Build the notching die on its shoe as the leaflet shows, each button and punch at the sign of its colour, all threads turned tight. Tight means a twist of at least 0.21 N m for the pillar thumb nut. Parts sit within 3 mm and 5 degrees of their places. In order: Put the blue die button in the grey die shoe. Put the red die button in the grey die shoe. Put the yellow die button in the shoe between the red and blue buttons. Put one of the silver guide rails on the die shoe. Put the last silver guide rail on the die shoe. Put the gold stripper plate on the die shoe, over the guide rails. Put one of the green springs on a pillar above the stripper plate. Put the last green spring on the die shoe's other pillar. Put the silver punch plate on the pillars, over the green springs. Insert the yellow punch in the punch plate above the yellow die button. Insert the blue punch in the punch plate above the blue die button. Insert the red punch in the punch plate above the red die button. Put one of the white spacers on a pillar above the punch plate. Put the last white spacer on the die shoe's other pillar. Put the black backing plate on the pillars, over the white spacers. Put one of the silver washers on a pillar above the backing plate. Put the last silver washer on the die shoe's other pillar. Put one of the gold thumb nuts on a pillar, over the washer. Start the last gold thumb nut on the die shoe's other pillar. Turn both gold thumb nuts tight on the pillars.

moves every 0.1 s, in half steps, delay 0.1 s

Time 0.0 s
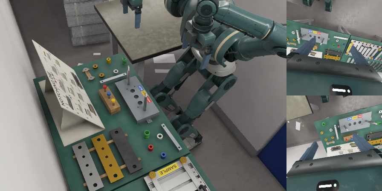C551 R495668498501600500547500411110e501627571 L553660431500600501546501411110e624628418

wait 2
L499500503504498503500
L498500505507496505500
L498500505511496508500e515506499
L496498509517494512500e522508500
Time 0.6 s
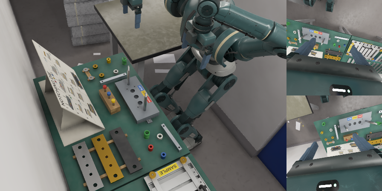C551 R495668498501600500547500412110e501627571 L553660432498600504548505412110e626629417

L494496514521490516500e528512497
L492494515528488520500e531516496
L489488519532486524500e535522494
L486482521538484526500e537528493
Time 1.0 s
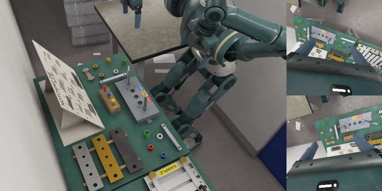C551 R495668498501600500547500412110e501627571 L552659435483596522552527419110e632632416

L484474521543482528500e538532492
L481464521549480531500e540536491
L480452519555480533500e542542490
L479440513560478535500e538550487
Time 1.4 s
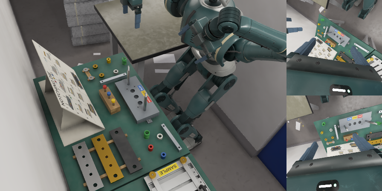C551 R495668498501600500547500412110e501627571 L548652440458577548552564443110e641640415

L478428504566476534500e535556485
L481418494573476535500e530560485
L484410481579478532500e525564483
L487406466584480530500e516568479
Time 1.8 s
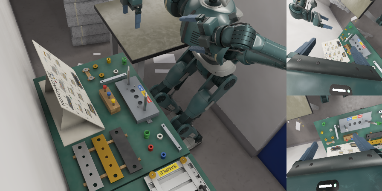C551 R495668498501600500547500411110e501627571 L543636440433531567537593494110e648653411

L488410450589482525500e509570478
L487418435595486520500e497568477
L484432423597490512500
L473450415598494504500
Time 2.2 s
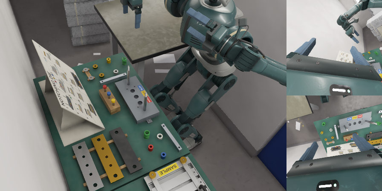C551 R495668498501600500547500412110e501627571 L541617427424473559519577561110e648668406

L461472417598500496500
L445498425598506487500
Re501500502 L427524438596510477500e446548473
L409548461592516465500e436540471
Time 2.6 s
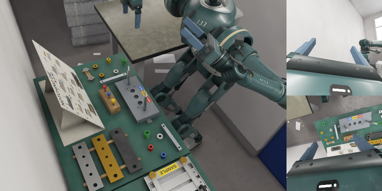C551 R495668498501600500547500411110e501627571 L530614410421445526523513596110e639680400

L394568486590520453500e433522473
L392590503584518445500e436508480
Re500496500 L400610519580518436500e441498485
Re502498499 L421616517576510433500e453490490
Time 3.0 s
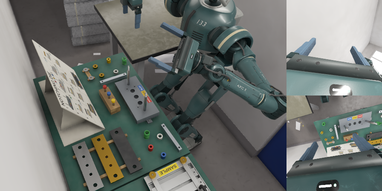C551 R495668498501600500547500412110e501626571 L508630408406466507527443578110e624683396

Re504500498 L444620513571502431500e462486492
Re504500498 L466620508566496431500e469482496
L487620502564488432500e477482498
Re496506500 L506614499558480433500e481480498
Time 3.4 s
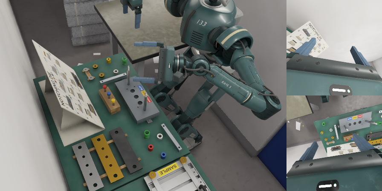C551 R495668498501600500547500411110e501626571 L497656411401515503487407535110e617680395

L522606496553476436500e482478500
L536596496549472437500e487480500
L549586496544468440500e489478501
L558576496536466442500e494478501
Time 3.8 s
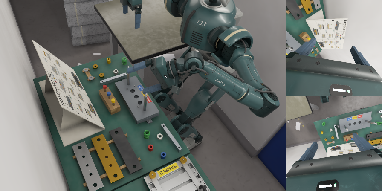C551 R495668498501600500547500411110e501627571 L503679411419559500441420491110e615675394

L564564497530464445500e494480501
L567552500528464448500e492482502
L567542500521466452500e492482502
L566532498515468454500e492482502
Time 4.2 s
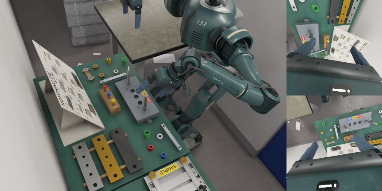C551 R495668498501600500547500411110e501627571 L517692410450586500422454457110e613671395

L564524499513470458500e496484502
L561516501511474463500e496488502
L555510499508476467500e496488502
L548506498504478471500e495486503
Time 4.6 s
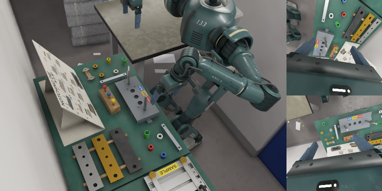C551 R495668498501600500547500412110e501627571 L531697411478597500424483437110e613668395

L542502499501482475500e496490502
L536500500501486479500e496492502
L527498500501488484500e498494501
L520498499501492488500e498494501
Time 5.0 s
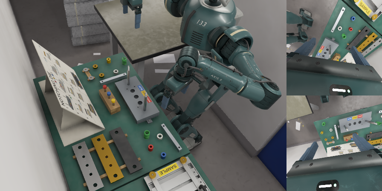C551 R495668498501600500547500411110e501627571 L540697410495600500432497427110e612666396

L512500501501496493500
L504500500
hold
hold
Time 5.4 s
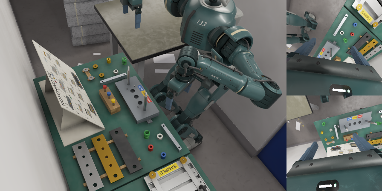C551 R495668498501600500547500412110e501627571 L542697410500600500434500425110e612666396

B501501500
B505505500
B512513500
B519521500
B524526500
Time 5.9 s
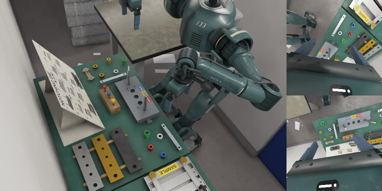C551 R493668491501600500547500411110e499627564 L540697404500600500434500425110e611666389

B527530500
B528531499
B528530499
B525527500
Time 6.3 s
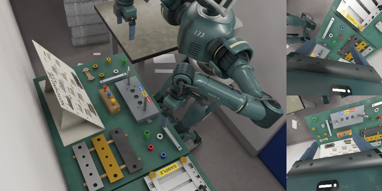C551 R488668473501600500546500411110e494627547 L535697386500600500434500425110e606666371

B520522500
B513515500
B506507500
hold
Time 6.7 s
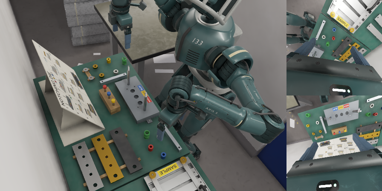C551 R486668464501600500546500411110e492627537 L533697376500600500434500425110e603666362

hold
hold
hold
hold
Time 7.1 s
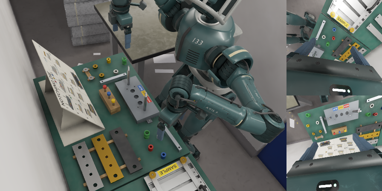C551 R486668464501600500546500411110e492627538 L533697377500600500434500425110e603666362

hold
R494518514500502500460 L500524500500494500500
R488542530500506500460 L500550500500486500460
R481564547500508500460 L498578501500480500460
R476578559500510500460e480528564 L500596500500476500460
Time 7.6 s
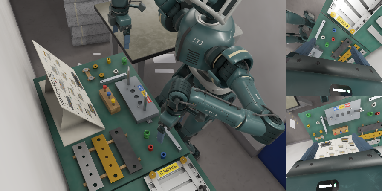C551 R484674469501600500544500410097e489630545 L533704377500600500439500421104e605669362

R473584563500510500460e482532567 L500606500502472499460
R474584564500510500460e485538564 L499606498502472499460
R474584564500510500468e487540563 L498604501500474500461
R474586564500510500500e490542561 L498600501500474500500
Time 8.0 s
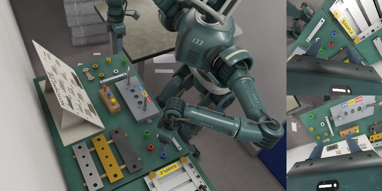C551 R478693483500600500537500407061e485638559 L533728377501600500457501410068e606676361

R476586564500510500500 L500576500500480500500
R476584564500512500500 L500552500500486500500
R474584564500512500500 L500526500
R474586564502510499500
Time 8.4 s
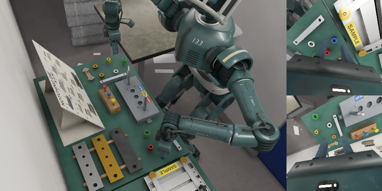C551 R473712497501600499529499404042e484649572 L533743377501600500470501405042e606679361

R474586564502510499500
R474584564501510502500e505572555
R476584564501510502500e509576554
R478582563500510500500e516564546
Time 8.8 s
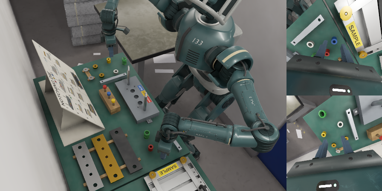C551 R467731511501600500521499402042e485664584 L533744377501600500470501405042e606679361

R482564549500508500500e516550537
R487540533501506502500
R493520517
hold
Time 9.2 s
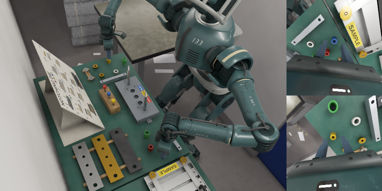C551 R464743520500600500516500401042e488672590 L533743377501600500469501405042e606679361

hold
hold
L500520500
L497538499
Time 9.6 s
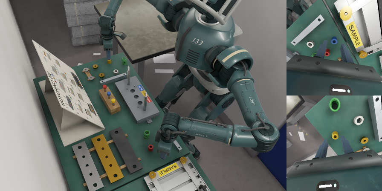C551 R464743521500600500516500401042e488671590 L533744377501600500469501405042e605679361

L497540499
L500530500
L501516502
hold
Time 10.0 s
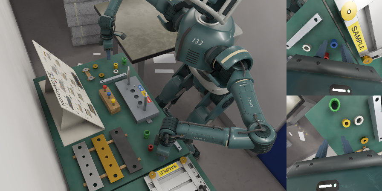C551 R464743521500600500516500401042e488671590 L533752377501600500469501405042e604681361

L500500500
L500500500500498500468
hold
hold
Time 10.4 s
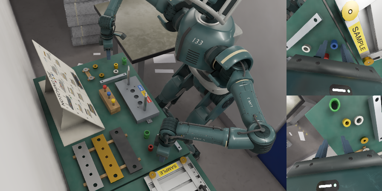C551 R464743520500600500516500401042e488671590 L533752377501600500470501405037e604681361

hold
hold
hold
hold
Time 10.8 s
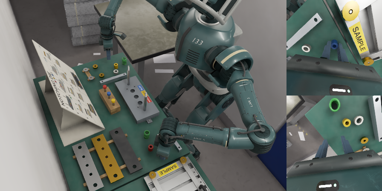C551 R464743520500600500516500401042e488671590 L533752377501600500470501405021e604681361

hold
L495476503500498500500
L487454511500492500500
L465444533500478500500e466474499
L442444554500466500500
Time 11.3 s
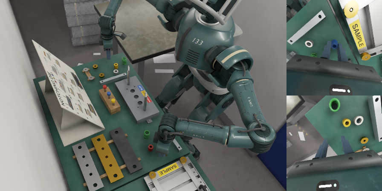C551 R464743520500600500516500401042e488672590 L529744380500600501478501402021e601678361

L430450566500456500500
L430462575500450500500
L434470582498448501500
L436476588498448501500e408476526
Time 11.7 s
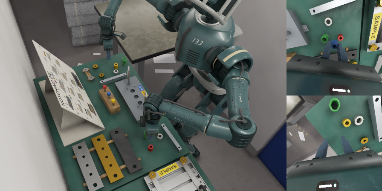C551 R464743520500600500516500401042e488672590 L514735397501600500514500401021e581673363

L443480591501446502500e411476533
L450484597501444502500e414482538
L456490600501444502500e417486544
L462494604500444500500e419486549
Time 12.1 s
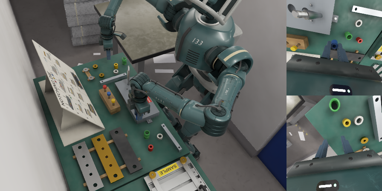C551 R464743520500600500516500401042e488672590 L502731418500600500553499415021e561669372

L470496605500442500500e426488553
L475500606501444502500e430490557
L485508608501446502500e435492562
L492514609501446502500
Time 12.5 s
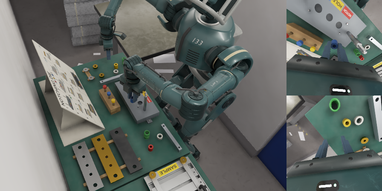C551 R464743520500600500516500401042e488672590 L497732442501600500583499444021e545666385

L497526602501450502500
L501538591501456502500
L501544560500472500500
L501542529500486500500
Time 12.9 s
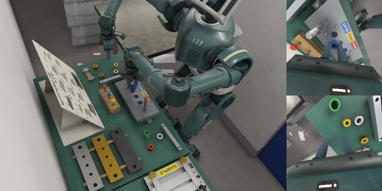C551 R464743521500600500516500401042e488672590 L497739461500600499596499472021e534669398

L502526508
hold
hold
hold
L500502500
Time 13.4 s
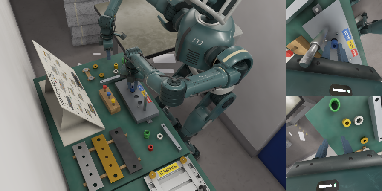C551 R464743520500600500516500401042e488672590 L497743462500600500597500475021e533671399

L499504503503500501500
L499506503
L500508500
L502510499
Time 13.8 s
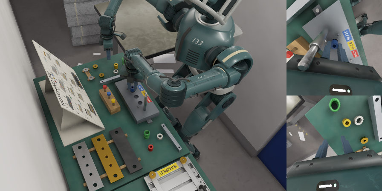C551 R464743520500600500516500401042e488672590 L497744463500600501597501475021e533672398

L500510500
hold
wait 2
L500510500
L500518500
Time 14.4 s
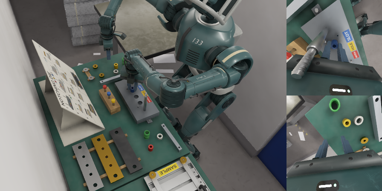C551 R464743521500600500516500401042e488672590 L497745463500600501597501475021e533673398

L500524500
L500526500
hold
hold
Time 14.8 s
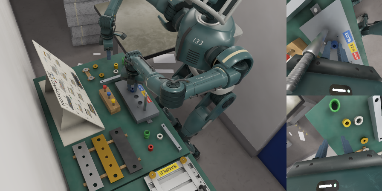C551 R464743521500600500516500401042e488672590 L497747463499600501597501475021e533674399

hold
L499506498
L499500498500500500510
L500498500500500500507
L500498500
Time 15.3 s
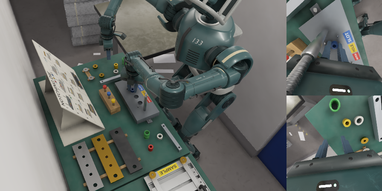C551 R464743521500600500516500401042e488672590 L497747463499600501597501475027e533674398

R500500500
R501500497 L500496500e499492503
R510500488500508500500 L499476498e504480498
R522500478500518500500 L498454492500504500514e508472494
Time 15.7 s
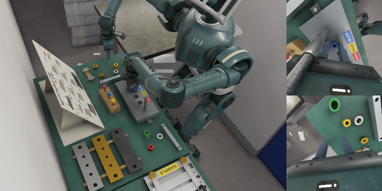C551 R464743520500600500515500401042e487671589 L497746463500600501597501475028e533672398

R536500464500526500500 L492442466500518500500
R543500456500530500500 L487442437500532500500
R538500463500526500500 L486456413499544498500
R526500476499518498500 L487474399499554498500
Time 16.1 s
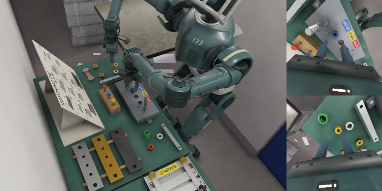C551 R472743512500600500495500400042e484670583 L495734453499600501591501458042e540667390

R512500487499510498500 L496488393500560500500
L504498391500564500500e558508442
L513506393500564500500e559508448
L521510395498564501500e564510450
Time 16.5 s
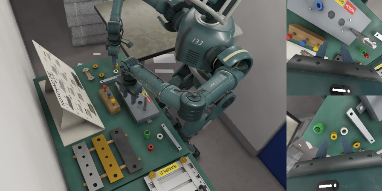C551 R474743510501600500489500401042e483669582 L494732429500600501563501422042e553669377

L533516396498564501500e570514452
R500500500 L541518399497564499500
L549522406499564498500
L556526411499562498500
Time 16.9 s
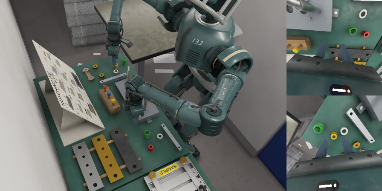C551 R474743510501600500489500401042e483669582 L502735406500600500520500402042e569673367

L564528417500558500500
L564526426500552500500
L551524445499540498500e566508485
L535522467497528499500e541500493
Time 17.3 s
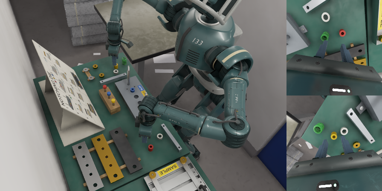C551 R474743510501600500489500401042e483669582 L516741389500600501479501402042e587677362

L517512485498514501500e519504497
Le506502499
hold
hold
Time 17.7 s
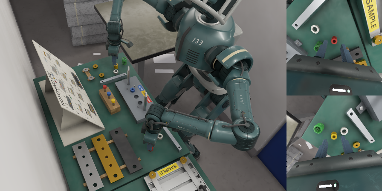C551 R474743510501600500489500401042e483669582 L519744386500600500470500405042e590677361

hold
hold
L499520498
L499538498
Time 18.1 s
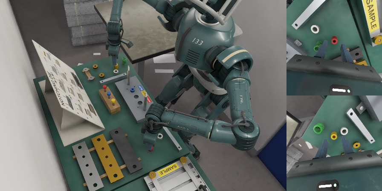C551 R474743510501600500489500401042e483669582 L519745386500600500470500405042e589678361

L500540500
L500530500
L500516500
hold
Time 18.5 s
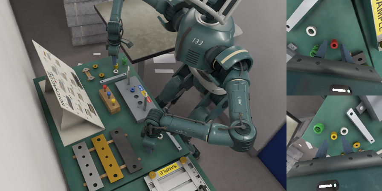C551 R474743510501600500489500401042e483669582 L519752386500600500470500405042e589680361

hold
L500500500500500500468
hold
hold
hold
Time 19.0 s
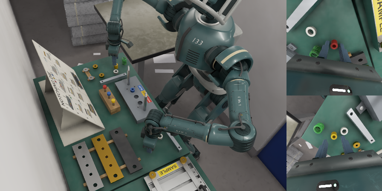C551 R474743510501600500489500401042e483669582 L519752386500600500470500405022e589680361

hold
hold
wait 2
L495476503
L484454508
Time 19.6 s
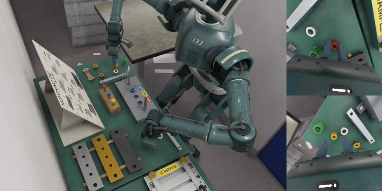C551 R474743510501600500489500401042e483669582 L519750386500600500470500405021e588680361

L456446524
L430448539
L419458556e411474527
Re501496502 L419470567
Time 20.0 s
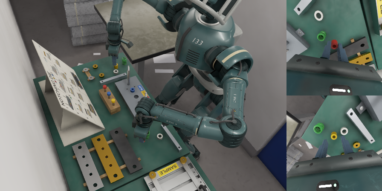C551 R474743510501600500489500401042e483670582 L506739394500600500470500405021e574675365

L430478580
L444484593
L470494602
L496498607
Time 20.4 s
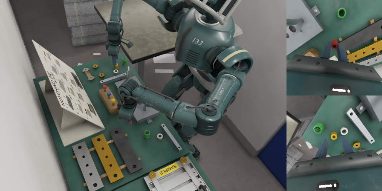C551 R474743510501600500489500401042e483669582 L494736414501600500470500405021e557673374

L521504604
L538510599e470496524
L551516593e475494521
L553522579
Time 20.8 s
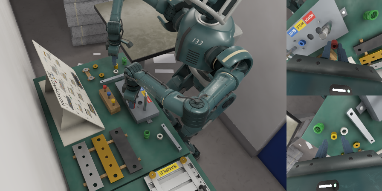C551 R474743510501600500489500401042e483669582 L501738437500600500470500405021e549672380

L538524550
L521526525
L510516511
hold
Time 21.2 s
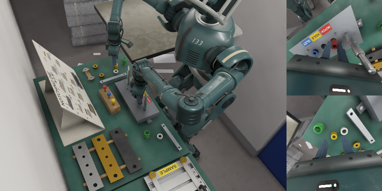C551 R474743510501600500489500401042e483669582 L507742444500600500470500405021e547674382

hold
L499500498
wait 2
R501520502 L500502500
R501538502 L498506501
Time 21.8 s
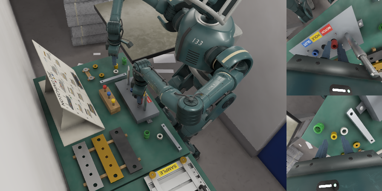C551 R474745510501600500489500401042e483670582 L507743444500600500470500405021e547674381

R500540500 L498508501
R500530500 L500508500
R500516500 L500510500
L500510500
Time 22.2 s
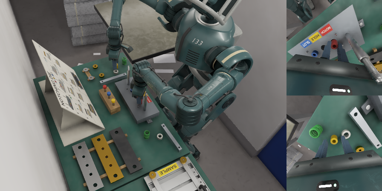C551 R474751510501600500489500401042e482672581 L507744444500600500470500405021e547675382

hold
hold
R498500501500500500468
hold
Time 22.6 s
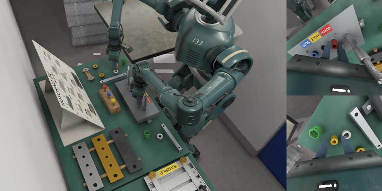C551 R474751510501600500489500401042e482672581 L507744444500600500470500405021e546675382

hold
hold
hold
hold
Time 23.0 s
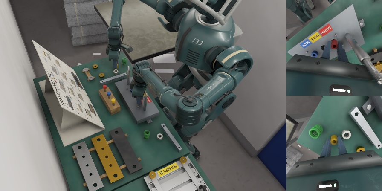C551 R474751510501600500489500401020e482672581 L507744444500600500470500405021e546675382

hold
hold
L500504500
L501502502
L501504502
L501506502
hold
L500504500
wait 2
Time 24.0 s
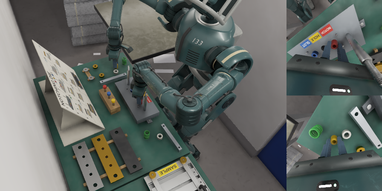C551 R474751510501600500489500401020e482672581 L507745444500600500470500405021e546676382

L500512500
L502520499
L502522499
L502524499
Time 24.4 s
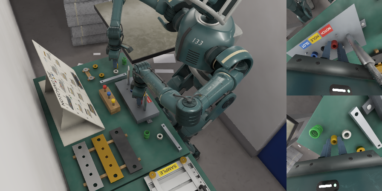C551 R474751510501600500489500401020e482672581 L507746444500600500470500405021e546677382

L501522497
L502518499
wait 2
L502508499
L502502499499500498510
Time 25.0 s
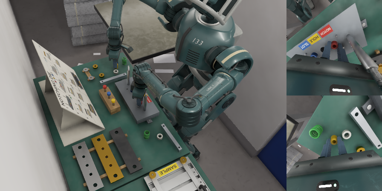C551 R474751510501600500489500401020e482672581 L507747444500600500470500405021e546677382

L502500499499500498507
hold
hold
R502496499 L497494499
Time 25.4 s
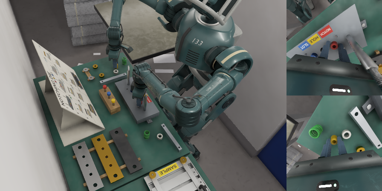C551 R474751510501600500489500401020e482672581 L507747444500600500470500405028e546677382

R499482494500502500500 L497476499
R495466485500506500500 L500456500e505472497
R484456459500518500500 L502436499e508458498
R474454430500530500500 L502422499
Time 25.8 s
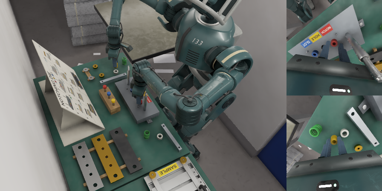C551 R473746508501600500485500401020e480669578 L507740444500600500470500405028e547672382

R474458412500540500500e468468418 L500418500
R482464406498546501500e473466411 L500418500
R492468403499550503500 L503414496500502500500
R504470400498554501500 L509414491500504500506
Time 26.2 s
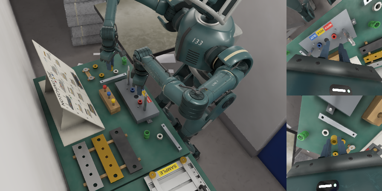C551 R469737489501600500455500411020e474662558 L507722444500600500470500405028e550662382

R522476402498558501500 L521432474500512500500
R542482410500560500500 L534458456500520500500
R560486419500560500500e505474417 L548492440500528500500
R574492429498560501500 L558522428499534498500
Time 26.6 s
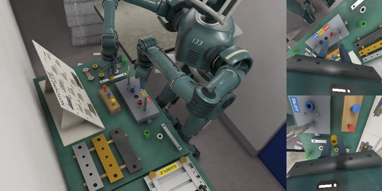C551 R475733468501600500421501439020e473658538 L512709437500600500459500409034e560660375

R584502445498554501500 L560542428499536498500
R591512454500550500500 L556552429500534500500e587538454
R588524465498544501500 L554558433500532500500e589536462
R580534476497536499500 L551560436499530498500
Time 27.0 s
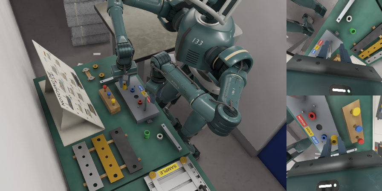C551 R494734456500600501403500475020e476654523 L525719421500600501436500423034e579669364

R552540487499524498500 L550564439499530498500
R522538496 L548568440500530500500
R506524499500504500500 L547568441500528500500
L543566447500526500500
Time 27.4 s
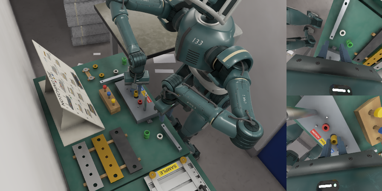C551 R503742454501600500401501489020e477656517 L536733407500600501421500439034e598678361

L531554460500520500500
L519538475499512498500
L508518489
L503506496
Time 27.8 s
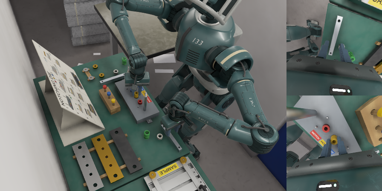C551 R503742454501600500401501490020e477656517 L542744399501600501414501450034e607681361

hold
hold
R501504502 L499518503
R503506505 L499536503500498500500
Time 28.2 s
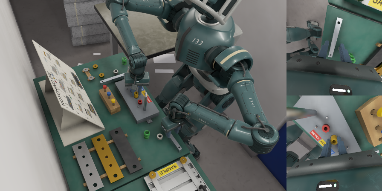C551 R504742454501600500401501490020e477657517 L542746399501600500414501450034e606682361

R502508504 L498538501
R501508502 L500528500
R500510500 L500516500
R500508500
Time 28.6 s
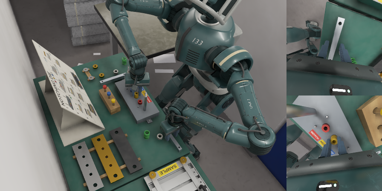C551 R504744454501600500401501490020e477657517 L542752399501600500414501449034e605684361

hold
R500504500 L500500500500500500473
hold
hold
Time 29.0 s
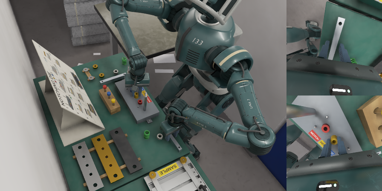C551 R504744454501600500401501490020e477658517 L542752399501600500414501449022e605684361

hold
hold
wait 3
R500512500
R500520500
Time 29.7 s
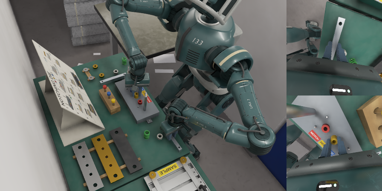C551 R504744454500600500401500490020e477658517 L543752399501600500414501449015e605684361

R501522502
R501524502e501506493
R501522502
hold
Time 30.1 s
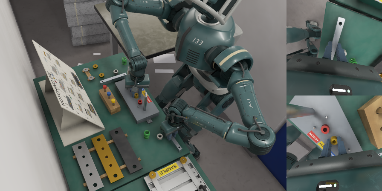C551 R504747454500600499401500490020e477658516 L543752399501600500414501449015e605684361

hold
R501508502
R501502502502500499510
R501500502502500499508
hold
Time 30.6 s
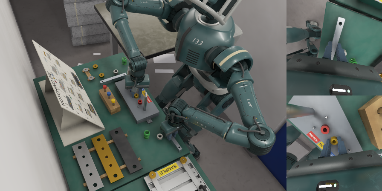C551 R504747454501600500401501490029e477658516 L542752399501600500414501449015e605684361

hold
R499496498 L499498503
R497482499 L499482507
R494470501500502500506e501494506 L496464518e490482498
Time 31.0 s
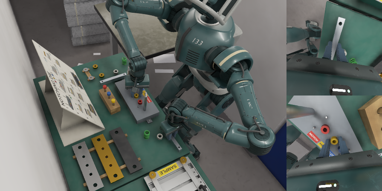C551 R504745454501600500401501490028e477658516 L542751400501600500414501449015e605684361

R471470501500516500500e497484521 L488452544
R442476504498532501500 L479448571500502500500
R421486513500548500500 L471448586
R413496523499558498500 L465454591500502500500
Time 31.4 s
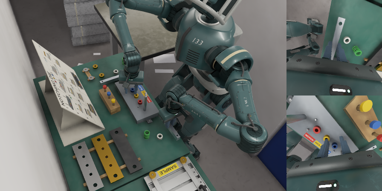C551 R493740455501600500401500513034e476655522 L538739414501600500414501450015e591679361

R419502536499562498500 L457460593500504500500
R431504546500562500500 L452464591e382472537
R445506559501562502500 L444468589e387470547
R460508572501562502500 L437474585501502502500
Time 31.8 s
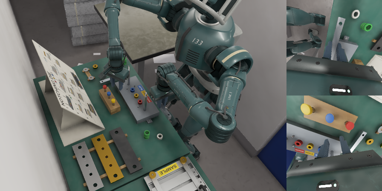C551 R477741465501600500418501557034e474656534 L527731434501600500413501451015e565673369

R472510583500560500500 L430484584501504502500
R486510588500556500500e501508587 L426496580
R494508572500544500500e502514575 L429520569
R500506549500528500500e502518553 L439540553503502501500
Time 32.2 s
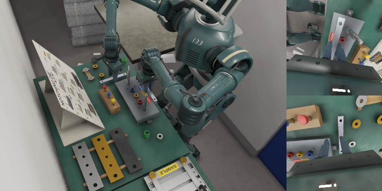C551 R473743483501600499448501585034e474657552 L512731452501600500412501452015e544673384

R502504526502514499500 L461550529
L483546511
L496528502
hold
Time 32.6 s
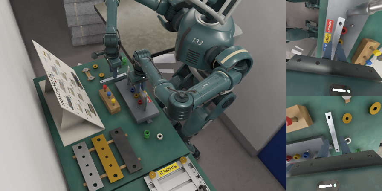C551 R473743486501600500453501588034e474658555 L506740456500600501412501453015e540678389

hold
L501500497
R500504500
R500520500 L502502499
R500538500500502500500 L500506500
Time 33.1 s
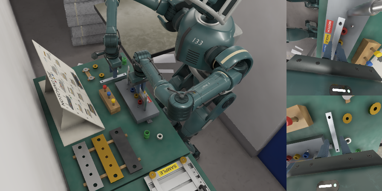C551 R473744486501600500453501588034e474659555 L507740456500600501412501453015e540678388

R499540498 L500510500
R500530500 L500512500
R500516500e496514502 L503514501
Re498510505 L501516502
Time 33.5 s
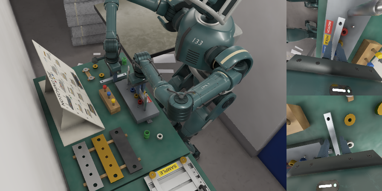C551 R473751486501600500454501589034e473663553 L507742456500600501412501453015e540679388

L500518500
L499520498500500500500
hold
R500500500500500500473 L501512497
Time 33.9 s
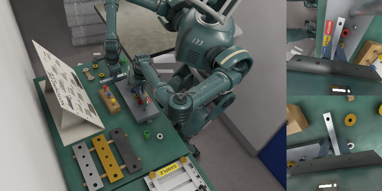C551 R473752486501600500454501589034e473663553 L507745456500600501412500453016e540681389

hold
hold
hold
hold
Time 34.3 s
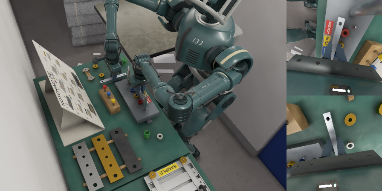C551 R473752486501600500454501589016e473663553 L507745456500600501412500453015e540681388

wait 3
L499506498
L499502498499500498510
L501500497499500498507
hold
hold
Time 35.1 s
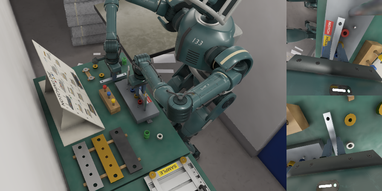C551 R473752486501600500454501589015e473663553 L507745456501600501412501453022e540681388

L500496500
L497480499
R500496500 L495462494500500500540
R502478499 L480454474500500500540e511470490
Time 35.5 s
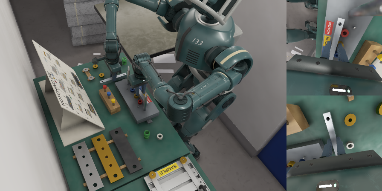C551 R473752486501600500454501589015e473663554 L506742456501600500412501453022e540678388

R500452496500496500500 L467456452500500500540
R499426485500488500500 L454468431500500500539
R496410470500480500500 L448484419
R495414449500464500500 L447494412
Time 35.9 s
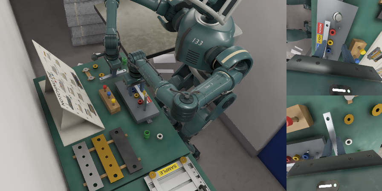C551 R473739484501600499448501586015e474658554 L498733444501600501412501453057e545675383

R496430435500448500500 L449500411
R503452429500440500500 L453506410e517498485
R509472433500436500500 L456508408e517502485
R518490437500436500500 L460510406e515510486
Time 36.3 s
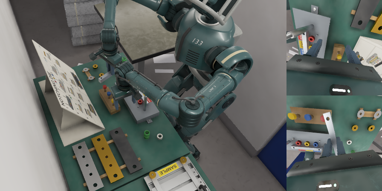C551 R473726470501600500419501559015e474655541 L487734424501600501412501453074e549676380

R528500444500436500500 L464514406e509512491
R537510453498436501500 L466516405e508508494
R544516458498436501500 L470514403
R554522464500436500500 L472516404
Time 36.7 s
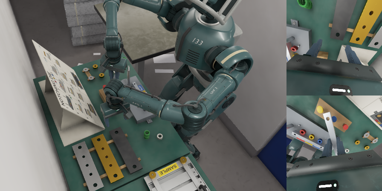C551 R479726458501600500401501513015e474657530 L479737402501600501412501453074e550678378

R564528470499438498500 L477522404
R570538479499438498500e504514462 L480522407
R569542486500444500500 L483522412
R549540491500462500500 L488522432
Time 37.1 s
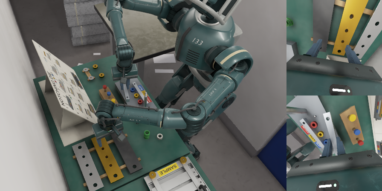C551 R494734452501600500406501466015e475660521 L475741381501600501412501453074e549682379

R527536496500480500500 L493520454
R509520500 L496510479
hold
R500498500 L500500500
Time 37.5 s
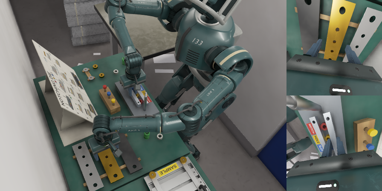C551 R499740452501600500412501453015e475663519 L474745373501600500411501453074e548683380

hold
R500500500 L500504500
R500502500 L500518500500498500500
R500506500 L498534501
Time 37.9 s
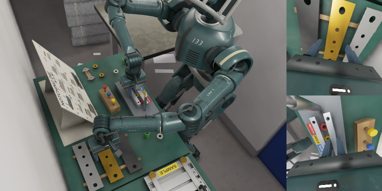C551 R499740452501600500411501454015e475663519 L474746373501600500412501453074e548684380

R500508500 L498536501
R500510500 L498528501
R500514500 L500516500
R500516500
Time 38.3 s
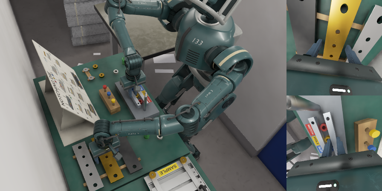C551 R499742452501600500411501454015e474664518 L473753373501600500412501453074e547687381

R500520500
R500520500
R500514500
R500512500 L500500500500500500470
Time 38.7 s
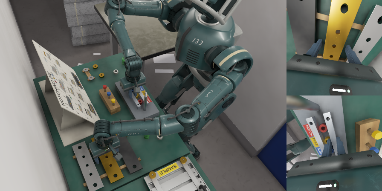C551 R499744452501600500411501454015e474665518 L473752373501600500412501453074e547687381

hold
hold
hold
hold
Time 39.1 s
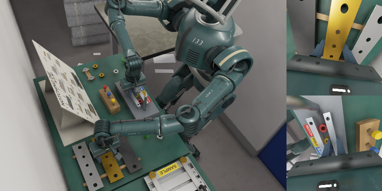C551 R499744452501600500411501454015e474665518 L474752373501600500412500453056e547687381

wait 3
R500506500
R500502500500500500510
R500500500500500500507
hold
hold
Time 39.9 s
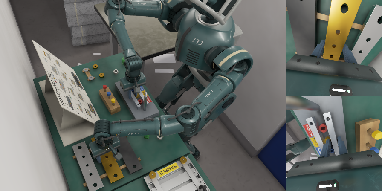C551 R499744452501600500411501454022e474665518 L474752373501600500412500453056e547687381

R500496500 L500498500
R500476500 L501478502e501482497
R500452500 L507454505e506470490
R501424506500502500500 L520424521e528460475
R500404513499508498523e504478513 L538408539e541456466
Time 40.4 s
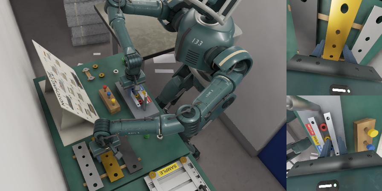C551 R499737452501600500411501454022e475660520 L475747374501600500412501452056e550682378

R498400528499516498500e508450543 L547414555e547458468
R491406545500528500500 L552426564e540464473
R488422566500540500500 L552436572e535470480
R486442583500552500500 L548440579e525472487
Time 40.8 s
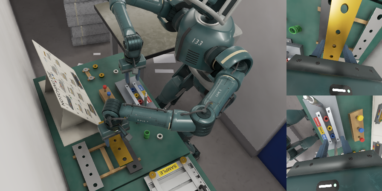C551 R497716459501600500405501469045e477649533 L485731386501600500412501452056e560675372

R481468597500560500500 L543444586e515474495
R479490602502562499500 L538448590e504472503
R480510604502562499500 L530452592e491476509
R480524604502564499500 L521456597e476474519
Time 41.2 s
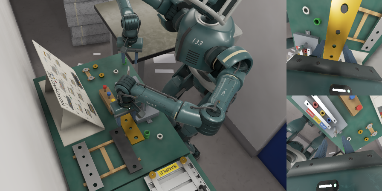C551 R493710480501600499401501514045e479648557 L494720404501600500412501452056e561670372

R481536601500562500500 L513460601500502500500e464474527
R481546597500558500500 L504464603e457476535
R480554590503556501500 L496468603e450478543
R482562585503554501500 L487474600e445478552
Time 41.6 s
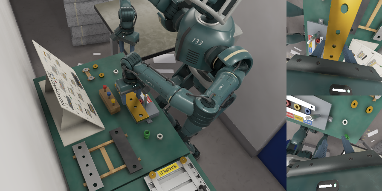C551 R489719502501600499418501557045e485657579 L496713427501600500412501453056e551665380

R487570576502546499500 L482482594e448484553
R488576566500538500500 L479490584e453490553
R492564542501526502500 L486502556e469498536
R497548521503512501500e505536515 L493512526e486504516
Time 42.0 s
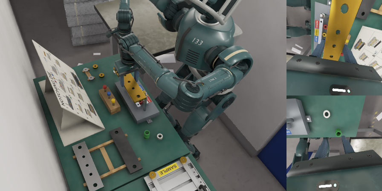C551 R486734517501600499441502581045e491668592 L492711446501600500412501453056e541663391

R499524507 L498508505e498504501
R501508502500502500500
R500500500
hold
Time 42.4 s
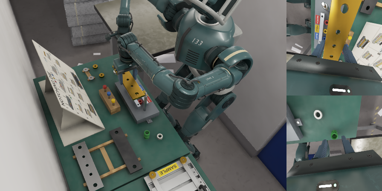C551 R486739519501600500444501583045e491671593 L492713448501600500412501453056e540663391

L503494501
L513496507
L524496513
L533496517
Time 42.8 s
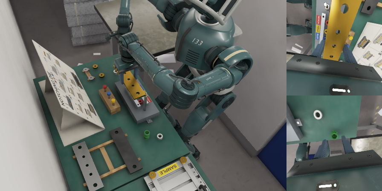C551 R486739519501600500444501583045e491671593 L494714449501600500412501453056e541663391

L537496520
L533496517
L526496512
L514500506e504496496
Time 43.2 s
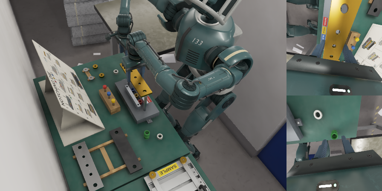C551 R486739519501600500444501583045e491671593 L501714453501600500412501453056e542663390

L504508504e501502497
L501520502e499508498
L501530502e497512499
L500526500e500510496
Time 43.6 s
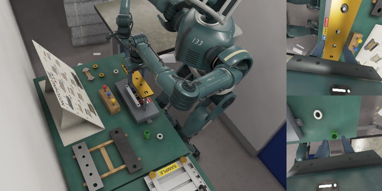C551 R486739519501600500444501583045e491671593 L502719453501600500412501453056e541665389

L500518500
L500520500
L500528500
L500542500500500500500
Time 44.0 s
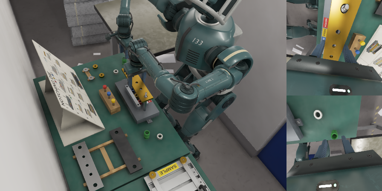C551 R486739519501600500444501583045e491671593 L502726454501600501412501453056e541668389

L500554500
L502556499
L500550500
L500536500
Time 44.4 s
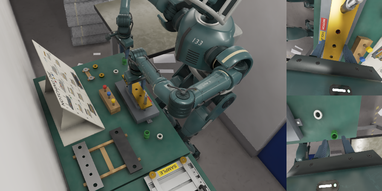C551 R486739519501600500444501583045e491671593 L502739454501600501412501453056e540675389

L500520500e498508501
Le500498500
L502500499
hold
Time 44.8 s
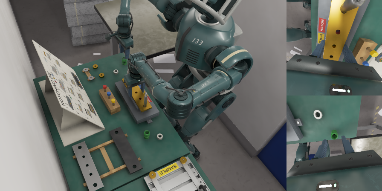C551 R486739519501600500444501583045e491671593 L502742454501600500411500454056e539677389

hold
L500502500503500501510
L500502500503500501508
hold
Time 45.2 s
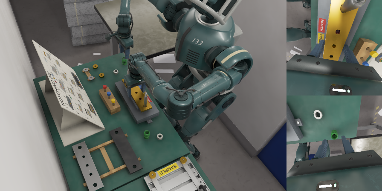C551 R486739519501600500444501583045e491671593 L502742453500600501411500454064e540677389

hold
L501498502
L500486500
L495472494500500500481
L479472475
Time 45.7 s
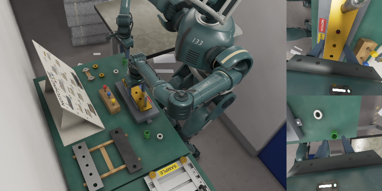C551 R486739519501600500444501583045e491671593 L502740453500600501411501454060e540676388

L463478453
L453488432e516494483
L450494418500502500500e521496479
L461498408e527498473
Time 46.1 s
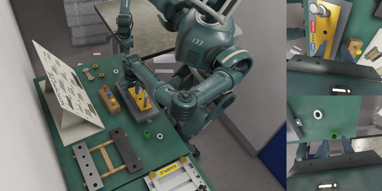C551 R486739519501600500444501583045e491671593 L493736441500600501411501454045e544674384

L478502402
L502506401498502501500
L529508405
L553510418
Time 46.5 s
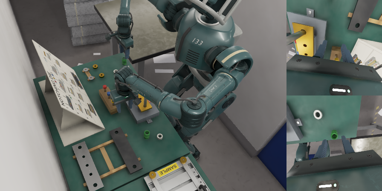C551 R486739519501600500444501583045e491671593 L491737420500600501411501455045e554676375

L570510429500502500500
L581508442e584498458
L581508453
L567506469
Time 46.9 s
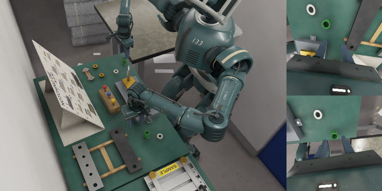C551 R486739519501600500444501583045e491672593 L506739405500600501410500456045e573676365

L547504481499500498500
R500500500 L524502490
hold
L500500500
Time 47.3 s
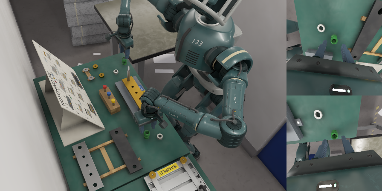C551 R486739519501600500444501583045e491672593 L515740401500600500410500456045e580677363

hold
L500502500
L500514500
L498526501
L498536501
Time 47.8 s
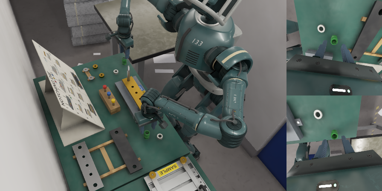C551 R486739519501600500444501583045e491672593 L515742401501600500410501456045e579678363

L500538500
L500530500
L500520500
L500510500
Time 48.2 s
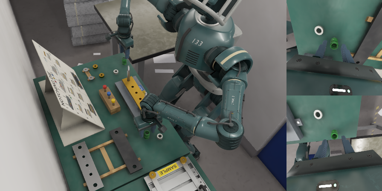C551 R486739519501600500444501583045e491672593 L515749401501600500410501456045e579681363

hold
hold
L500500500500500500468
hold
hold
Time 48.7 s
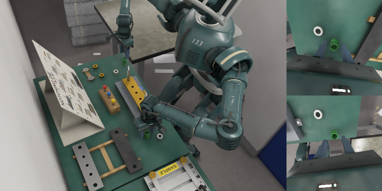C551 R486739519501600500444501583045e491672593 L515750401501600500410501456041e579681363

hold
hold
hold
hold
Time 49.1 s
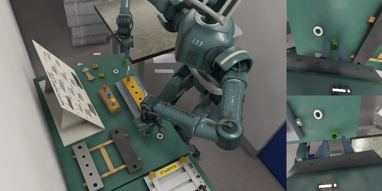C551 R486739519501600500444501583045e491672593 L515750401501600500410501456023e579681363

hold
L500476500
L501450502
L500426509e501464502
L498408519e492454506
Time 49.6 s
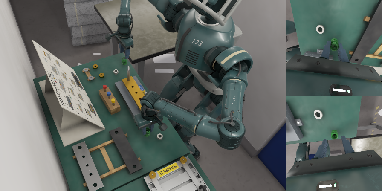C551 R486739519501600500444501583045e491672593 L515740402500600500410500456023e579677363

L496402533
L496406545
L496412554
L496418563
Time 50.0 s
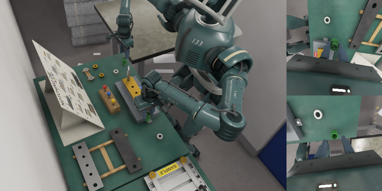C551 R486739519501600500444501583045e491672593 L514719411500600500410501456023e574668366

L494426572
L494436577e452454533
L492456573e454458534
L494480564
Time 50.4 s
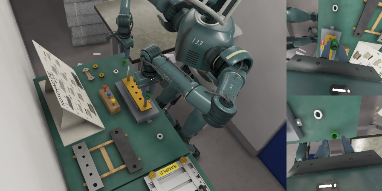C551 R486739519501600500444501583045e491671593 L513705428501600500410501456023e564658373

L496508540
L498524519
L500520504
hold
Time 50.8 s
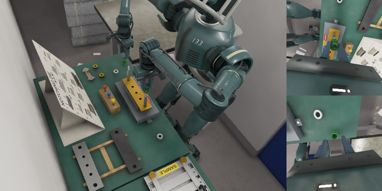C551 R486739519501600500444501583045e491671593 L512708433501600501410501456023e560658375

hold
hold
R498514501 L500502500
R497528499 L501506502
R497536499 L501512502
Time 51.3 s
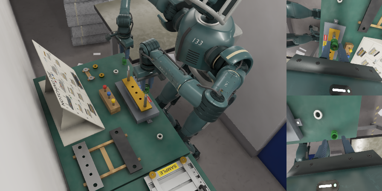C551 R486741519501600499444501583045e490672592 L512708433501600501410501456023e560659375

R498538501 L500516500
R501530502 L500528500
R502520499500498500468 L500538500
R500510500 L500534500
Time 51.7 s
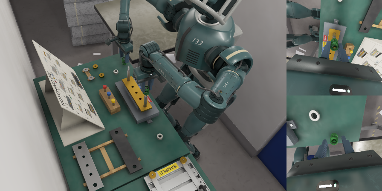C551 R486748519501600499444501583045e489674591 L512713434501600501410501456023e559662375

L500526500
R500500500 L500536500
L500550500
L500560500
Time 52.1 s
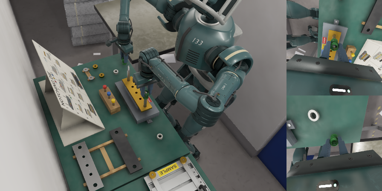C551 R486749519501600500444501583023e489674591 L512721434501600501410501456023e558666374

L500564500e495526498
L500550500e498518496
L500530500e497514499
L500514500e501506497
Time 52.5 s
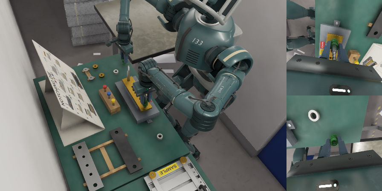C551 R486749519501600500444501583023e489674591 L512733434501600501410501456023e557671374

hold
hold
L500502500500500500510
hold
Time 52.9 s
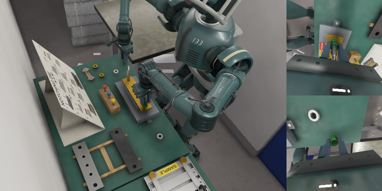C551 R486749519501600500444501583023e489674591 L512734434501600500410501456024e557671374

hold
hold
R502488499 L500488500
R505468493500502500500 L500470500
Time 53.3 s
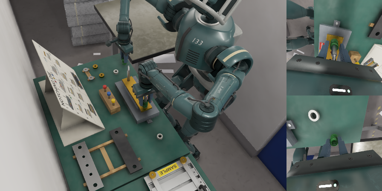C551 R486748519501600500444501583023e489673591 L512734434501600500410501456033e558671374

R514446479500504500500 L504462489
R528428462500504500500 L508466471
R538420447500504500500 L511478445500500500540
R544418440500506500500 L513490422500500500540
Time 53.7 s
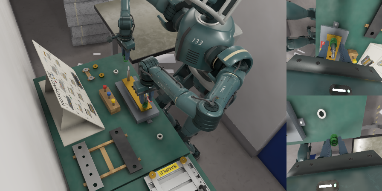C551 R490736513501600500446501584023e486667585 L513727429500600500410500456033e564668371

R547420438500508500500 L511502405500500500538
R548422436500508500500 L504510400500498500500e565508474
R547426434501506497500e487432420 L494516403
R547428434501506497500e495432418 L481520404
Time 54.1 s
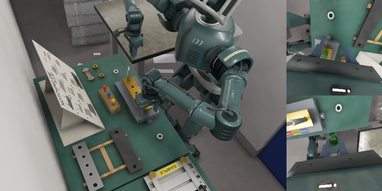C551 R500718499500600500450500587023e481653569 L515728408500600501411501455067e577671365

R548436436500508500500e502438423 L468526409
R546448439498508501500e505450430 L455528415500498500500
R535468453e505466444 L442528424
R520496472499502498500e501486466 L431528434498498501500
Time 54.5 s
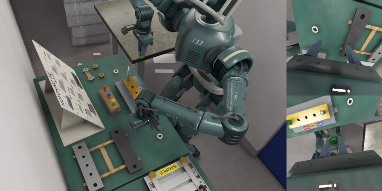C551 R510705486500600500455500589023e482641553 L507733388501600501411501454074e577674364

R508510489 L421528445
R501508497 L414528453
L409526465498498501500
L408526472
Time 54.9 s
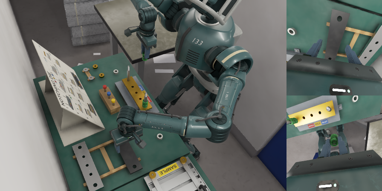C551 R512706483501600500455500590023e482641551 L490740376501600501411501454074e562678370

R500500500 L419522480
L439516490
L462508499
L483502502
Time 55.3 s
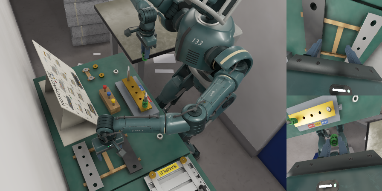C551 R512706483501600500455500589023e482641551 L475744372501600500412501453074e548682380

hold
L498500501500500500500
hold
hold
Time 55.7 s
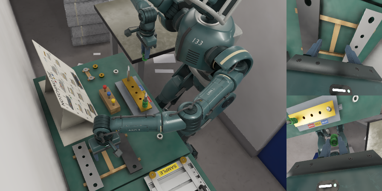C551 R512706483501600500455500589023e482641551 L474744372501600500412501453074e548682380

B504500500
B517499500
B533499500
B543499500
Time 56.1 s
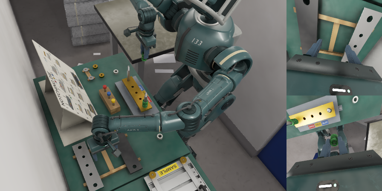C551 R508706482500600500455500589023e475641548 L470744371500600500412500453074e541682377

B543500500
B534500500
B517500500
hold
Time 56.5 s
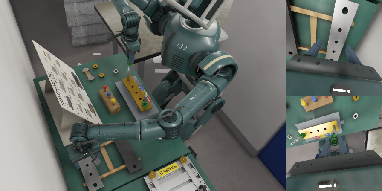C551 R492706474501600500455500589023e462641541 L454745363501600500412501453074e528682371

hold
hold
hold
hold
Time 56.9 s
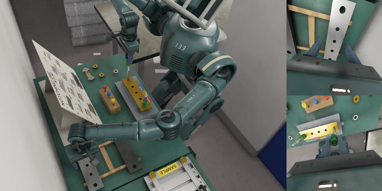C551 R493706474501600500455500589023e463641542 L455744363501600500412501453074e529682371

hold
R500508500 L500512500
R498516501 L499528498
R498518501 L499536498500498500500
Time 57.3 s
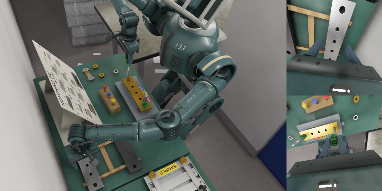C551 R493707474501600500455500589023e462642541 L455746363501600500412501453074e528683371

R500518500 L500536500
R500528500 L500530500
R500538500 L500520500500500500470
R500534500
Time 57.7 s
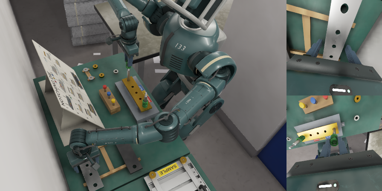C551 R493713474501600500455500590023e460644540 L455753363501600500412501452073e528687372

R500526500 L500502500
R500534500
R500550500
R500562500
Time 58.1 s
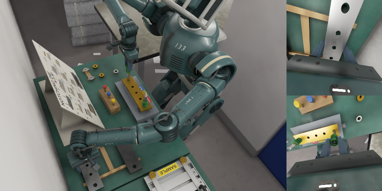C551 R493721474501600500455500590023e458648538 L455754363501600500412501452056e528687372

R500562500e490522476
R500548500
R500530500
R500514500
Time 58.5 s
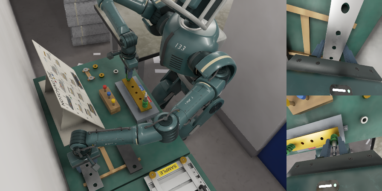C551 R493733474501600500455500590023e456652534 L455754363501600500412501452056e528687372

hold
hold
R500502500500500500510
hold
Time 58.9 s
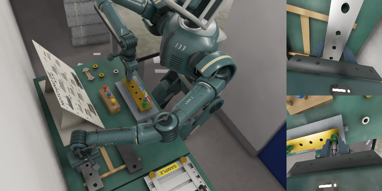C551 R493733474501600500455500590023e456652534 L455754363501600500412501452056e528687372

hold
hold
R500488500 L500488500
R500470500 L503466501
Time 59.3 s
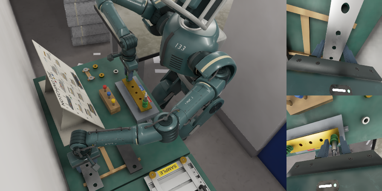C551 R493734474501600500455500590033e456652534 L455754363501600500412501452056e528687372

R500448500 L510432506
R501430502e509486513 L523404515e533448472
R499424507e520468530 L540394527e547444465
R490424516e525464546 L554404536e555452463
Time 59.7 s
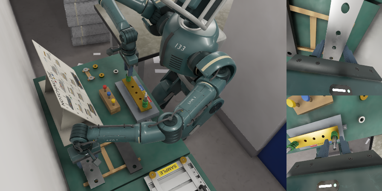C551 R493721474501600500455500589033e459646539 L458740365501600500412501452056e535678366

R477434534 L564418547500502500500e557460467
R461458555 L567426554e557464471
R450484570 L568436564e549472478
R447506573500498500500 L565442572e541476484
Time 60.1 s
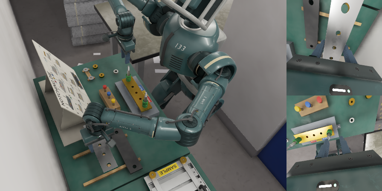C551 R486709483501600500455500589033e463648557 L472724375501600500412500453056e547671360

R453516564 L558450581e530474492
R468516547 L550456587e513474500
R482510527 L538462595e495476507
R494506510 L526466601e478480513
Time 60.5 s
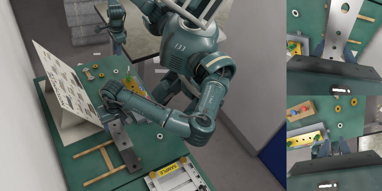C551 R477712495501600499455501589033e466655570 L484714393501600500412500453056e550665359

R499502503 L513472606e461478524
L500478607e446474536
L487482609e436476546
R500500500 L477488606501502502500e432482552
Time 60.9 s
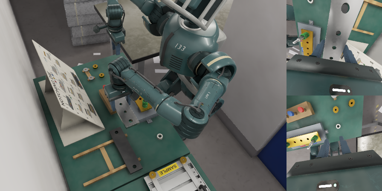C551 R477712496501600500455500589033e466655570 L486710416501600500412501453056e539661367

L469494598e431488559
L465500591e435492562
L470508571e450496552
L480514541e470504530
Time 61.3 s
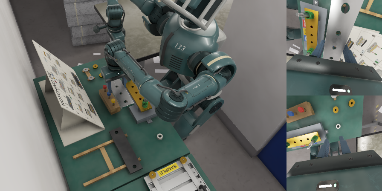C551 R477712496501600500455500589033e466655570 L479711437500600500411500453056e525659379

L490512516e487508511
L497504504e496504502
hold
hold
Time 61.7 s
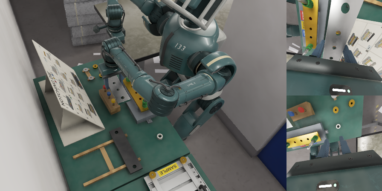C551 R477712495501600500455500589033e466655570 L477714441500600500411500453056e523661381

hold
B495500500
B483500500
B469500501
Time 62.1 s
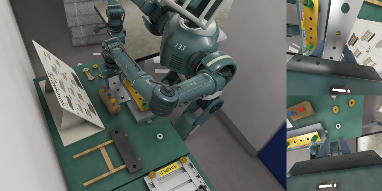C551 R479713497501600500455500589033e469655571 L479714442501600501412501453056e526661382

B462500501
B465500500
B479500500
L497494499
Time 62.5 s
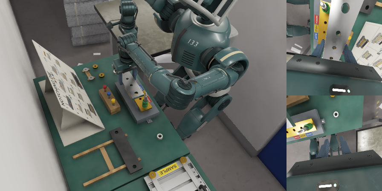C551 R493712504500600500454500589033e481655578 L493713449500600500412500453056e538661389

hold
hold
hold
hold
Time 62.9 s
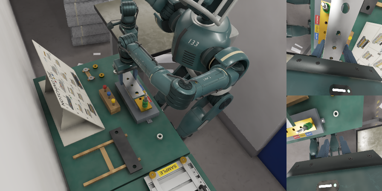C551 R492712503501600500454500589033e481655577 L492714448500600500412500453056e538661388

hold
L513496507
L527498513
L534498519
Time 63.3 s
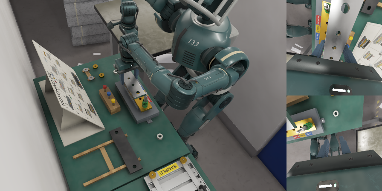C551 R492712503501600500454500589033e481655577 L495714450500600500412500453056e538661388

L536500518
L533500517
L525500514
L513502509
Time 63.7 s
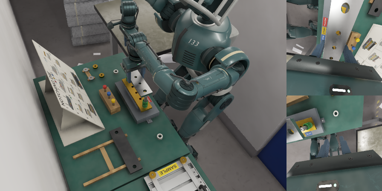C551 R492712503501600500454500589033e481655577 L501716453500600500412500453056e539661388

L504508503
L500520500
L502530499
L503526501
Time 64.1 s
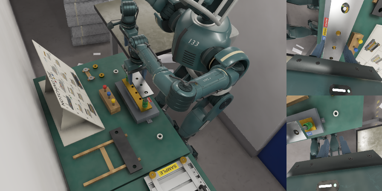C551 R492712503501600500454500589033e481655577 L502721454500600500412500453056e538664387

L500518500e498506501
L500522500e496508502
L500528500e498514496
L503526501e497512499
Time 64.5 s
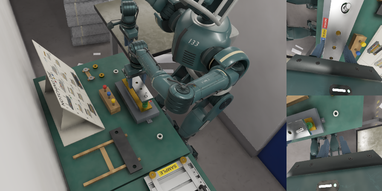C551 R492712503500600500454500589033e481655577 L502728453500600500412500453056e537667387

L500518500e498506501
L500506500
hold
hold
L500504500500500500510
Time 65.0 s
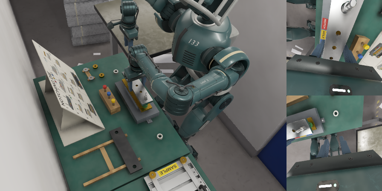C551 R492712503501600500454500589033e481655577 L502731454500600500412500453056e537668387

L500504500500500500508
hold
hold
L502488499
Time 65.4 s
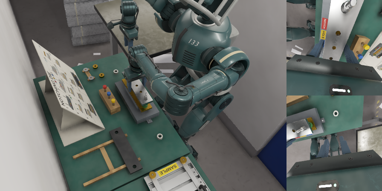C551 R492712503500600500454500589033e481655577 L502731454500600500412500453064e537668387

L502468499
L490460494500500500474
L471462483
L447474470500502500500
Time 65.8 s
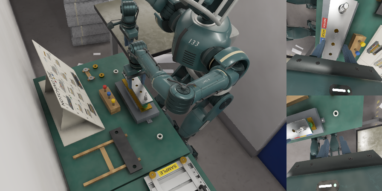C551 R492712503500600500454500589033e481655577 L499724452500600501412500453046e538665387

L425492457
L415510451500504500500e489510510
L415522451
L430530459498502501500
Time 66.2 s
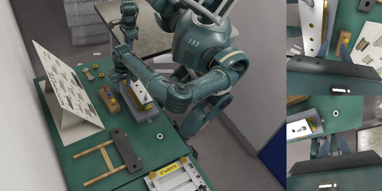C551 R492712503500600500454500589033e481655577 L482725442501600501410501455038e536667389

L455536473
L478528487
hold
hold
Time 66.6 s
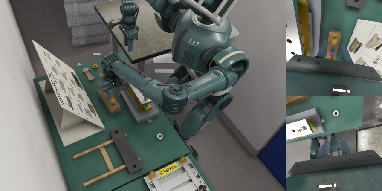C551 R492712503500600500454500589033e481655577 L476730438500600500410500456038e534671390

hold
L498520501
L498538501
L498540501
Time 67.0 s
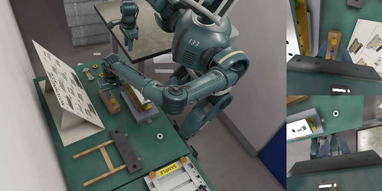C551 R492712503500600500454500589033e481655577 L475735438500600500410500456038e533673390

L500528500
L500516500
hold
hold
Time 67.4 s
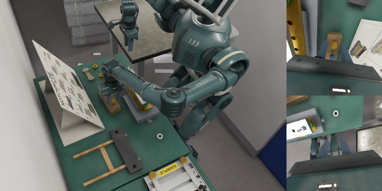C551 R492712503501600500454500589033e481655577 L475739438500600500410500456038e533675390

L500500500500502500470
hold
hold
hold
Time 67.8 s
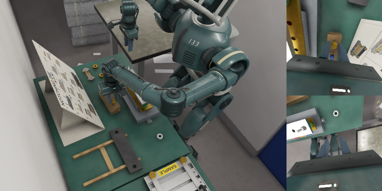C551 R492712503501600500454500589033e481655577 L475739438500600500410500457018e533676390

hold
hold
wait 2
L500476500e501480502
L501450502
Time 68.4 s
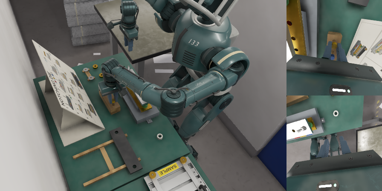C551 R492712503501600500454500589033e481655577 L475737438500600500410500457017e533674390

L506426504
L515412508
L532410520
L551418530e519452493
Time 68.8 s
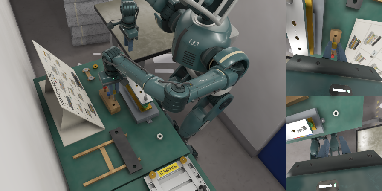C551 R492712503501600500454500589033e481655577 L479719440500600500410500457016e535665390

L568434538e521456492
L576450545e519464493
L579468546e515474495
L572488542e511484495
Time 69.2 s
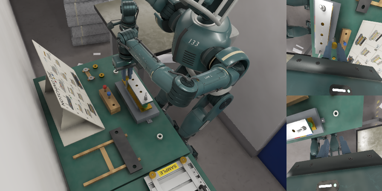C551 R492712503501600500454500589033e481655577 L495707449500600500410499457016e539657389

L550510529502500499500
L523522515
L507518505
hold
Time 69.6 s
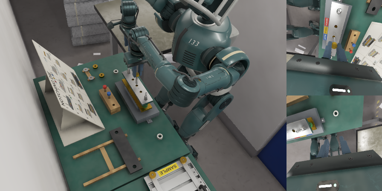C551 R492712503501600500454500589033e481655577 L502710454500600501410500457016e540657388

hold
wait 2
L500502500
L500506500
L500512500
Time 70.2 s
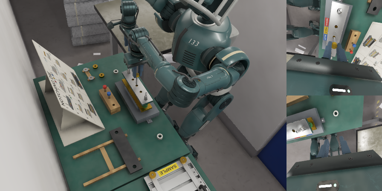C551 R492712503501600500454500589033e481655577 L502710454500600501410500457016e539658388

L500514500
L500514500
L500512500
L500508500
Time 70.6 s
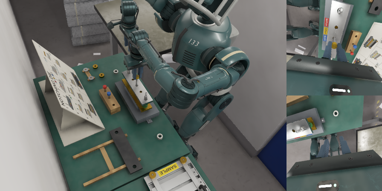C551 R492712503501600500454500589033e481655577 L502714453500600501410500457016e539659388

hold
hold
hold
L500518500
L500538500
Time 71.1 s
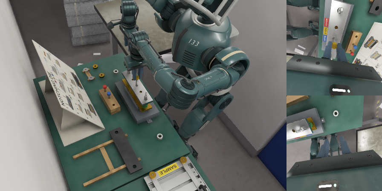C551 R492712503500600500454500589033e481655577 L502714454500600501410500457016e539660387

L500546500
L501542502
L500530500
L500518500
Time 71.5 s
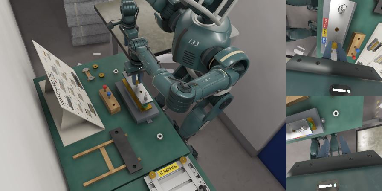C551 R492712503501600500454500589033e481655577 L502724454500600500410500457016e538665387

L500514500e500500500
L500512500
L500506500
hold
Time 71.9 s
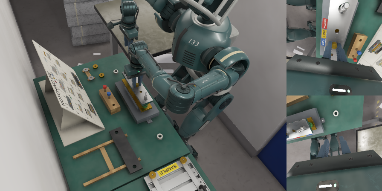C551 R492712503500600500454500589033e481655577 L502726453500600500410500457017e538665387

hold
L498504501500500500510
L498504501500500500509
hold
hold
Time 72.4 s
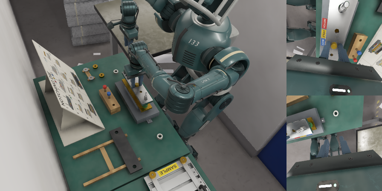C551 R492712503501600500454500589033e481655577 L502727454500600500410500457026e537665387

R496502491500504500505 L501490502
R489506474500512500500 L502468499
R482512451500520500500 L508448485500500500521
R474518430500530500500 L520438463
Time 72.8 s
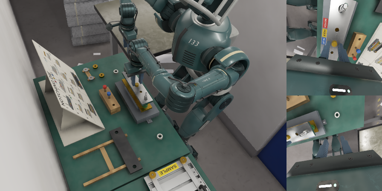C551 R490714497501600500462500593038e478654571 L503720452500600500410500457026e539663386

R468522418500536500500 L531444442
R468524413500536500500 L540460424e570486443
R468524413500536500500 L547480414e581496439
R467524411498538501500 L548496409
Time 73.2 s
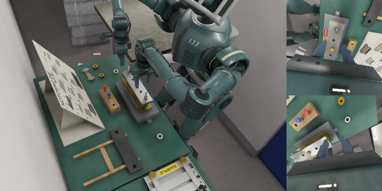C551 R483719479501600500489500599038e472651552 L511711437500600501410500457047e554660374

R465524412498538501500 L549512411
R466526414499538503500e495502413 L547524414
R467526416499536503500e500506415 L544536418
R468526418498534501500e502514419 L541550421
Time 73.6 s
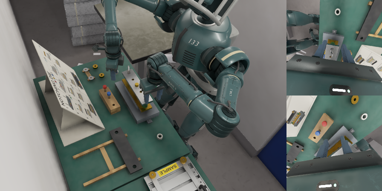C551 R475724459501600500517500598038e471652532 L521716417500600501410500457047e574666363

R473526433500530500500 L537562430
R481524453500520500500 L531574442
R490516476498510501500 L525584456
R496506491 L517590467
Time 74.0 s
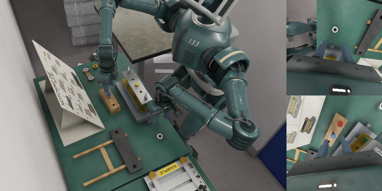C551 R471729448501600500533500594038e471656521 L528733404500600501410500457047e589676359

R499500498 L510580479
L504560491e504514500
L501536497
L498512501
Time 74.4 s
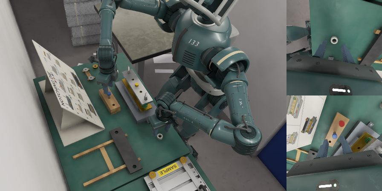C551 R471729448501600500533500594038e471656521 L530746401500600500410500457047e591680359

L500502500
L500500500
hold
R500512500
R500532500
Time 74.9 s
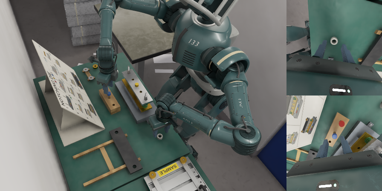C551 R471730448501600499533500594038e471656521 L530747401500600500410500457047e591680359

R501542502
R501540502
R500526500
hold
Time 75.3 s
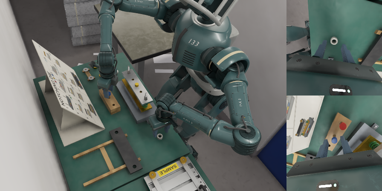C551 R471738448501600500533500594038e470660520 L530747401500600500410500457047e591680359

hold
R500500500500500500470
hold
hold
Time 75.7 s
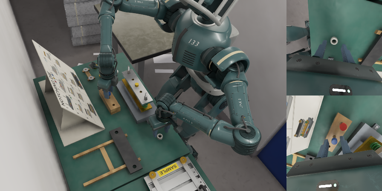C551 R471738448501600500533500594027e470660520 L530747401500600500410500457047e591680359

hold
hold
hold
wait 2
R502476499
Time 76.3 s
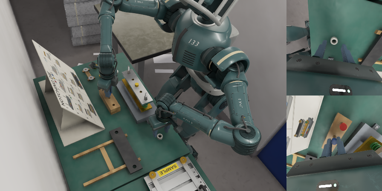C551 R471738448501600500533500594017e470660520 L530747401500600500410500457047e591680359

R503448501
R504424503
R507412505500502500500
R527408513
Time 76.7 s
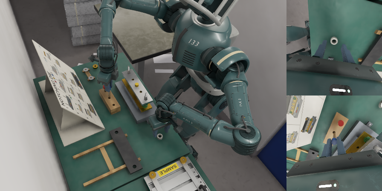C551 R472723449501600499534500594017e472653523 L530747401500600500410500457047e591680359

R548412525
R567430536e518450536
R580448543e519454538
R586470547501500497500
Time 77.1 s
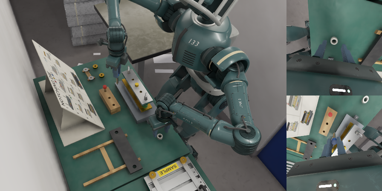C551 R486708456500600499534501594017e476643530 L530747401500600500410500457047e591680359

R580490545
R555512529
R527524513
R509520504
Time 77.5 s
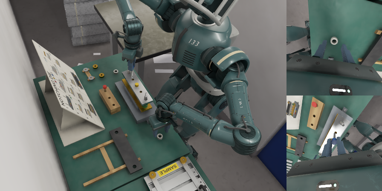C551 R498709463501600500534500594017e477640534 L530747401500600500410500457047e591680359

hold
hold
hold
R500504500
R503508501
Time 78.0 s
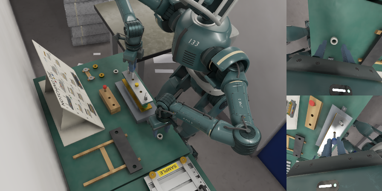C551 R498710463501600500534500594017e476641534 L530747401500600500410500457047e591680359

R503512501
R500514500
R500516500
R500514500
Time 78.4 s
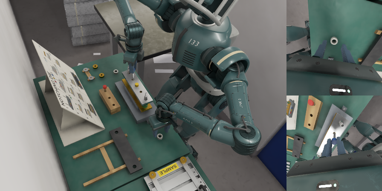C551 R498712463501600500534500594017e476642533 L530747401500600500410500457047e591680359

hold
R500502500
hold
hold
R500518500
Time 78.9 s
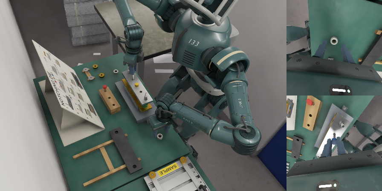C551 R498714463501600500534500594017e476642533 L530747401500600500410500457047e591680359

R500538500
R500546500
R500542500
R500528500
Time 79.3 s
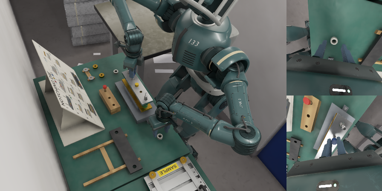C551 R498722463501600500534500594017e474646531 L530747401500600500410500457047e591680359

R500518500
R500514500
R500512500
R500506500
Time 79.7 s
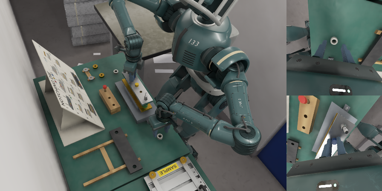C551 R499726463501600500534500594017e473647530 L530747401500600500410500457047e591680359

hold
hold
R500502500501500502510
R500502500501500502509
hold
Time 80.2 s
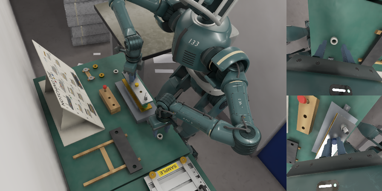C551 R499726463500600500534500594024e473647530 L530747401500600500410500457047e591680359

hold
R501492502
R501476502
R492468493499500498512
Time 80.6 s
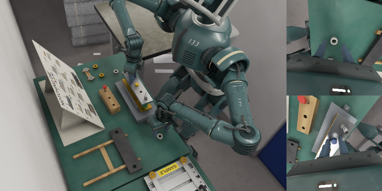C551 R499724464500600500534500594026e474646530 L530747401500600500410500457047e591680359

R477470480
R453480470
R434492462
R419506467e495516485
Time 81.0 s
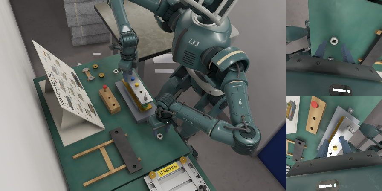C551 R489720457502600500534500594038e473647529 L530747401500600500410500457047e591680359

R411516484
R411524502
R417532517
R436534521
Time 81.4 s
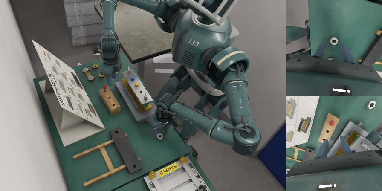C551 R470725457502600500534499594038e471653530 L530747401500600500410500457047e591680359

R461530515
R482522509501500502500
R493510504
hold
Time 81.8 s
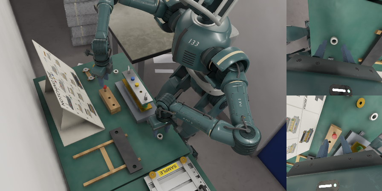C551 R465730459501600500534500594038e470656531 L530747401500600500410500457047e591680359

hold
R502520499
R504538498
R504542500
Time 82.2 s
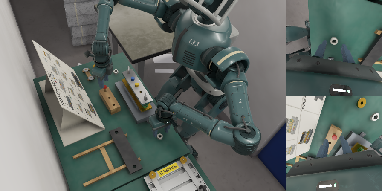C551 R465734459501600500534500594038e469658531 L530747401500600500410500457047e591680359

R500532500
R500518500
R500506500
hold
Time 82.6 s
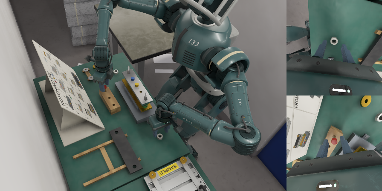C551 R465738459501600500534500594038e468660530 L530747401500600500410500457047e591680359

R500500500500500500470
hold
hold
hold
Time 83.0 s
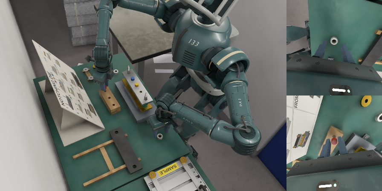C551 R465738459501600500534500594017e468660530 L530747401500600500410500457047e591680359

hold
hold
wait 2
R500478500
R502456499
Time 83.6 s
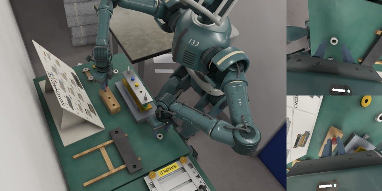C551 R465737459501600500534500594016e469659530 L530747401500600500410500457047e591680359

R505444497
R512440496
R532434488
R555434481
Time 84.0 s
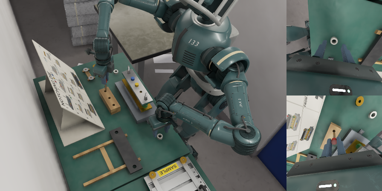C551 R469723458501600500534500594016e471653531 L530747401500600500410500457047e591680359

R569436477e521456480
R575440476e524456477
R580444473
R584450471
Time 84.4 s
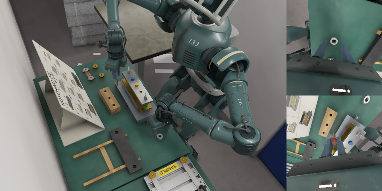C551 R485710452501600500534500594016e476644526 L530747401500600500410500457047e591680359

R586458470
R587466472
R577490475
R561514479
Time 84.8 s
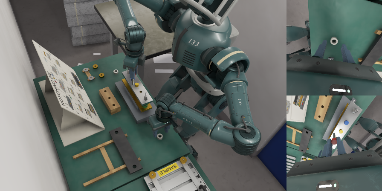C551 R503703446500600501534499594016e482638517 L530747401500600500410500457047e591680359

R534530487
R513536496
R502524499
hold
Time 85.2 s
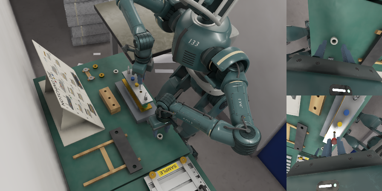C551 R508710445501600501534499594016e482640513 L530747401500600500410500457047e591680359

hold
R500498500
hold
R502502499 L500510500
R503504501 L500530500
R503508501 L500540500
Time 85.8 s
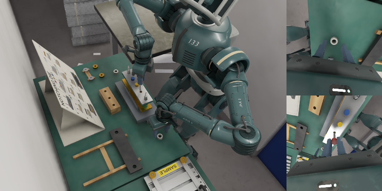C551 R508710445501600500534499594016e482640513 L530748401500600500410500457047e591682359

R502512499 L500536500
R500516500 L500524500
R500516500
R500512500 L500502500
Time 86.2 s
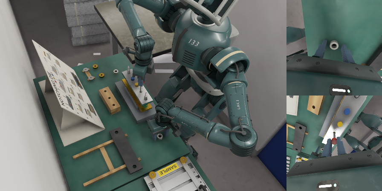C551 R508713445501600500534499594016e482641512 L530755401500600500410500457047e590684359

hold
hold
L500500500502500499468
hold
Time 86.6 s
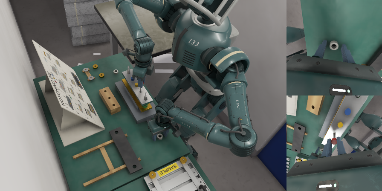C551 R508714445501600500534499594016e482641512 L530755401500600500410500457047e590684359

L500500500
hold
hold
hold
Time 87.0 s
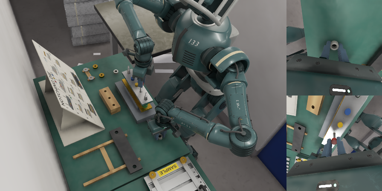C551 R509714445501600500534499594016e482641512 L530755401500600501410501457023e590684359

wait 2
R500518500
R500538500
R500546500
R500542500
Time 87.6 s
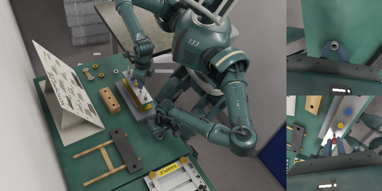C551 R509719445501600501534499594016e481644511 L530755401500600501410501457023e590684359

R500530500
R500518500
R500514500
R500512500
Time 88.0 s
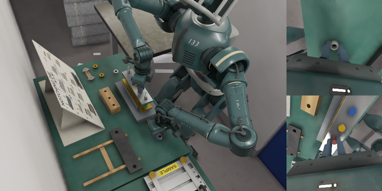C551 R509725445501600500534499594016e480646509 L530755401500600501410501457023e590684359

hold
R500502500
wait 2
R500502500500500500510
R500502500500500500509
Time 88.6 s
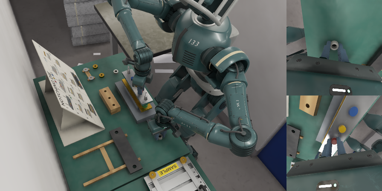C551 R509726445501600500534499594017e480646509 L530755401500600501410501457023e590684359

hold
R500500500
R500490500 L500488500
R500472500 L500466500
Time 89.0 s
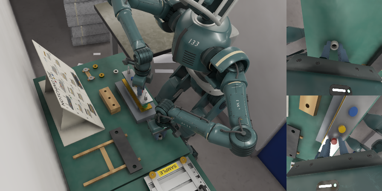C551 R509726445501600501534499594026e480646509 L530755401501600501410501457023e590683359

R484464504500500500521 L496438506
R453470510 L492416515
R426484517 L487404527
R409500528 L482406536499500498500e459456507
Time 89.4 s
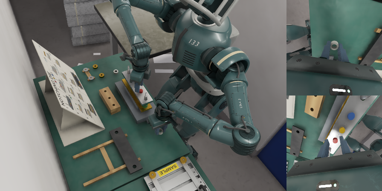C551 R502720446501600500534499594042e478645516 L529740403500600501410500457023e589678359

R403514539 L474412547e445454510
R406522549 L468418556e431452519
R417530562 L463428565
R431536572 L460436572
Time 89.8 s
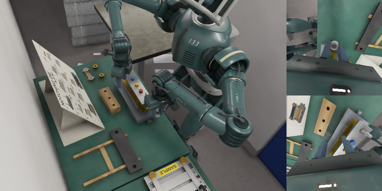C551 R481723455501600500534499594047e472650529 L522720415501600500410501457023e574667363

R447538582e488516580 L459450574
R463540592e496514585 L461466573
R481542597 L469488558
R496542598 L481510534
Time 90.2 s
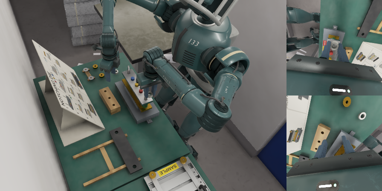C551 R471732474501600500534500594047e471654548 L514711431501600501410501457023e558661372

R508542597 L491518513
R519544591e513536588
R521542577e513546579
R516536555e512534555
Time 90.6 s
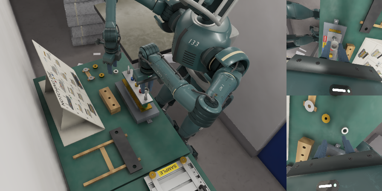C551 R474741495501600499534500594047e473662567 L512713434501600501410501457023e556662372

R508526530e506518526
R504512512e502504508
R501502502500500500500 L500502500
hold
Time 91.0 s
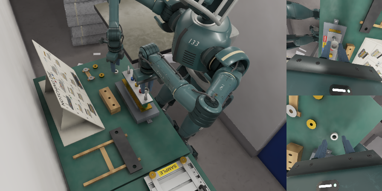C551 R475746501501600500534500594047e474664571 L512713434501600501410501457023e556662372

L500500500
hold
R499502498 L500500500
R500520500e496518496 L500504500
R500538500e492534497 L500508500
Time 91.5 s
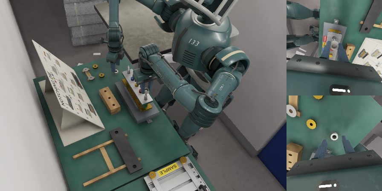C551 R475748500501600500534500594047e474666571 L512713434501600501410501457023e556662372

R500540500 L500510500
R500532500500500500468 L500514500
R500516500 L500528500
L500536500
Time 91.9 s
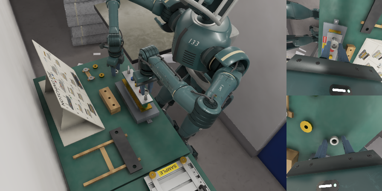C551 R475754500501600500534500594036e472670570 L512717434501600501410501457023e555664372

L500532500
R502500499 L500522500
L500518500
L500520500
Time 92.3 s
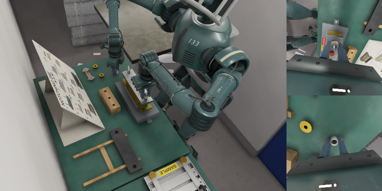C551 R475754500501600500534500594024e472670570 L512723434501600501410501457023e555667372

L500520500
L501518502
hold
L500504500
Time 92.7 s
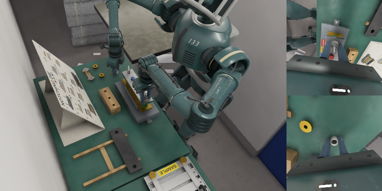C551 R475754500501600500534500594024e472670569 L512727434501600501410501457023e555669371

hold
hold
L500502500500500500511
hold
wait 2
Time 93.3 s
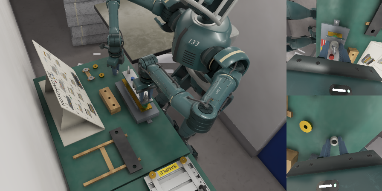C551 R475754500501600500534500594024e472670569 L512727434501600501410501457034e555669371

R500488500 L502490499
R500466500 L501472497e507476501
R504438496500498500500 L505466484500500500540e521478492
R507414487500496500500 L514474462500498500500
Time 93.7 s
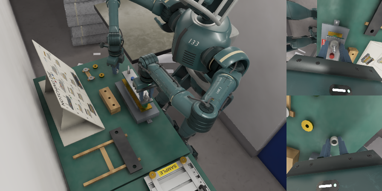C551 R475749500501600499534500594024e474667571 L512723433500600501410501457034e557666371

R513402478500492500500 L521492436
R521402470500488500500 L521510413
R528406462500484500500e502450468 L516526403500498500500
R532412453502480499500e500446455 L504536402
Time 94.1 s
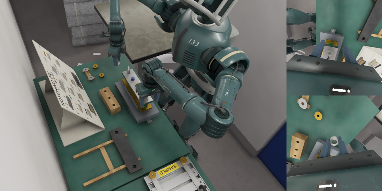C551 R479728495500600499527501596024e475658568 L516723417500600501410501456066e572670363

R537418444502476499500e497450445 L490540404
R542428436499472498500e498454438 L477542409
R544446436499470498500 L463544413498498501500
R543472438500472500500 L453546419
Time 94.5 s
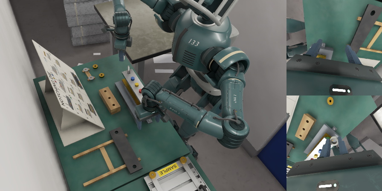C551 R488711482501600500507500600024e474648554 L513732396501600501411501455074e580675361

R530500453500480500500 L443544426500498500500
R516522474500490500500 L434542435e458510510
R504526491 L436536449498498501500
L451526464
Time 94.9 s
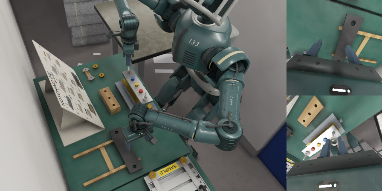C551 R493712474501600501495499600024e473647545 L501742380501600501411501454074e572678362

R500504500 L470516481
L486504494
hold
hold
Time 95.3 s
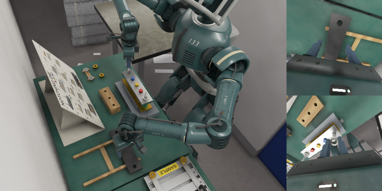C551 R493713474501600500495500600024e473647545 L496745377501600500412501453074e569680363

hold
hold
R498504501 L490510516
R498508501 L482520531500498500500
R498512501 L481528530
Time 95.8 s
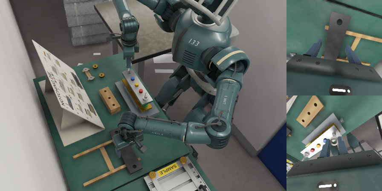C551 R493713474501600500495500600024e473648545 L494746379500600500412501453074e566681364

R500516500 L486532521
R502526499 L492534511
R500534500 L497530504
R500532500 L501518502
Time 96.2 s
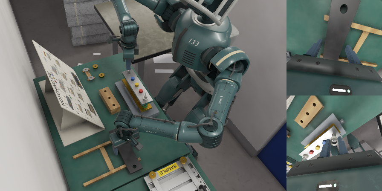C551 R493718474501600500495500600024e472650544 L492753383501600500412501452074e563684366

R500524500
R500518500
R500518500
R500520500500498500500
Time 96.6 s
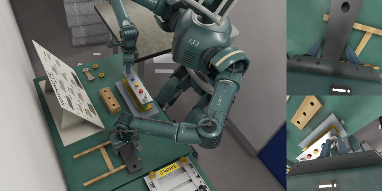C551 R493723474501600500495500600024e471652543 L492754383501600500412501453074e563684366

R500518500
R500510500
hold
hold
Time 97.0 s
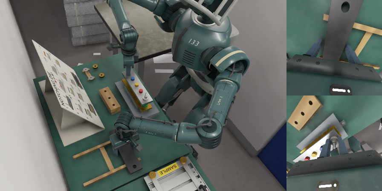C551 R493726474501600500494500600024e470653543 L492754383500600500412500453074e563684366

L499500498500500500470
hold
hold
hold
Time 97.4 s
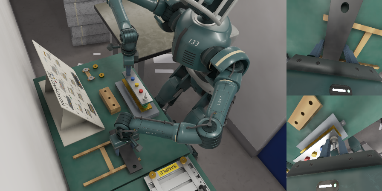C551 R493726474501600500494500600024e470653543 L492754383501600500412501453056e563684366

hold
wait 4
R500502500500500500510
hold
hold
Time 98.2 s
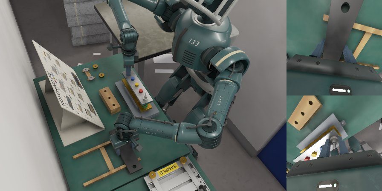C551 R493726474501600500494500600034e470653543 L492754383501600500412501453056e563684366

hold
R500498500 L500496500
R500482500 L500484504
R495466498500500500514 L500466513
R476468496e505492502 L498442537e495470503
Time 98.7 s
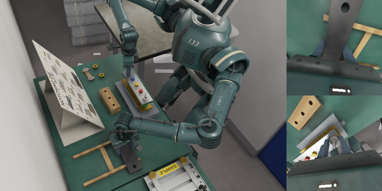C551 R493724474501600500494500600035e471652544 L492753384501600500412501453056e563683366

R453480495e503498510 L500428558e487464506
R426496495e497510513 L499428574e482468509
R410510498e493520513 L501434578e478472513
R404524505e490526512 L501438582e473470518
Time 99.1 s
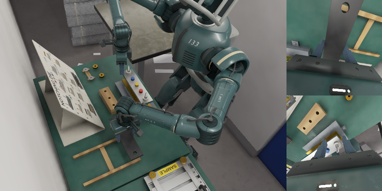C551 R480721472501600500494500600048e470654546 L492739397501600500412501452056e560676368

R406530513e491528513 L501442582e468470521
R409534523e494528519 L500442585e463472525
R413538532 L500444585500502500500e462472528
R420538542 L501446587e459468534
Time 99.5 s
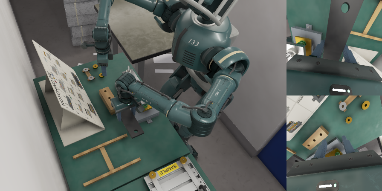C551 R460728476501600500494500600048e469660550 L492728415501600500412501452056e552670373

R425540551 L500446589e460470536
R431542559 L500450589e458472541
R438542564 L501454587e460468545
R445542568 L501462582e461474547
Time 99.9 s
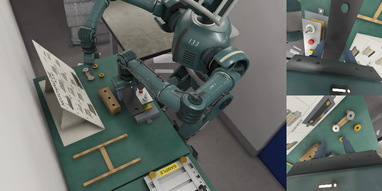C551 R443737487501600500494500600048e469666557 L492717435501600500412501453056e543664382

R453540566 L500472572e467482541
R468534552 L500492545e478494527
R481524534 L501506520e488502513
R492514515 L501508506e498504501
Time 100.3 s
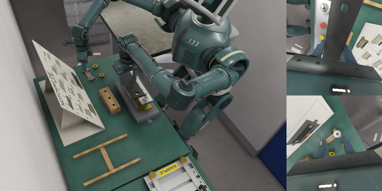C551 R434745500501600500494501600048e470670563 L492714448501600500412501453056e537662388

hold
hold
hold
hold
R503514501 L512494505
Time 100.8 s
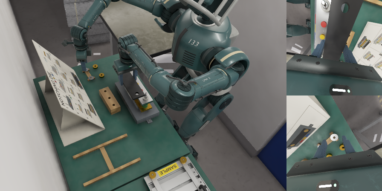C551 R434746501501600500494500600048e470671563 L492715448501600501412501453056e537663388

R504530500 L526496512
R503532501 L533496517
R502524499498500501468 L537496520
R500514500 L533496517
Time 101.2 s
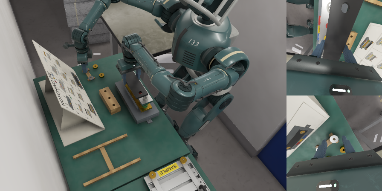C551 R434752501501600500494500600048e469673563 L497715451500600501412501453056e538662388

L526498512
R500500500 L514502506e502496499
L504508504
L499518503
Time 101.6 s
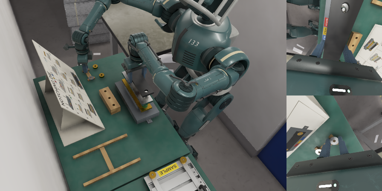C551 R434753501500600499494501600025e469673563 L502717453501600500412501453056e538662387

L500528500
L502524499
L500516500
L500512500
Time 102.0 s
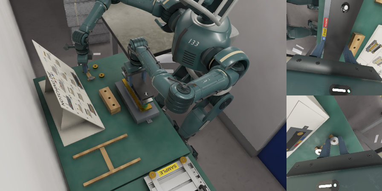C551 R434753501501600499494501600025e469673563 L502723454501600501412501453056e537666387

L500510500
hold
L500498500
hold
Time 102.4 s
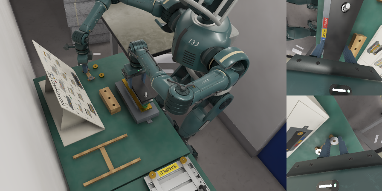C551 R434753501500600499494501600025e469673563 L502725454501600501412501453056e537667387

hold
L500502500500500500510
L500502500500500500508
hold
hold
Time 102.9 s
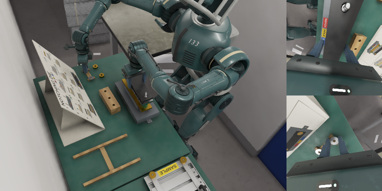C551 R434753501500600499494501600025e469673563 L502725454501600501412501453064e537667387

R502488499 L503488501
R504468496 L502466499e505476502
R519448484 L498450483500510500500
R540436469 L496446455500526500500
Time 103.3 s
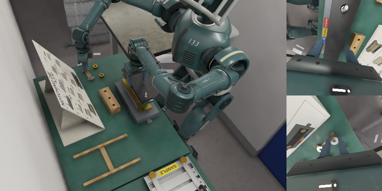C551 R436746500500600499494501600025e470671564 L502719452501600500410501456064e539663386

R555434454 L492452426500542500500
R564438445 L491462406500554500500
R568446444e498464470 L490474395500560500500
R569452441 L488482392500562500500
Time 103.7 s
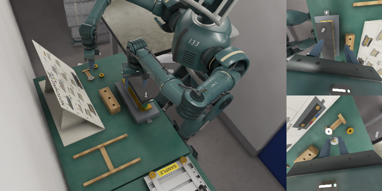C551 R449733489500600499494501600025e470664560 L500710433500600501400501492064e549664376

R572456439 L489488389500564500500
R574458438 L489494389500564500500e550514466
R574460438 L488500392498562501500e545510473
R574462438 L487506394498562501500e537512479
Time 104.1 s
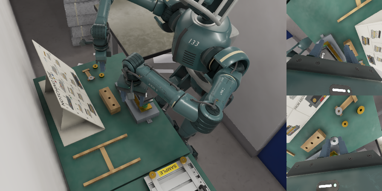C551 R466724475500600500494500600025e470657550 L497709408500600501408500539064e560667369

R574464438 L490514409498554501500
R574464438 L493520436500538500500
R576466437e513466431 L496518466500522500500
R578470436499502498500e516466429 L498510487
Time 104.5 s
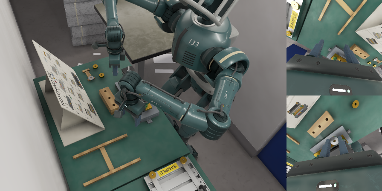C551 R482716462500600500494500600025e471651535 L496713393501600501424500565064e565671366

R578472436
R578474436
R578476436
R578480436
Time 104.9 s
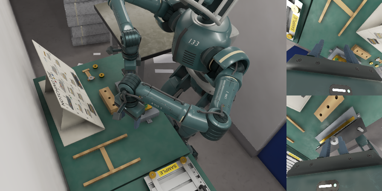C551 R500710448501600500495500600025e477645518 L496713393501600501424500565064e565671366

R576486437
R572496442
R555508454
R530520474
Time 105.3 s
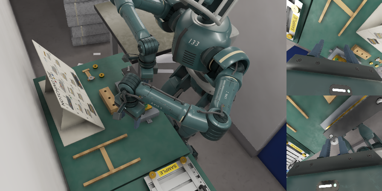C551 R515709435501600500495500600025e484644503 L496713393500600501424500565064e565671366

R511520490
R502512499
hold
hold
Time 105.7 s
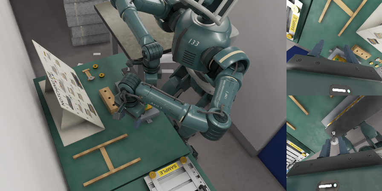C551 R516712434501600500495500600025e484645502 L496713393500600501424500565064e565670366

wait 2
R496504500
R490508498
R487508500
R488508499
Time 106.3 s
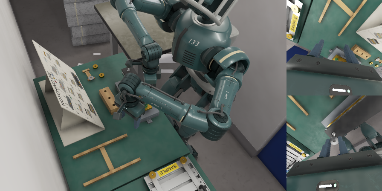C551 R515713434501600500495500600025e484646502 L496713393500600501424500565064e565671366

R493510499
R500512500
R503514501
R500516500
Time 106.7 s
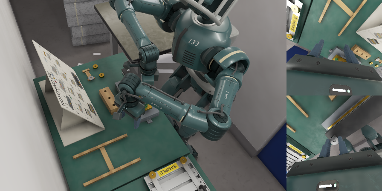C551 R514715434501600500495500600025e483647502 L496713393500600501424500565064e565671366

R500518500
R500518500
R500518500
R500516500
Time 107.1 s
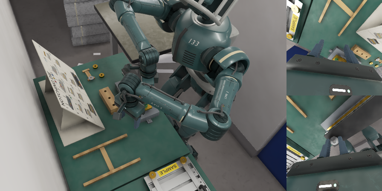C551 R514719434501600500495500600025e483649501 L496713393500600501424500565064e565671366

R500510500
hold
hold
R500500500500500500511
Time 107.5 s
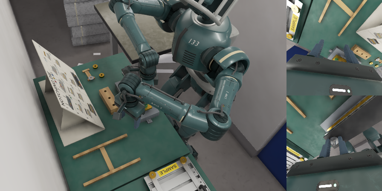C551 R514721434501600500495500600025e483649501 L496713393500600501424500565064e565671366

hold
hold
hold
R500496500
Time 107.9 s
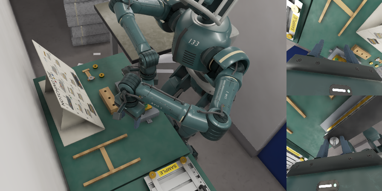C551 R514721434501600500495500600036e483649501 L496713393500600501424500565064e565671366

R498476501
R492456506500500500512
R474448520
R453452535
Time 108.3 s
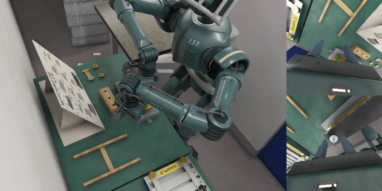C551 R511713436501600500495500600048e482646505 L496713393500600501424500565064e565671366

R432476552
R420502560
R415522563
R417532562
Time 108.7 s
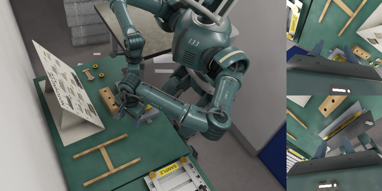C551 R494712448501600499495501600048e475647521 L496713393500600501424500565064e565671366

R419540561
R420544560e481524565
R421546557
R421548557
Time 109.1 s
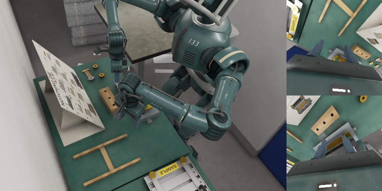C551 R477721461501600499495501600048e470654535 L496713393500600501424500565064e565671366

R421550557
R423552556501500502500
R425554555
R426554557
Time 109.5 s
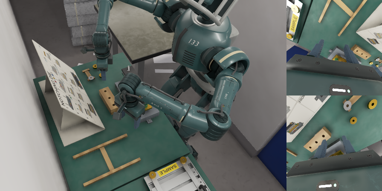C551 R460733474501600499495501600048e468662547 L496713393500600501424500565064e565671366

R427554555
R432554552
R446542540
R462528528
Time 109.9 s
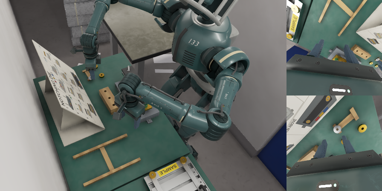C551 R445744485501600499495501600048e468669554 L496713393500600501424500565064e565671366

R482514513e501498502
Re500492496
R499498498
hold
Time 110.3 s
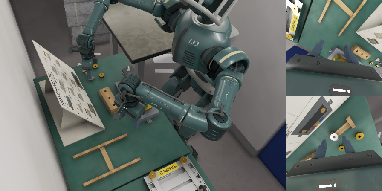C551 R443746486501600499495501600048e468668554 L496713393500600501424500565064e565670366

R500504500
R502518499
R502532499
R502532499
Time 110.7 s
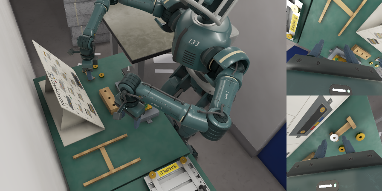C551 R443749486501600499495501600048e467670553 L496713393500600501424500565064e565671366

R502524499
R500514500
R500504500
hold
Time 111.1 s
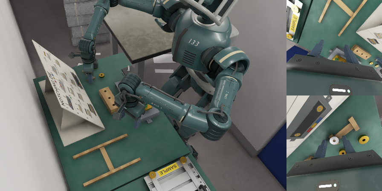C551 R443753486501600499495501600048e467672553 L496713393500600501424500565064e565671366

R500500500500498500468
R500500500
R500500500500500500500
hold
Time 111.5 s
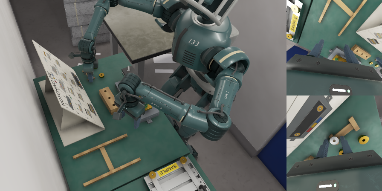C551 R443753486501600499494501600029e467672553 L496713393500600501424500565064e565671366

hold
hold
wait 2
R502478499
R505452497
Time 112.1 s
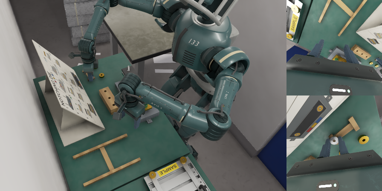C551 R444753486501600499494501600025e467671553 L496713393500600501424500565064e565671366

R520428495
R538416492
R554414487
R566422485
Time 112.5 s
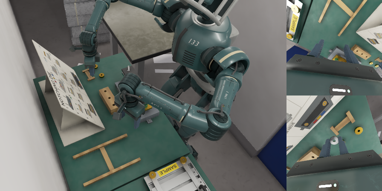C551 R449736485500600499494501600025e469663556 L496713393500600501424500565064e565671366

R574430483
R580436480e512458492
R583442479
R588446479
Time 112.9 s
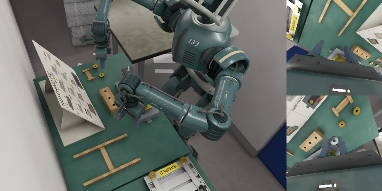C551 R466721481500600500494500600025e472655555 L496713393500600501424500565064e565671366

R591452477
R592460479
R590472479
R580484480
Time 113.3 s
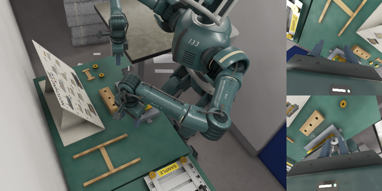C551 R486711477500600500494500600025e474647549 L496713393500600501424500565064e565671366

R551502486
R524516495
R508512498
R502504499499500498500
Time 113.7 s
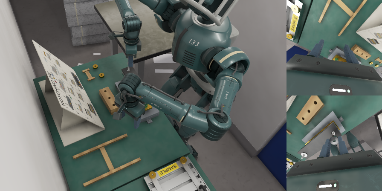C551 R496712474500600500494500600025e474646545 L496713393500600501424500565064e565671366

hold
hold
hold
hold
R494504501
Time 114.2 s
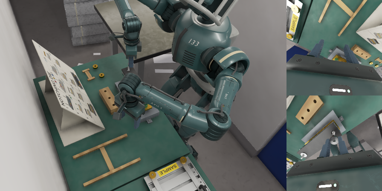C551 R496712474501600500494500600025e474646545 L496713393500600501424500565064e565671366

R488508499e501498502
R488510499
R490508498
R493510499
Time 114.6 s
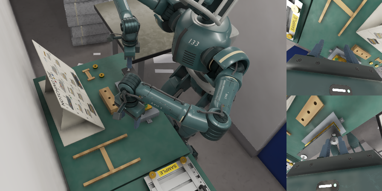C551 R494714474501600500494500600025e474647545 L496713393500600501424500565064e565671366

R496512502
R500514500
R500516500
R500518500
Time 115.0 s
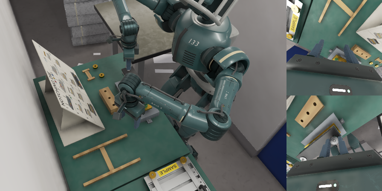C551 R493717474501600500494500600025e473648545 L496713393500600501424500565064e565671366

R500518500
R500518500
R500516500
R500510500
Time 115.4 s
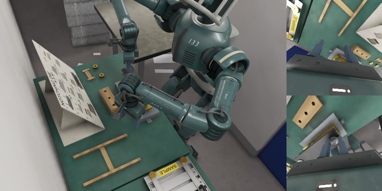C551 R493721474501600500494500600025e472650544 L496713393500600501424500565064e565671366

hold
hold
R500502500500500500511
hold
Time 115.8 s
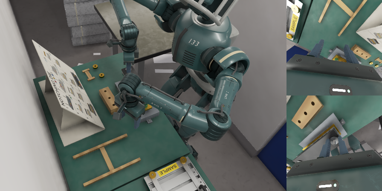C551 R493721474501600500494500600030e472650544 L496713393500600501424500565064e565671366

hold
hold
R499490503
R496472502
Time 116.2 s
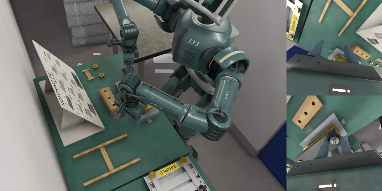C551 R493720474501600500494500600036e472649544 L496713393500600501424500565064e565671366

R484464499500500500512
R463474498
R441498503
R422524510
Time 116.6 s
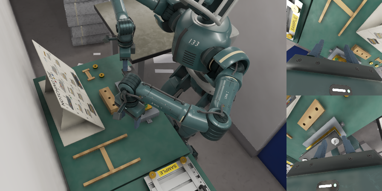C551 R485716474501600500494500600048e472650547 L496713393500600501424500565064e565671366

R418544519
R422558528
R430564535
R438566542e496532533
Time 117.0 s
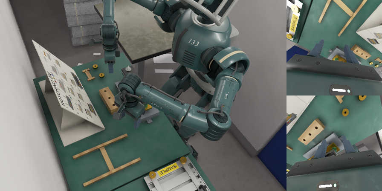C551 R469727479501600500494500600048e470658553 L496713393500600501424500565064e565671366

R445568547
R451566549
R463558543
R477544530
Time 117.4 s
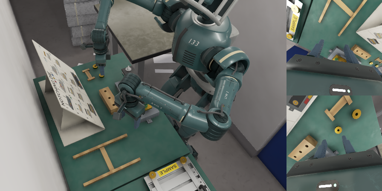C551 R458741489501600499494501600048e470666561 L496713393500600501424500565064e565671366

R488528517
hold
hold
hold
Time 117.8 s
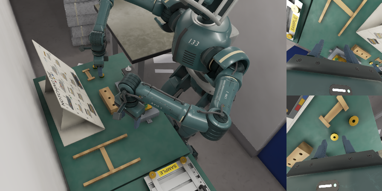C551 R456745492501600499494501600048e470667562 L496713393500600501424500565064e565671366

hold
R500510500500512500500
R501520502500522500500
R501528502500522500500
R502530499500516500500
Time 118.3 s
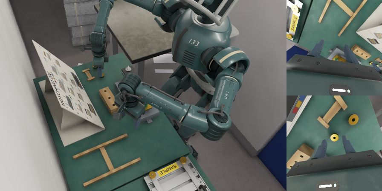C551 R457748492501600499505501600048e470669562 L496713393500600501424500565064e565671366

R502528499500508500500
R500526500
R500514500
R500504500
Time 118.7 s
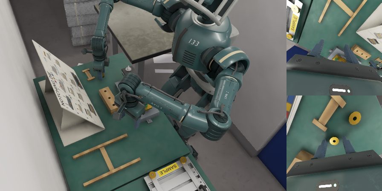C551 R457754492501600499510501599048e469671561 L496713393500600501424500565064e565671366

hold
R500500500500500500468
hold
hold
hold
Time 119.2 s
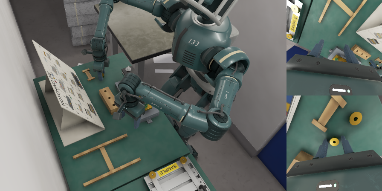C551 R457754492501600499510501599033e469671561 L496713393500600501424500565064e565671366

hold
hold
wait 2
R502480495
R505458484e502474490
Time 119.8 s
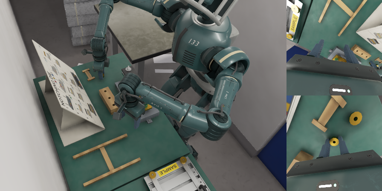C551 R457754492501600499510501599027e469670561 L496713393500600501424500565064e565671366

R513442458500498500500
R522436433500496500500
R531438420500496500500
R538442414500496500500
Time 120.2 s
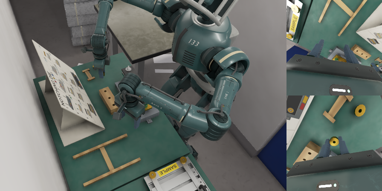C551 R460741481501600499508501600027e468663551 L496713393500600501424500565064e565671366

R545446415500496500500
R550448417500494500500
R556448420500494500500e510468426
R562452427500496500500e515468428
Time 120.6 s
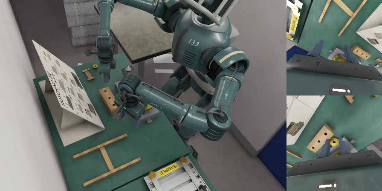C551 R471729462501600500504500600027e469657534 L496713393500600501424500565064e565671366

R568454430500496500500e520470432
R574456434499494498500
R578456441499494498500
R583458447500494500500
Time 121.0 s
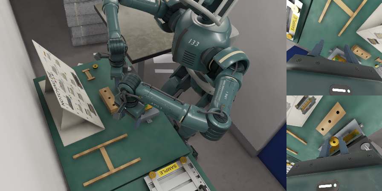C551 R486719447501600500501500600027e474651519 L496713393501600501424500565064e565671366

R590462453498494501500
R593466458500494500500
R592474465
R580484473499496498500
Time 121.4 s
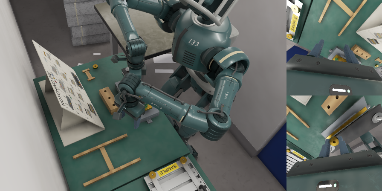C551 R506710437500600501496499600027e482646506 L496713393500600501424500565064e565671366

R556500483
R530512492
R510510497
hold
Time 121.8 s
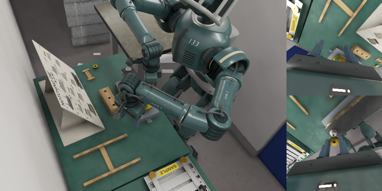C551 R517711434501600500495500600027e484646501 L496713393500600501424500565064e565671366

hold
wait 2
R497500499
hold
hold
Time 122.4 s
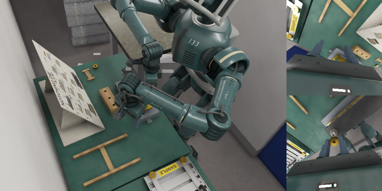C551 R516711434501600500495500600027e484646501 L496713393500600501424500565064e565671366

hold
R496504500
R489508501
R487510500
R488510499
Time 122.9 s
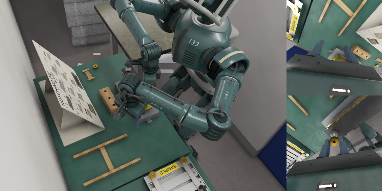C551 R514712434501600500495500600027e483647502 L496713393500600501424500565064e565671366

R495510498
R498512501
R501514502
R500516500
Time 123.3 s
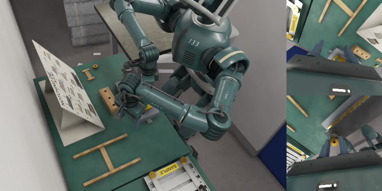C551 R514715434501600500495500600027e483648502 L496713393500600501424500565064e565671366

R500516500
R500514500
R500510500
hold
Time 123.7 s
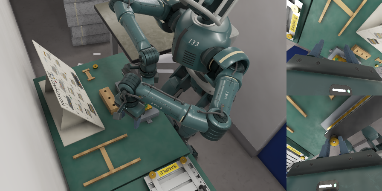C551 R514718434501600500495500600027e482649501 L496713393500600501424500565064e565671366

R500502500501500502500 L500500500
hold
R500502500500500500510
R498502501500500500509
hold
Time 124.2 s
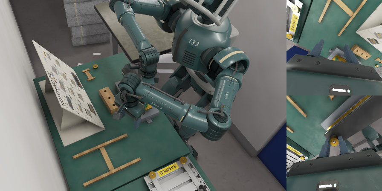C551 R514718434501600500495500600027e483649501 L496713393500600501424500565064e565671366

hold
hold
hold
R500502500
hold
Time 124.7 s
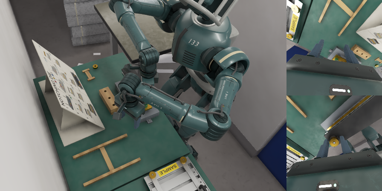C551 R514718434501600500495500600036e483649501 L496713393500600501424500565064e565671366

R500496500
R500478500500498500500
R496460502500494500512 L501500502500498500500
R478460509500478500500 L503500505500486500500
R455472518500460500500 L504498512500470500484
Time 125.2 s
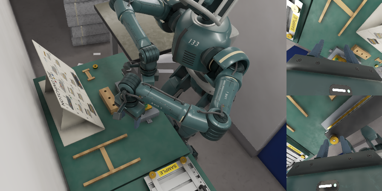C551 R513712435501600500490500600045e482647503 L496713393500600501423500563064e565671366

R439490526500444500500 L507498519500452500500
R435502530500436500500 L510498524500438500500
R436510534500434500500 L511498526500434500500
R437514536500434500500 L511498526500432500500
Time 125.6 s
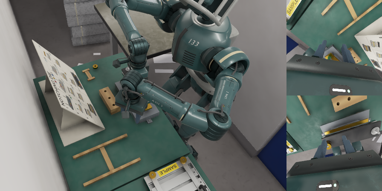C551 R500711440501600500449501586048e475652513 L498713398500600501404500529048e565670366

R438518538500434500500 L509496527500432500500e499486503
R439520539501432502500 L511496526500432500500
R442522540501432502500 L511498526500432500500
R445524541500432500500 L512500528500432500500
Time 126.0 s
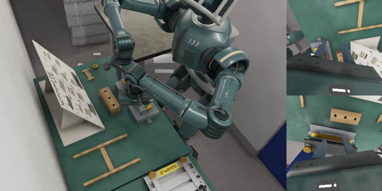C551 R486715449501600500414501551048e470659524 L500712403500600500403500478048e565668366

R446524545500432500500 L511498526502432499500
R447524547500432500500e489520550 L511498526502432499500e497486504
R452526547500434500500 L511498526500434500500
R453526548501434502500 L511498526500432500500
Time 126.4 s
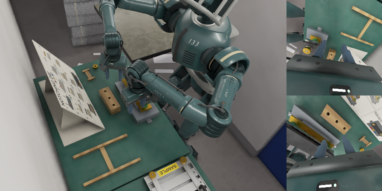C551 R474720459501600499400501502048e467664535 L502711409500600501426500432048e564666367

R453528550501432502500 L511500526500432500500
R454528552500432500500 L511500526500432500500
R458530555500434500500 L511498526502432499500
R461530555500434500500 L511498526502432499500e496482506
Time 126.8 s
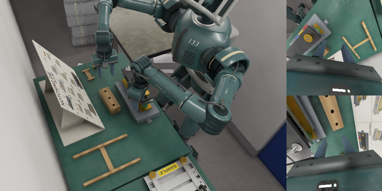C551 R464726470501600499412500452048e466670547 L505711415500600500470500405048e563664368

R462530557502432499500 L511500526500432500500
R463530561500432500500 L511500526500432500500
R466530562500434500500 L511500526500432500500
R469530563501434502500 L511500526500432500500
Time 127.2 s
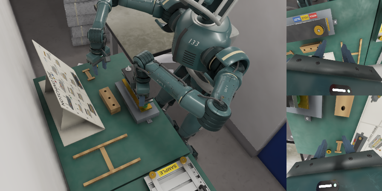C551 R456733483501600499447500415048e468675559 L507711421500600500521500402048e562661370

R470532564501432502500e516510550 L511500526500434500500e494480510
R470532566500432500500 L511500526502434499500
R473530567500434500500 L511500526502432499500
R477530565500438500500 L510502524500432500500
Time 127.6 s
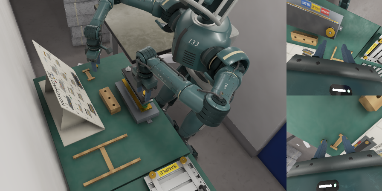C551 R449740498500600499495499400048e472678570 L509711427500600501566500425048e560657371

R483524551500450500500 L511502526500432500500
R489516537501466502500 L510504524500436500500
R494508519503482501500 L507506519500450500500
R498502505502494499500 L506508513500466500500e497488508
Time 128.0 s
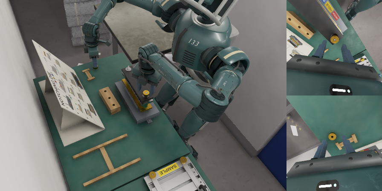C551 R446745508500600499528499404048e475679576 L512712432500600500594500465048e559654374

L503504505500482500500
L501500502
R500500500
hold
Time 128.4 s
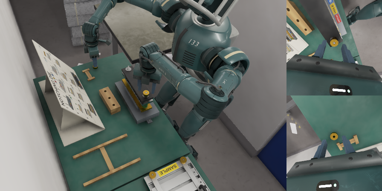C551 R446745508500600500529500404048e475680576 L512712434500600500597500476048e559653374

R500502500500498500500
R500506500500490500500
R500512500500482500500
R502516499500474500500
R502518499500472500500
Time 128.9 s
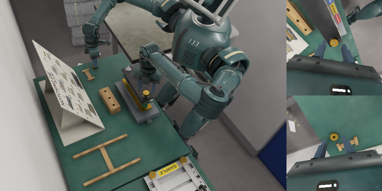C551 R446747508500600500538499407048e475681576 L512712434500600500597500476048e559653374

R501522502500478500500
R501526502500488500500
R500524500500494500500
R499520498
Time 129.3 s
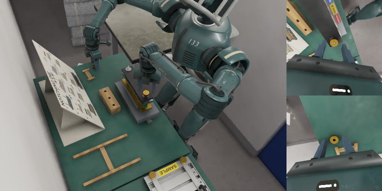C551 R446752508501600500550499414048e475682576 L512712434500600500597500476048e559653374

R500512500
hold
hold
R500500500500500500468
hold
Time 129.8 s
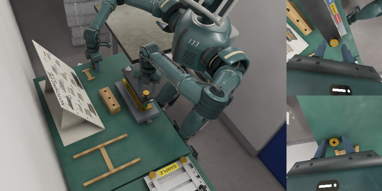C551 R446754508501600500551499414048e474683575 L512712434500600500597500476048e559653374

hold
hold
hold
hold
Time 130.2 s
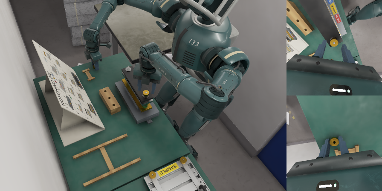C551 R446754508501600500551499414027e474683575 L512712434500600500597500476048e559653374

hold
hold
R504480496500498500500e499486503
R513456489500494500500e501480502
R530438476500482500500e498478496
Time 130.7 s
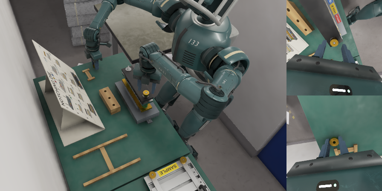C551 R447749507500600500553499415027e474681575 L512712434500600500597500476048e559653374

R550428462500470500500e495476489
R561424452500464500500e489472474
R564428448499464498500e487470466
R567428446501462497500
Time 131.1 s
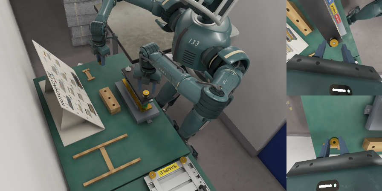C551 R460733497500600499572499431027e473675571 L512713434500600500597500476048e559653374

R569430445500460500500
R569434445500458500500
R571436445499458498500
R572438442499458498500
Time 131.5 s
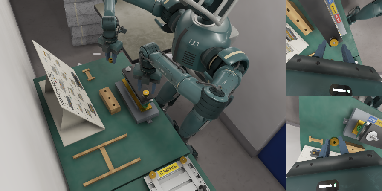C551 R475718485500600500590500457027e469668560 L512712434500600500597500476048e559653374

R573444441500458500500e492458430
R571456445500458500500
R564472450500462500500
R542498468499476498500
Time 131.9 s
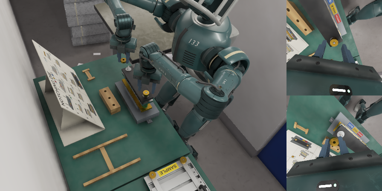C551 R490709473500600500599500487027e468660544 L512712433500600500597500476048e559653374

R519518484499490498500
R504518496
hold
R500500500500500500500 L500500500
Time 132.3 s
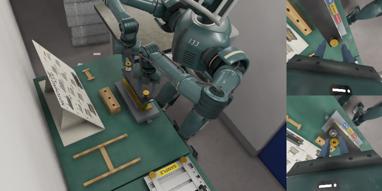C551 R493711471501600500600499492027e468662542 L512712434500600500597500476048e559653374

hold
R499500503 L500502500
R499504507 L500516500
R501508511 L500528500
R501508511 L500528500
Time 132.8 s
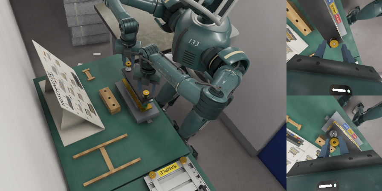C551 R493712473501600500600499492027e468662543 L512716433500600500597500476048e558655374

R501508511 L500522500
R501510506
R499512503 L500502500
R500514500
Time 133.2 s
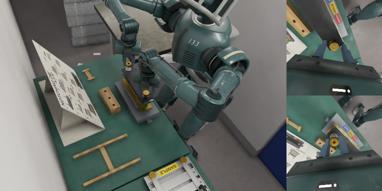C551 R493714474501600500600499492027e467663544 L512718433500600500597500476048e557656374

R500516500
R500516500 L500500500
R500514500
R500508500
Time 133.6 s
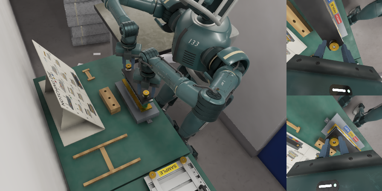C551 R493718474501600500600499492027e467665544 L512718434500600500597500476048e557656374

hold
R500502500 L500500500500500500468
hold
hold
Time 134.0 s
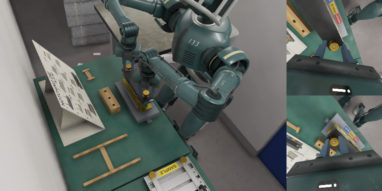C551 R493718474501600500600499492027e467665544 L512718434500600500597500476037e557656374

hold
hold
hold
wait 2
R500502500500522500500 L500500500500522500500
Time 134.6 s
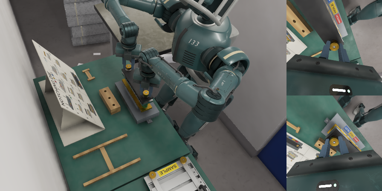C551 R493718474501600500600499492027e467665544 L512718434500600500597500476026e557656374

R500502500500548500500e503488501 L500500500500548500500
R500502500500580500500 L500500500500578500500
R500502500500606500500 L500500500500604500500
R500502500500616500500e505482502 L500500500500616500500e498516496
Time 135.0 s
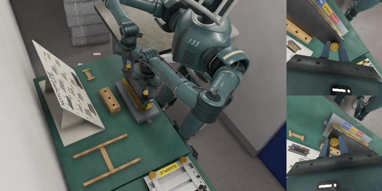C551 R493718474501600500586500448027e467663545 L512719434500600500577500436025e557659373

R500502500500616500500 L500500500500618500500
R500502500500616500500 L500500500500618500500
R498502501500620500500e505478502 L500500500500618500500e496516497
R498502501500618500500 L500500500500616500500
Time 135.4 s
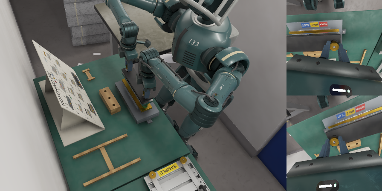C551 R493718474501600500514500401027e469658545 L512719434500600501498501400025e556663372

R498502501500618500500 L499500498500618500500
R498502501500618500500e509478500 L499500498500618500500e497514499
R498502501500618500500 L499500498500618500500
R498502501500620500500 L499500498500618500500
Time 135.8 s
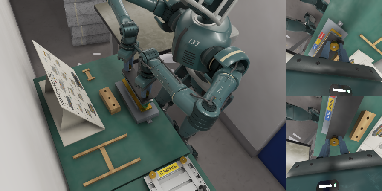C551 R493718474501600500431500427027e470654545 L512719434500600501421501439025e555667371

R498502501500620500500e511476499 L499500498500618500500e497512499
R498502501500618500500 L499500498500620500500
R498502501500618500500 L499500498498620501500
R498502501500618500500e512474496 L499500498498618501500
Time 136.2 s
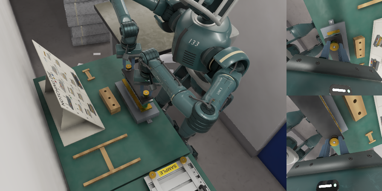C551 R493718474501600500400501509027e472649545 L512719434500600501403500525025e555670371

R498502501500618500500 L499500498500618500500
R498502501500618500500 L499500498500618500500e498506501
R498500501500618500500e516470496 L499500498498616501500
R498500501500618500500 L499500498498618501500
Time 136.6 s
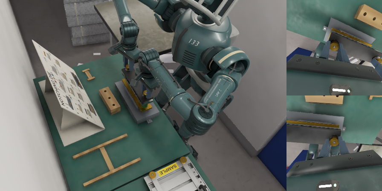C551 R493718474501600500445501583027e475643544 L512719434501600501459499591025e554672371

R498500501500616500500 L499500498500616500500
R498500501500602500500e518472496 L499500498500602500500
R498500501500580500510 L499500498500580500510
R498500501500526500508 L499500498500526500500
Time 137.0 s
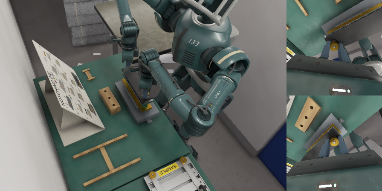C551 R493718474501600500522500598027e479637543 L512719434501600501537499593025e553675371

R500500500500470500500 L498500501500470500500
R500500500500424500500 L500500500500424500500
R500500500500394500500 L500500500500396500500e503484501
R500502500500384500500 L500500500500384500500
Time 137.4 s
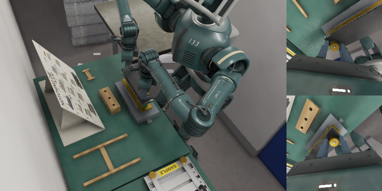C551 R493718474501600500491500600035e476641544 L512719433501600501507499600035e554674371

R500502500500382500500e486524503 L500500500500382500500
R500500500500382500500 L500500500500382500500
R500500500500382500500 L501500502500382500500
R502500499500382500500 L501500502500382500500e504482500
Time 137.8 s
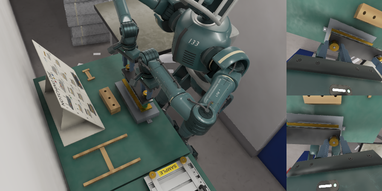C551 R493718474501600500416501555035e473648545 L512719433500600501426500568035e554671371

R500500500500384500500 L500500500500382500500
R500500500500382500500e492520502 L500500500500382500500
R500500500500382500500 L500500500500382500500
R500500500500382500500 L500500500500382500500
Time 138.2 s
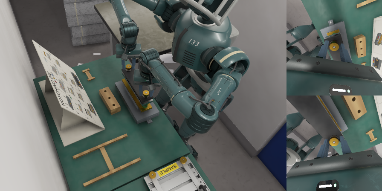C551 R493718474501600500405500469035e471653545 L512719434500600501401500485035e555668371

R500502500500382500500e493520499 L500500500500382500500e504482503
R500502500500382500500 L500500500500382500500
R502500499500382500500 L500500500500382500500
R502500499500382500500 L500500500502384499500e504482503
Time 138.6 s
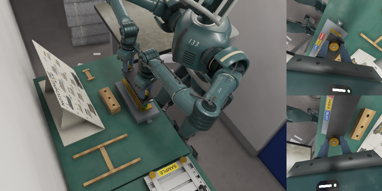C551 R493718474501600500465500406035e469658545 L512719433500600500451500413035e556665372

R500500500500382500500 L500500500502382499500
R500500500500382500500e496514500 L500500500500380500500
R500500500500382500500 L500500500500382500500
R500500500500382500500 L500500500500384500500e504478504
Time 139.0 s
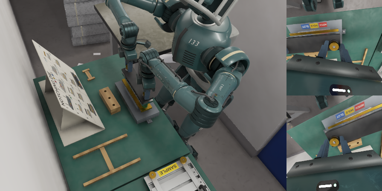C551 R493718474501600500551499414035e468662545 L512719434500600501537501407035e556661372

R500500500500384500500 L500500500500384500500
R500500500500398500500 L500500500500396500500
R500500500500420500481e499506498 L500500500500420500481
R500500500501474502500 L500500500500474500500
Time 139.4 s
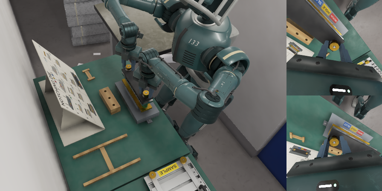C551 R493718474501600500598499478034e467665545 L512719433500600500593500463035e557657373

R500500500501532502500 L500500500500530500500
R500500500500576500500 L500500500500576500500e498510496
R500500500500604500500 L500500500500606500500
R500500500500616500500 L500500500500616500500
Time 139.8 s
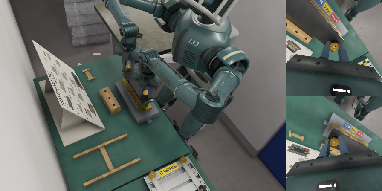C551 R493718474501600500586499449027e467663545 L512719434500600500577500436025e557659373

R500500500500618500500e505480502 L500500500500618500500e498516496
R500500500500618500500 L500500500500618500500
R500500500500618500500 L500500500500618500500
R500500500500618500500e507478501 L500500500500618500500e498516496
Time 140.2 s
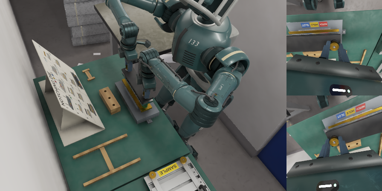C551 R493718474501600500513500401027e468659545 L512719434500600501498501400025e556664372

R500500500500618500500 L500500500500618500500
R500500500500618500500 L499500498500618500500
R500500500500618500500e507476501 L499500498500618500500e497512499
R500500500500618500500 L499500498500618500500
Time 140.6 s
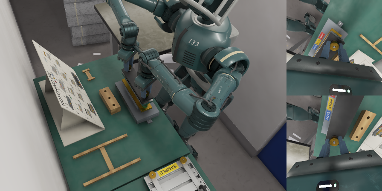C551 R493718474501600500431500427027e470654545 L512719434500600501421501439025e555667371

R498500501500618500500 L499500498500618500500
R498500501500618500500e511476499 L499500498500618500500
R498500501500618500500 L499500498500618500500
R498500501500620500500 L499500498500618500500e498506501
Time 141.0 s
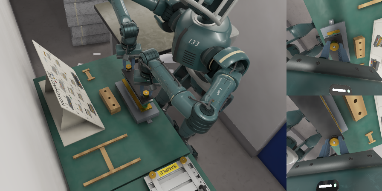C551 R493719474501600500400501508027e472649545 L512719434500600501403500524025e554671371

R498500501500618500500e514472497 L499500498498618501500
R498500501500618500500 L499500498498618501500
R498500501500618500500 L499500498500618500500
R498500501500618500500e516470496 L499500498500618500500
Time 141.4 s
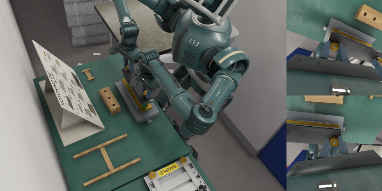C551 R493719474501600500445501583027e475644544 L512719434500600501459499591025e554673371

R498500501500616500500 L499500498500616500500
R498500501500602500500 L499500498500602500500
R498500501500582500500 L497500499500582500500e498504501
R498500501500550500500 L497500499500550500500
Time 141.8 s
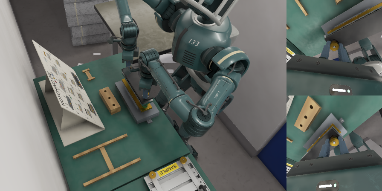C551 R493719474501600500522500598027e478638543 L512719434501600501537499593025e553676371

hold
hold
hold
R498500501501478502510 L499500498500476500510
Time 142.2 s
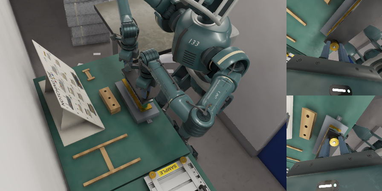C551 R493719474501600500536500593027e479638543 L512719434501600501551499586025e553676371

R498500501501450502508 L499500498500450500500
R498500501500418500500 L498500501500420500500
R498500501500394500500e486524507 L499500503500394500500e503486501
R498500501500384500500 L500500500500384500500
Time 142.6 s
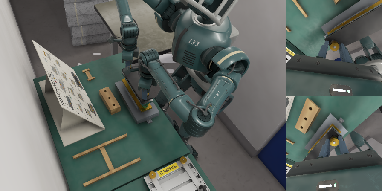C551 R493719474501600500491500600027e476642544 L512719434501600501507499600035e554674371

R498500501500382500500 L500500500500382500500
R500500500500382500500 L500500500500382500500e503484501
R500500500500382500500 L500500500500382500500
R502500499500382500500e489522501 L500500500500382500500
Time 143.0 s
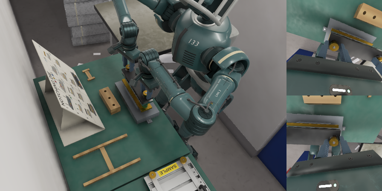C551 R493719474501600500417501555035e473648545 L512719433500600501426500568035e554671371

R500500500500382500500 L500500500500382500500
R500500500500382500500 L500500500500382500500
R500502500500382500500e491520500 L501500502500384500500e505482502
R500502500500382500500 L500500500500384500500
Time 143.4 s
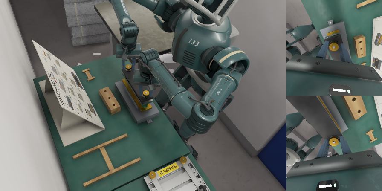C551 R493719474501600500405501469035e471653545 L512719434500600501401500484035e555668371

R500500500500382500500 L500498500500382500500
R500500500500382500500 L500500500502380499500e504484503
R500500500500384500500 L500500500502382499500
R502500499500382500500e495516498 L502500499500382500500
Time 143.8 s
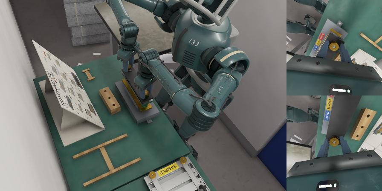C551 R493719474501600500465500406035e469658545 L512719433500600501451501413035e556665372

R500500500500382500500 L500500500500382500500
R500500500500382500500 L500500500500382500500
R500500500500382500500e496514497 L500500500500382500500e503478505
R500500500500382500500 L500500500500382500500
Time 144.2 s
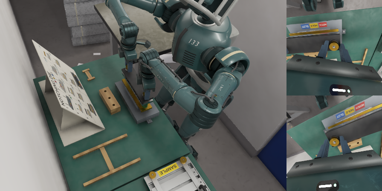C551 R493719474501600500551499414035e468662545 L512719433500600501537501407035e556661372

R500500500501384502500 L500500500500384500500
R500502500500398500500 L500500500500398500500
R500502500500420500481e499508498 L500500500500422500481e504484504
R500500500500476500500 L501500502500474500500
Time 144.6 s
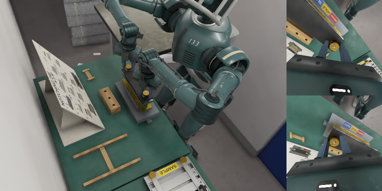C551 R493719474501600500598499478035e467665545 L512719433500600500593500463035e557657373

R500498500500530500500 L500498500500530500500
R500498500500576500500 L500500500500576500500
R500498500500606500500e504482500 L500500500500604500500
R500498500500616500500 L500500500500616500500
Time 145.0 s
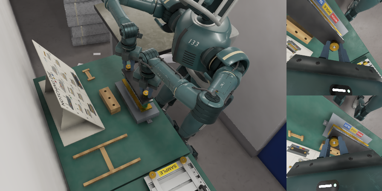C551 R493719474501600500586499449025e467663545 L512719434500600500577500436026e557660373

R500498500500618500500 L500500500500620500500e498514496
R500498500500618500500e506478499 L500500500500618500500
R500498500500618500500 L499500498500618500500
R498498501500618500500 L499500498500618500500
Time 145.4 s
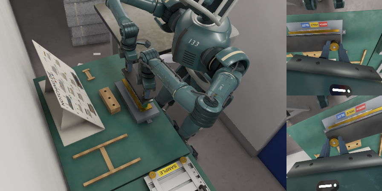C551 R493719474501600500514500401025e468659545 L512719434500600501498501400025e556664372

R498498501500618500500e507478501 L499500498500618500500
R498498501500618500500 L499500498500618500500
R498498501500618500500 L499500498500616500500e497514499
R498498501500618500500e509476500 L499500498500618500500
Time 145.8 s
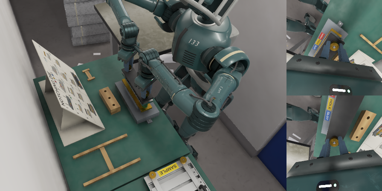C551 R493719474500600500431500427025e470655545 L512719434500600501420501439025e555667371

R498498501500618500500 L499500498500618500500
R498498501500618500500e512474501 L499500498500618500500
R498498501500618500500 L499500498500618500500e499512498
R498498501500618500500 L499500498500618500500
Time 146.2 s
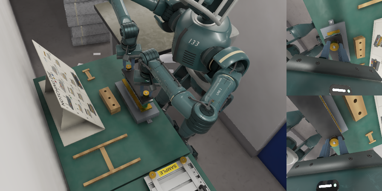C551 R493719474500600500400500509025e472649544 L512719434500600501403500525025e554671371

R498498501500618500500 L499500498498618501500
R498498501500618500500e513474500 L499500498498618501500e498508501
R498498501500618500500 L499500498500618500500
R498498501498618501500 L499500498500618500500
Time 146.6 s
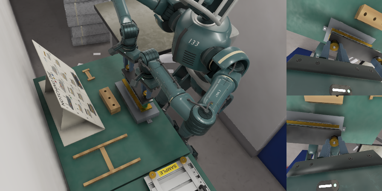C551 R493719474501600500444500583025e475644544 L512719434501600501459499591025e554673371

R498498501498616501500e517468498 L499500498500616500500e498510501
R498498501500602500500 L499500498500602500500
R498498501500580500510 L499500498500580500510
R498498501500526500500 L499500498500526500500
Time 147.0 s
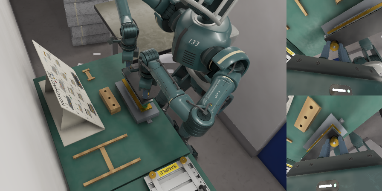C551 R493719474501600500522500598025e478639543 L512719434501600501537499593025e553676371

R498498501500470500500 L500500500500470500500
R500500500500424500500 L500500500500424500500e505486497
R502500499500396500500 L500500500500396500500
R502500499500384500500e487524504 L500500500500382500500
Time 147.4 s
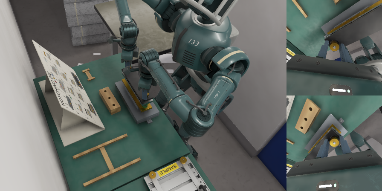C551 R493719474501600500491500600035e476643544 L512719433501600501507499600035e554674371

R500500500500382500500 L498500501500380500500
R500500500500382500500 L500500500500382500500
R501502502500382500500 L500500500500382500500
R500502500500382500500e490522503 L500500500500382500500e503482501
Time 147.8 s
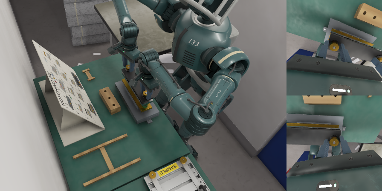C551 R493719474501600500417501555035e472649545 L512719433500600501426500568035e554672371

R500500500500382500500 L501500502500382500500
R500500500500382500500 L500500500500382500500
R500500500500382500500e491522500 L500500500500382500500
R500500500500382500500 L500500500500382500500
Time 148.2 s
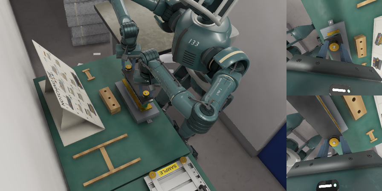C551 R493719474501600500405501469035e470654545 L512719434500600501401500484035e555669371

R500500500500382500500 L500500500500382500500e504478503
R500502500500380500500 L500500500500382500500
R500500500500382500500e495516498 L500498500500382500500
R502500499500382500500 L501500502502382499500
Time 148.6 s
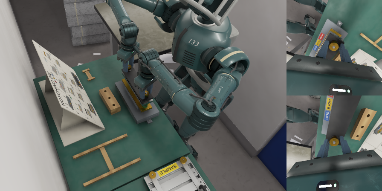C551 R493719474501600500465500406035e469658545 L512719433500600500450500413035e556665372

R500500500500382500500 L500500500500382500500
R501502502500382500500e495516498 L502500499500382500500e506482504
R500500500500382500500 L500500500500382500500
R500500500500382500500 L500500500500382500500
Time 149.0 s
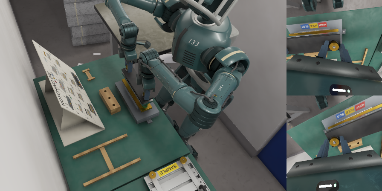C551 R493719474501600500551499414035e468662545 L512719434500600501537500407035e556661372

R500500500500386500500 L500500500500384500500e503482505
R500500500500398500500 L500500500500398500500
R500500500500416500500e499504498 L500498500500416500500
R500500500500452500500 L500500500500452500500
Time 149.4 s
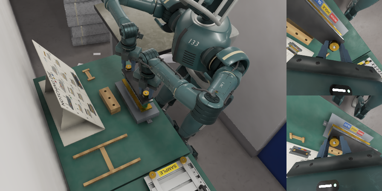C551 R493719474501600500598499478035e467665545 L512719433500600500593500463035e557658373

R500500500501484502500 L500500500500484500500
hold
R500500500500500500500
hold
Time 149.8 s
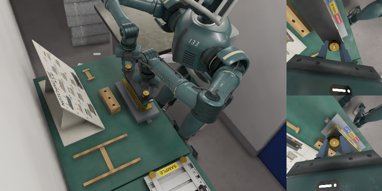C551 R493719474501600500600499492035e467665544 L512719434501600500597500476035e557657373

hold
R500500500500522500481 L500500500500522500481
R500500500500550500500 L500500500500548500500
R500500500500580500500 L500500500500580500500e500510496
R500500500500604500500 L500500500500604500500
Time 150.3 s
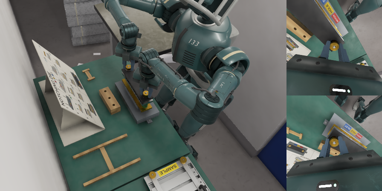C551 R493719474501600500591499458025e467664544 L512719434500600500583500444025e557659373

R500500500500616500500e504484500 L500500500502616499500
R500500500500618500500 L500500500502618499500
R500500500500616500500e505478502 L500500500500618500500e498514496
R498500501500618500500 L500500500500618500500
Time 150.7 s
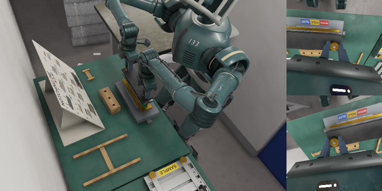C551 R493719474501600500525500403025e468660545 L512719434500600500509500400025e556663372

R498500501500618500500 L500500500500618500500
R498500501500620500500e507480501 L500500500500618500500e498514496
R498500501500620500500 L501500497500618500500
R498500501500618500500 L501500497500618500500
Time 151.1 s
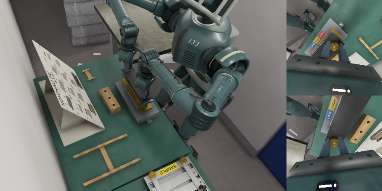C551 R493719474501600500440500420025e469656545 L512719434500600500428501431025e555667372

R498500501500618500500e509476500 L499500498500618500500e499514498
R498498501500618500500 L499500498500618500500
R498498501500618500500 L499500498500618500500
R498498501500618500500e511476499 L499500498500618500500e499512498
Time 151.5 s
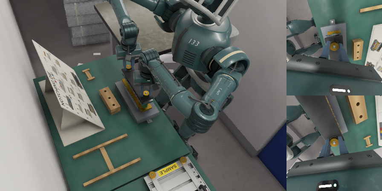C551 R493719474501600500400501498025e471652545 L512719434500600501401500514025e554670371

R499498503500616500500 L499500498500618500500
R499498503500616500500 L499500498500618500500
R498498501500618500500e514472497 L499500498500618500500e499510498
R498498501500618500500 L499500498500618500500
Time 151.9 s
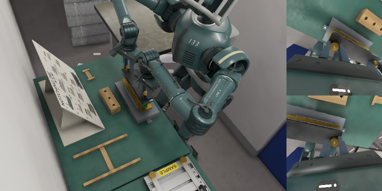C551 R493719474501600500436501577025e474646544 L512720434500600501449499586025e554673371

R498498501500618500500 L499500498500618500500
R498498501500616500500e518468496 L497500499500614500500
R498498501500602500500 L497500499500602500500
R498498501500582500510 L497500499500580500510e498504501
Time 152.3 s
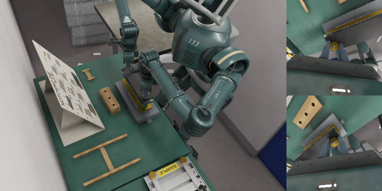C551 R493719474501600500515500599025e477640543 L512720434500600501530499595025e553676371

R498498501500528500500 L497500499500526500500
R500498500500470500500 L497500499500470500500
R502500499500422500500 L500500500500424500500
R502500499500394500500 L500500500500394500500e501486502
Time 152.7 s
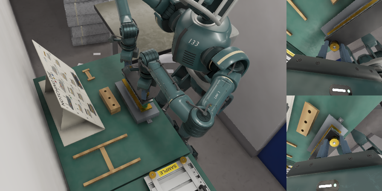C551 R493719474501600500501500600035e476641544 L512720433500600501517499599035e554675371

R500502500500384500500 L500500500500384500500
R500502500500382500500 L500500500500384500500
R500500500500384500500e488522504 L503500501500384500500e505486502
R500500500500384500500 L501500502500382500500
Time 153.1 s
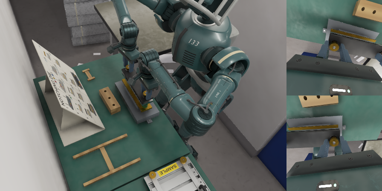C551 R493719474501600500423501564035e473647544 L512720433500600501434500575035e554672371

R501500502500382500500 L500500500500382500500
R500500500500380500500 L500500500500382500500e503486501
R500500500500382500500e493518499 L500500500500382500500
R502500499500384500500 L500500500500382500500
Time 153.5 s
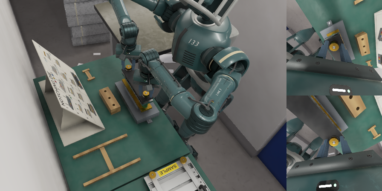C551 R493719474501600500402501479035e471653545 L512720434500600500400500495035e555669371

R500500500500384500500 L500500500500382500500
R500502500500382500500 L500500500500382500500e504484500
R500500500500380500500 L500500500500382500500
R500500500500382500500e496514497 L500500500500382500500
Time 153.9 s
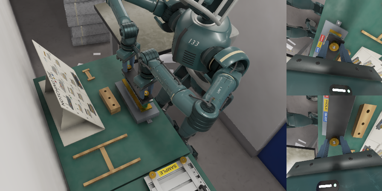C551 R493719474501600500455500411035e469658545 L512720433500600500441500419035e555666372

R500500500500382500500 L500500500502382499500
R500500500500382500500 L500500500501382502500e505482502
R500502500500382500500 L500500500500382500500
R500500500500382500500 L501500502500382500500
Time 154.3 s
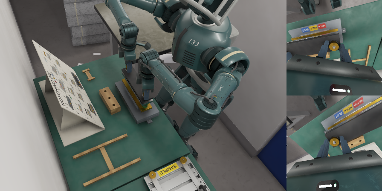C551 R493719474501600500541499409035e468662545 L512720433500600501526500404035e556663372

R500500500500382500500e496512497 L500500500500382500500e504480504
R500500500500384500500 L500500500500384500500
R502500499500398500500 L500498500500398500500
R500500500500422500481 L500500500500422500481
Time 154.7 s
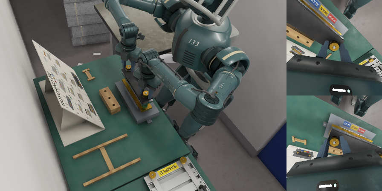C551 R493719474501600500596499471035e467665544 L512720434500600500590500456035e557659373

R500500500500474500500 L500500500500474500500
R500500500500530500500 L500500500500530500500
R500500500501576502500e504482500 L500500500500576500500e500508496
R500500500501606502500 L500500500500606500500
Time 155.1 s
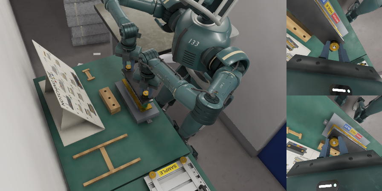C551 R493719474501600500591499458025e467665544 L512720433500600500583500445026e557660373

R500500500500616500500 L500500500500616500500
R500500500500618500500e505480502 L500500500502618499500e498516496
R500500500500618500500 L500500500502618499500
R500500500500618500500 L500498500500618500500
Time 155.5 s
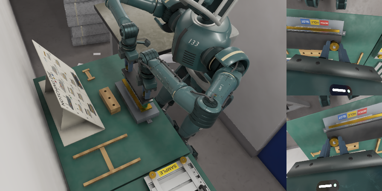C551 R493719474501600500525500403025e468661545 L512720434501600501509501400026e556664372

R498500501500618500500e504480500 L500498500500618500500e499512498
R498500501500618500500 L500498500500618500500
R498500501500618500500 L499498498500618500500
R498500501500618500500e509476500 L499498498500618500500
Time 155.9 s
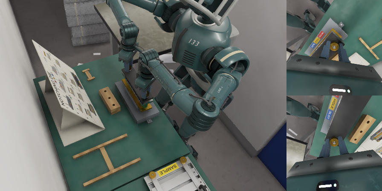C551 R493719474501600500440500420025e469657545 L512720434501600501428501431025e555667372

R498500501500618500500 L499498498501618502500
R498500501500618500500 L499498498500618500500e501506497
R498498501500618500500 L499498498500618500500
R498498501500620500500e511474499 L499498498500618500500
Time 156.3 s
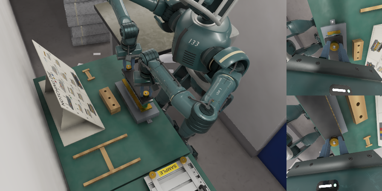C551 R493719474501600500400501497025e471652545 L512720434501600501401501514025e554670371

R498498501500618500500 L499498498500618500500
R498498501500618500500 L499498498500618500500
R498498501500618500500e513472500 L499498498500618500500e499508498
R498498501500618500500 L499498498500618500500
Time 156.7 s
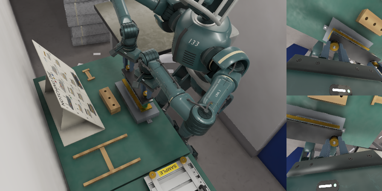C551 R493719474501600500436500577025e473646544 L512720434501600501449500586025e554673371

R498498501500618500500 L499498498500618500500
R498498501500616500500e517470498 L497498499500616500500
R498498501500604500500 L497498499500604500500
R498498501500584500500 L497498499500584500500e500500500
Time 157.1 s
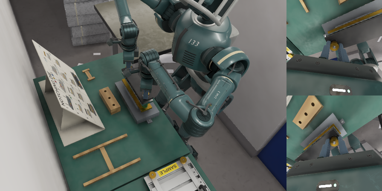C551 R493720474501600500515500599025e477641543 L512720434501600500531499595025e553676371

R498498501500548500500 L497498499500548500500
hold
hold
R498498501500500500500
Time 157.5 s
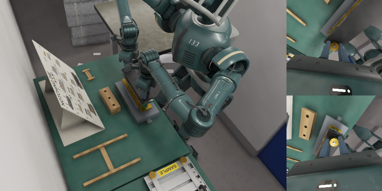C551 R493720474501600500536499593025e478639543 L512720434500600500551499586025e553676371

hold
R498498501500496500510 L497498499500496500510
R498498501500476500500 L497498499500476500500
R500498500500452500500 L500498500500452500500
R500500500500422500500 L500500500500422500500
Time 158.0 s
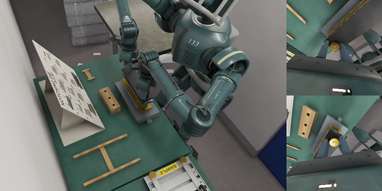C551 R493719474501600500519500598035e477640543 L512720434500600500534499594035e553675371

R500500500500394500500e487522504 L500500500500394500500
R500500500500384500500 L500500500500384500500
R502500499500382500500 L500500500500382500500e504488498
R500502500500382500500 L500500500500382500500
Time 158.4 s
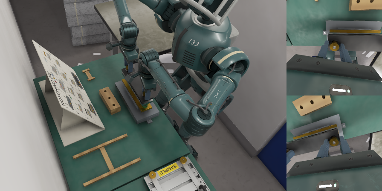C551 R493719474501600500440500580035e474646544 L512720434500600501453500588035e554673371

R500500500500382500500 L500500500500382500500e503484501
R500500500500382500500 L500500500500382500500
R500500500500382500500e492520502 L500500500500382500500
R500500500500382500500 L500500500500382500500
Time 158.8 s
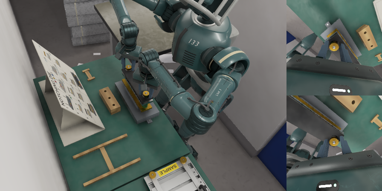C551 R493719474501600500400501502035e471652545 L512720433501600501402500518035e554670371

R500500500500382500500 L501498502500382500500e503484501
R500502500500382500500 L501500502500382500500
R500500500500382500500 L500500500500382500500
R502500499500382500500e495516498 L500500500500382500500e504482500
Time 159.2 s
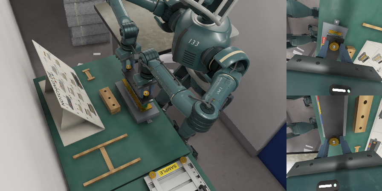C551 R493719474500600500436500423035e469657545 L512720434500600501424501435035e555668371

R502500499500382500500 L500500500500382500500
R501500502502382499500 L500500500500382500500
R498500501502382499500 L500500500500382500500e506484499
R500500500500384500500e496516497 L500500500500382500500
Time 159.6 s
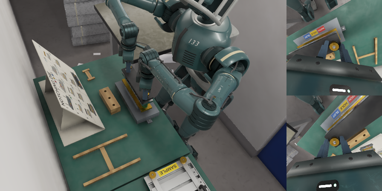C551 R493719474501600500520500402035e468661545 L512720434500600501504501400035e556664372

R502500499500382500500 L500500500500382500500
R500500500500382500500e496516497 L500500500500382500500
R500502500500384500500 L500500500500384500500
R500500500500398500500 L500498500500398500500e504480504
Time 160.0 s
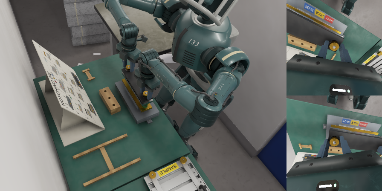C551 R493719474500600500589500454035e467665544 L512720434500600500580500441035e556660373

R500500500500420500481 L500500500500420500481
R500500500500474500500e500498500 L500500500500474500500
R500500500500530500500 L500500500500530500500
R500500500500572500500 L500500500500572500500
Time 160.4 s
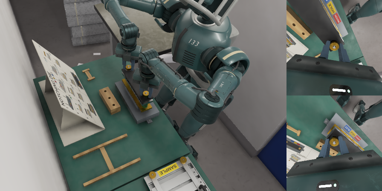C551 R493719474500600500597500475027e467665544 L512720433501600500592500460027e557659373

R500500500500596500500e504484503 L500500500500596500500
R500500500500606500500 L500500500500606500500
R500500500500608500500 L500500500502608499500e500512496
R500500500500608500500 L500500500502608499500
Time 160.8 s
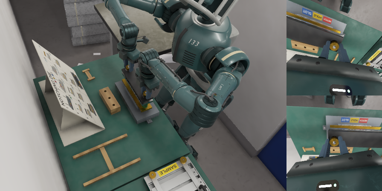C551 R493719474501600500552500414026e468662544 L512720434501600500538500407027e556662372

R500500500500608500500e505482502 L500498500500608500500
R498500501500608500500 L500498500500608500500
R498498501500608500500 L500498500500608500500
R500498500500608500500e505480502 L502498499500608500500e501510497
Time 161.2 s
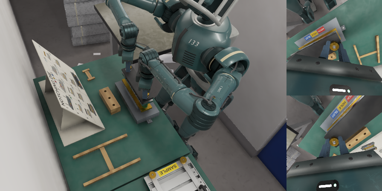C551 R493719474501600500473500404025e469659545 L512720434501600500458501409026e555666372

R500498500500608500500 L501498497500608500500
R500498500500610500500 L501498497500608500500
R500498500500608500500e507478501 L499498498500608500500e499510498
R500498500500608500500 L498498501500610500500
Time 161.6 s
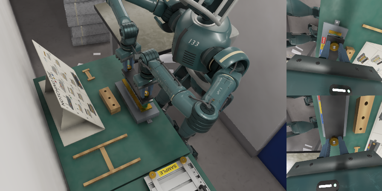C551 R493719474501600500411501454025e470655545 L512720433501600501405501469025e555669371

R500498500500608500500 L498498501500608500500
R500498500500610500500e510476497 L500498500500608500500
R499498498500610500500 L500498500500608500500
R497498499500608500500 L500498500500608500500e501506497
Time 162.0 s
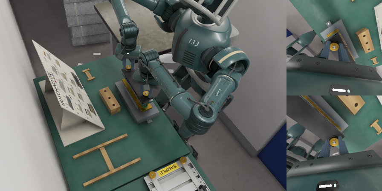C551 R493719474501600500406501533025e472650545 L512720433500600500412500548025e554672371

R497498499501610502500 L500498500500610500500
R497498499501610502500e513472496 L500498500500608500500
R497498499500610500500 L500498500500608500500
R497498499500600500500 L500498500500598500500
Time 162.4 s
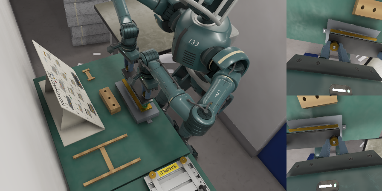C551 R493720474501600500459501591025e474645544 L512720434500600500474500597025e554674371

R498498501501584502500 L500498500500584500500e498506501
R498498501501552502500 L500498500500550500500
L502498499500518500500
hold
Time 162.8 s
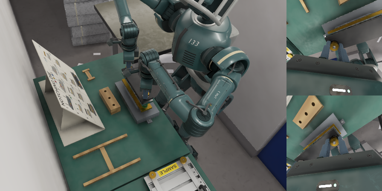C551 R493720474501600500496500600026e475643544 L512720434500600501513499599025e553675371

hold
R498496501500546500500 L501498497500544500500
R498496501500582500500e516474496 L501498497500580500500
R500498500500562500500 L501498497500560500500
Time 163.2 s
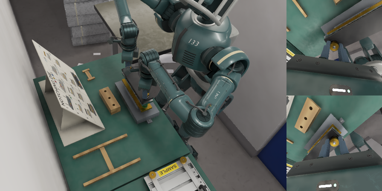C551 R493719474501600500526500597028e477640543 L512720434500600501541499591025e553676371

hold
R500498500
R500498500500502500500
R500498500500502500513 L499498498500504500515
hold
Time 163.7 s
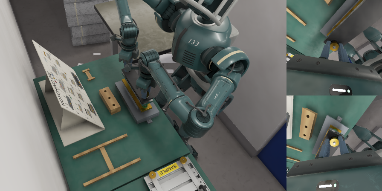C551 R493719474501600500535500594027e478639543 L512720434500600501549499587025e553677371

hold
hold
R500498500 L500498500
R500484500 L502482499
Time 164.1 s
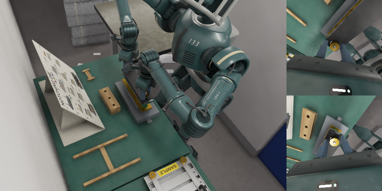C551 R493719474501600500536500593040e478639543 L512720433500600501550499586040e553677371

R501466502500498500500 L504466498500498500500
R496454513500492500500 L507454487499490498500e510470497
R487450527500484500500 L514450470499480498500e526468489
R476452546500474500500 L525452452500466500500e550478475
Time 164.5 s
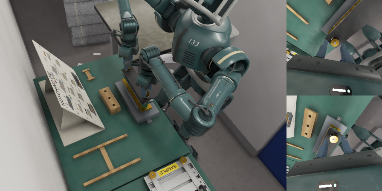C551 R492711476501600500532500595040e479637549 L513711431501600501546499589040e556671370

R468456561502464499500 L535456436500454500500e569482468
R464462567502458499500 L537462430500450500500e580470471
R466470566500460500500 L534470434499454498500e578470477
R472480552501470502500 L528480448499464498500
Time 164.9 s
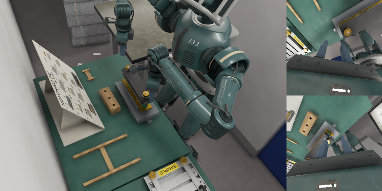C551 R485702489501600500505500600040e481642566 L520702417500600501513499599040e573666364

R481488534501480502500 L518488464498476501500
R490494516 L508494480498488501500
hold
R500500500502500499500
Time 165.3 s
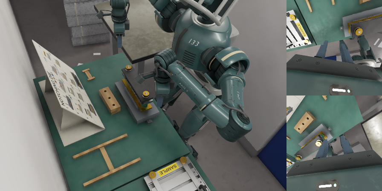C551 R482700496500600499492501600040e482645571 L524700411500600501498499600040e578666362

hold
hold
hold
hold
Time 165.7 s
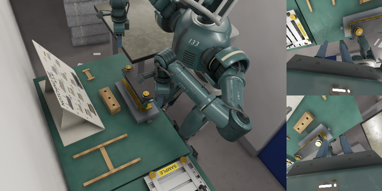C551 R482700496501600500492500600040e482645570 L524700411500600500498500600040e578666362

hold
hold
hold
hold
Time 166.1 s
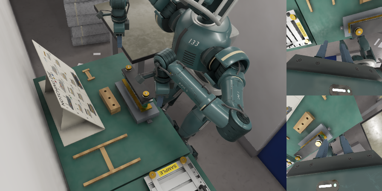C551 R482700495501600500492500600040e482644570 L524700411500600500498500600040e578666362

hold
hold
hold
hold
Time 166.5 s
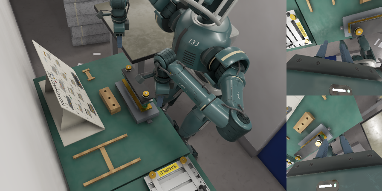C551 R482700495501600500492500600040e482644570 L524700411500600500498500600040e578666362

done
